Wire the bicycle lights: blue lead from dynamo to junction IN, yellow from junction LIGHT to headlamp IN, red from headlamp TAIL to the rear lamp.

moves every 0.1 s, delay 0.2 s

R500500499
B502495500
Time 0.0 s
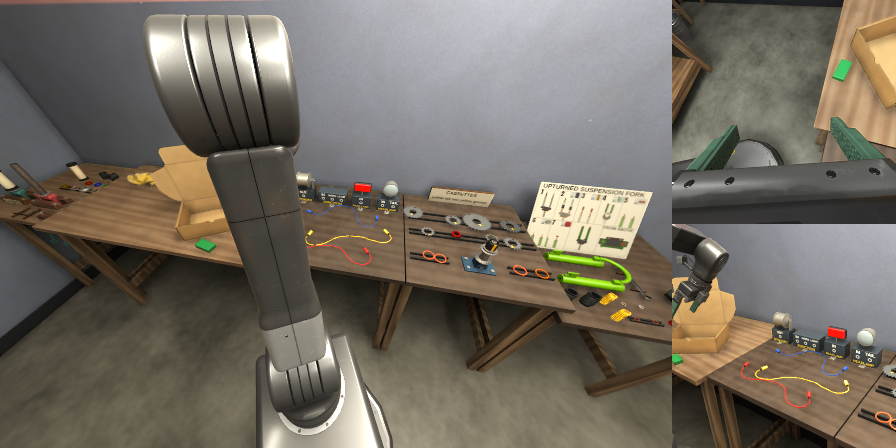C542 R428602375439577481484512598110e476512305

B508483500
B514469500
B518461500
B518462500
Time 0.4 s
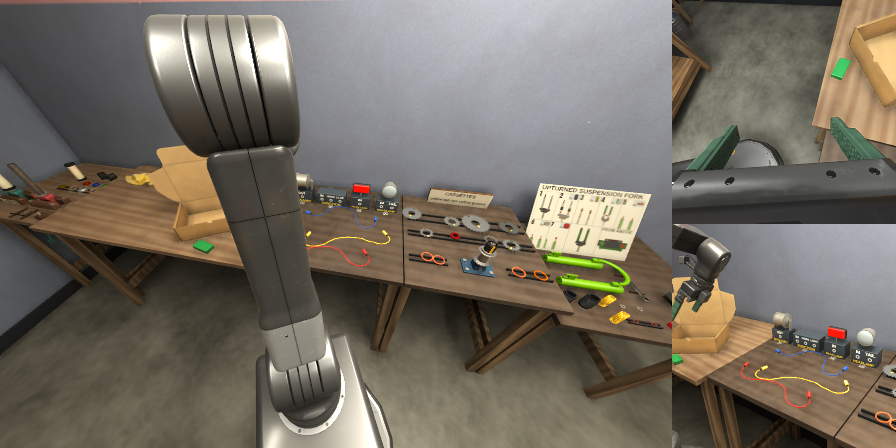C542 R428602375439577481484511598110e475512304

B514472500
R498499498 B506487500
hold
hold
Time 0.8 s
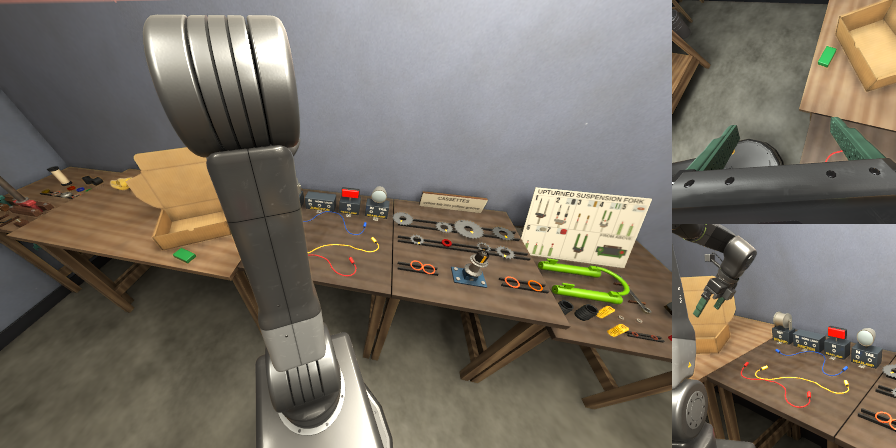C542 R428602375439577481484512598110e474512303

hold
hold
hold
hold
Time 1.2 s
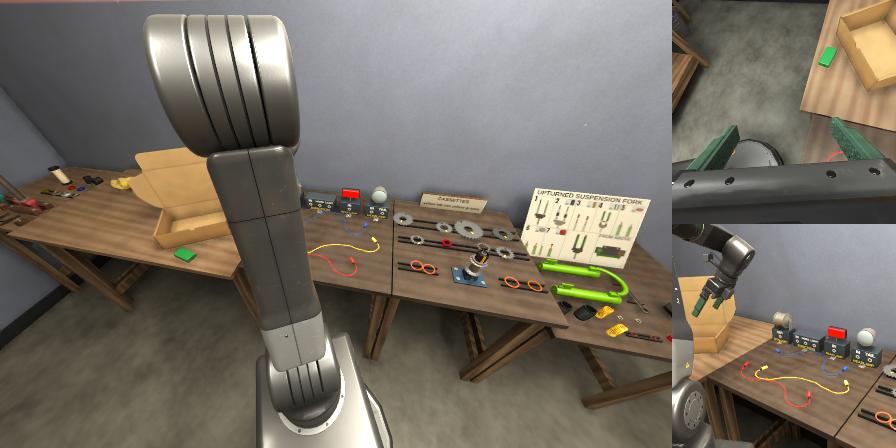C542 R428602375439577481484512598110e476512305

hold
R501502503503497500500
R503505507506494500500
R504509514511489500500
R506512520515484500500
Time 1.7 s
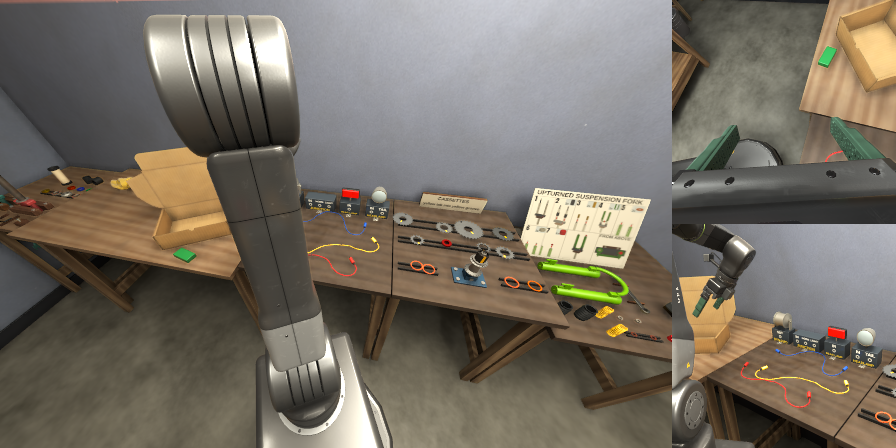C542 R428602376439577481483510598110e476512305

R508517527520479499500
R510521532524474499500
R510523535526471499500
R511523536526469498460
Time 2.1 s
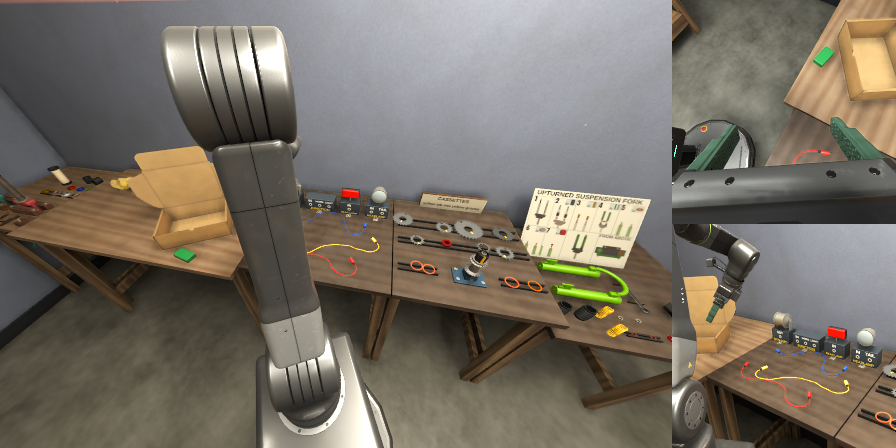C542 R430607383443580484465494593110e474514312

R511523536526468496460
R511523536525467496460
R511523536524467495460
R511523536523466494460
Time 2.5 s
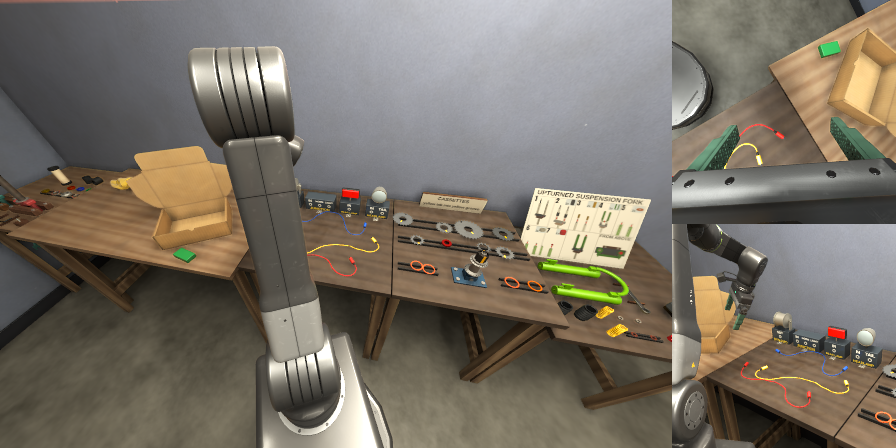C542 R435618400451587493425462555104e471518324

R510522535523466494466
R511522535522466494500
R511521535521465492500
R511521535520465491500
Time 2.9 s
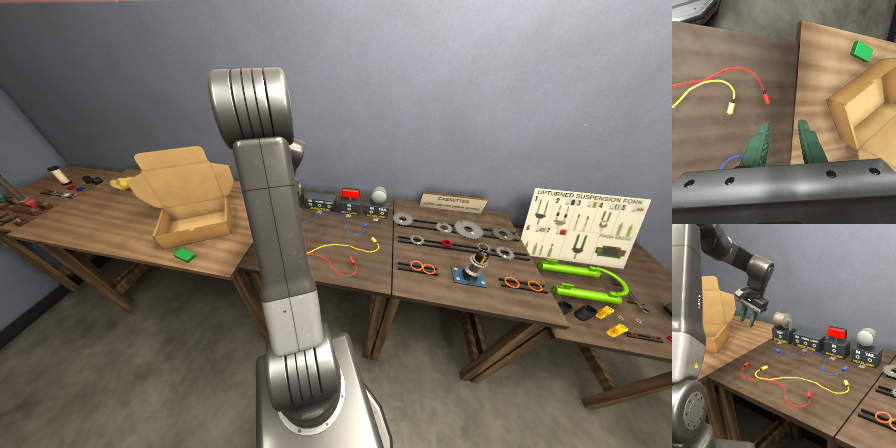C542 R440629416459591501409460497030e469525336

R510521533518465491500
R510520531516467491500
R508516527514472492500
R506513521512477494500
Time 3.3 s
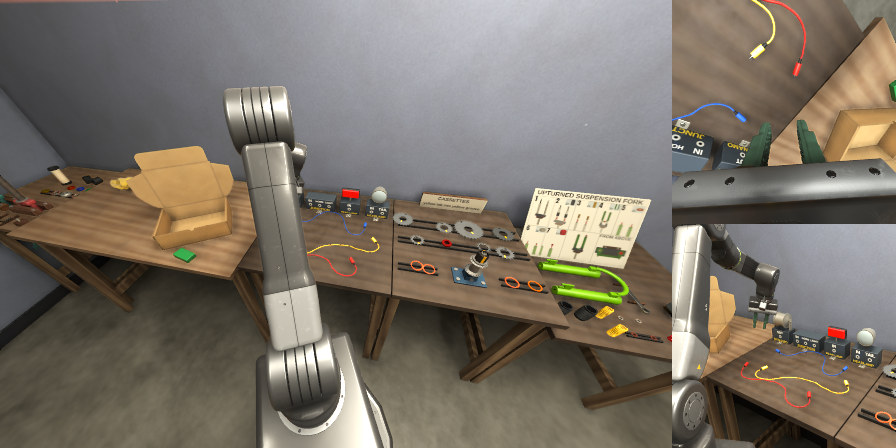C542 R444638431468594509422479442030e467532347

R504508514508484495500
R503505509505490497500
R501502504
R501500501501499499500
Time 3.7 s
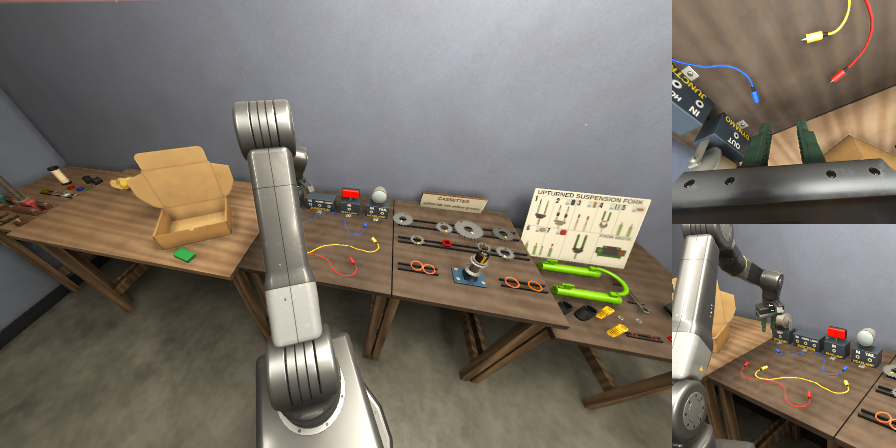C542 R447644441473595514446497416030e466538354

R500499499
hold
hold
hold
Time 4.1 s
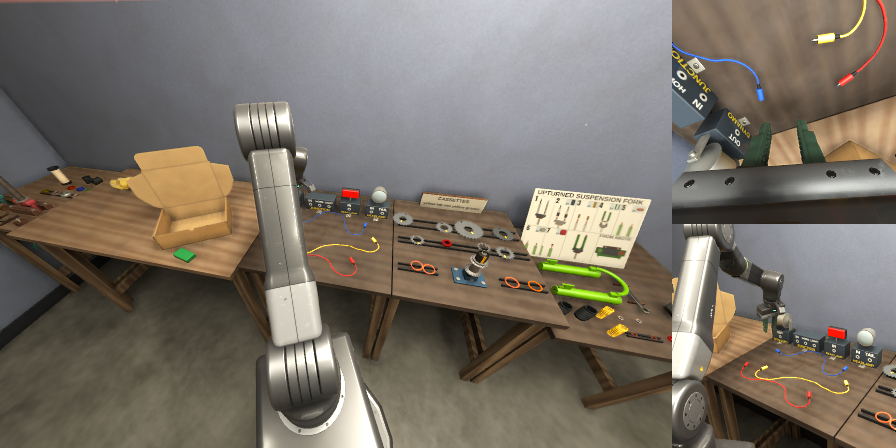C542 R447645442474595516450500414030e465539355

R500499498
R500498498
hold
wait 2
R501504501
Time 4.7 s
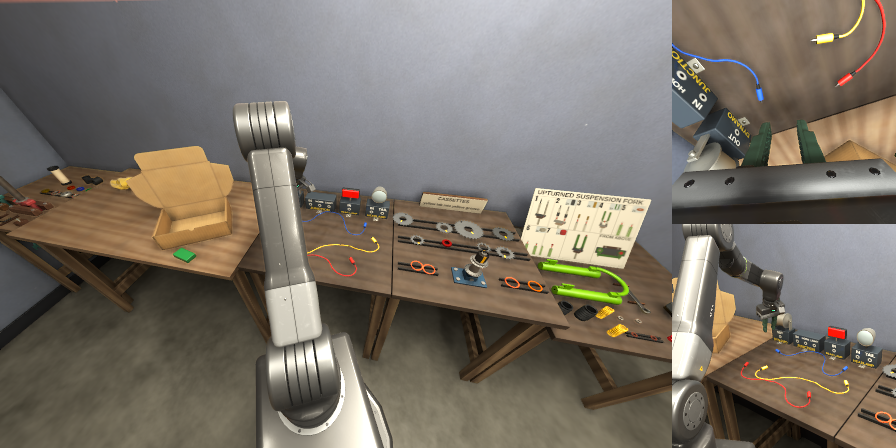C542 R447645442474595516449500414030e465538354

R503508503
R505515507500500501500
R506521511
R507528514
R507530516
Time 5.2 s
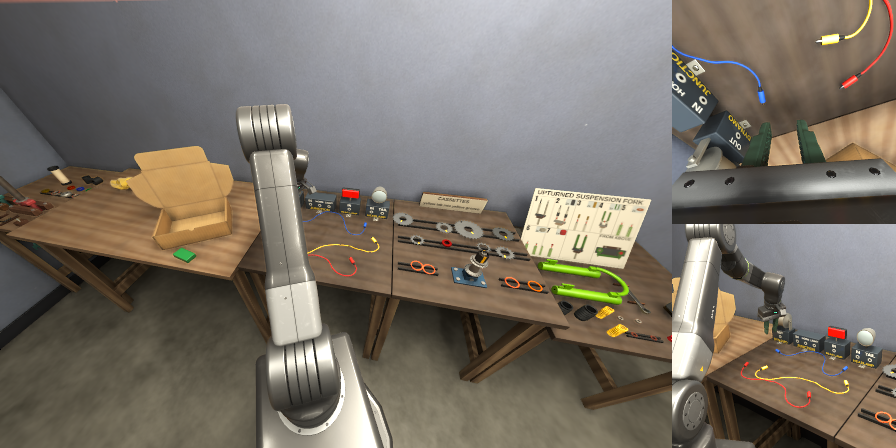C542 R448648444473595515450500414030e466541357

R507528515
R506524512
R505517508
R503510505
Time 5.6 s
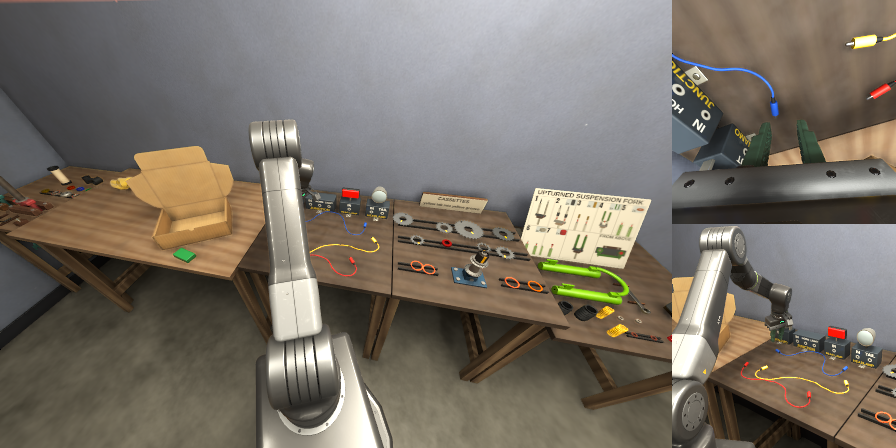C542 R451661451473595515449499414030e466551366

R502504502
hold
hold
hold
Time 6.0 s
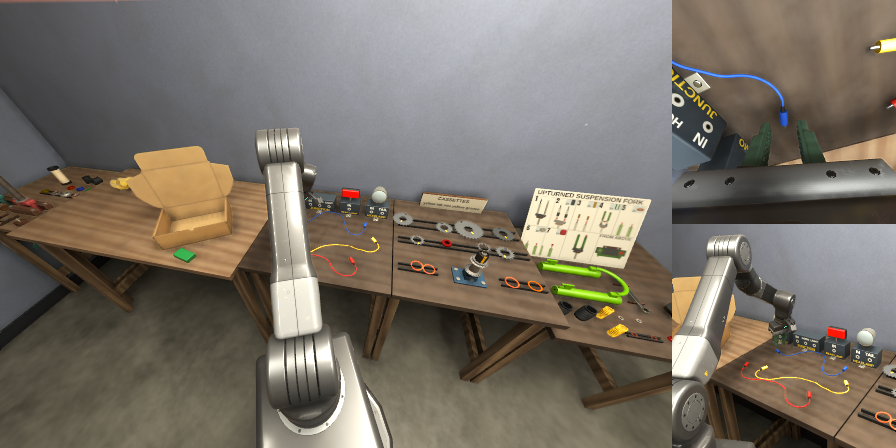C542 R453667453473595515449500414030e467555369

R498504500
R497509501
R495516502
R494520503
R494520503
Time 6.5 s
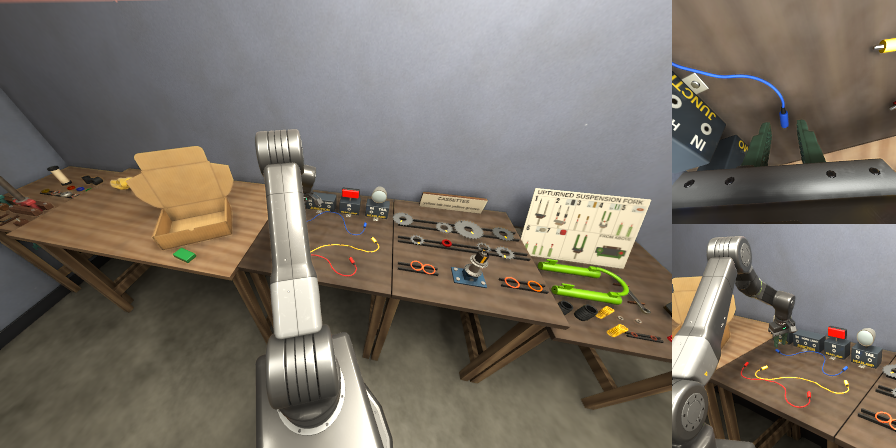C542 R452669454473595515449500414030e466556370

R495517502501501500500
R497511501
R498506500500500500500
R499502500
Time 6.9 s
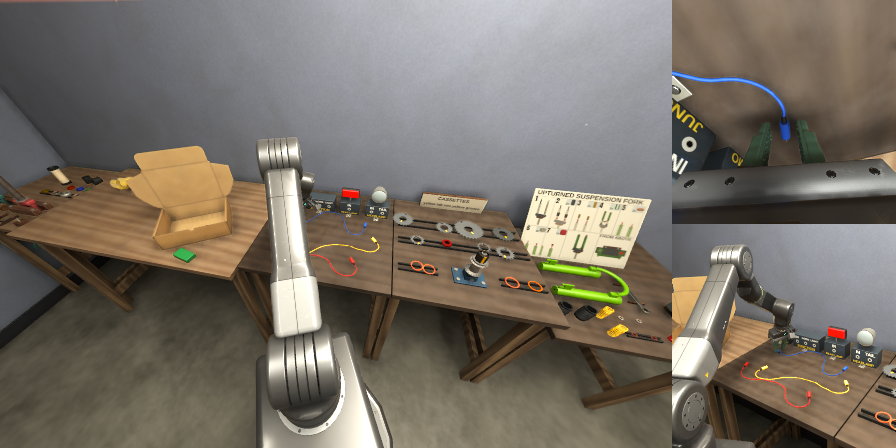C542 R450676455473595515449500414030e464562373

hold
R499501499500500500470
hold
hold
hold
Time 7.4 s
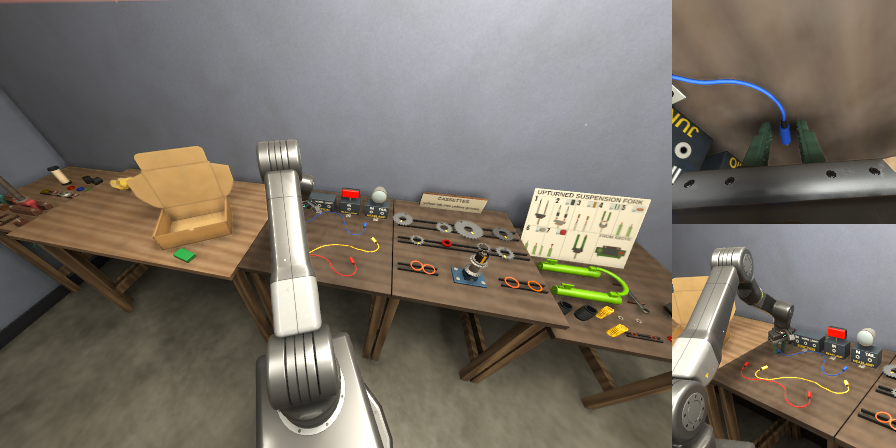C542 R449679456473595516449500414030e464563374

hold
hold
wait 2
R499495499500502500500
R499490499500505500500
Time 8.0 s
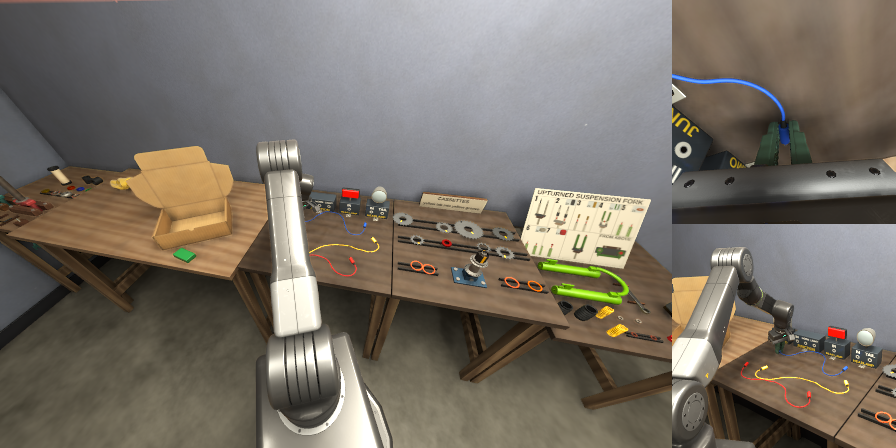C542 R449679456473595516449500414012e464563374

R497484502501513500500
R494483504501521501500
R489486507500529501500
R486491510500535500500
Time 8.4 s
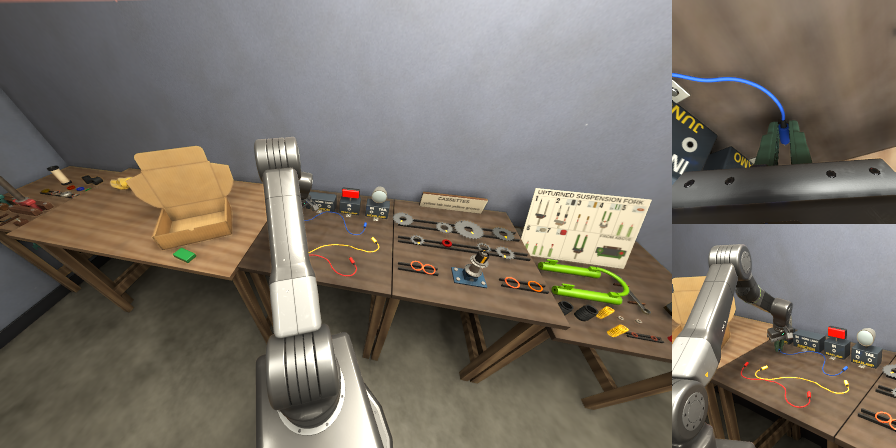C542 R449675456475595519441500419012e463561372

R482494512500538500500
R481495513501538500500
R482497513501538500500
R484498513501537500500
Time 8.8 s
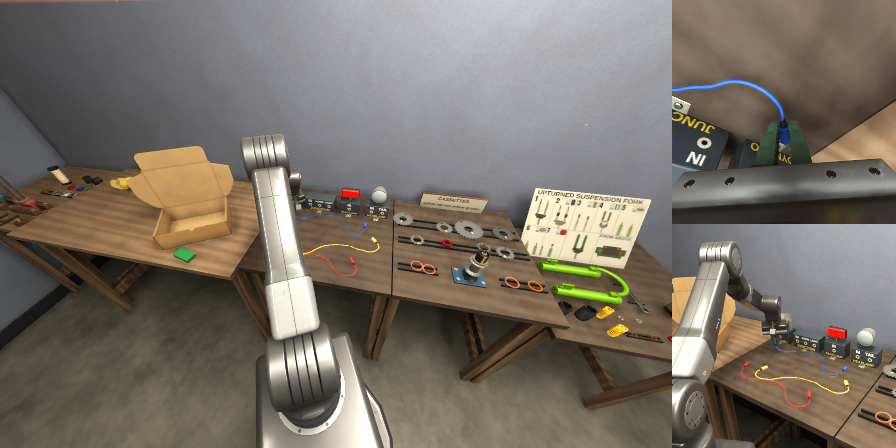C542 R443671461486595528410500457012e456559370

R490500514501531501500
R495502514500523501500
R500503512500514500500
R502502508501506500500
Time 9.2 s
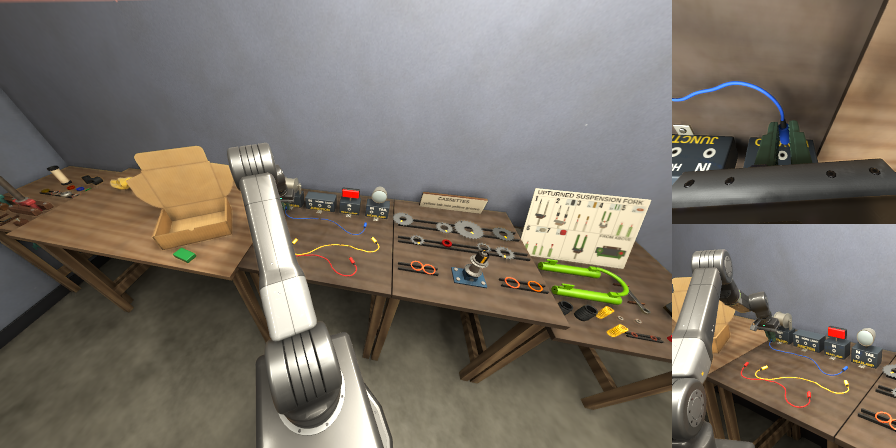C542 R436670467502595532400500507012e448565371

R502501504
hold
hold
hold
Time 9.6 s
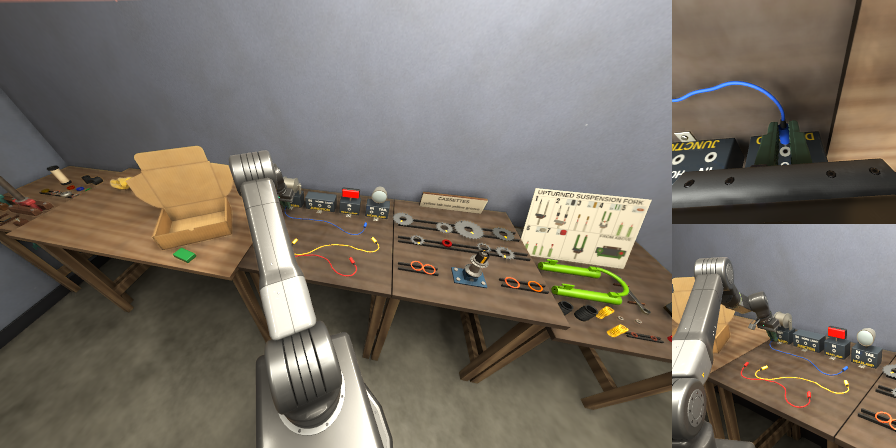C542 R436672471506595532402500520012e447570373

R501499501499501500500
R502499503
R503499506500500500500
R503499508
R503499508
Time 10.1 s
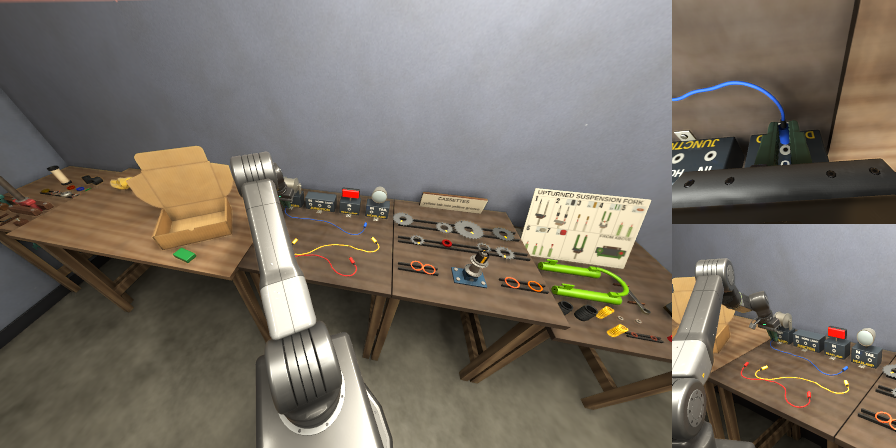C542 R437672472507595531402500521012e447572374

R503498508501500500500
R502498508
R503498510502500499500
R503497510
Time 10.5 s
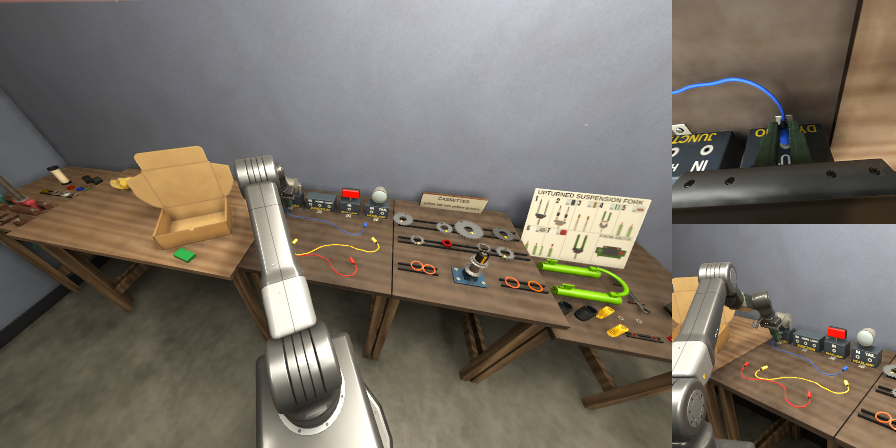C542 R438672475506595531402500521012e448574375

R502497510
R502497508
hold
R501498504
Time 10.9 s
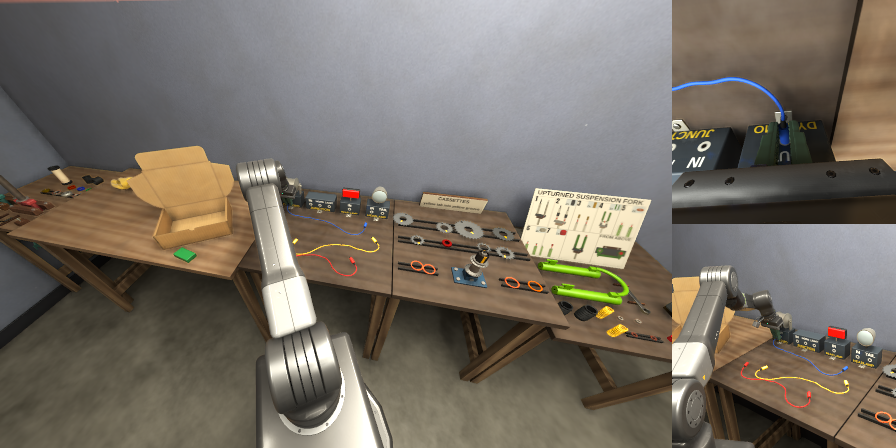C542 R438672477507595530402501521012e448577377

R501498501502500501500
hold
R501498501
hold
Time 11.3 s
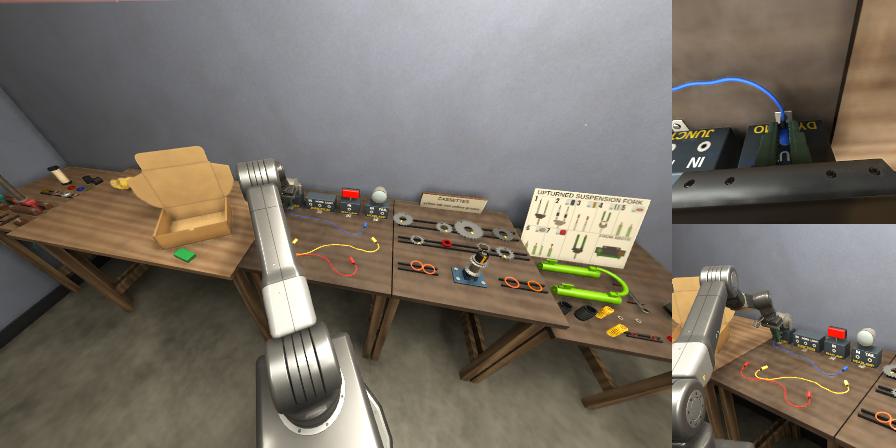C542 R438672477507595531402500521012e448577377

hold
R501499499
R500499497
hold
hold
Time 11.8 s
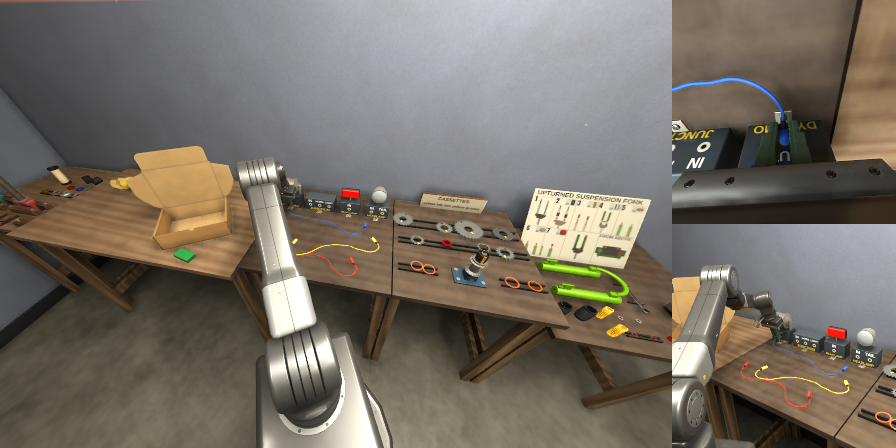C542 R438672477506595531402500521012e448576376

hold
R500499498499500500519
R500499499
R500499499500500500500
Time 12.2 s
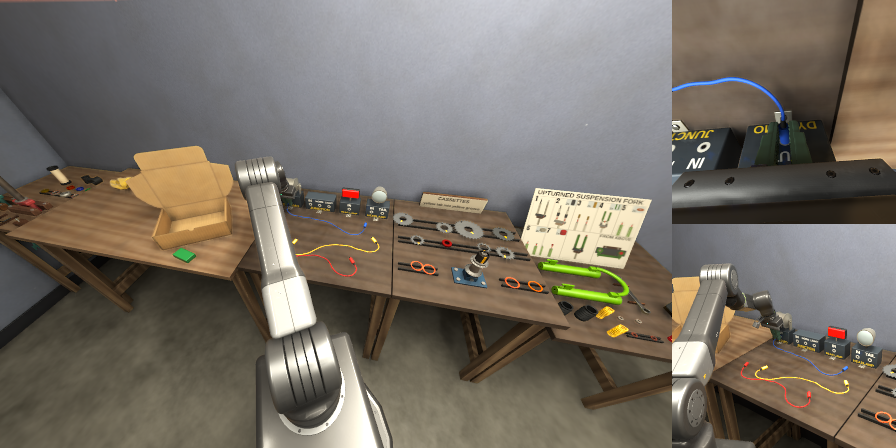C542 R438672476506595532402500521012e448575376

hold
hold
hold
hold
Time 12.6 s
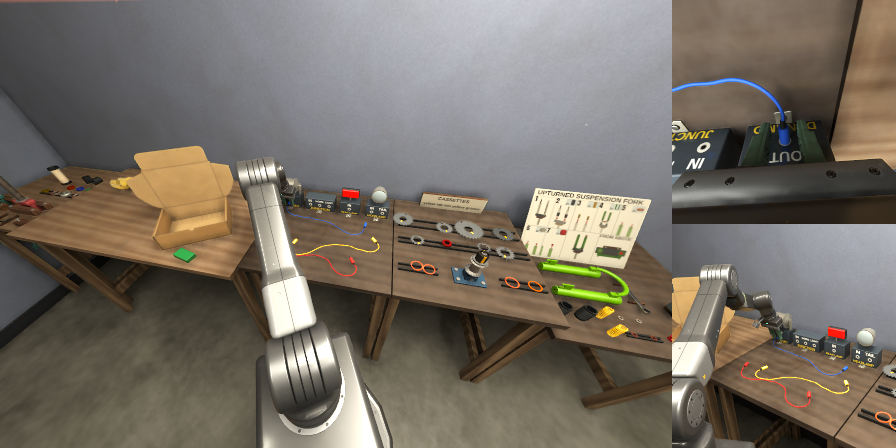C542 R438672477506595532402500521031e448576376

hold
R500494496
R501488492
R506483487500501500500
R515483483
R529487482500501500500
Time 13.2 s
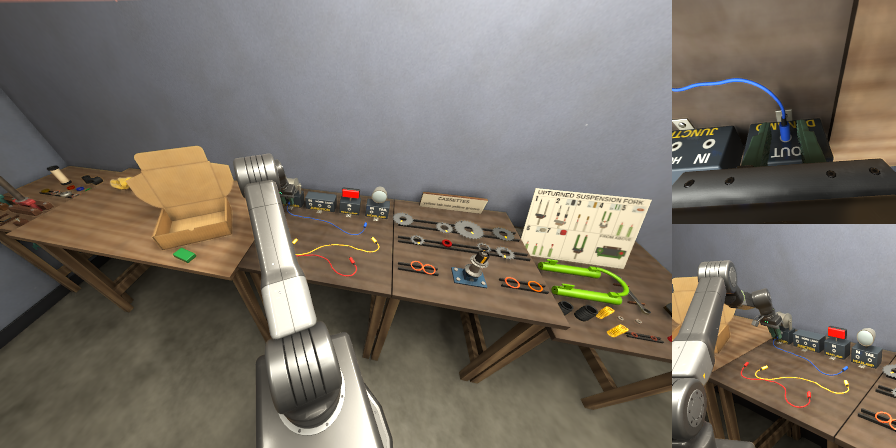C542 R438669474506595532402500521031e448573375

R541494481500502500500
R548499481
R550500482500501500500
R551500482500502500500
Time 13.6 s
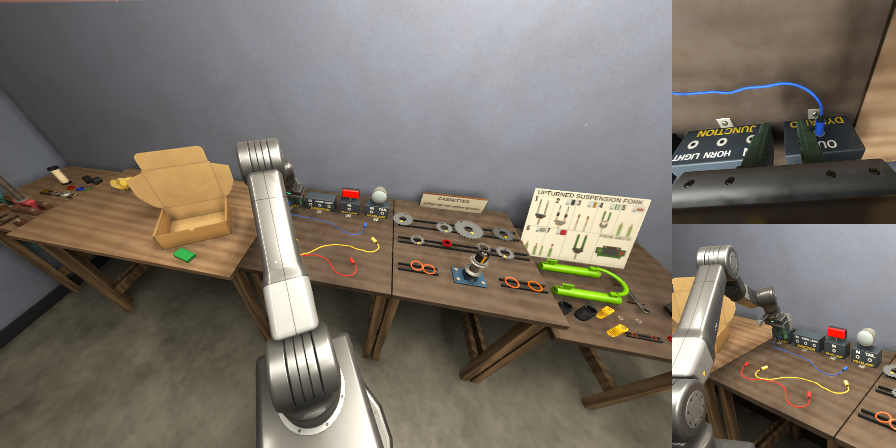C542 R452665467507595531403500523031e454562371

R551500481499502500500
R551501481
R551500482500501500500
R551500482500502500500
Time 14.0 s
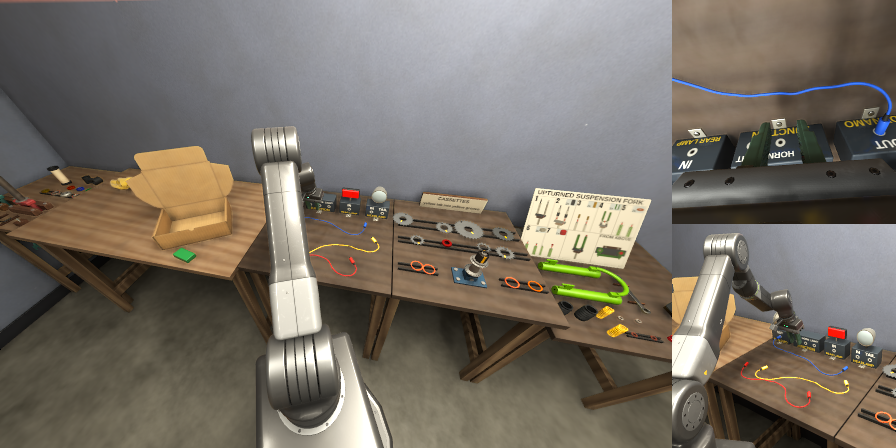C542 R474665459507595531403499525031e465554368

R551500482
R550501482500502500500
R550500481500502500500
R550501481499502499500
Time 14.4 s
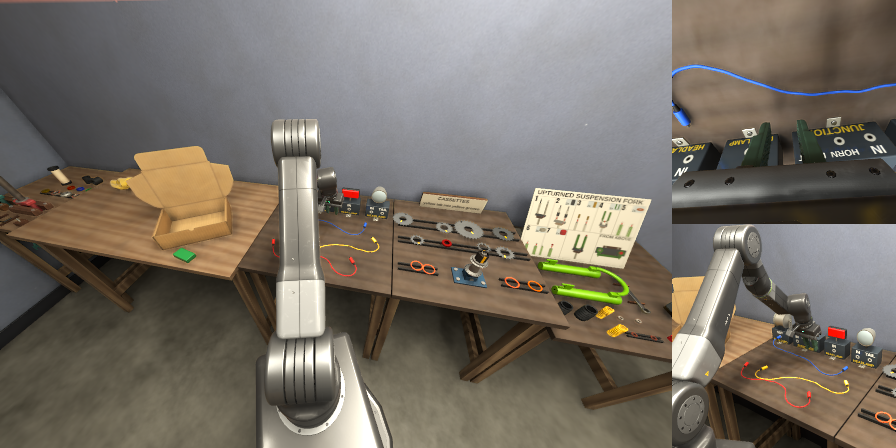C542 R496666452508595531404499527031e477549366

R550501481
R548500483500502500500
R544499484
R532500487
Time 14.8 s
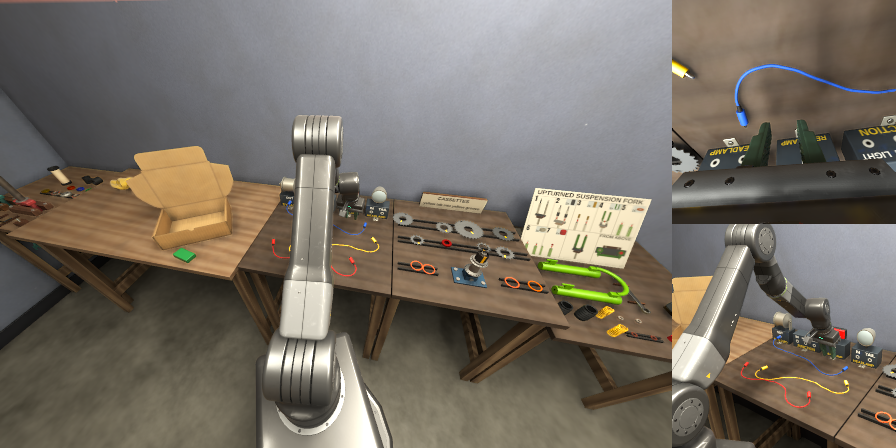C542 R517666444509595530404500529031e489547364

R520500492
R509499496
hold
hold
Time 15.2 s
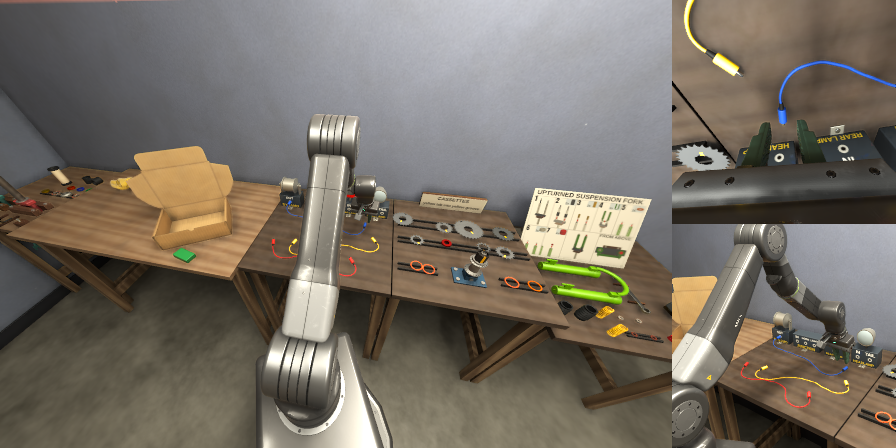C542 R530667440509595530405499530031e497546362

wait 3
R499499499
hold
hold
R499504500500501500500
R500509501
R500516504
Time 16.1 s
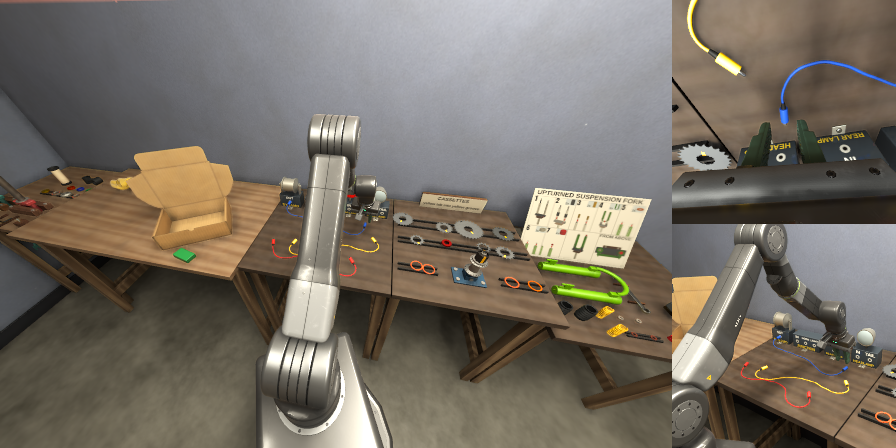C542 R530667440509595530405499530031e497546362

R501520505500500499500
R501520505
R501516504
R501511502
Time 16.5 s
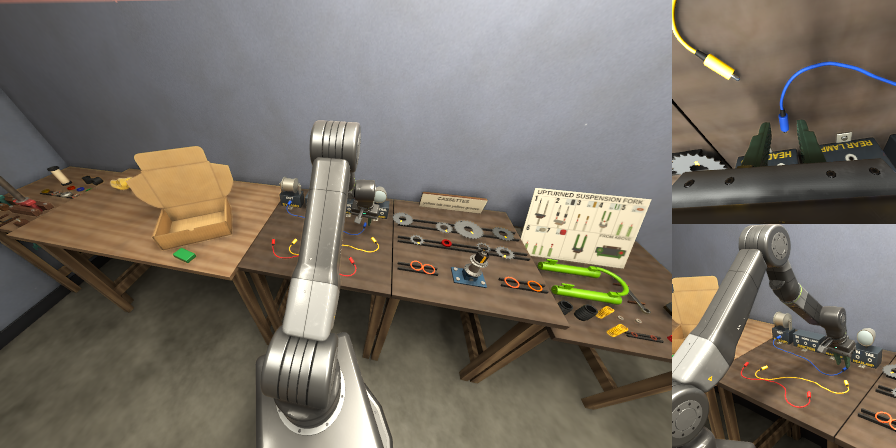C542 R530672441509595529405500531031e498551366

R500506501
hold
hold
R500501500500501500470
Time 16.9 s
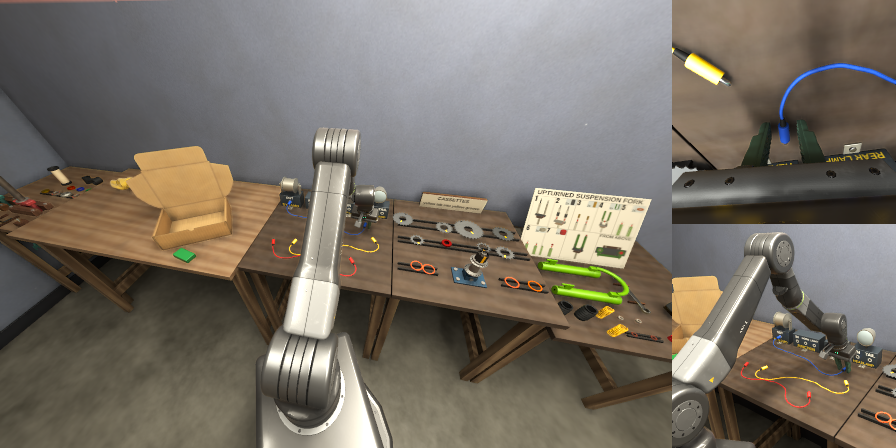C542 R531679443510595529405500531031e498555369

hold
hold
hold
hold
hold
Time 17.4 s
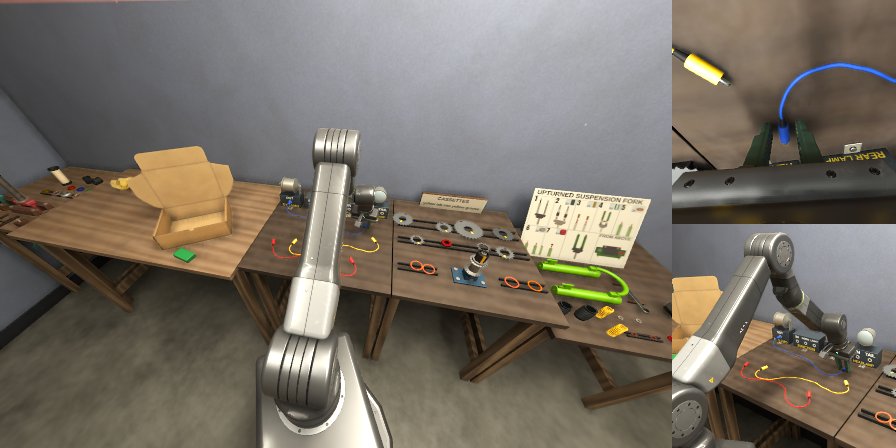C542 R531679444510595529405500532017e498555370

hold
hold
R499495499
R496489499
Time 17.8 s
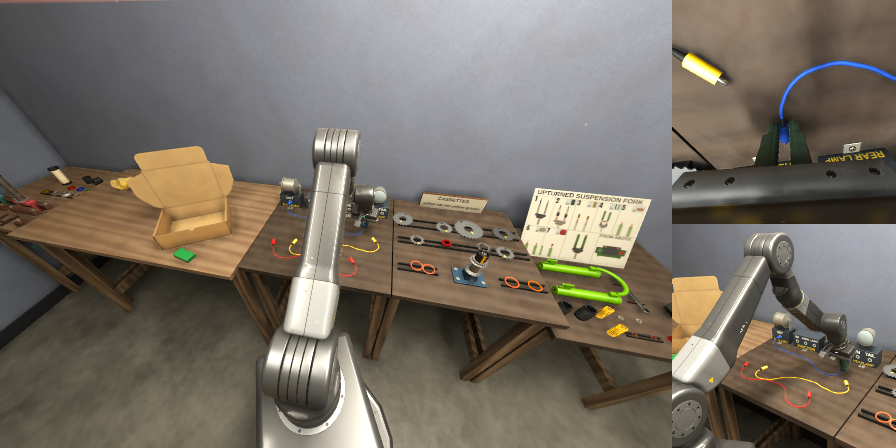C542 R531679444510595529405500532012e498555369

R487483501
R476483503500499500500
R463488506500498500500
R454493509500498500500
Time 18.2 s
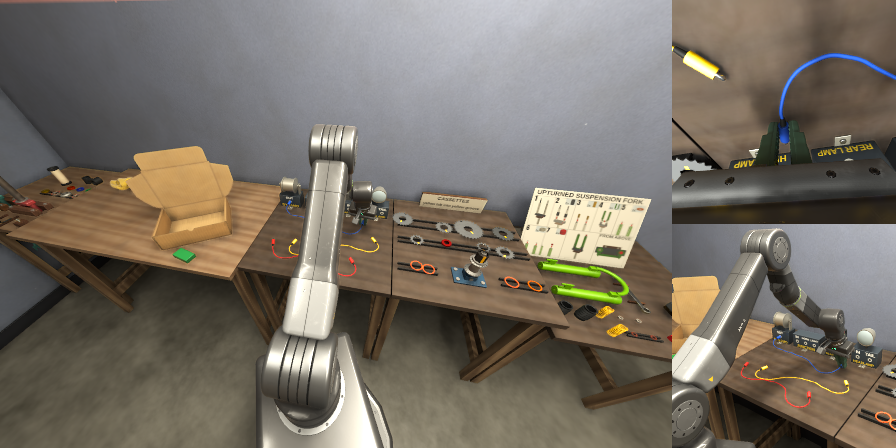C542 R527674444510595529405500532012e496553368

R449496510500498500500
R448497510500498500500
R448498509500497500500
R447498509
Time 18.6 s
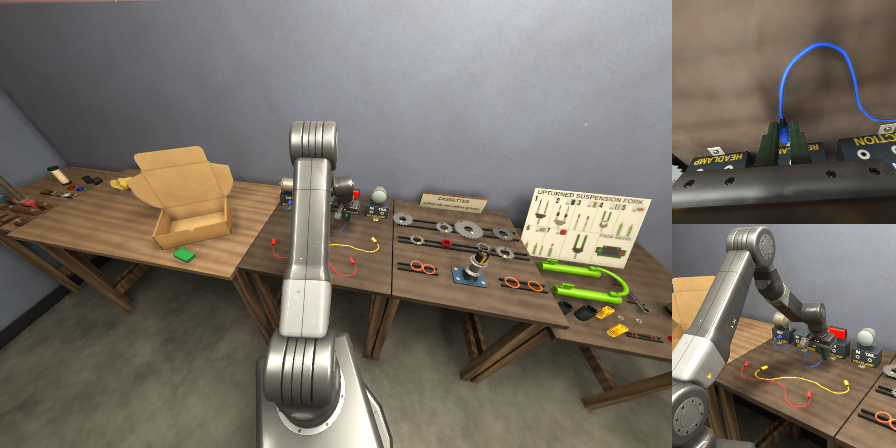C542 R508671448509595529404500529012e486551367

R447498510500498501500
R447497511500497501500
R448497510
R450498510501498500500
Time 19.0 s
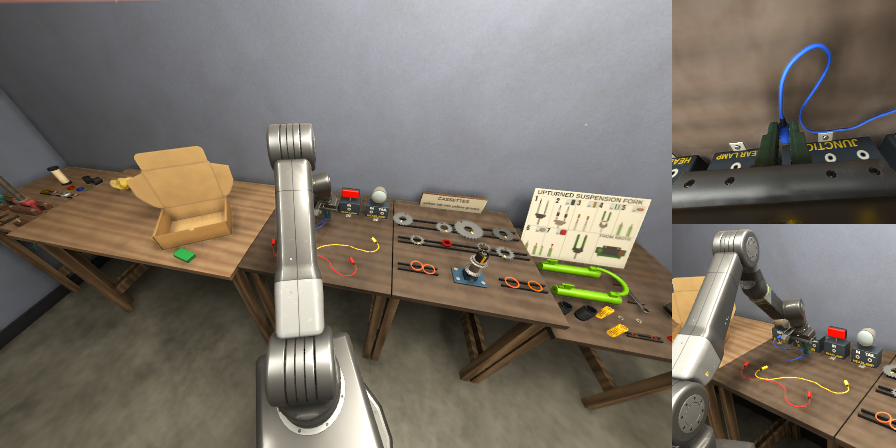C542 R485671453508595529403500525012e474552368

R457499512501498500500
R467500515500498500500
R482502518500498500500
R494504519
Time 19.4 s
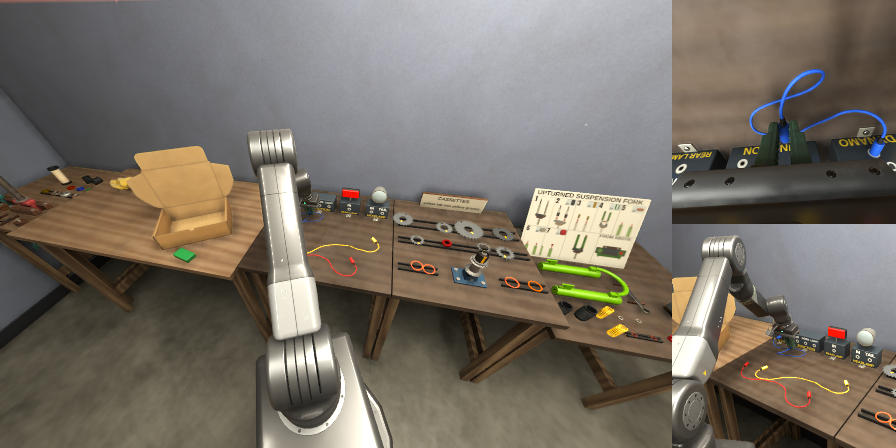C542 R465671458507595530403500522012e463555369

R501502516
R502501510
R501500505
hold
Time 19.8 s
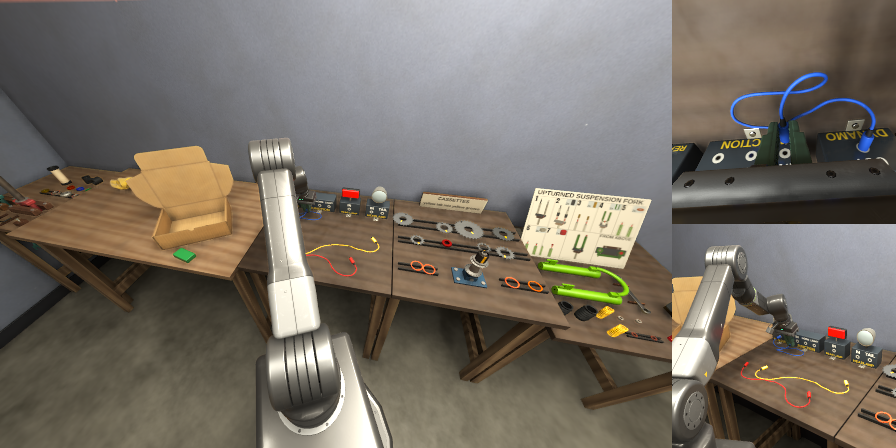C542 R462672465507595530402500521012e460562372

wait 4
R501499499
hold
hold
hold
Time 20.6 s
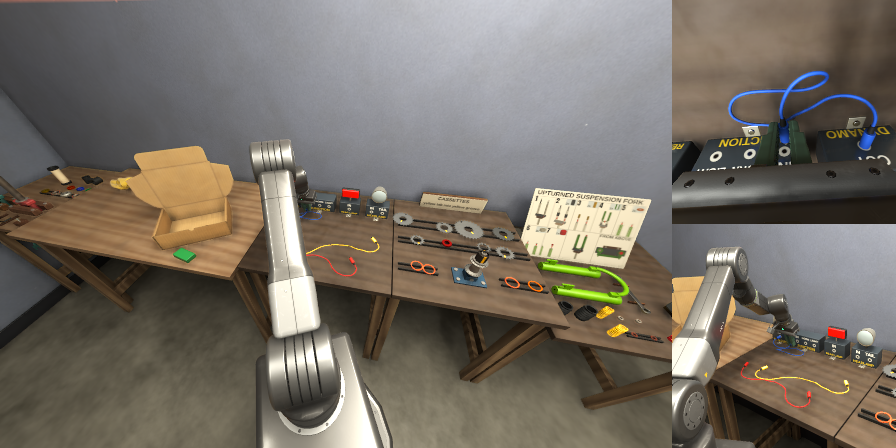C542 R462672466507595530402500521012e460563373

R501498501501499500500
R503498504502499500500
R503498506
R503498507502500500500
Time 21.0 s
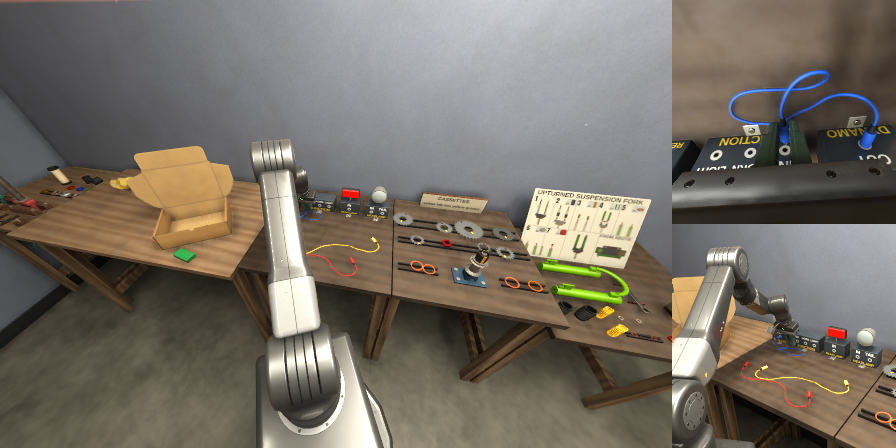C542 R463672467507595530402500521012e461563373

R502498508
R502498508
R502498509501500500500
R503497511
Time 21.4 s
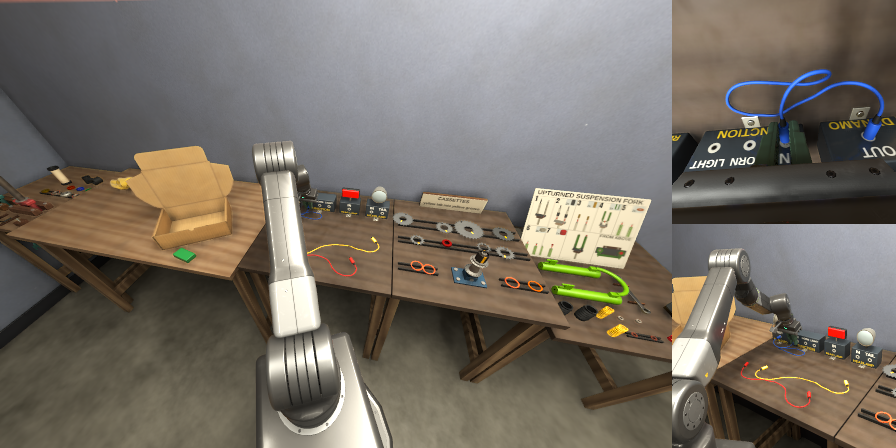C542 R464672470507594532402500520012e461564374

R502497510503500500500
R502497510
hold
hold
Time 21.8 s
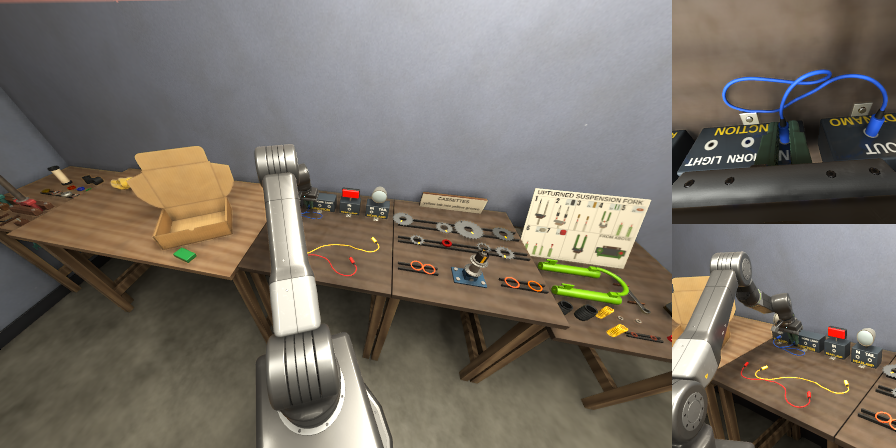C542 R464672472507595531402500520012e462567376

R501497505
R501498502502500500500
R501498501
hold
hold
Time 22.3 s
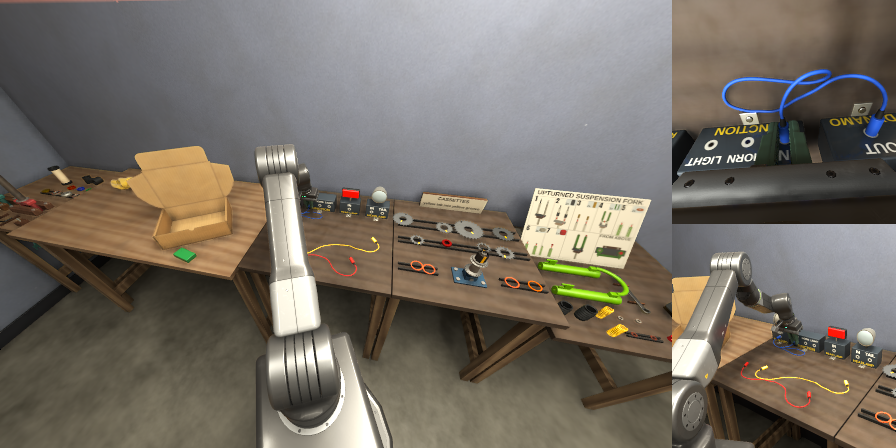C542 R464672472506595531402500520012e462567376

R500498499
R500499497
hold
hold
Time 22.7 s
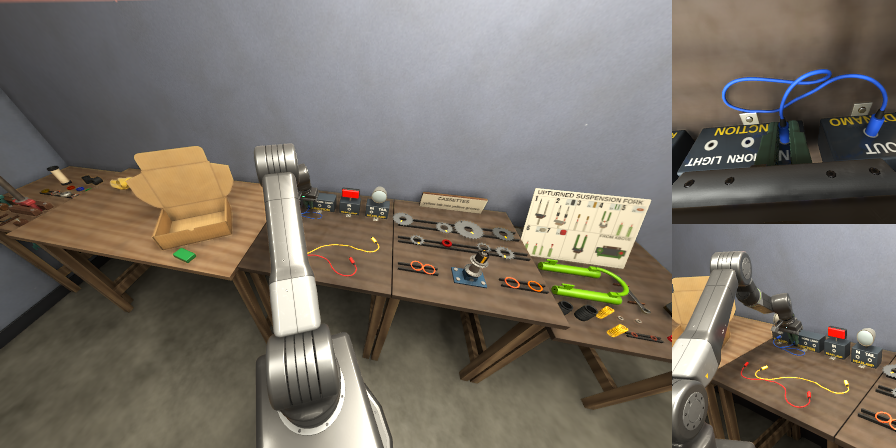C542 R464672472507595532402500520012e462566375

hold
R500499498500500500519
R500499499
hold
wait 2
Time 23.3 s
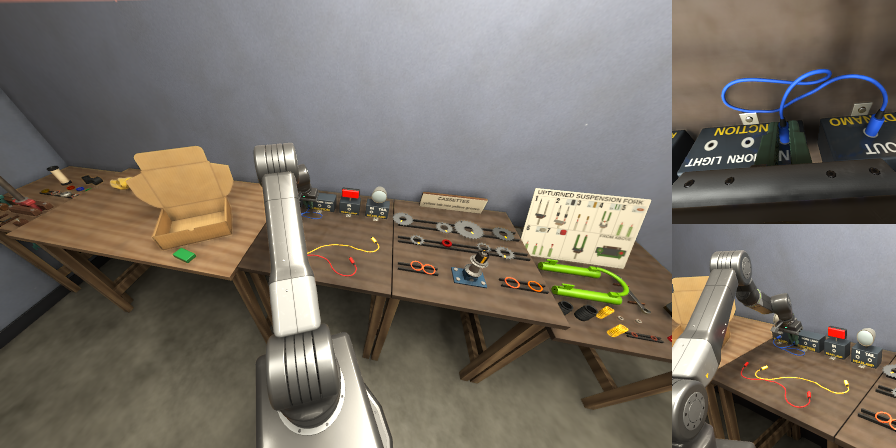C542 R464672472506594533402500520012e462566375

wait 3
R499493496
R498488491
R496483480500502500500
R493483469500504500500
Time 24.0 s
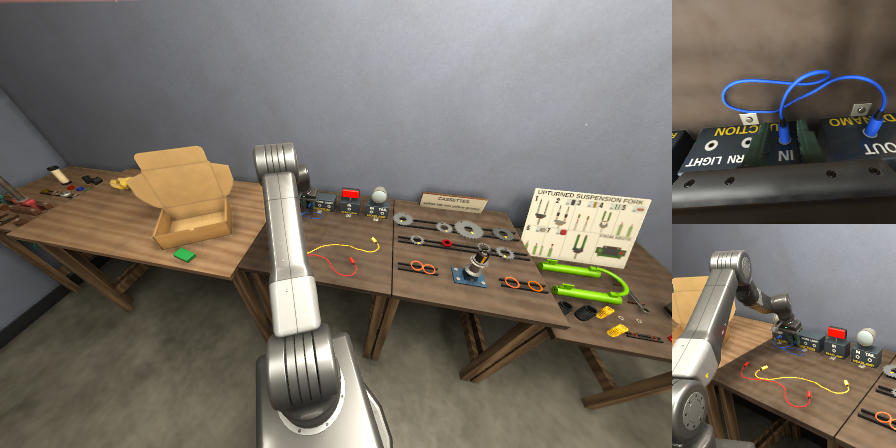C542 R464671471506594533402500520031e461565374

R490488459500505500500
R488496451499506500500
R487500447499507500500
R487501445499508501500
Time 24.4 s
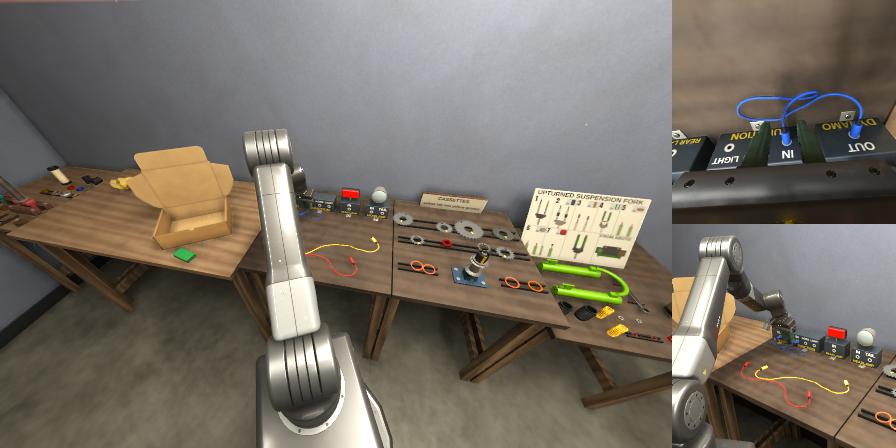C542 R461665459508594533403499525031e460554367

R487502445499508501500
R487502446499508500500
R487502448499507500500
R488501452499507500500
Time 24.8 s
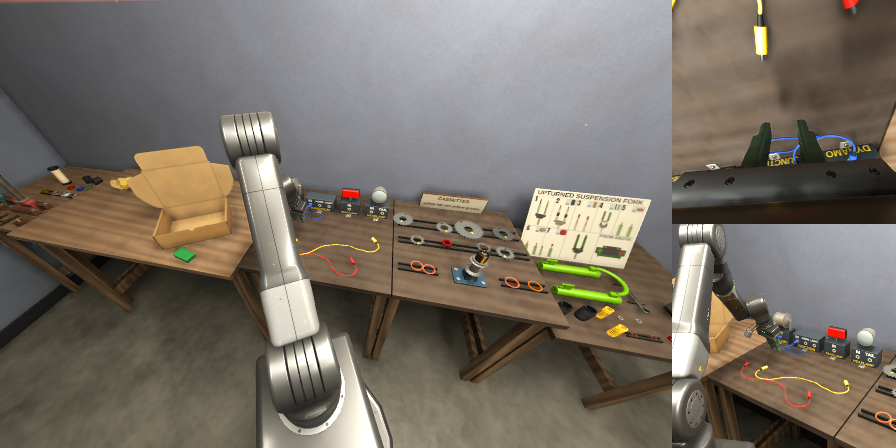C542 R456665439510595531406499535031e456543356

R492501464499505500500
R495501476499503501500
R498500488
hold
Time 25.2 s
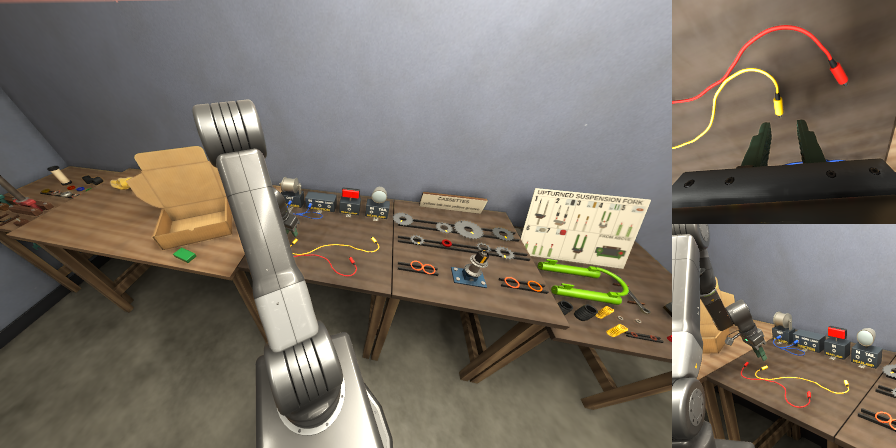C542 R451666417514595528410500544031e452536348

hold
hold
R501504500
R502510501
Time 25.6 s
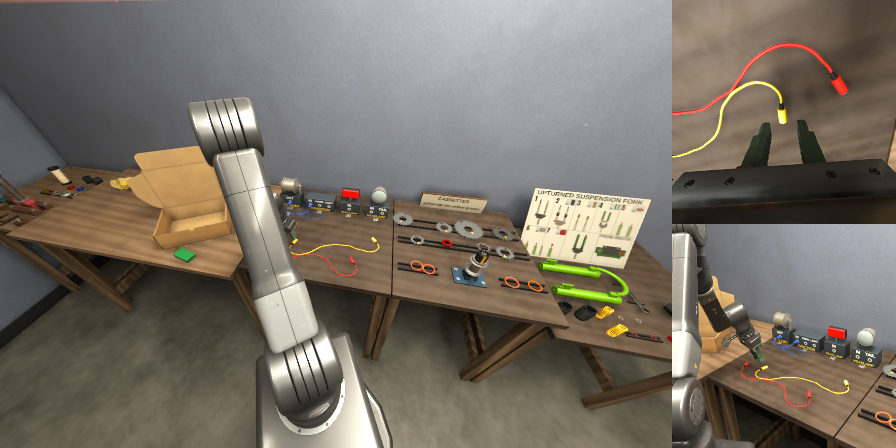C542 R450666414513595528411499546031e452536346

R504517503500499499500
R505521504
R504520504500499500500
R503516504
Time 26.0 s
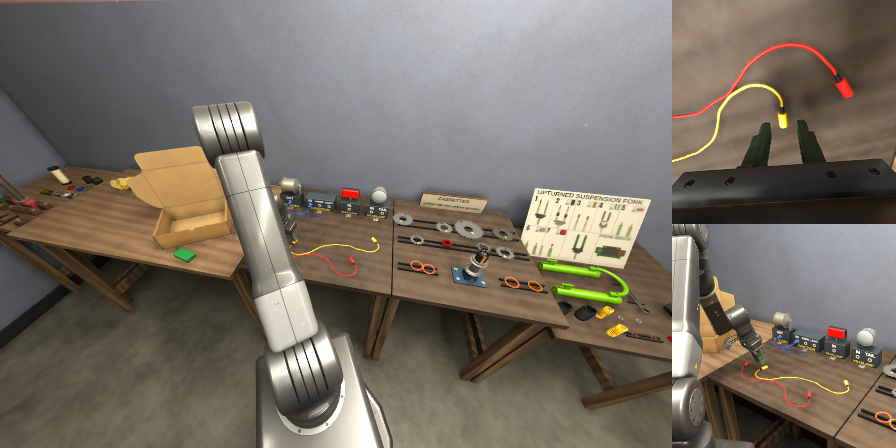C542 R451671415514595528411500545031e451538349

R503511503
R501507501
hold
R500501499500500500470
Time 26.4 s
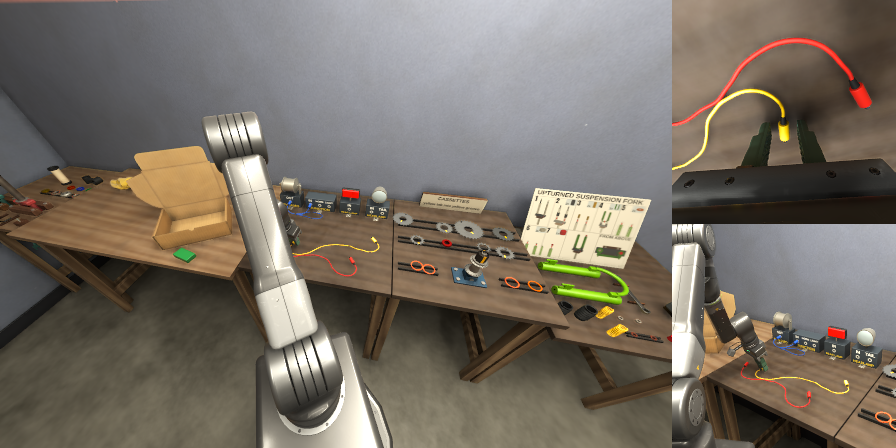C542 R452678417514595528410500544031e450544355

hold
hold
hold
hold
R500501500
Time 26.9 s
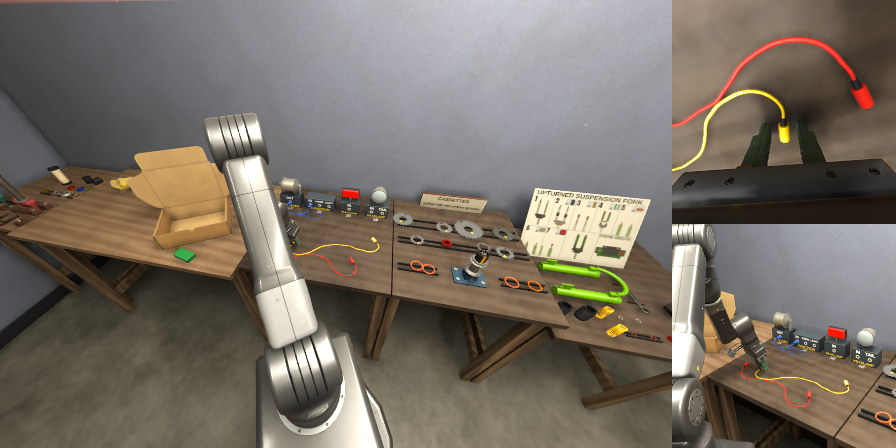C542 R452679417514595528410500544031e450544355

hold
hold
R500496500
R500489500
R502480501500499500500
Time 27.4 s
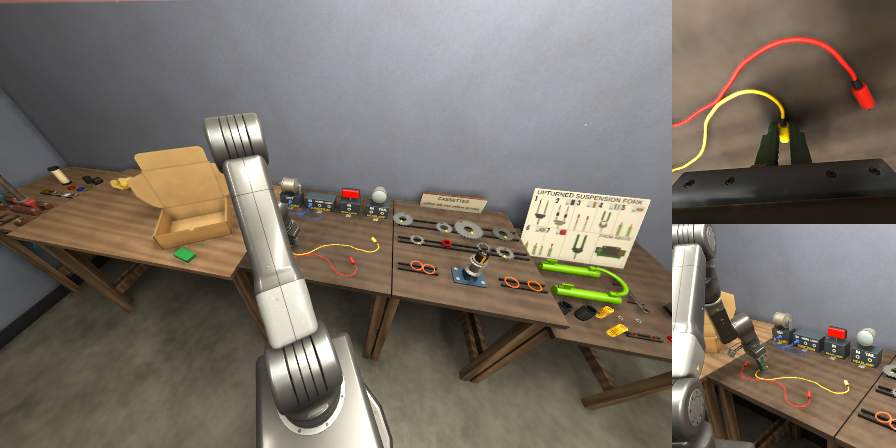C542 R452679417514595528410500544012e450544355

R505475504500497500500
R513478513500496500500
R520484523500495500500
R527491531500495500500
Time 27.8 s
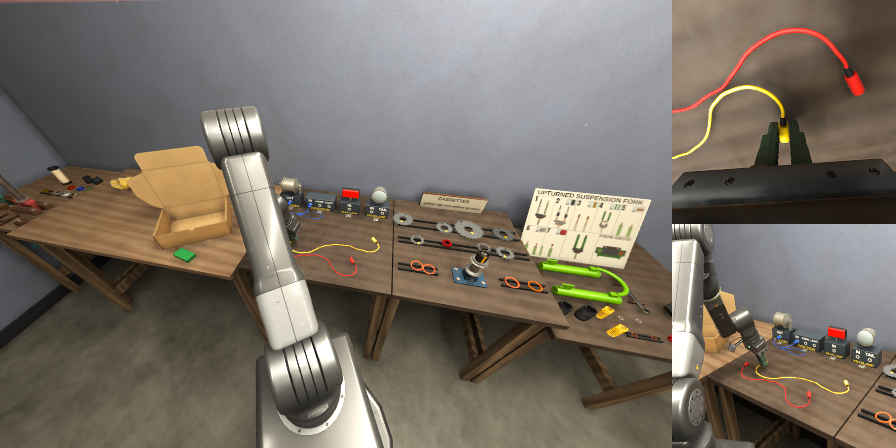C542 R453673418513595528410500543012e453540351

R532496536500495499500
R534498538500494499500
R533498538500494500500
R533497537501494500500
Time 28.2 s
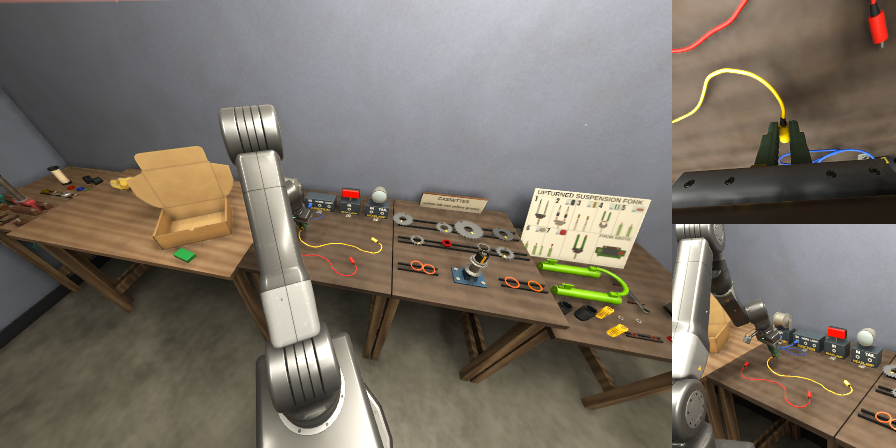C542 R464667431511595528407500535012e460541355

R533498537501494500500
R529501535501495500500
R524504532500495500500
R516507525500496499500
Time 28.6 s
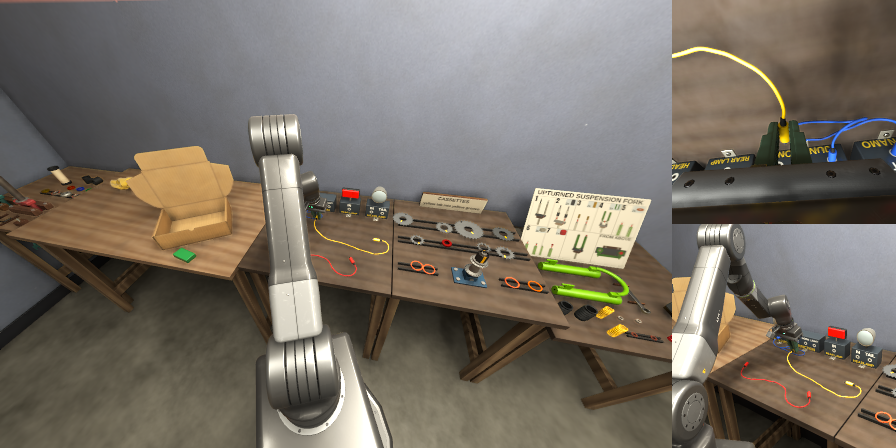C542 R478667447508595529404500527012e469547363

R510510519
R504509512501499500500
R502506507
R500502503
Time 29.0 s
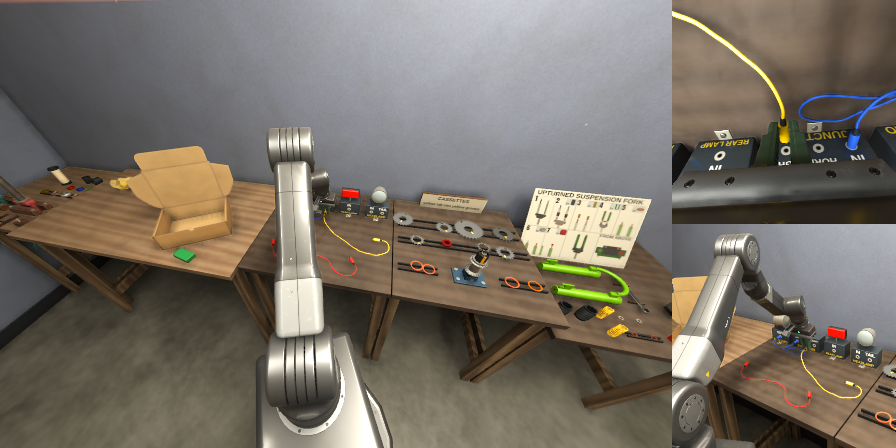C542 R486670459507595529402501522012e473556371

hold
hold
hold
R501498501
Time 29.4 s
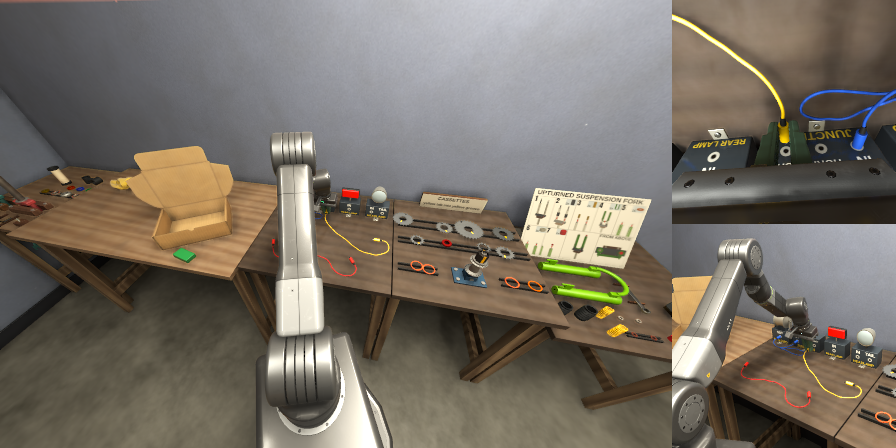C542 R486672461507595530402500521012e473558372

R502498504501499500500
R502498506
R502498508
R502498509501500499500
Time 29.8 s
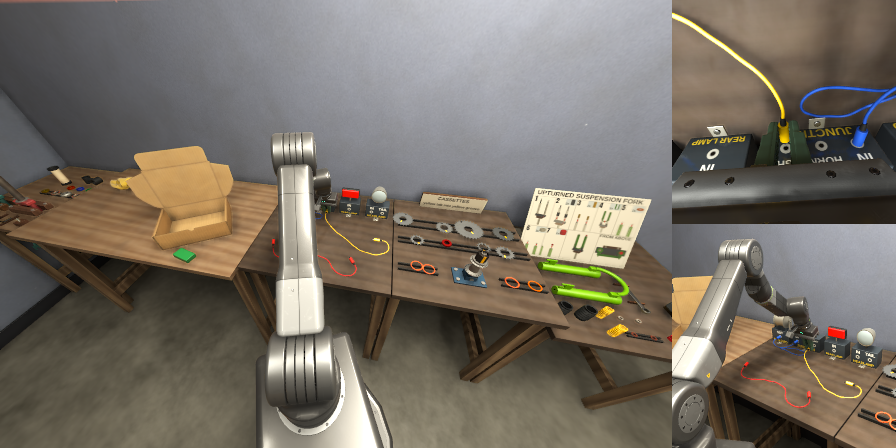C542 R487672463506595531402500520012e474558372

R502499508
R502499508501500500500
R502497511502500500500
R502497511
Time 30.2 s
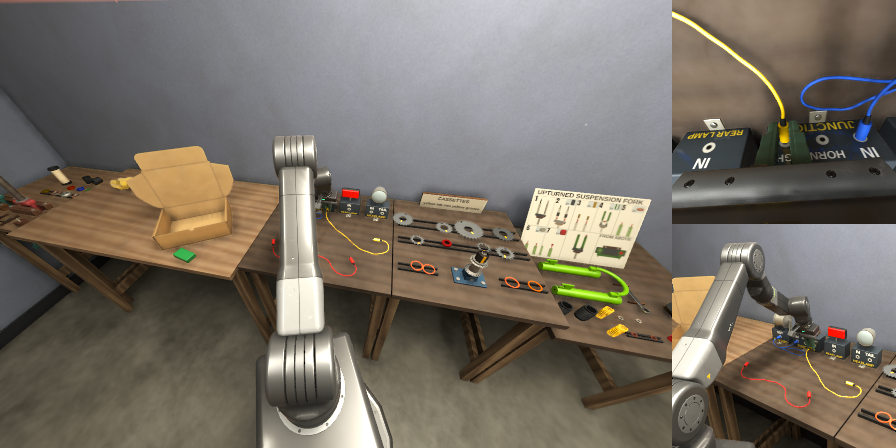C542 R487672466507595530402501520012e474560374

R502497511
hold
hold
R501497504
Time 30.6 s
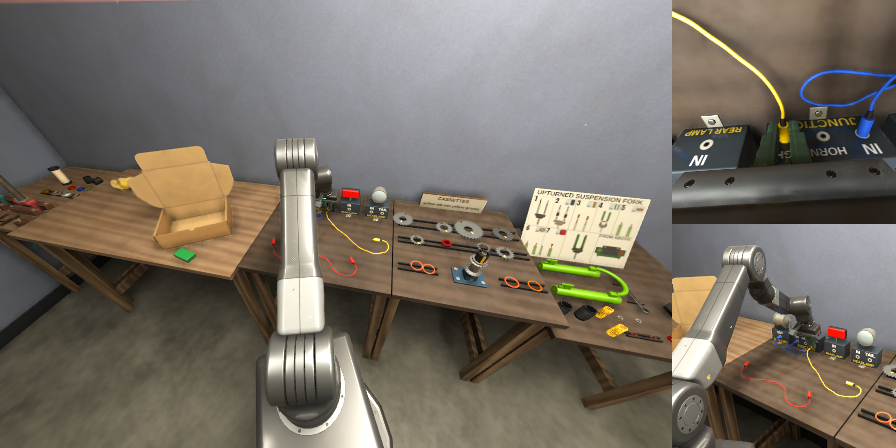C542 R488672468507595530402501520012e474563376

R500498501
R500498501502500500500
hold
hold
R500498499
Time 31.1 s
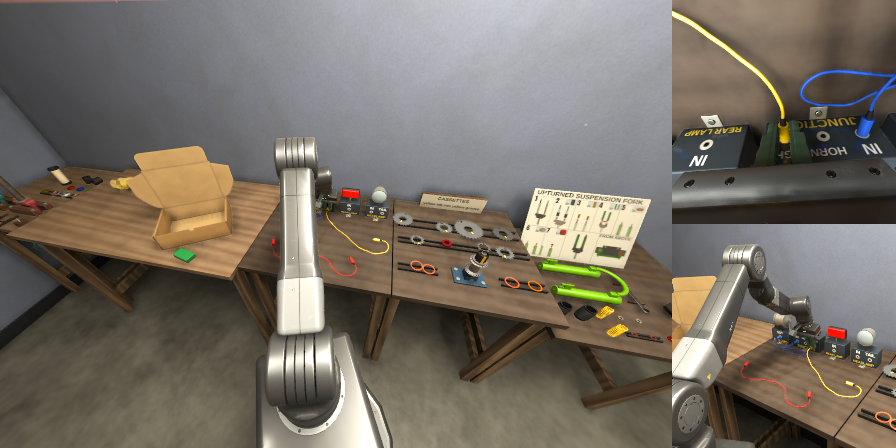C542 R488672467507595531402500520012e474562375

R500499497
hold
R500499496500500500500
hold
hold
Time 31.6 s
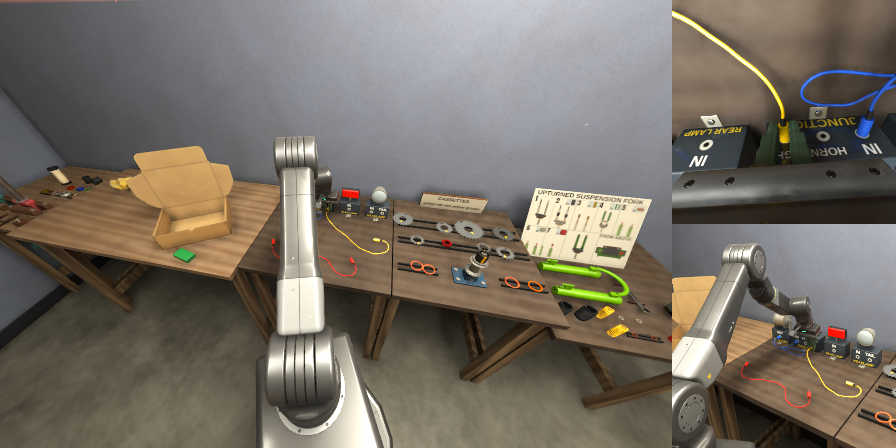C542 R488672467506595532402500520012e474561374

R499499498500500500519
R499499499
hold
hold
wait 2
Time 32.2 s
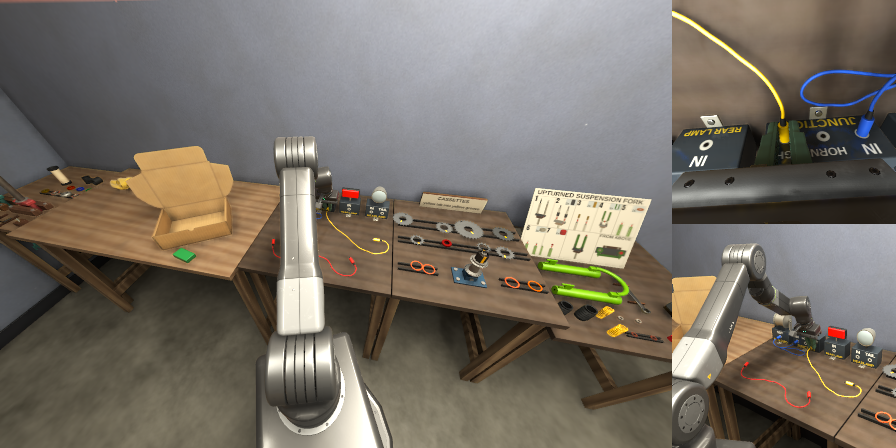C542 R487672467506595532402500520012e474561374

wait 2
R500493496500499500500
R500488491500498500500
R505483484500493500500
R512483478500487500500
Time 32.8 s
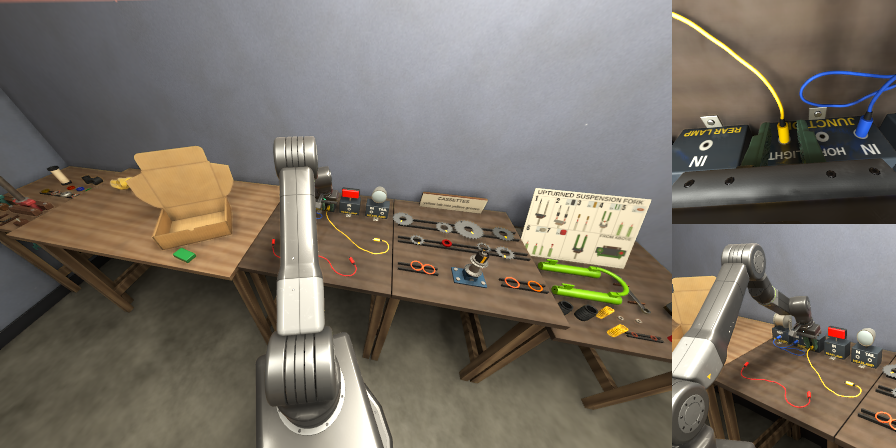C542 R487671467506595532402500519031e474561374

R525487474500480500500
R534494471500474500500
R540499469499471500500
R542501468499471499500
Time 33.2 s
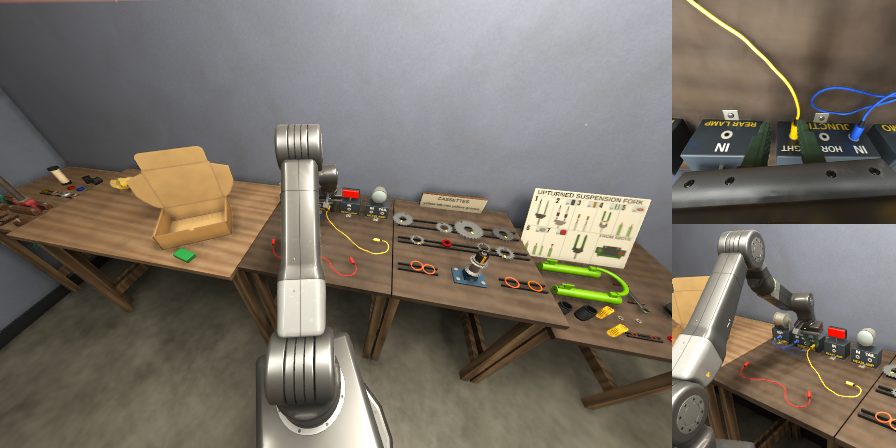C542 R493665458500595533400500501031e479551368

R543501468500470499500
R543500468500470500500
R544500468499470500500
R543501468499470499500
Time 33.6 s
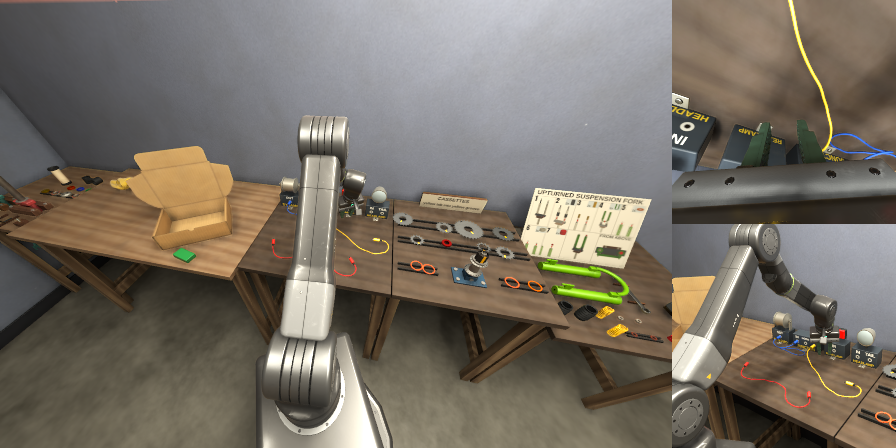C542 R511665445487595529409500459031e494547363

R543502467500470499500
R543501467500470499500
R542500468500471499500
R538500471499474499500
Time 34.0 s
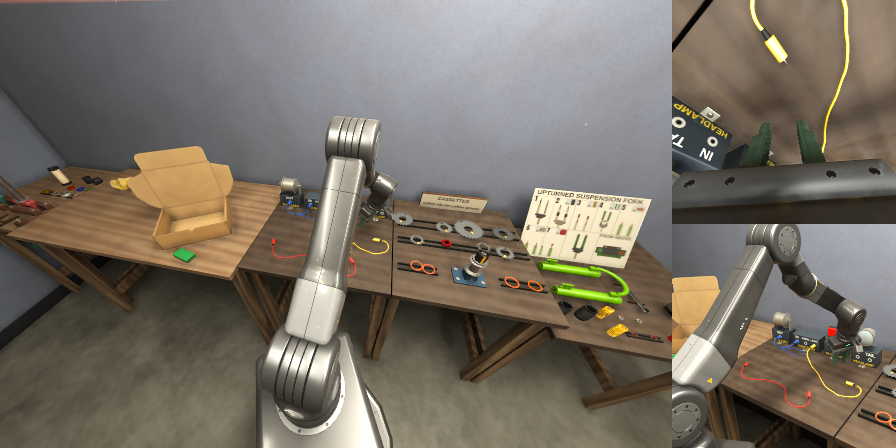C542 R527666433477595522431500427031e508547360

R529500478499481499500
R518500485500487499500
R508499492
R502499497500498500500
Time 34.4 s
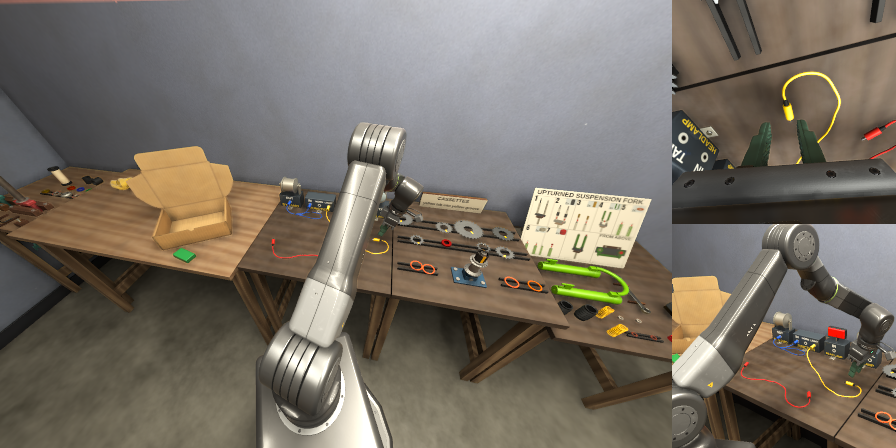C542 R545666421471595511465500406031e519550358

hold
hold
R498504500
R496510500
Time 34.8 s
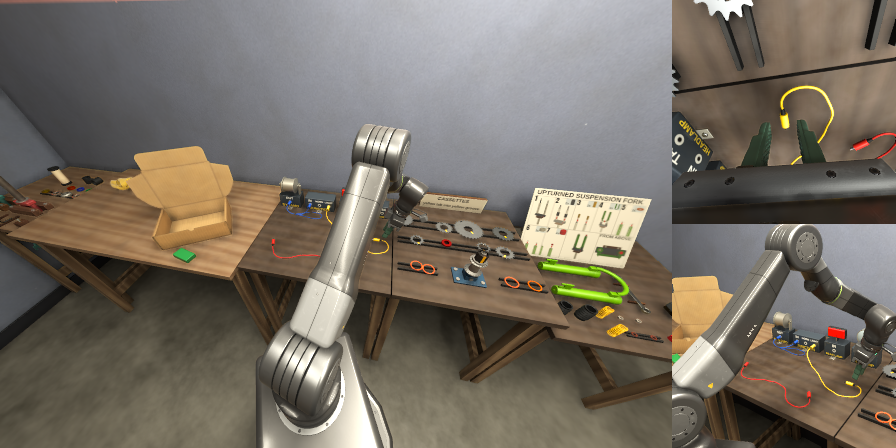C542 R548666418470595509473500404031e520550358

R493516501
R492520502
R492520502
R493517501500499500500
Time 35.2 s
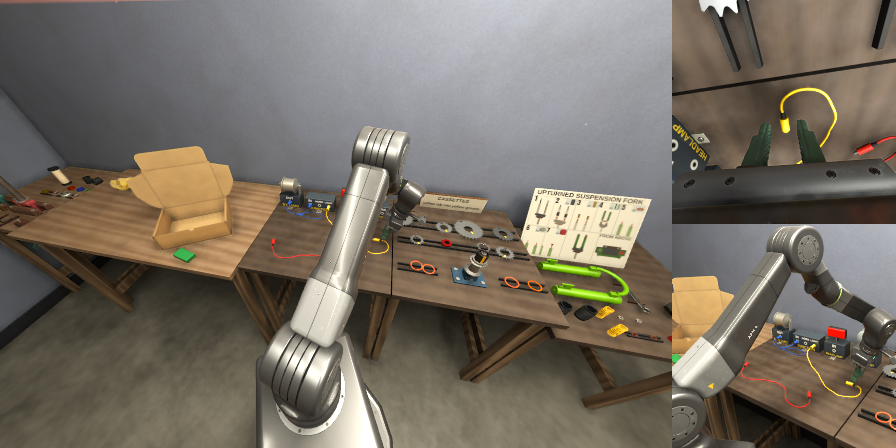C542 R547671419470595508473500404031e520552360

R495511500
R498506500500500500500
R499502499
hold
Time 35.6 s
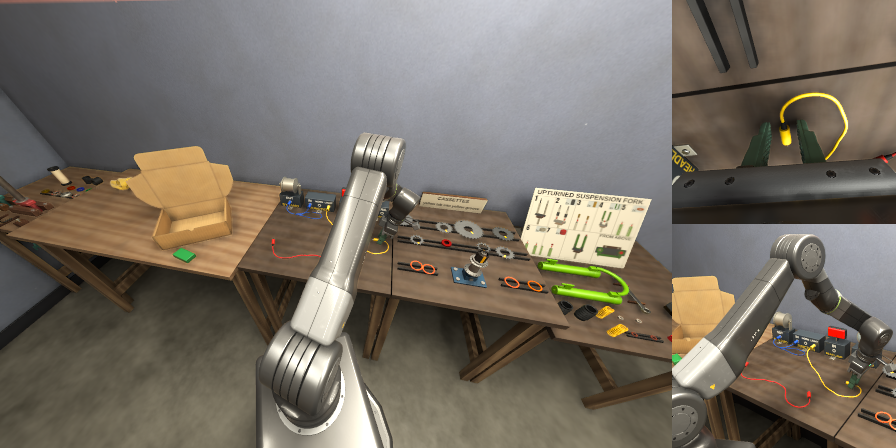C542 R544678420470595508474500403031e520556363

R499501499500500500470
hold
hold
hold
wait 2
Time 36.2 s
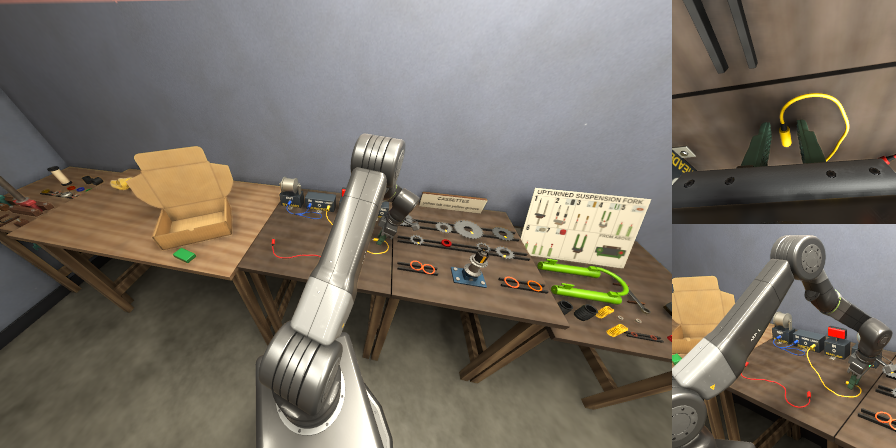C542 R544679420470595508474500403028e520557364

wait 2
R499496499500502500500
R499490500500505500500
R498484503500513500500
R496483507500521500500
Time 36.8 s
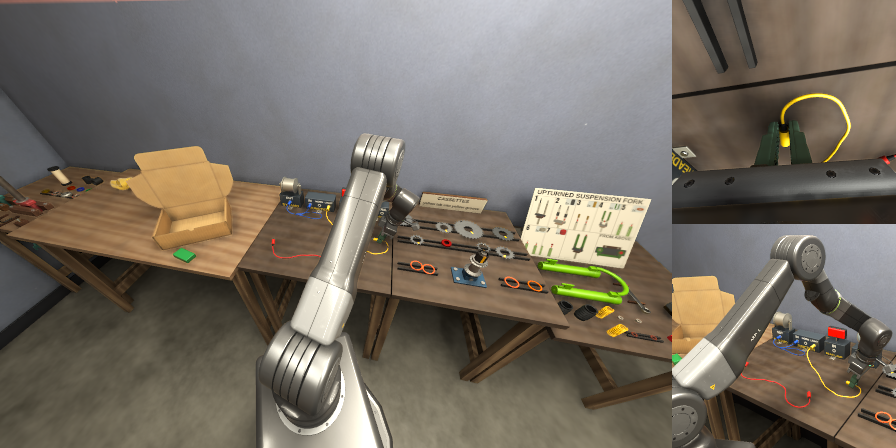C542 R544679420470595508474500404012e520556363

R494487514500529500500
R492492520501534500500
R491495523501537500500
R491496523500538500500
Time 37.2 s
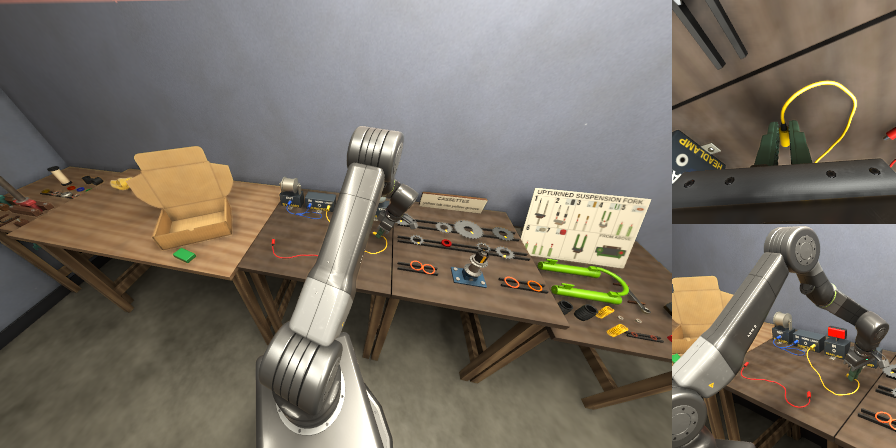C542 R543673424474595516446499416012e517551361

R491496524501538500500
R491496524501538500500
R492497523501537500500
R493499523501536500500
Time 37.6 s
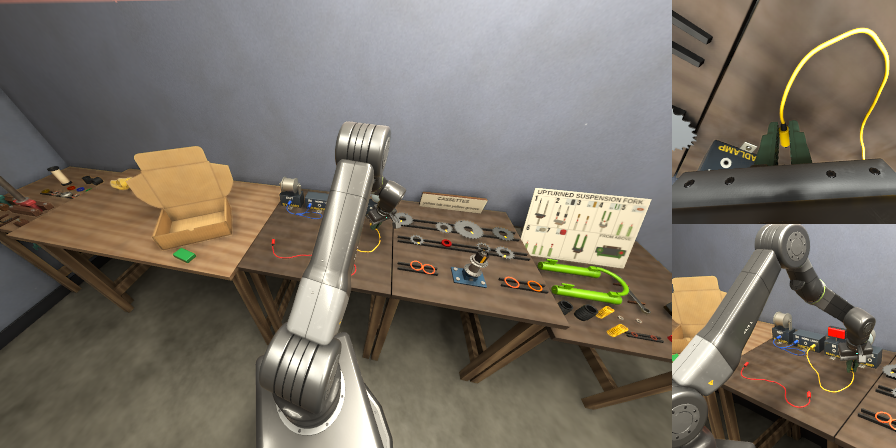C542 R539671434487595528410500457012e510550362

R496501521500531500500
R498502519500523500500
R500502514501514500500
R501502508501506500500
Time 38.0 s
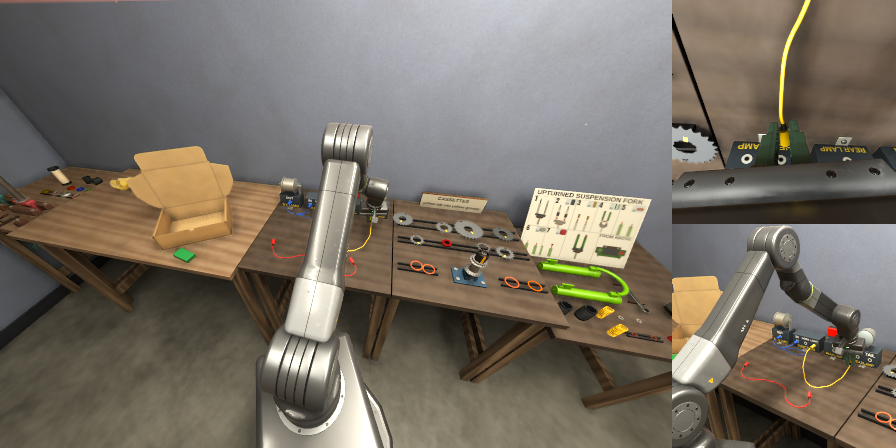C542 R537671444502595531400500508012e503552366

R501501503
hold
hold
hold
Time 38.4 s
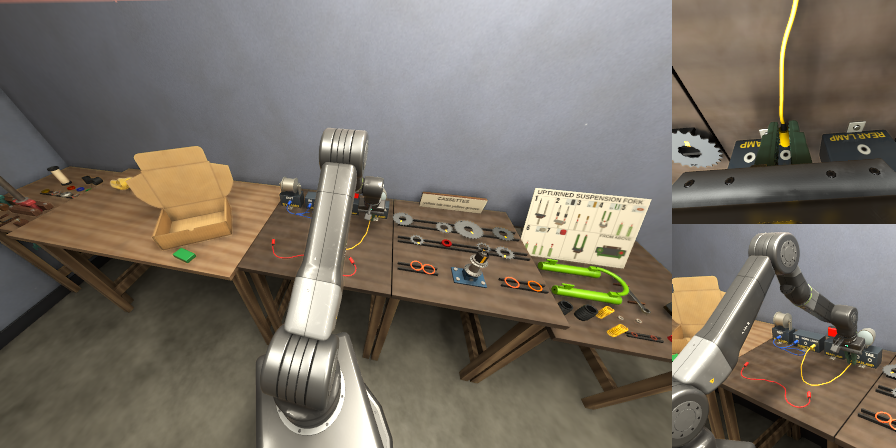C542 R537672449506595531402500520012e502555368

hold
hold
R499498499
hold
R499499499
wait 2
R500498501500501500500
R501498503
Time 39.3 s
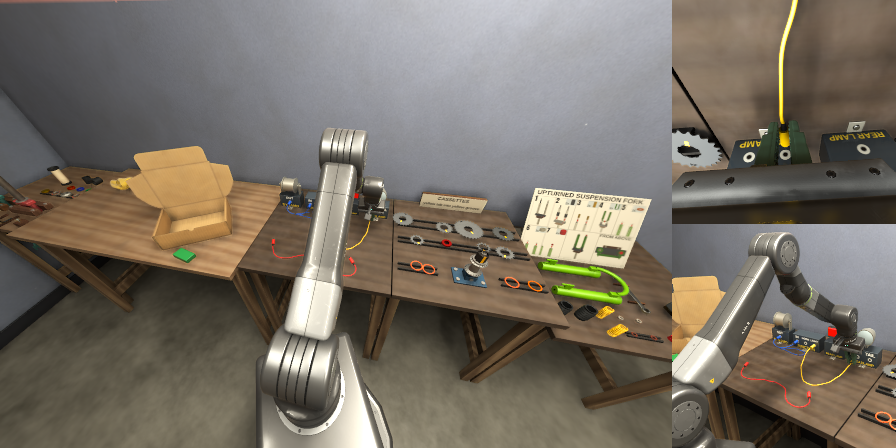C542 R537672449506595531402500520012e502555368

R502498506
R503498508
R502498508
R501498508501500500500
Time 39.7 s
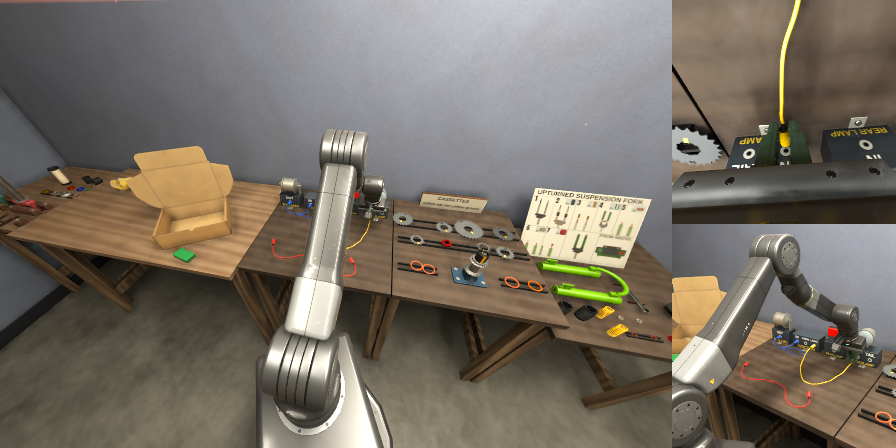C542 R538672451507595531402500521012e502556369

R501498508
R502498510502500499500
R502497510
R502497510
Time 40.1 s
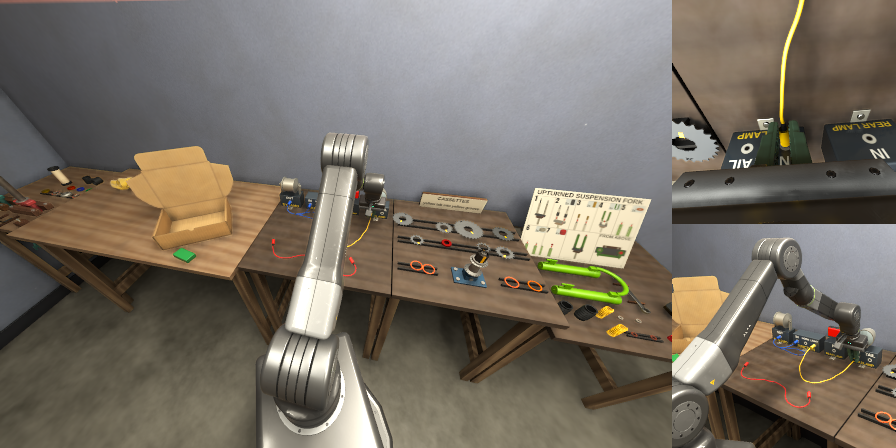C542 R538672454506595530402500521012e503558371

hold
hold
R500497503
R500498500502500500500
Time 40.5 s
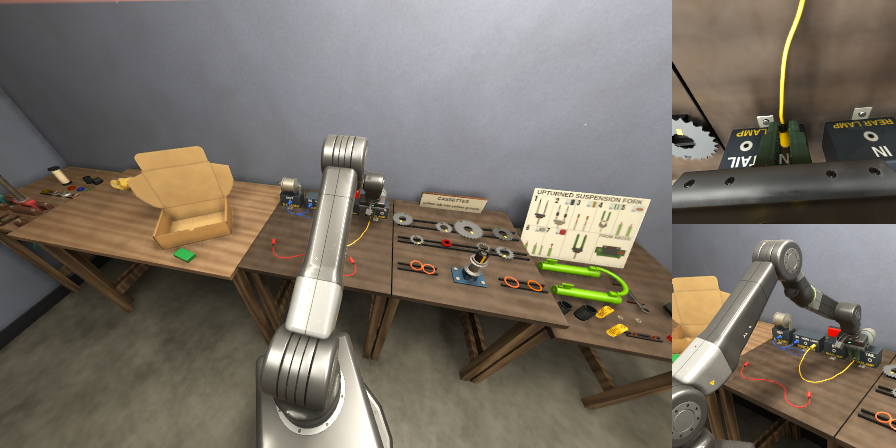C542 R539672455507595530402500521012e503559372

hold
R500498500
hold
hold
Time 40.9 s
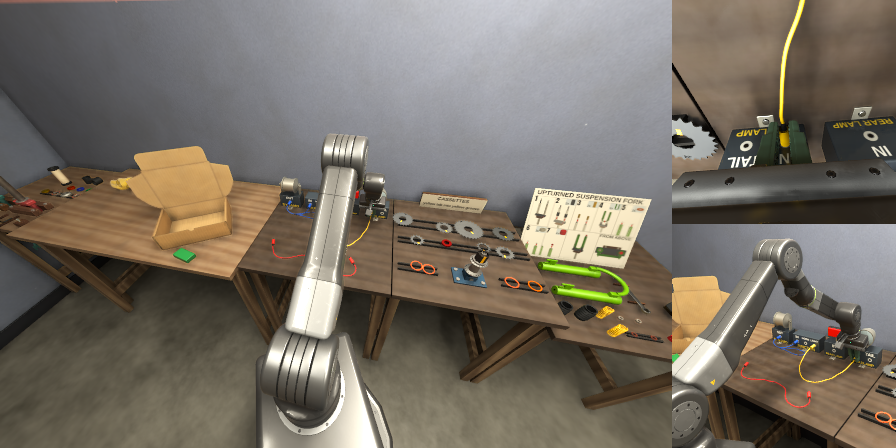C542 R539672455506595531402500521012e503559371

R499498498
R499499497500500499500
hold
R499499497500500500500
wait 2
R499499498500500500519
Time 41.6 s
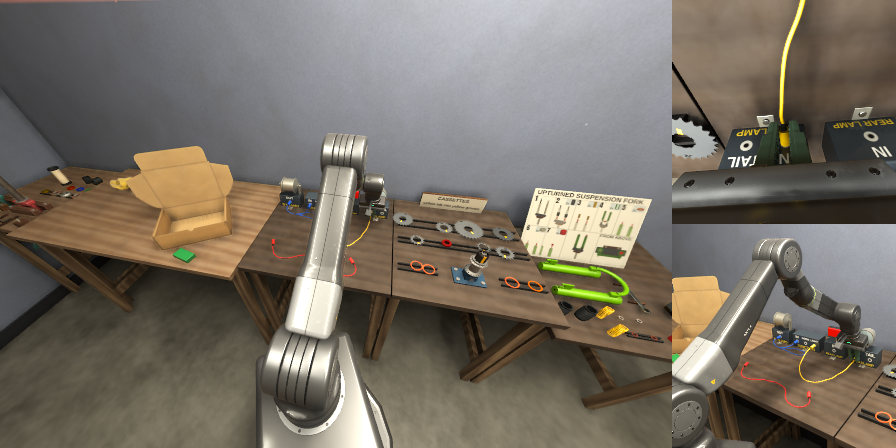C542 R538672455507595531402500521012e502558370

R499499499
hold
hold
R499499499
hold
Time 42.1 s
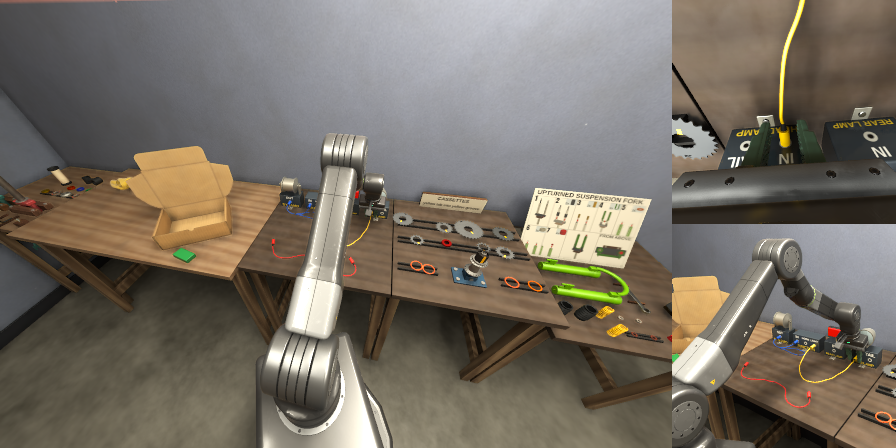C542 R538672455507595531402500521031e502559371

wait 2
R499493495
R497487490
R494483480500497500500
R490483469500493500500
R487488458500490500500
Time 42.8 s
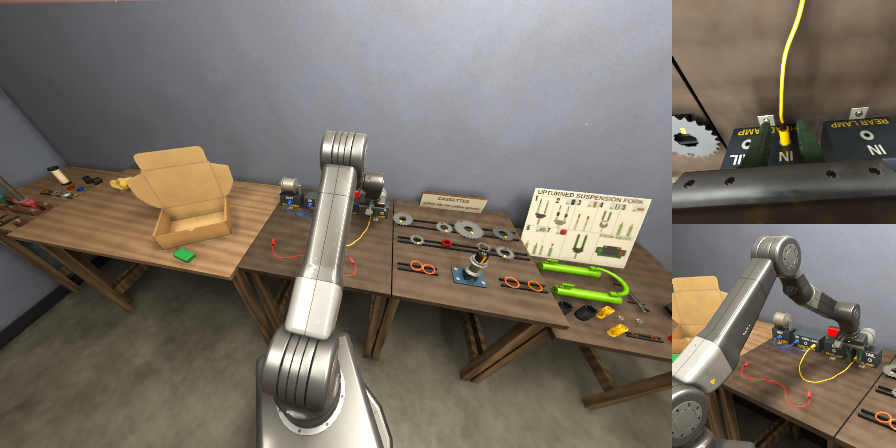C542 R538669453507595531402500521031e502556369

R483494451500487500500
R481499447499486500500
R481501446499486500500
R481501446499485500500
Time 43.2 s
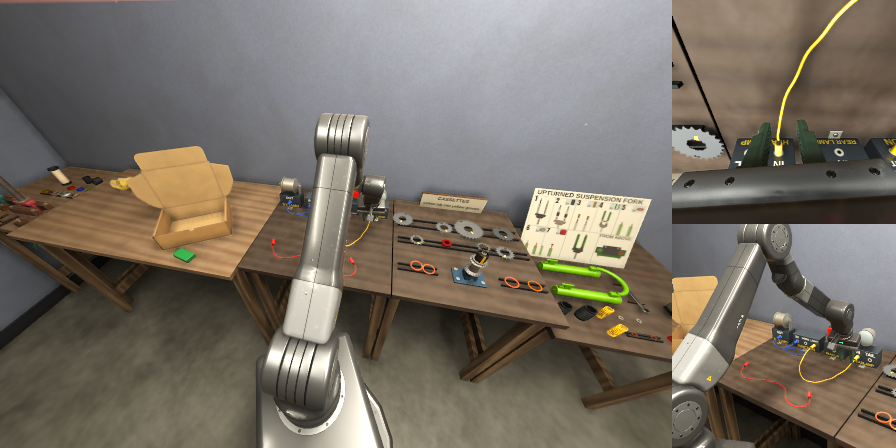C542 R533665437502595532400500506031e501544359

R482501445500485500500
R482501445500486500500
R482501445499486500500
R482501448499486500500
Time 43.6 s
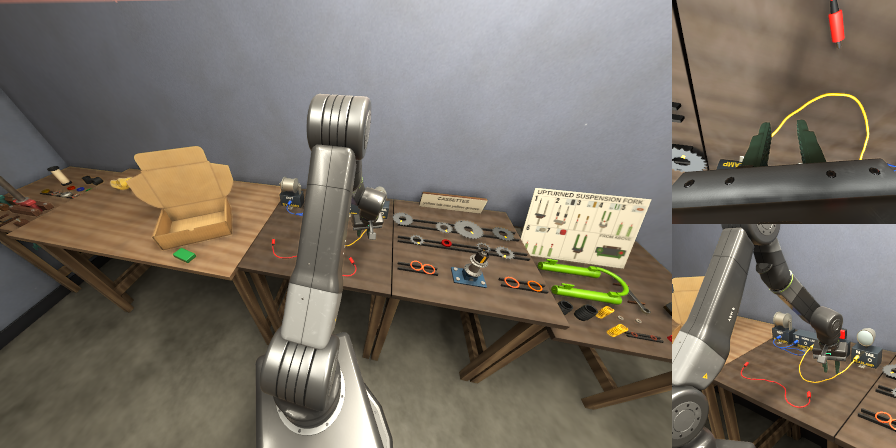C542 R525665413496595532401501484031e499534349

R483501452499487500500
R487501463499490500500
R491501476499493500500
R496500488
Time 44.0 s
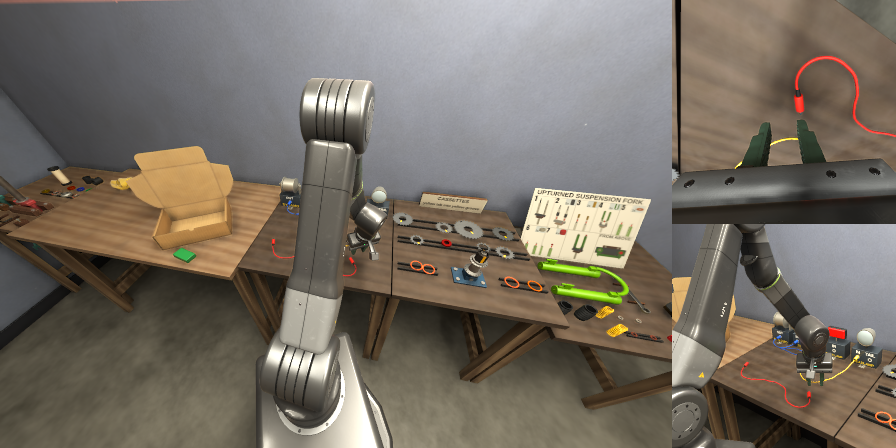C542 R517666391490595530406501465031e498527340

hold
hold
hold
hold
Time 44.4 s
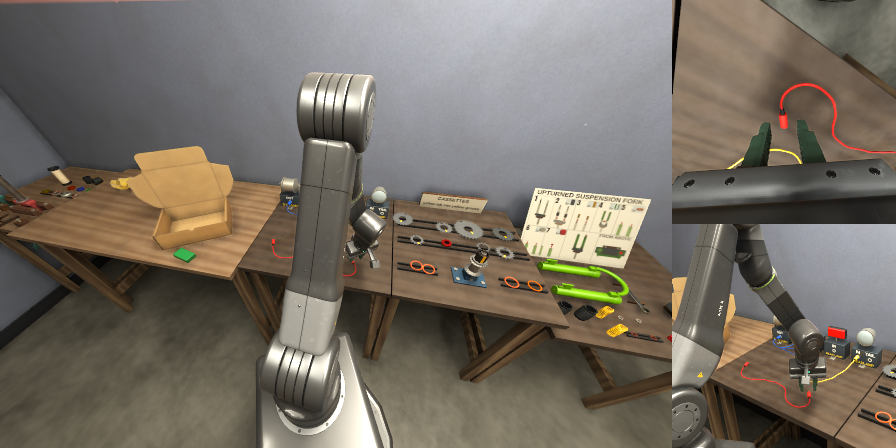C542 R515666385488595528409500459031e498526337

hold
R500500500
hold
hold
hold
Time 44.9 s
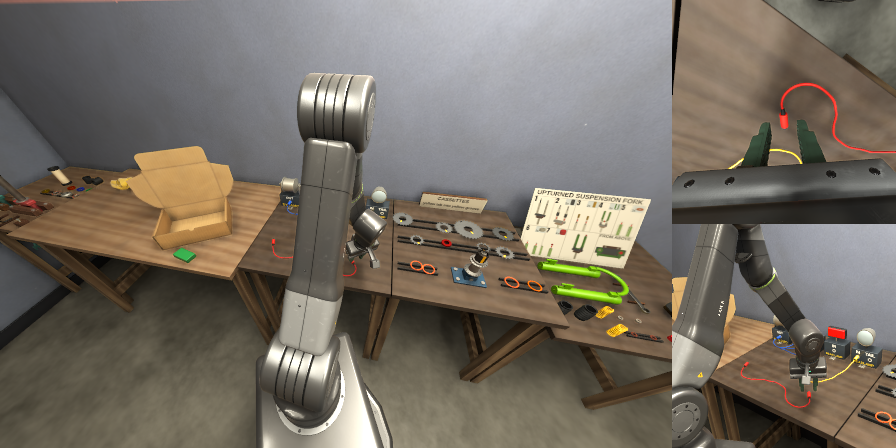C542 R515667385488595528409500459031e498526338

R499504501
R498509502
R497516504
R497520506501500501500
R497521506
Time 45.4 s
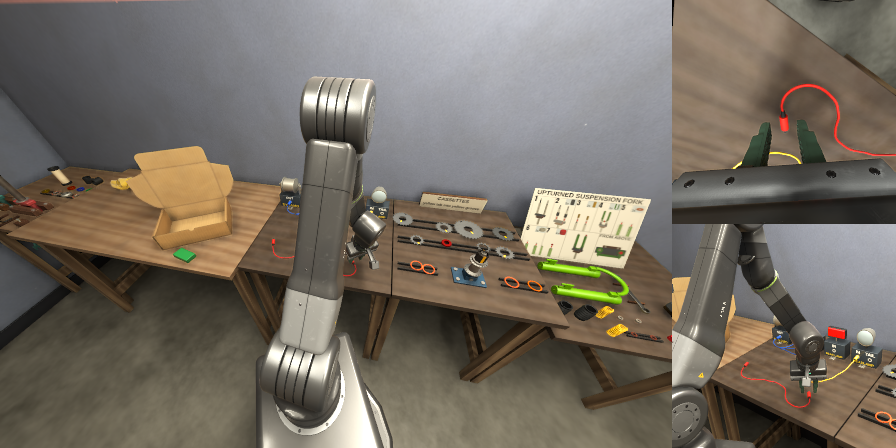C542 R515669386488595528409500459031e499527340

R498517504
R498511503
R499506501
hold
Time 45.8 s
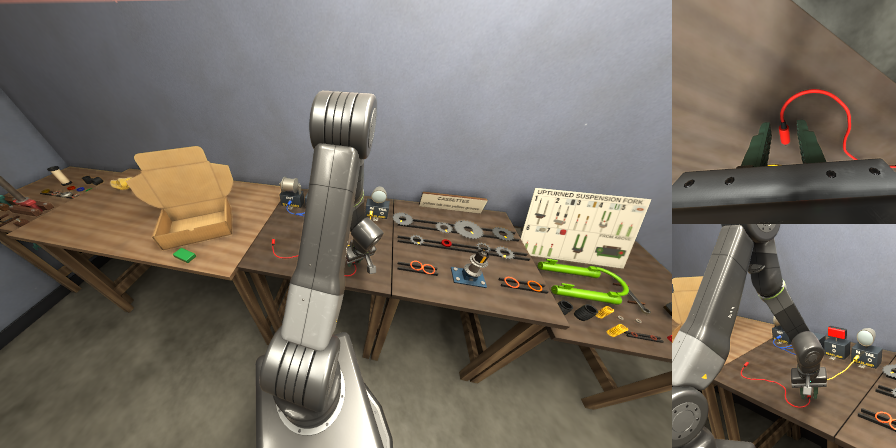C542 R514677388487595528409500459031e501533348

R499501499
hold
R499501499500500500470
hold
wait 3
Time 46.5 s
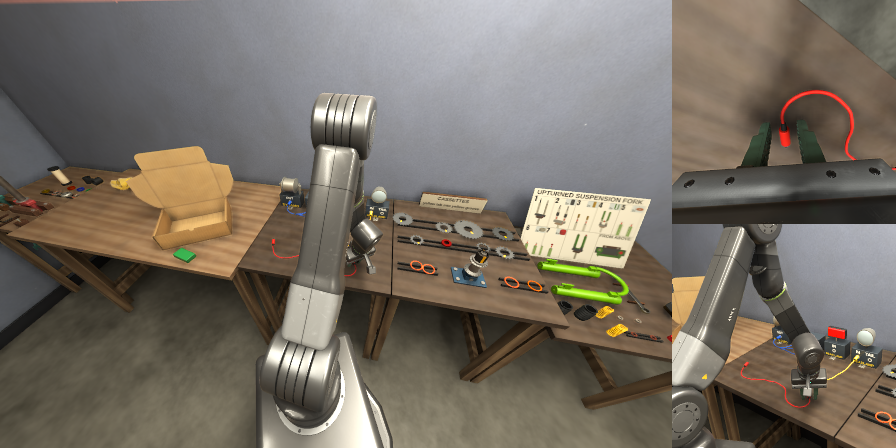C542 R514679389487595529409500459031e501534349

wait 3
R499494499500501500500
R499487500
R502478503501504500500
R506474509501507500500
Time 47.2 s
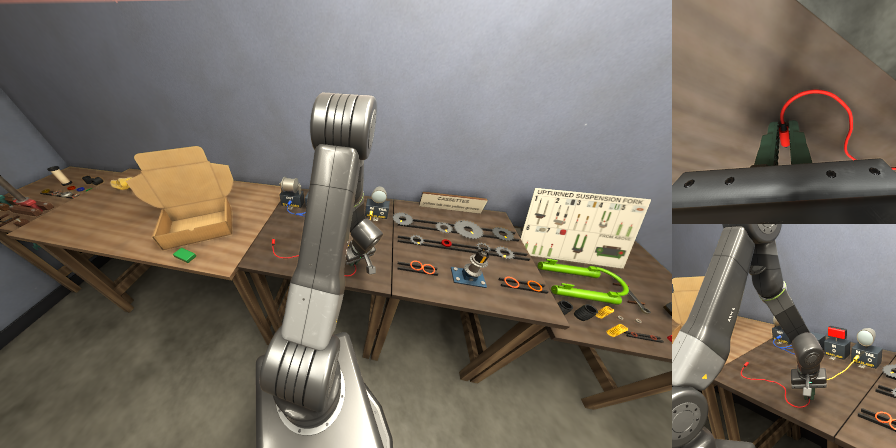C542 R514678389487595529408500460012e501534348

R514479521500510500500
R522487533500512500500
R527494542500513500500
R530497545500514500500
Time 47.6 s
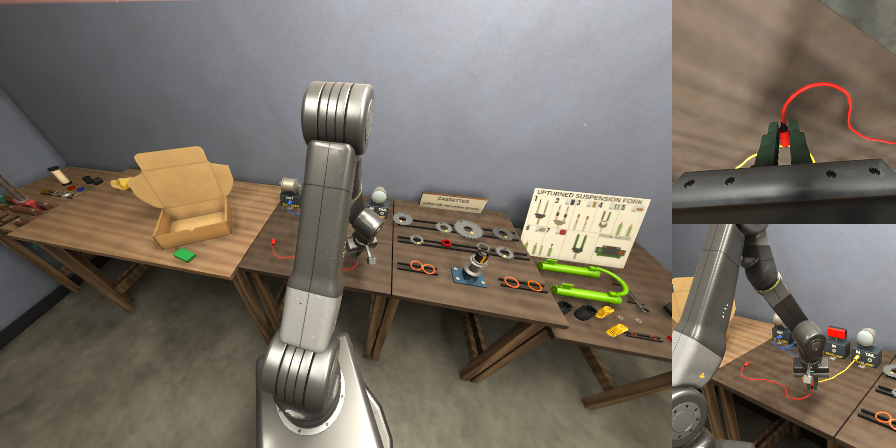C542 R517669394490595530405500469012e499529343

R531498547501514500500
R531498547501514500500
R531498546500514499500
R530498546500514499500
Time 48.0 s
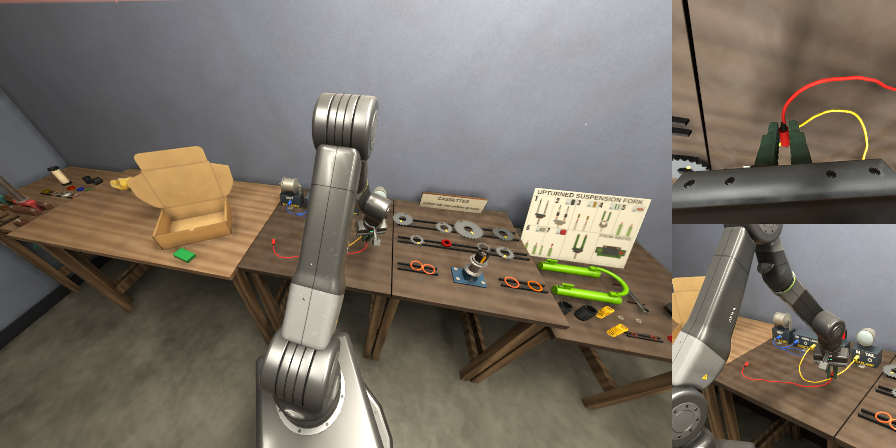C542 R530667413495595531401499488012e502535350

R528499544501513500500
R525501541501512500500
R519506533501510499500
R512510525501507499500
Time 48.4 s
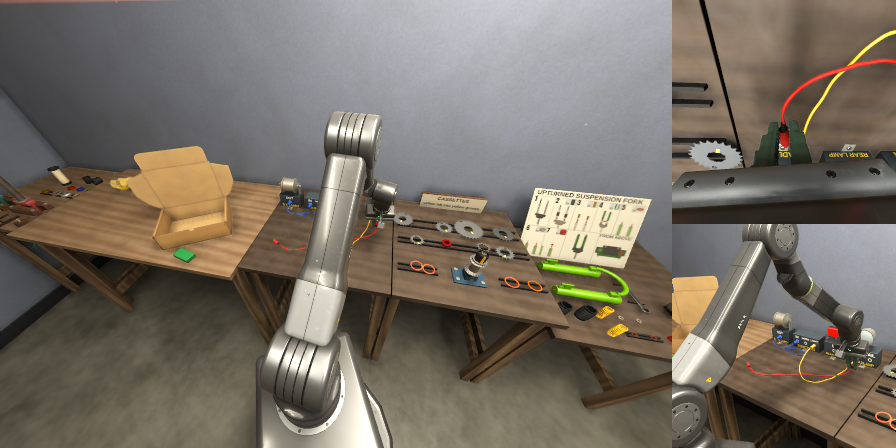C542 R543667433502595531400499509012e507545359

R506510516501504500500
R502507509
R500503503
hold
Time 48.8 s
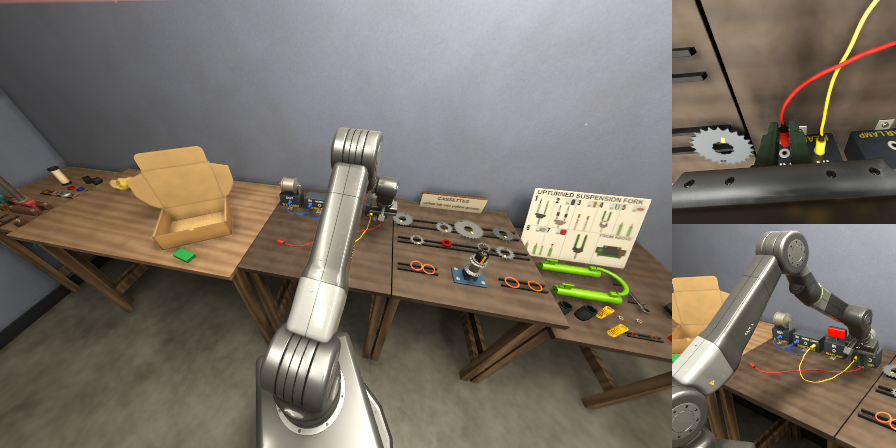C542 R549671445506595531402499520012e509555366

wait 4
R499498499
hold
hold
hold
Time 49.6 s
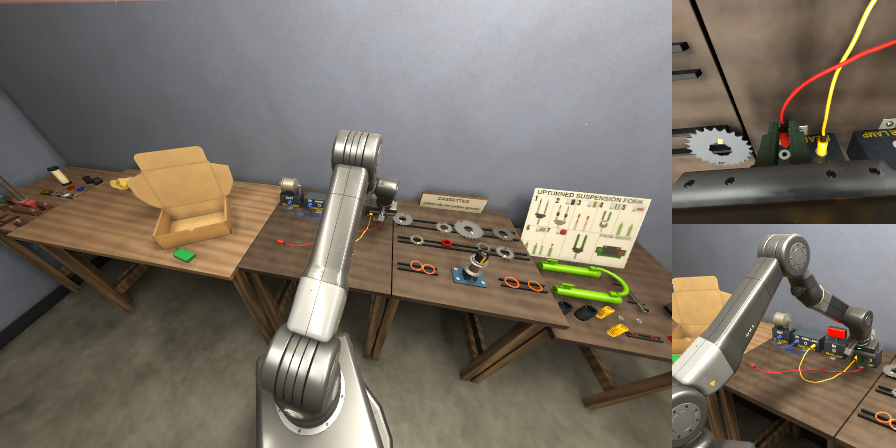C542 R549672446506595531402499520012e509556367

R501499501501500499500
R503499504
R504499506501500499500
R504498508502500499500
R502498508
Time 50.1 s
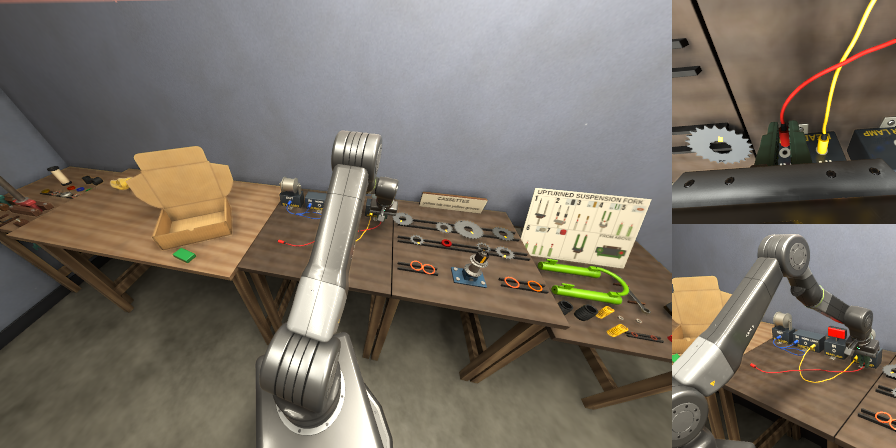C542 R549672447506595532402500520012e509556367

R501498509
R501498509501500500500
R502497510
R502497511
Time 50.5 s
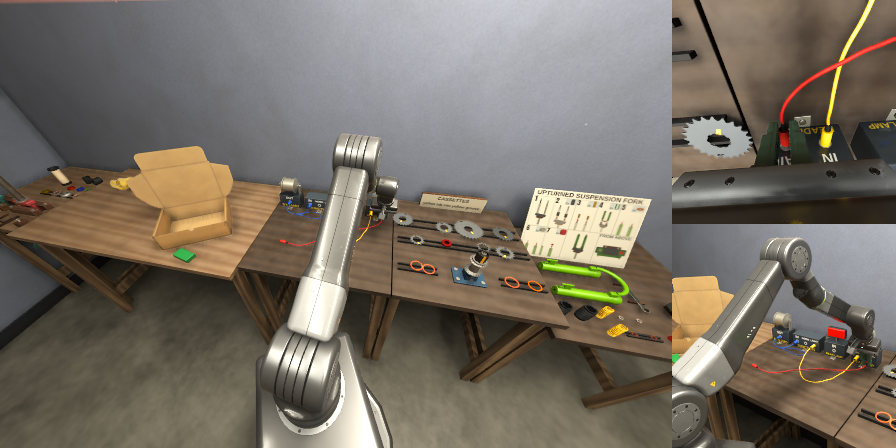C542 R551672451507594533402500520012e510558369

R502497511503500499500
hold
hold
R501498504
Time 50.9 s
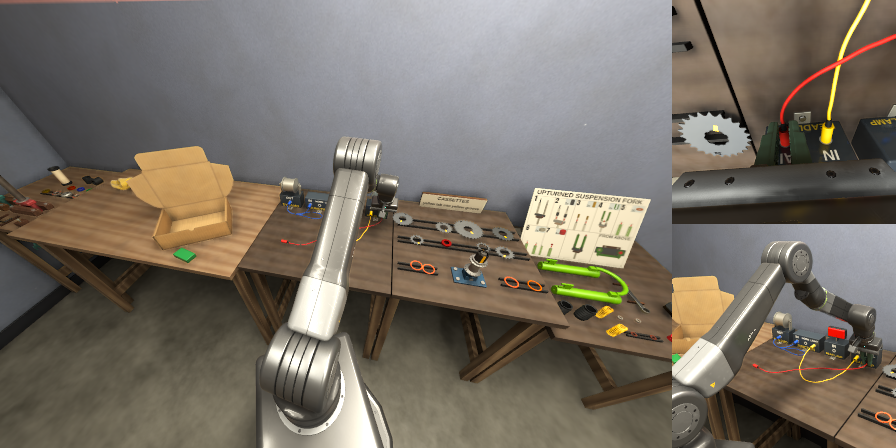C542 R551672453506594532402500520012e510560370

R500498501502500499500
R500498500
hold
hold
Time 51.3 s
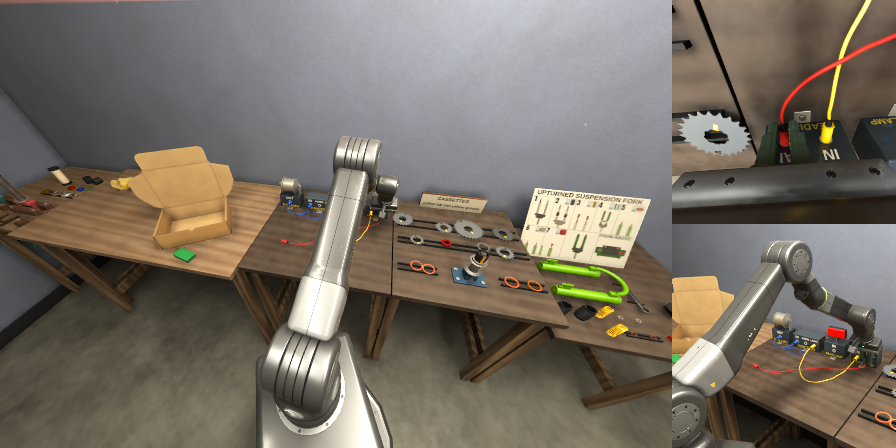C542 R551672453507594533402500520011e510560370

R499498498500500500500
R499499497
R499499496
hold
hold
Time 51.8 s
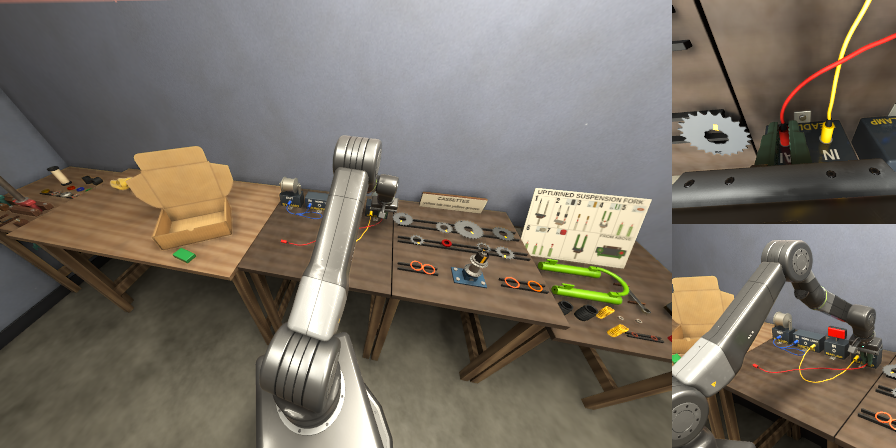C542 R551672452507594533402500520011e510559369

R499499498500500500519
hold
R499499499
hold
hold
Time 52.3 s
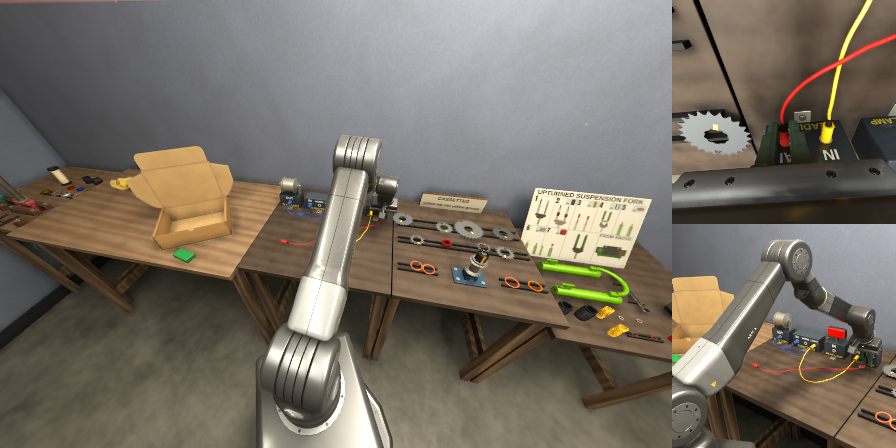C542 R551672452507594534402500520013e510559369

hold
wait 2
R499494496
R497488492500499500500
R490483487500496500500
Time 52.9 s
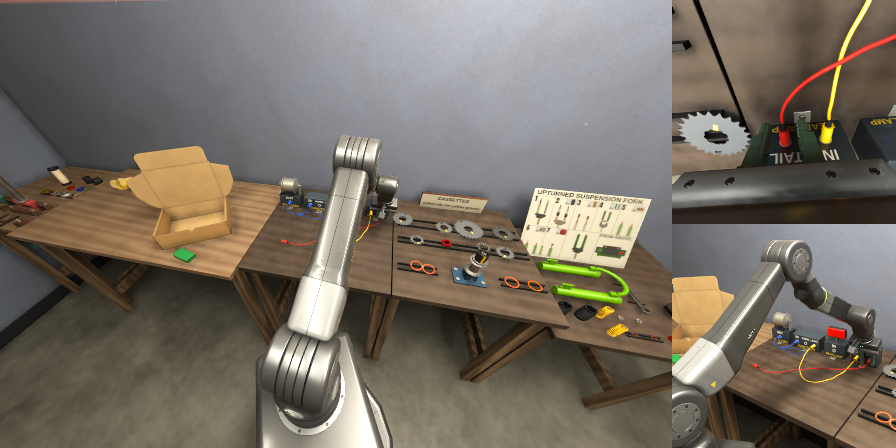C542 R551672452507594534402500520030e510559369

R481482484500492500500
R467487483500486500500
R457493484499482500500
R451498484499481500500
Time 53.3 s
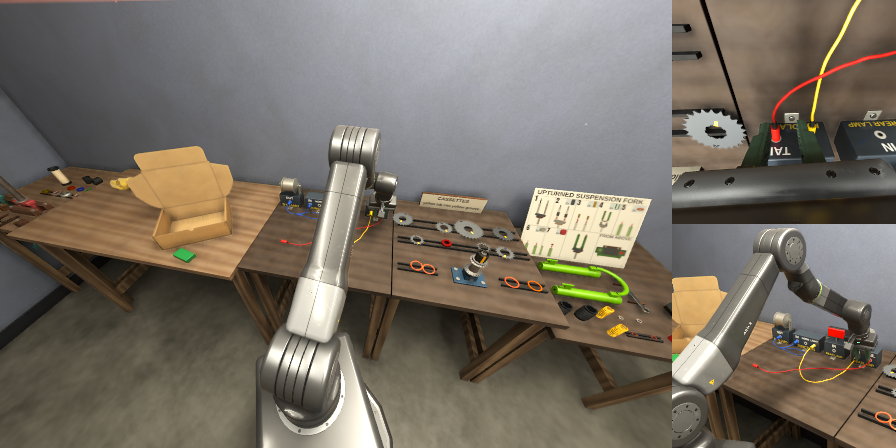C542 R545665447504594534401500511030e508552365

R449500484500480500500
R448500484500480500500
R447500484499480500500
R447500484499480500500
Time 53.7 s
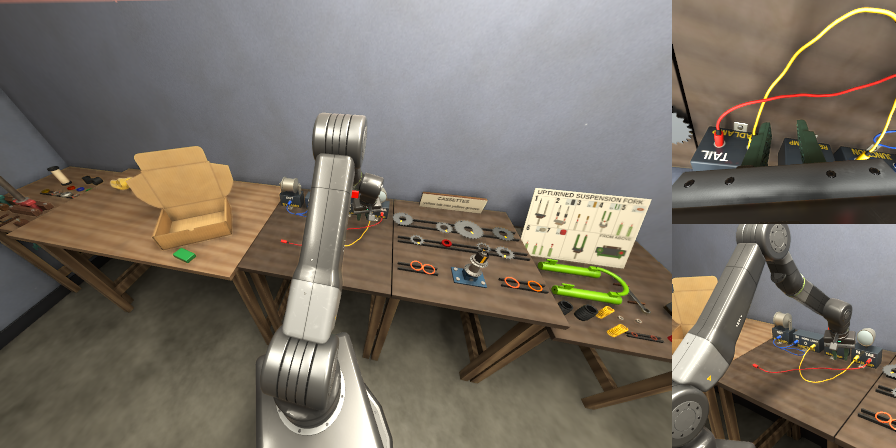C542 R524665440495594534402501482030e500545361

R448500484499480500500
R448500484499480500500
R448501483499480500500
R448500483500480500500
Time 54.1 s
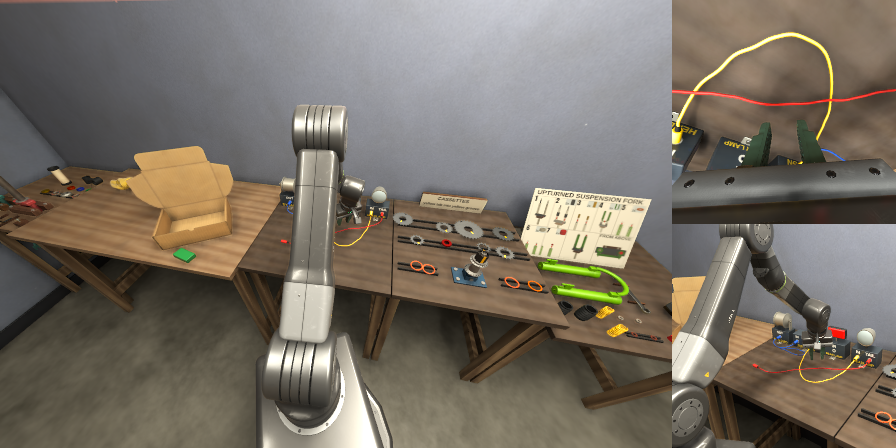C542 R505665435487594530410501457030e490541358

R448500484500480500500
R448500483499480500500
R448501483499480500500
R449500483499479500500
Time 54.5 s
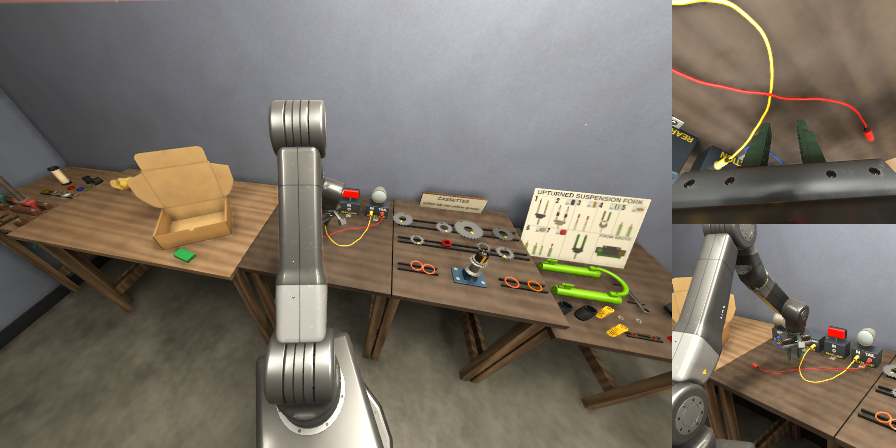C542 R482666428479595524426501432030e481538356

R450500484500480500500
R452500485500481500500
R456500485499483500500
R468500488499487500500
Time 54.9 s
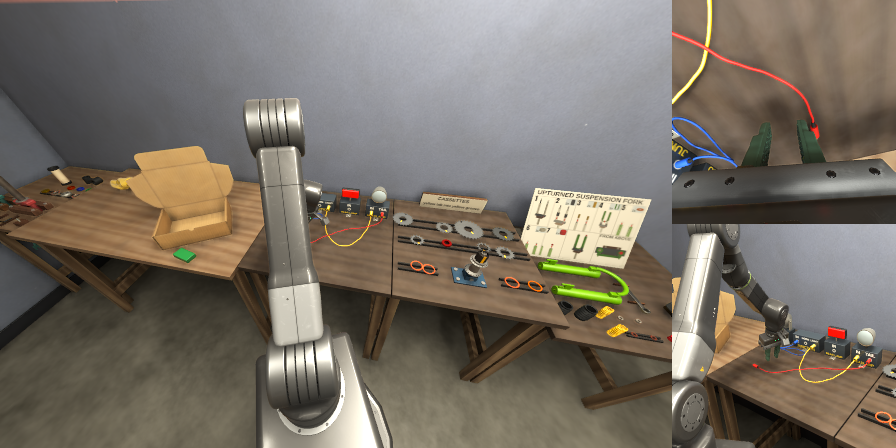C542 R458666420473595515453501412030e470537354

R480500493500492500500
R491499497500496500500
R497499498
hold
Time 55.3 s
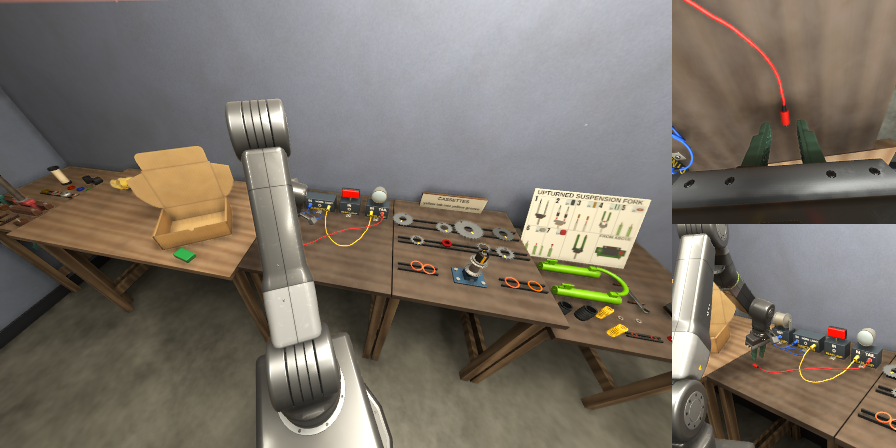C542 R445667416472595510469500405030e463537352

hold
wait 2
R501499500
R501500500
hold
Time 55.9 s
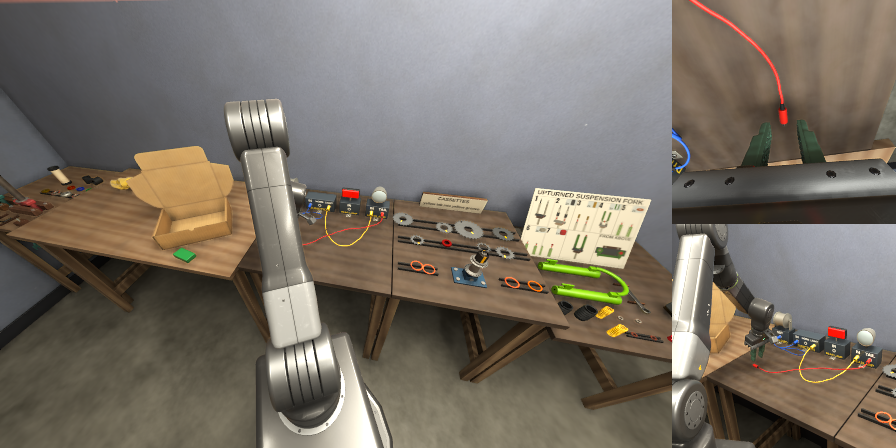C542 R445667416471595509470500405030e463537352

hold
R501499499
hold
R500501499
R498506500
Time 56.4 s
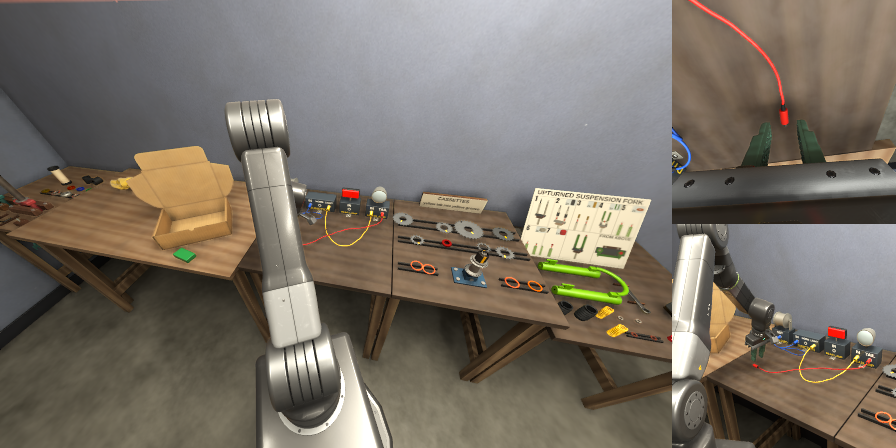C542 R445667416471595509470500405030e463537353

R496512501500500501500
R494518501
R494521501
R495519501
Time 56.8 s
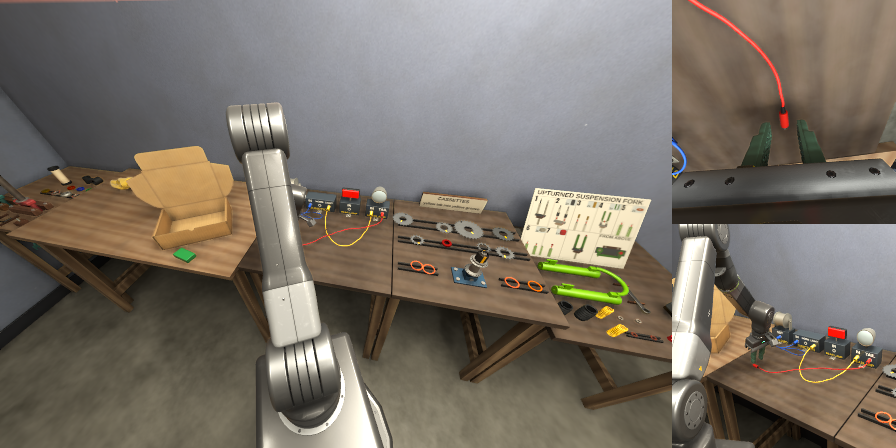C542 R444671417471595509469500405030e462539354

R496514501
R497508500
R499503500
R500501499
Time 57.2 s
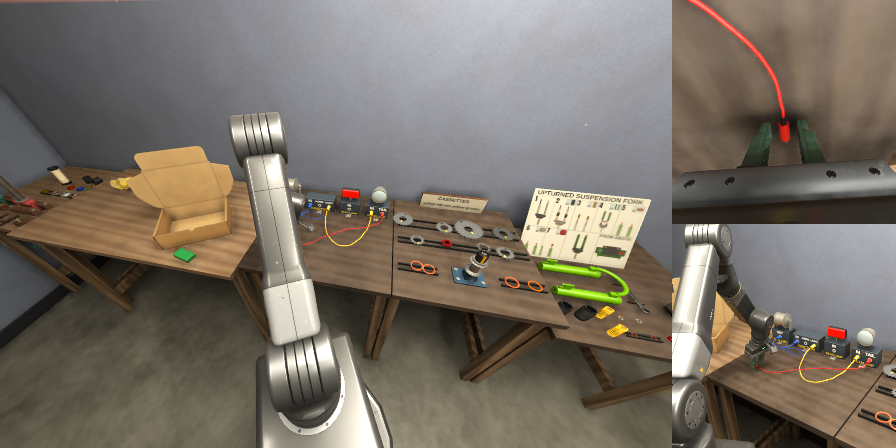C542 R442678417471595509470500405030e460544359

R500500499
hold
R500500499501500500470
hold
hold
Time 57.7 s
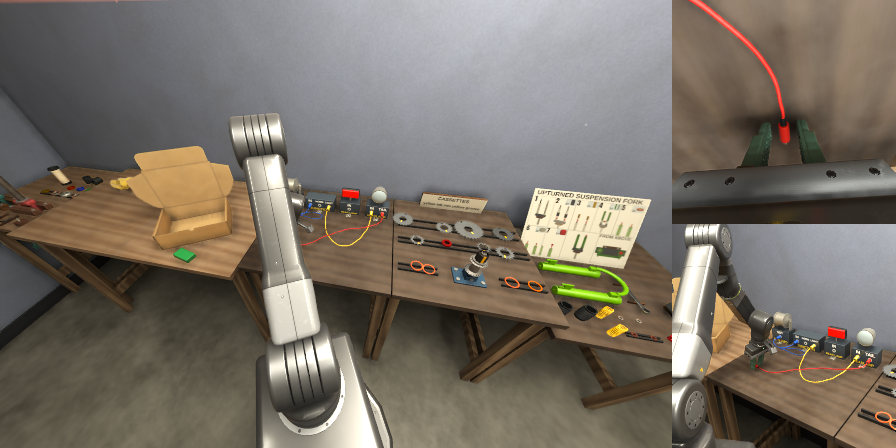C542 R442679417471595509469500405030e459545360

hold
hold
hold
hold
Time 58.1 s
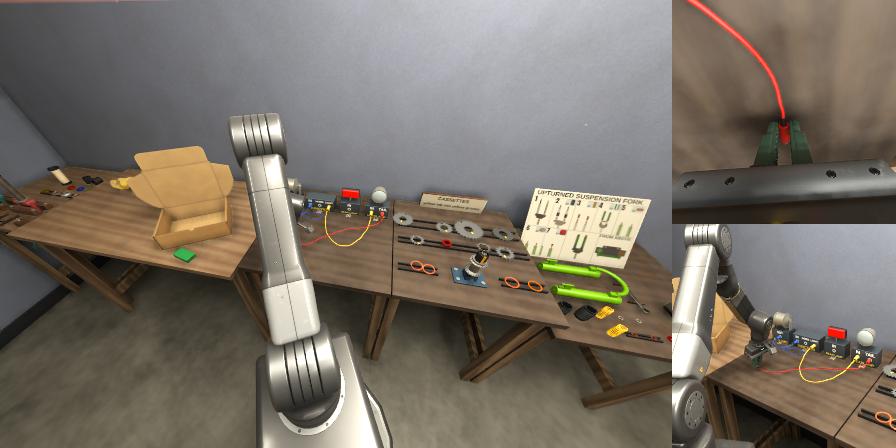C542 R442679417471595510470500405012e459545360

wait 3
R500494499500501500500
R501487499500503501500
R504479500501507501500
R509476503500511500500
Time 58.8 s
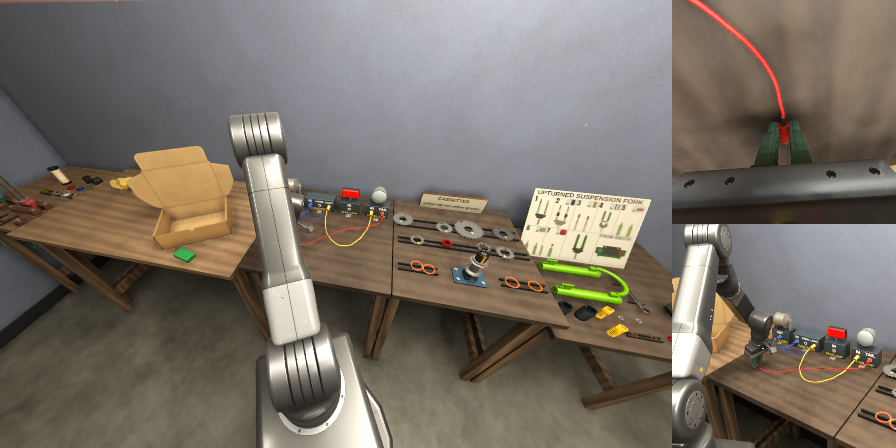C542 R442677417471595510468500405012e460544359

R520479509500517500500
R531485514500522500500
R541492518500525500500
R547497520500526500500
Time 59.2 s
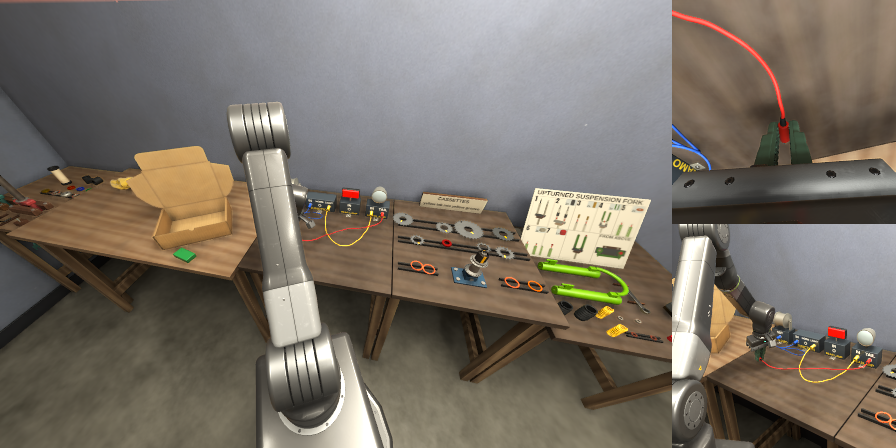C542 R448668420473595516450500414012e463539354

R550499522500526500500
R550499522500525500500
R550499521500525500500
R550498520500526499500
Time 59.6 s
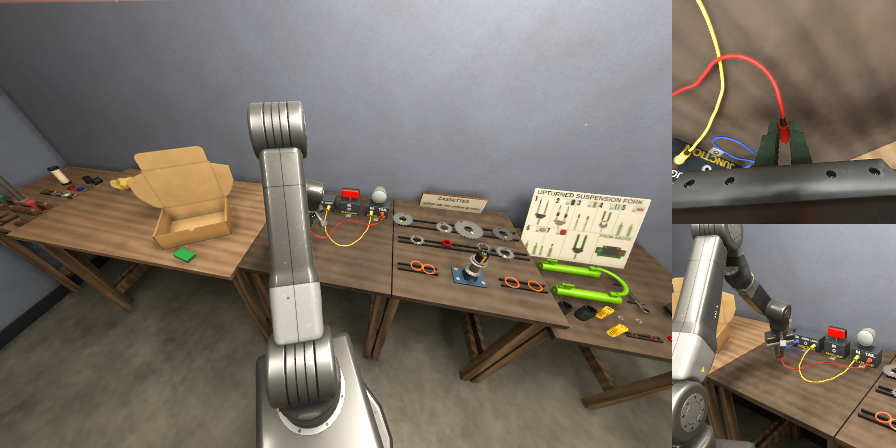C542 R468667429480595525421499439012e471539356

R549498520500526499500
R549499520501526500500
R548499520501525500500
R545499521500524500500
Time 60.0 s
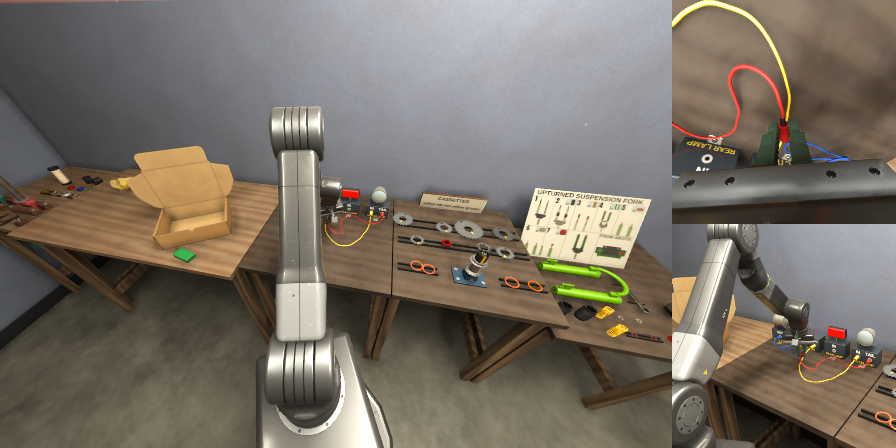C542 R487667437490595529405499469012e479542360

R536503521500522500500
R526506521500519499500
R515508520500514499500
R507509519500510500500
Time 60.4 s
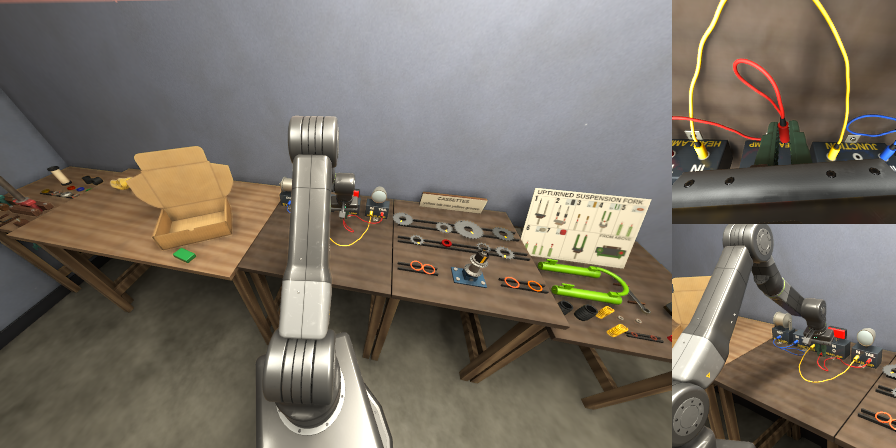C542 R507668448501595531400499507012e486547365

R503508514501505500500
R502505509501502500500
hold
hold
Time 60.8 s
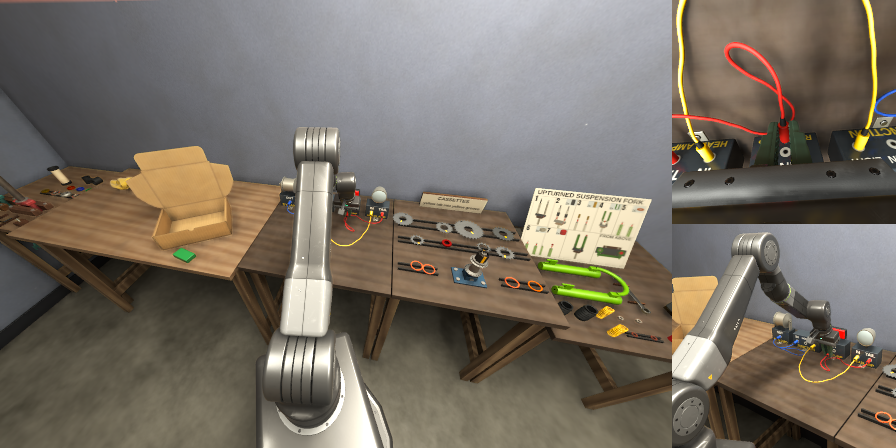C542 R511672455506595531402499520012e487554370

hold
hold
R499499499
R498499499
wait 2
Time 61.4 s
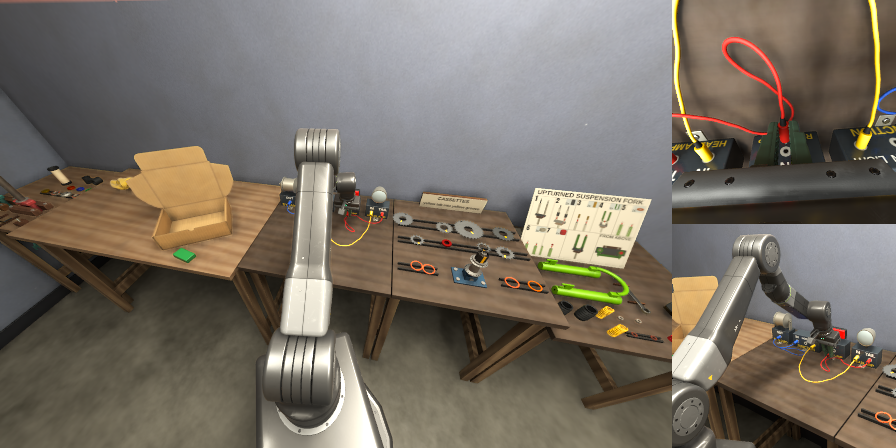C542 R511672456505595531402499520012e487555371

hold
R500498501501500499500
R502497504
R502497507501500499500
R503498508
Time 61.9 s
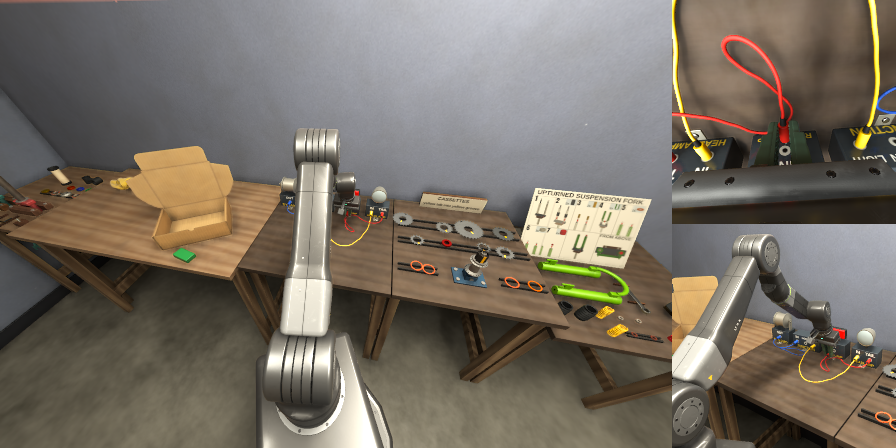C542 R511672456506595531402499520012e487555371

R502499508
R502499508501500500500
R502498509
R502497510502500499500
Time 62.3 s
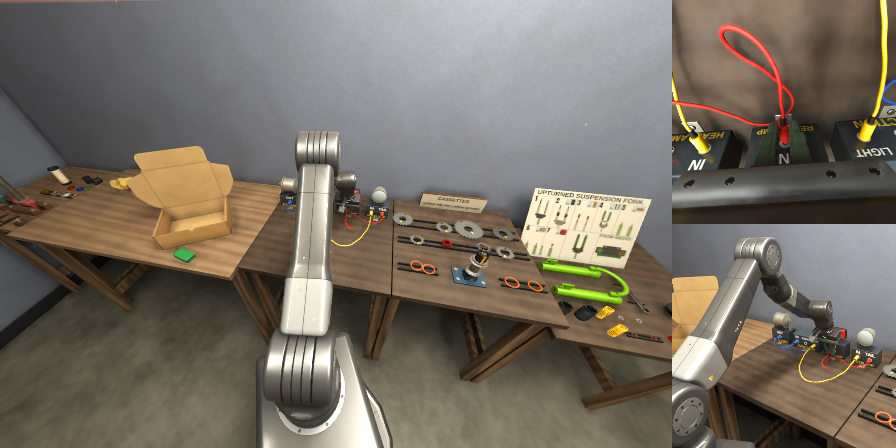C542 R512672460507595532402500520012e488557372

R502496511
R502496511
R501496509
hold
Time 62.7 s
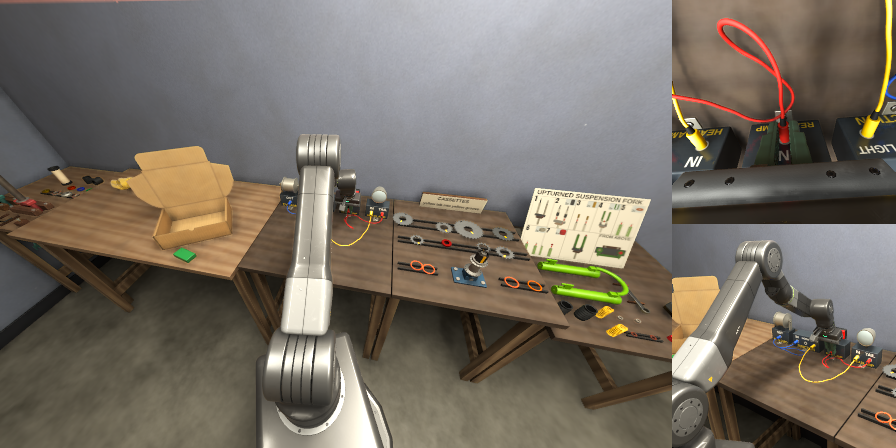C542 R513672463507595531402501521012e488560374

R500497504
R500497501503500500500
hold
R500497501
hold
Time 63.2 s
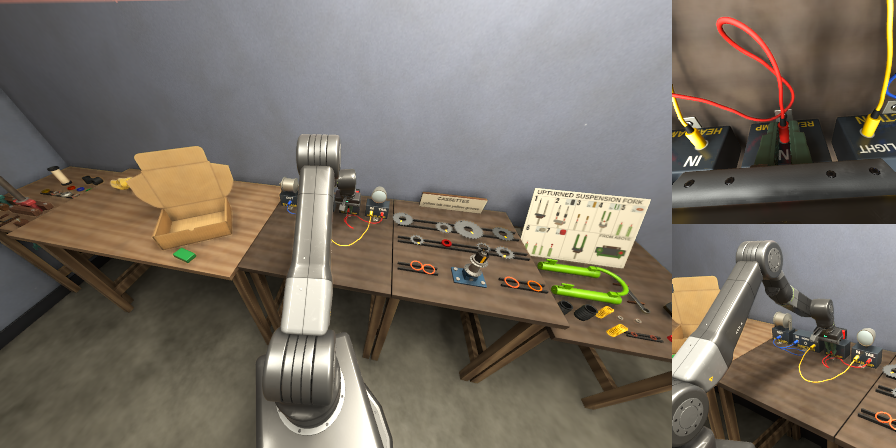C542 R512672462507595531402500521012e488559374

hold
R499498499
R499498497501500500500
hold
hold
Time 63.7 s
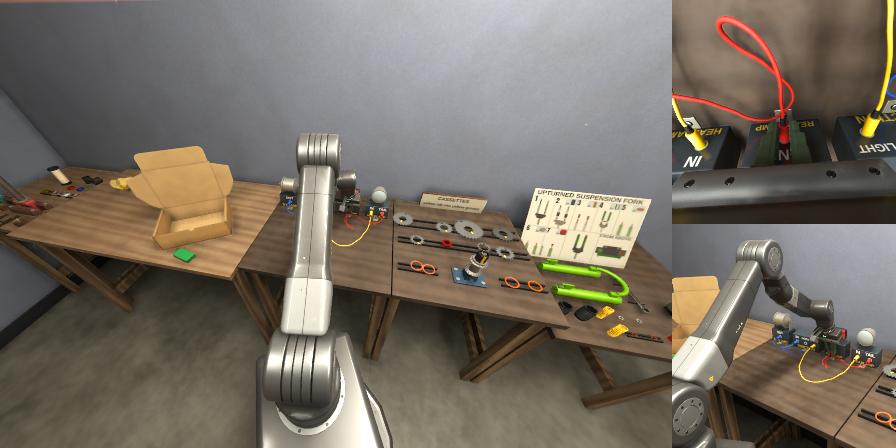C542 R512672462507595532402500521012e488559373

hold
R499498498500500500518
R499498499
hold
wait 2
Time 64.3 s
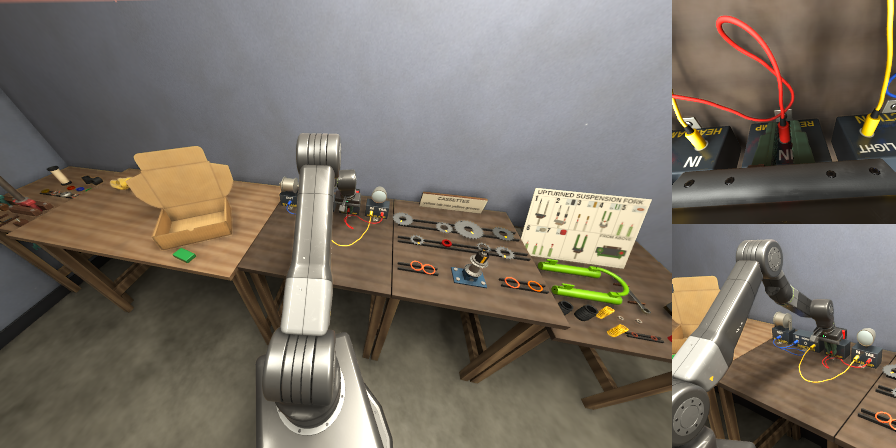C542 R512672462507595532402500521026e488559373

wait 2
R499494496
R498488493
R497478486
R495470479
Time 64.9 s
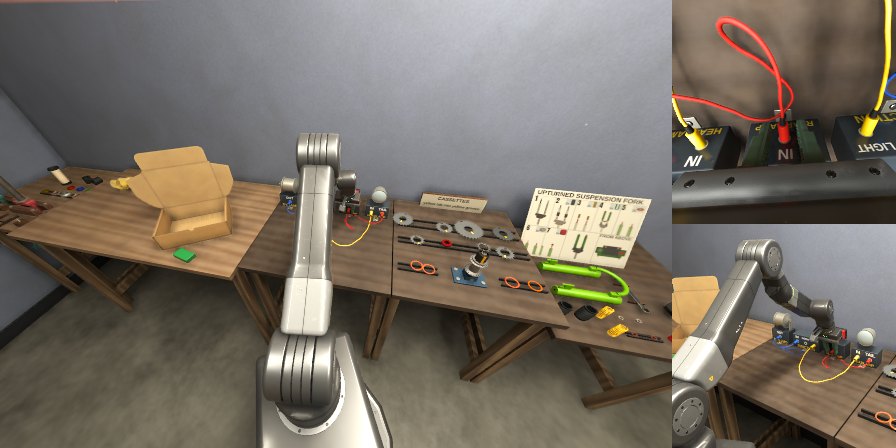C542 R512671462507595532402500521030e488558373

R493465471
R492465467
R492467465
R493470467
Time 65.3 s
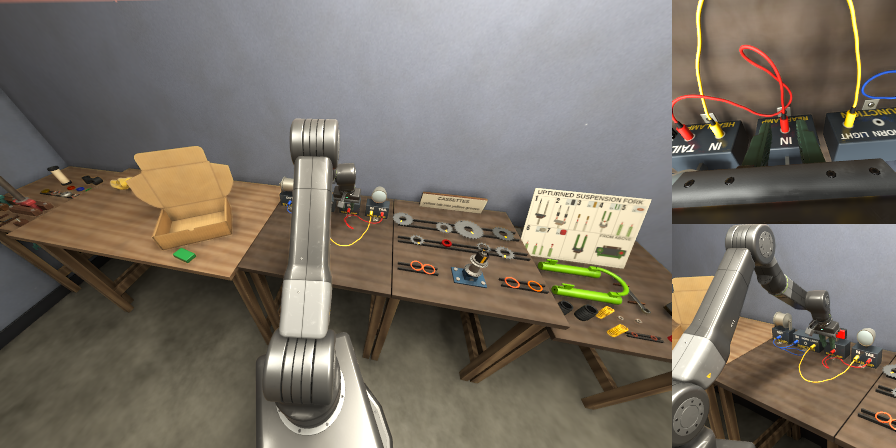C542 R510660453507594532402500521030e486547364

R494477475
R496485484
R498493492
hold
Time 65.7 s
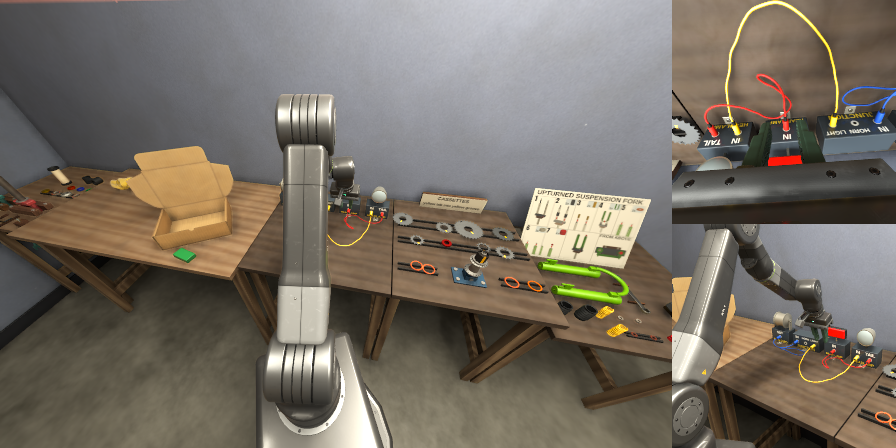C542 R508647441507594532402500521030e485534352

hold
hold
hold
hold
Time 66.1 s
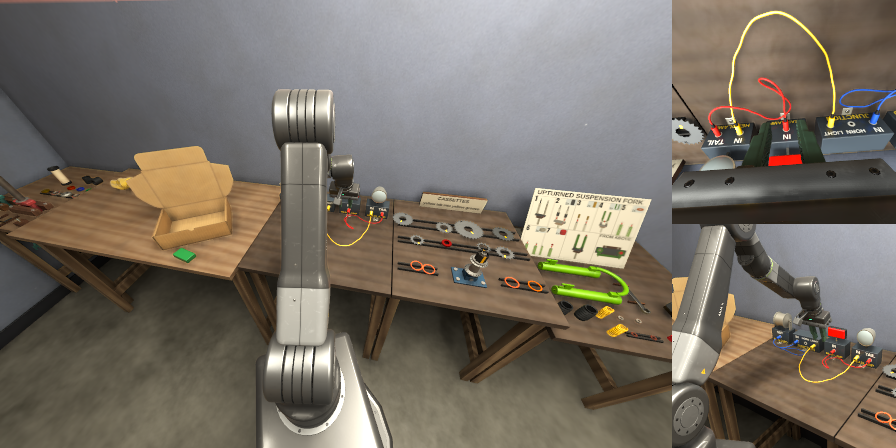C542 R507646439507595532402500521030e485533350

hold
hold
hold
hold
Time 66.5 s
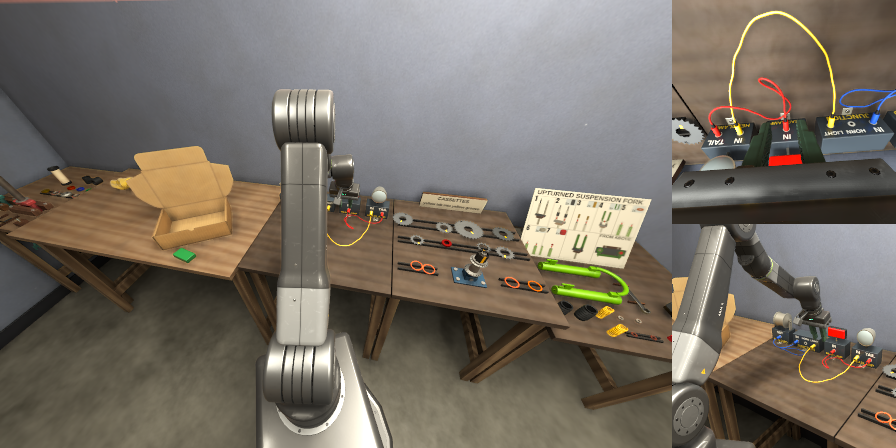C542 R507646439507595532402500521030e485533350

hold
hold
hold
hold
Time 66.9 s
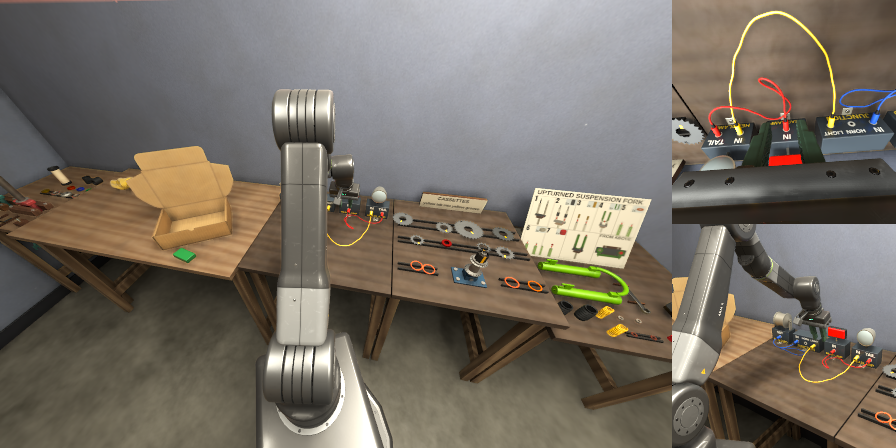C542 R507646439507595532402500521030e485533350

done
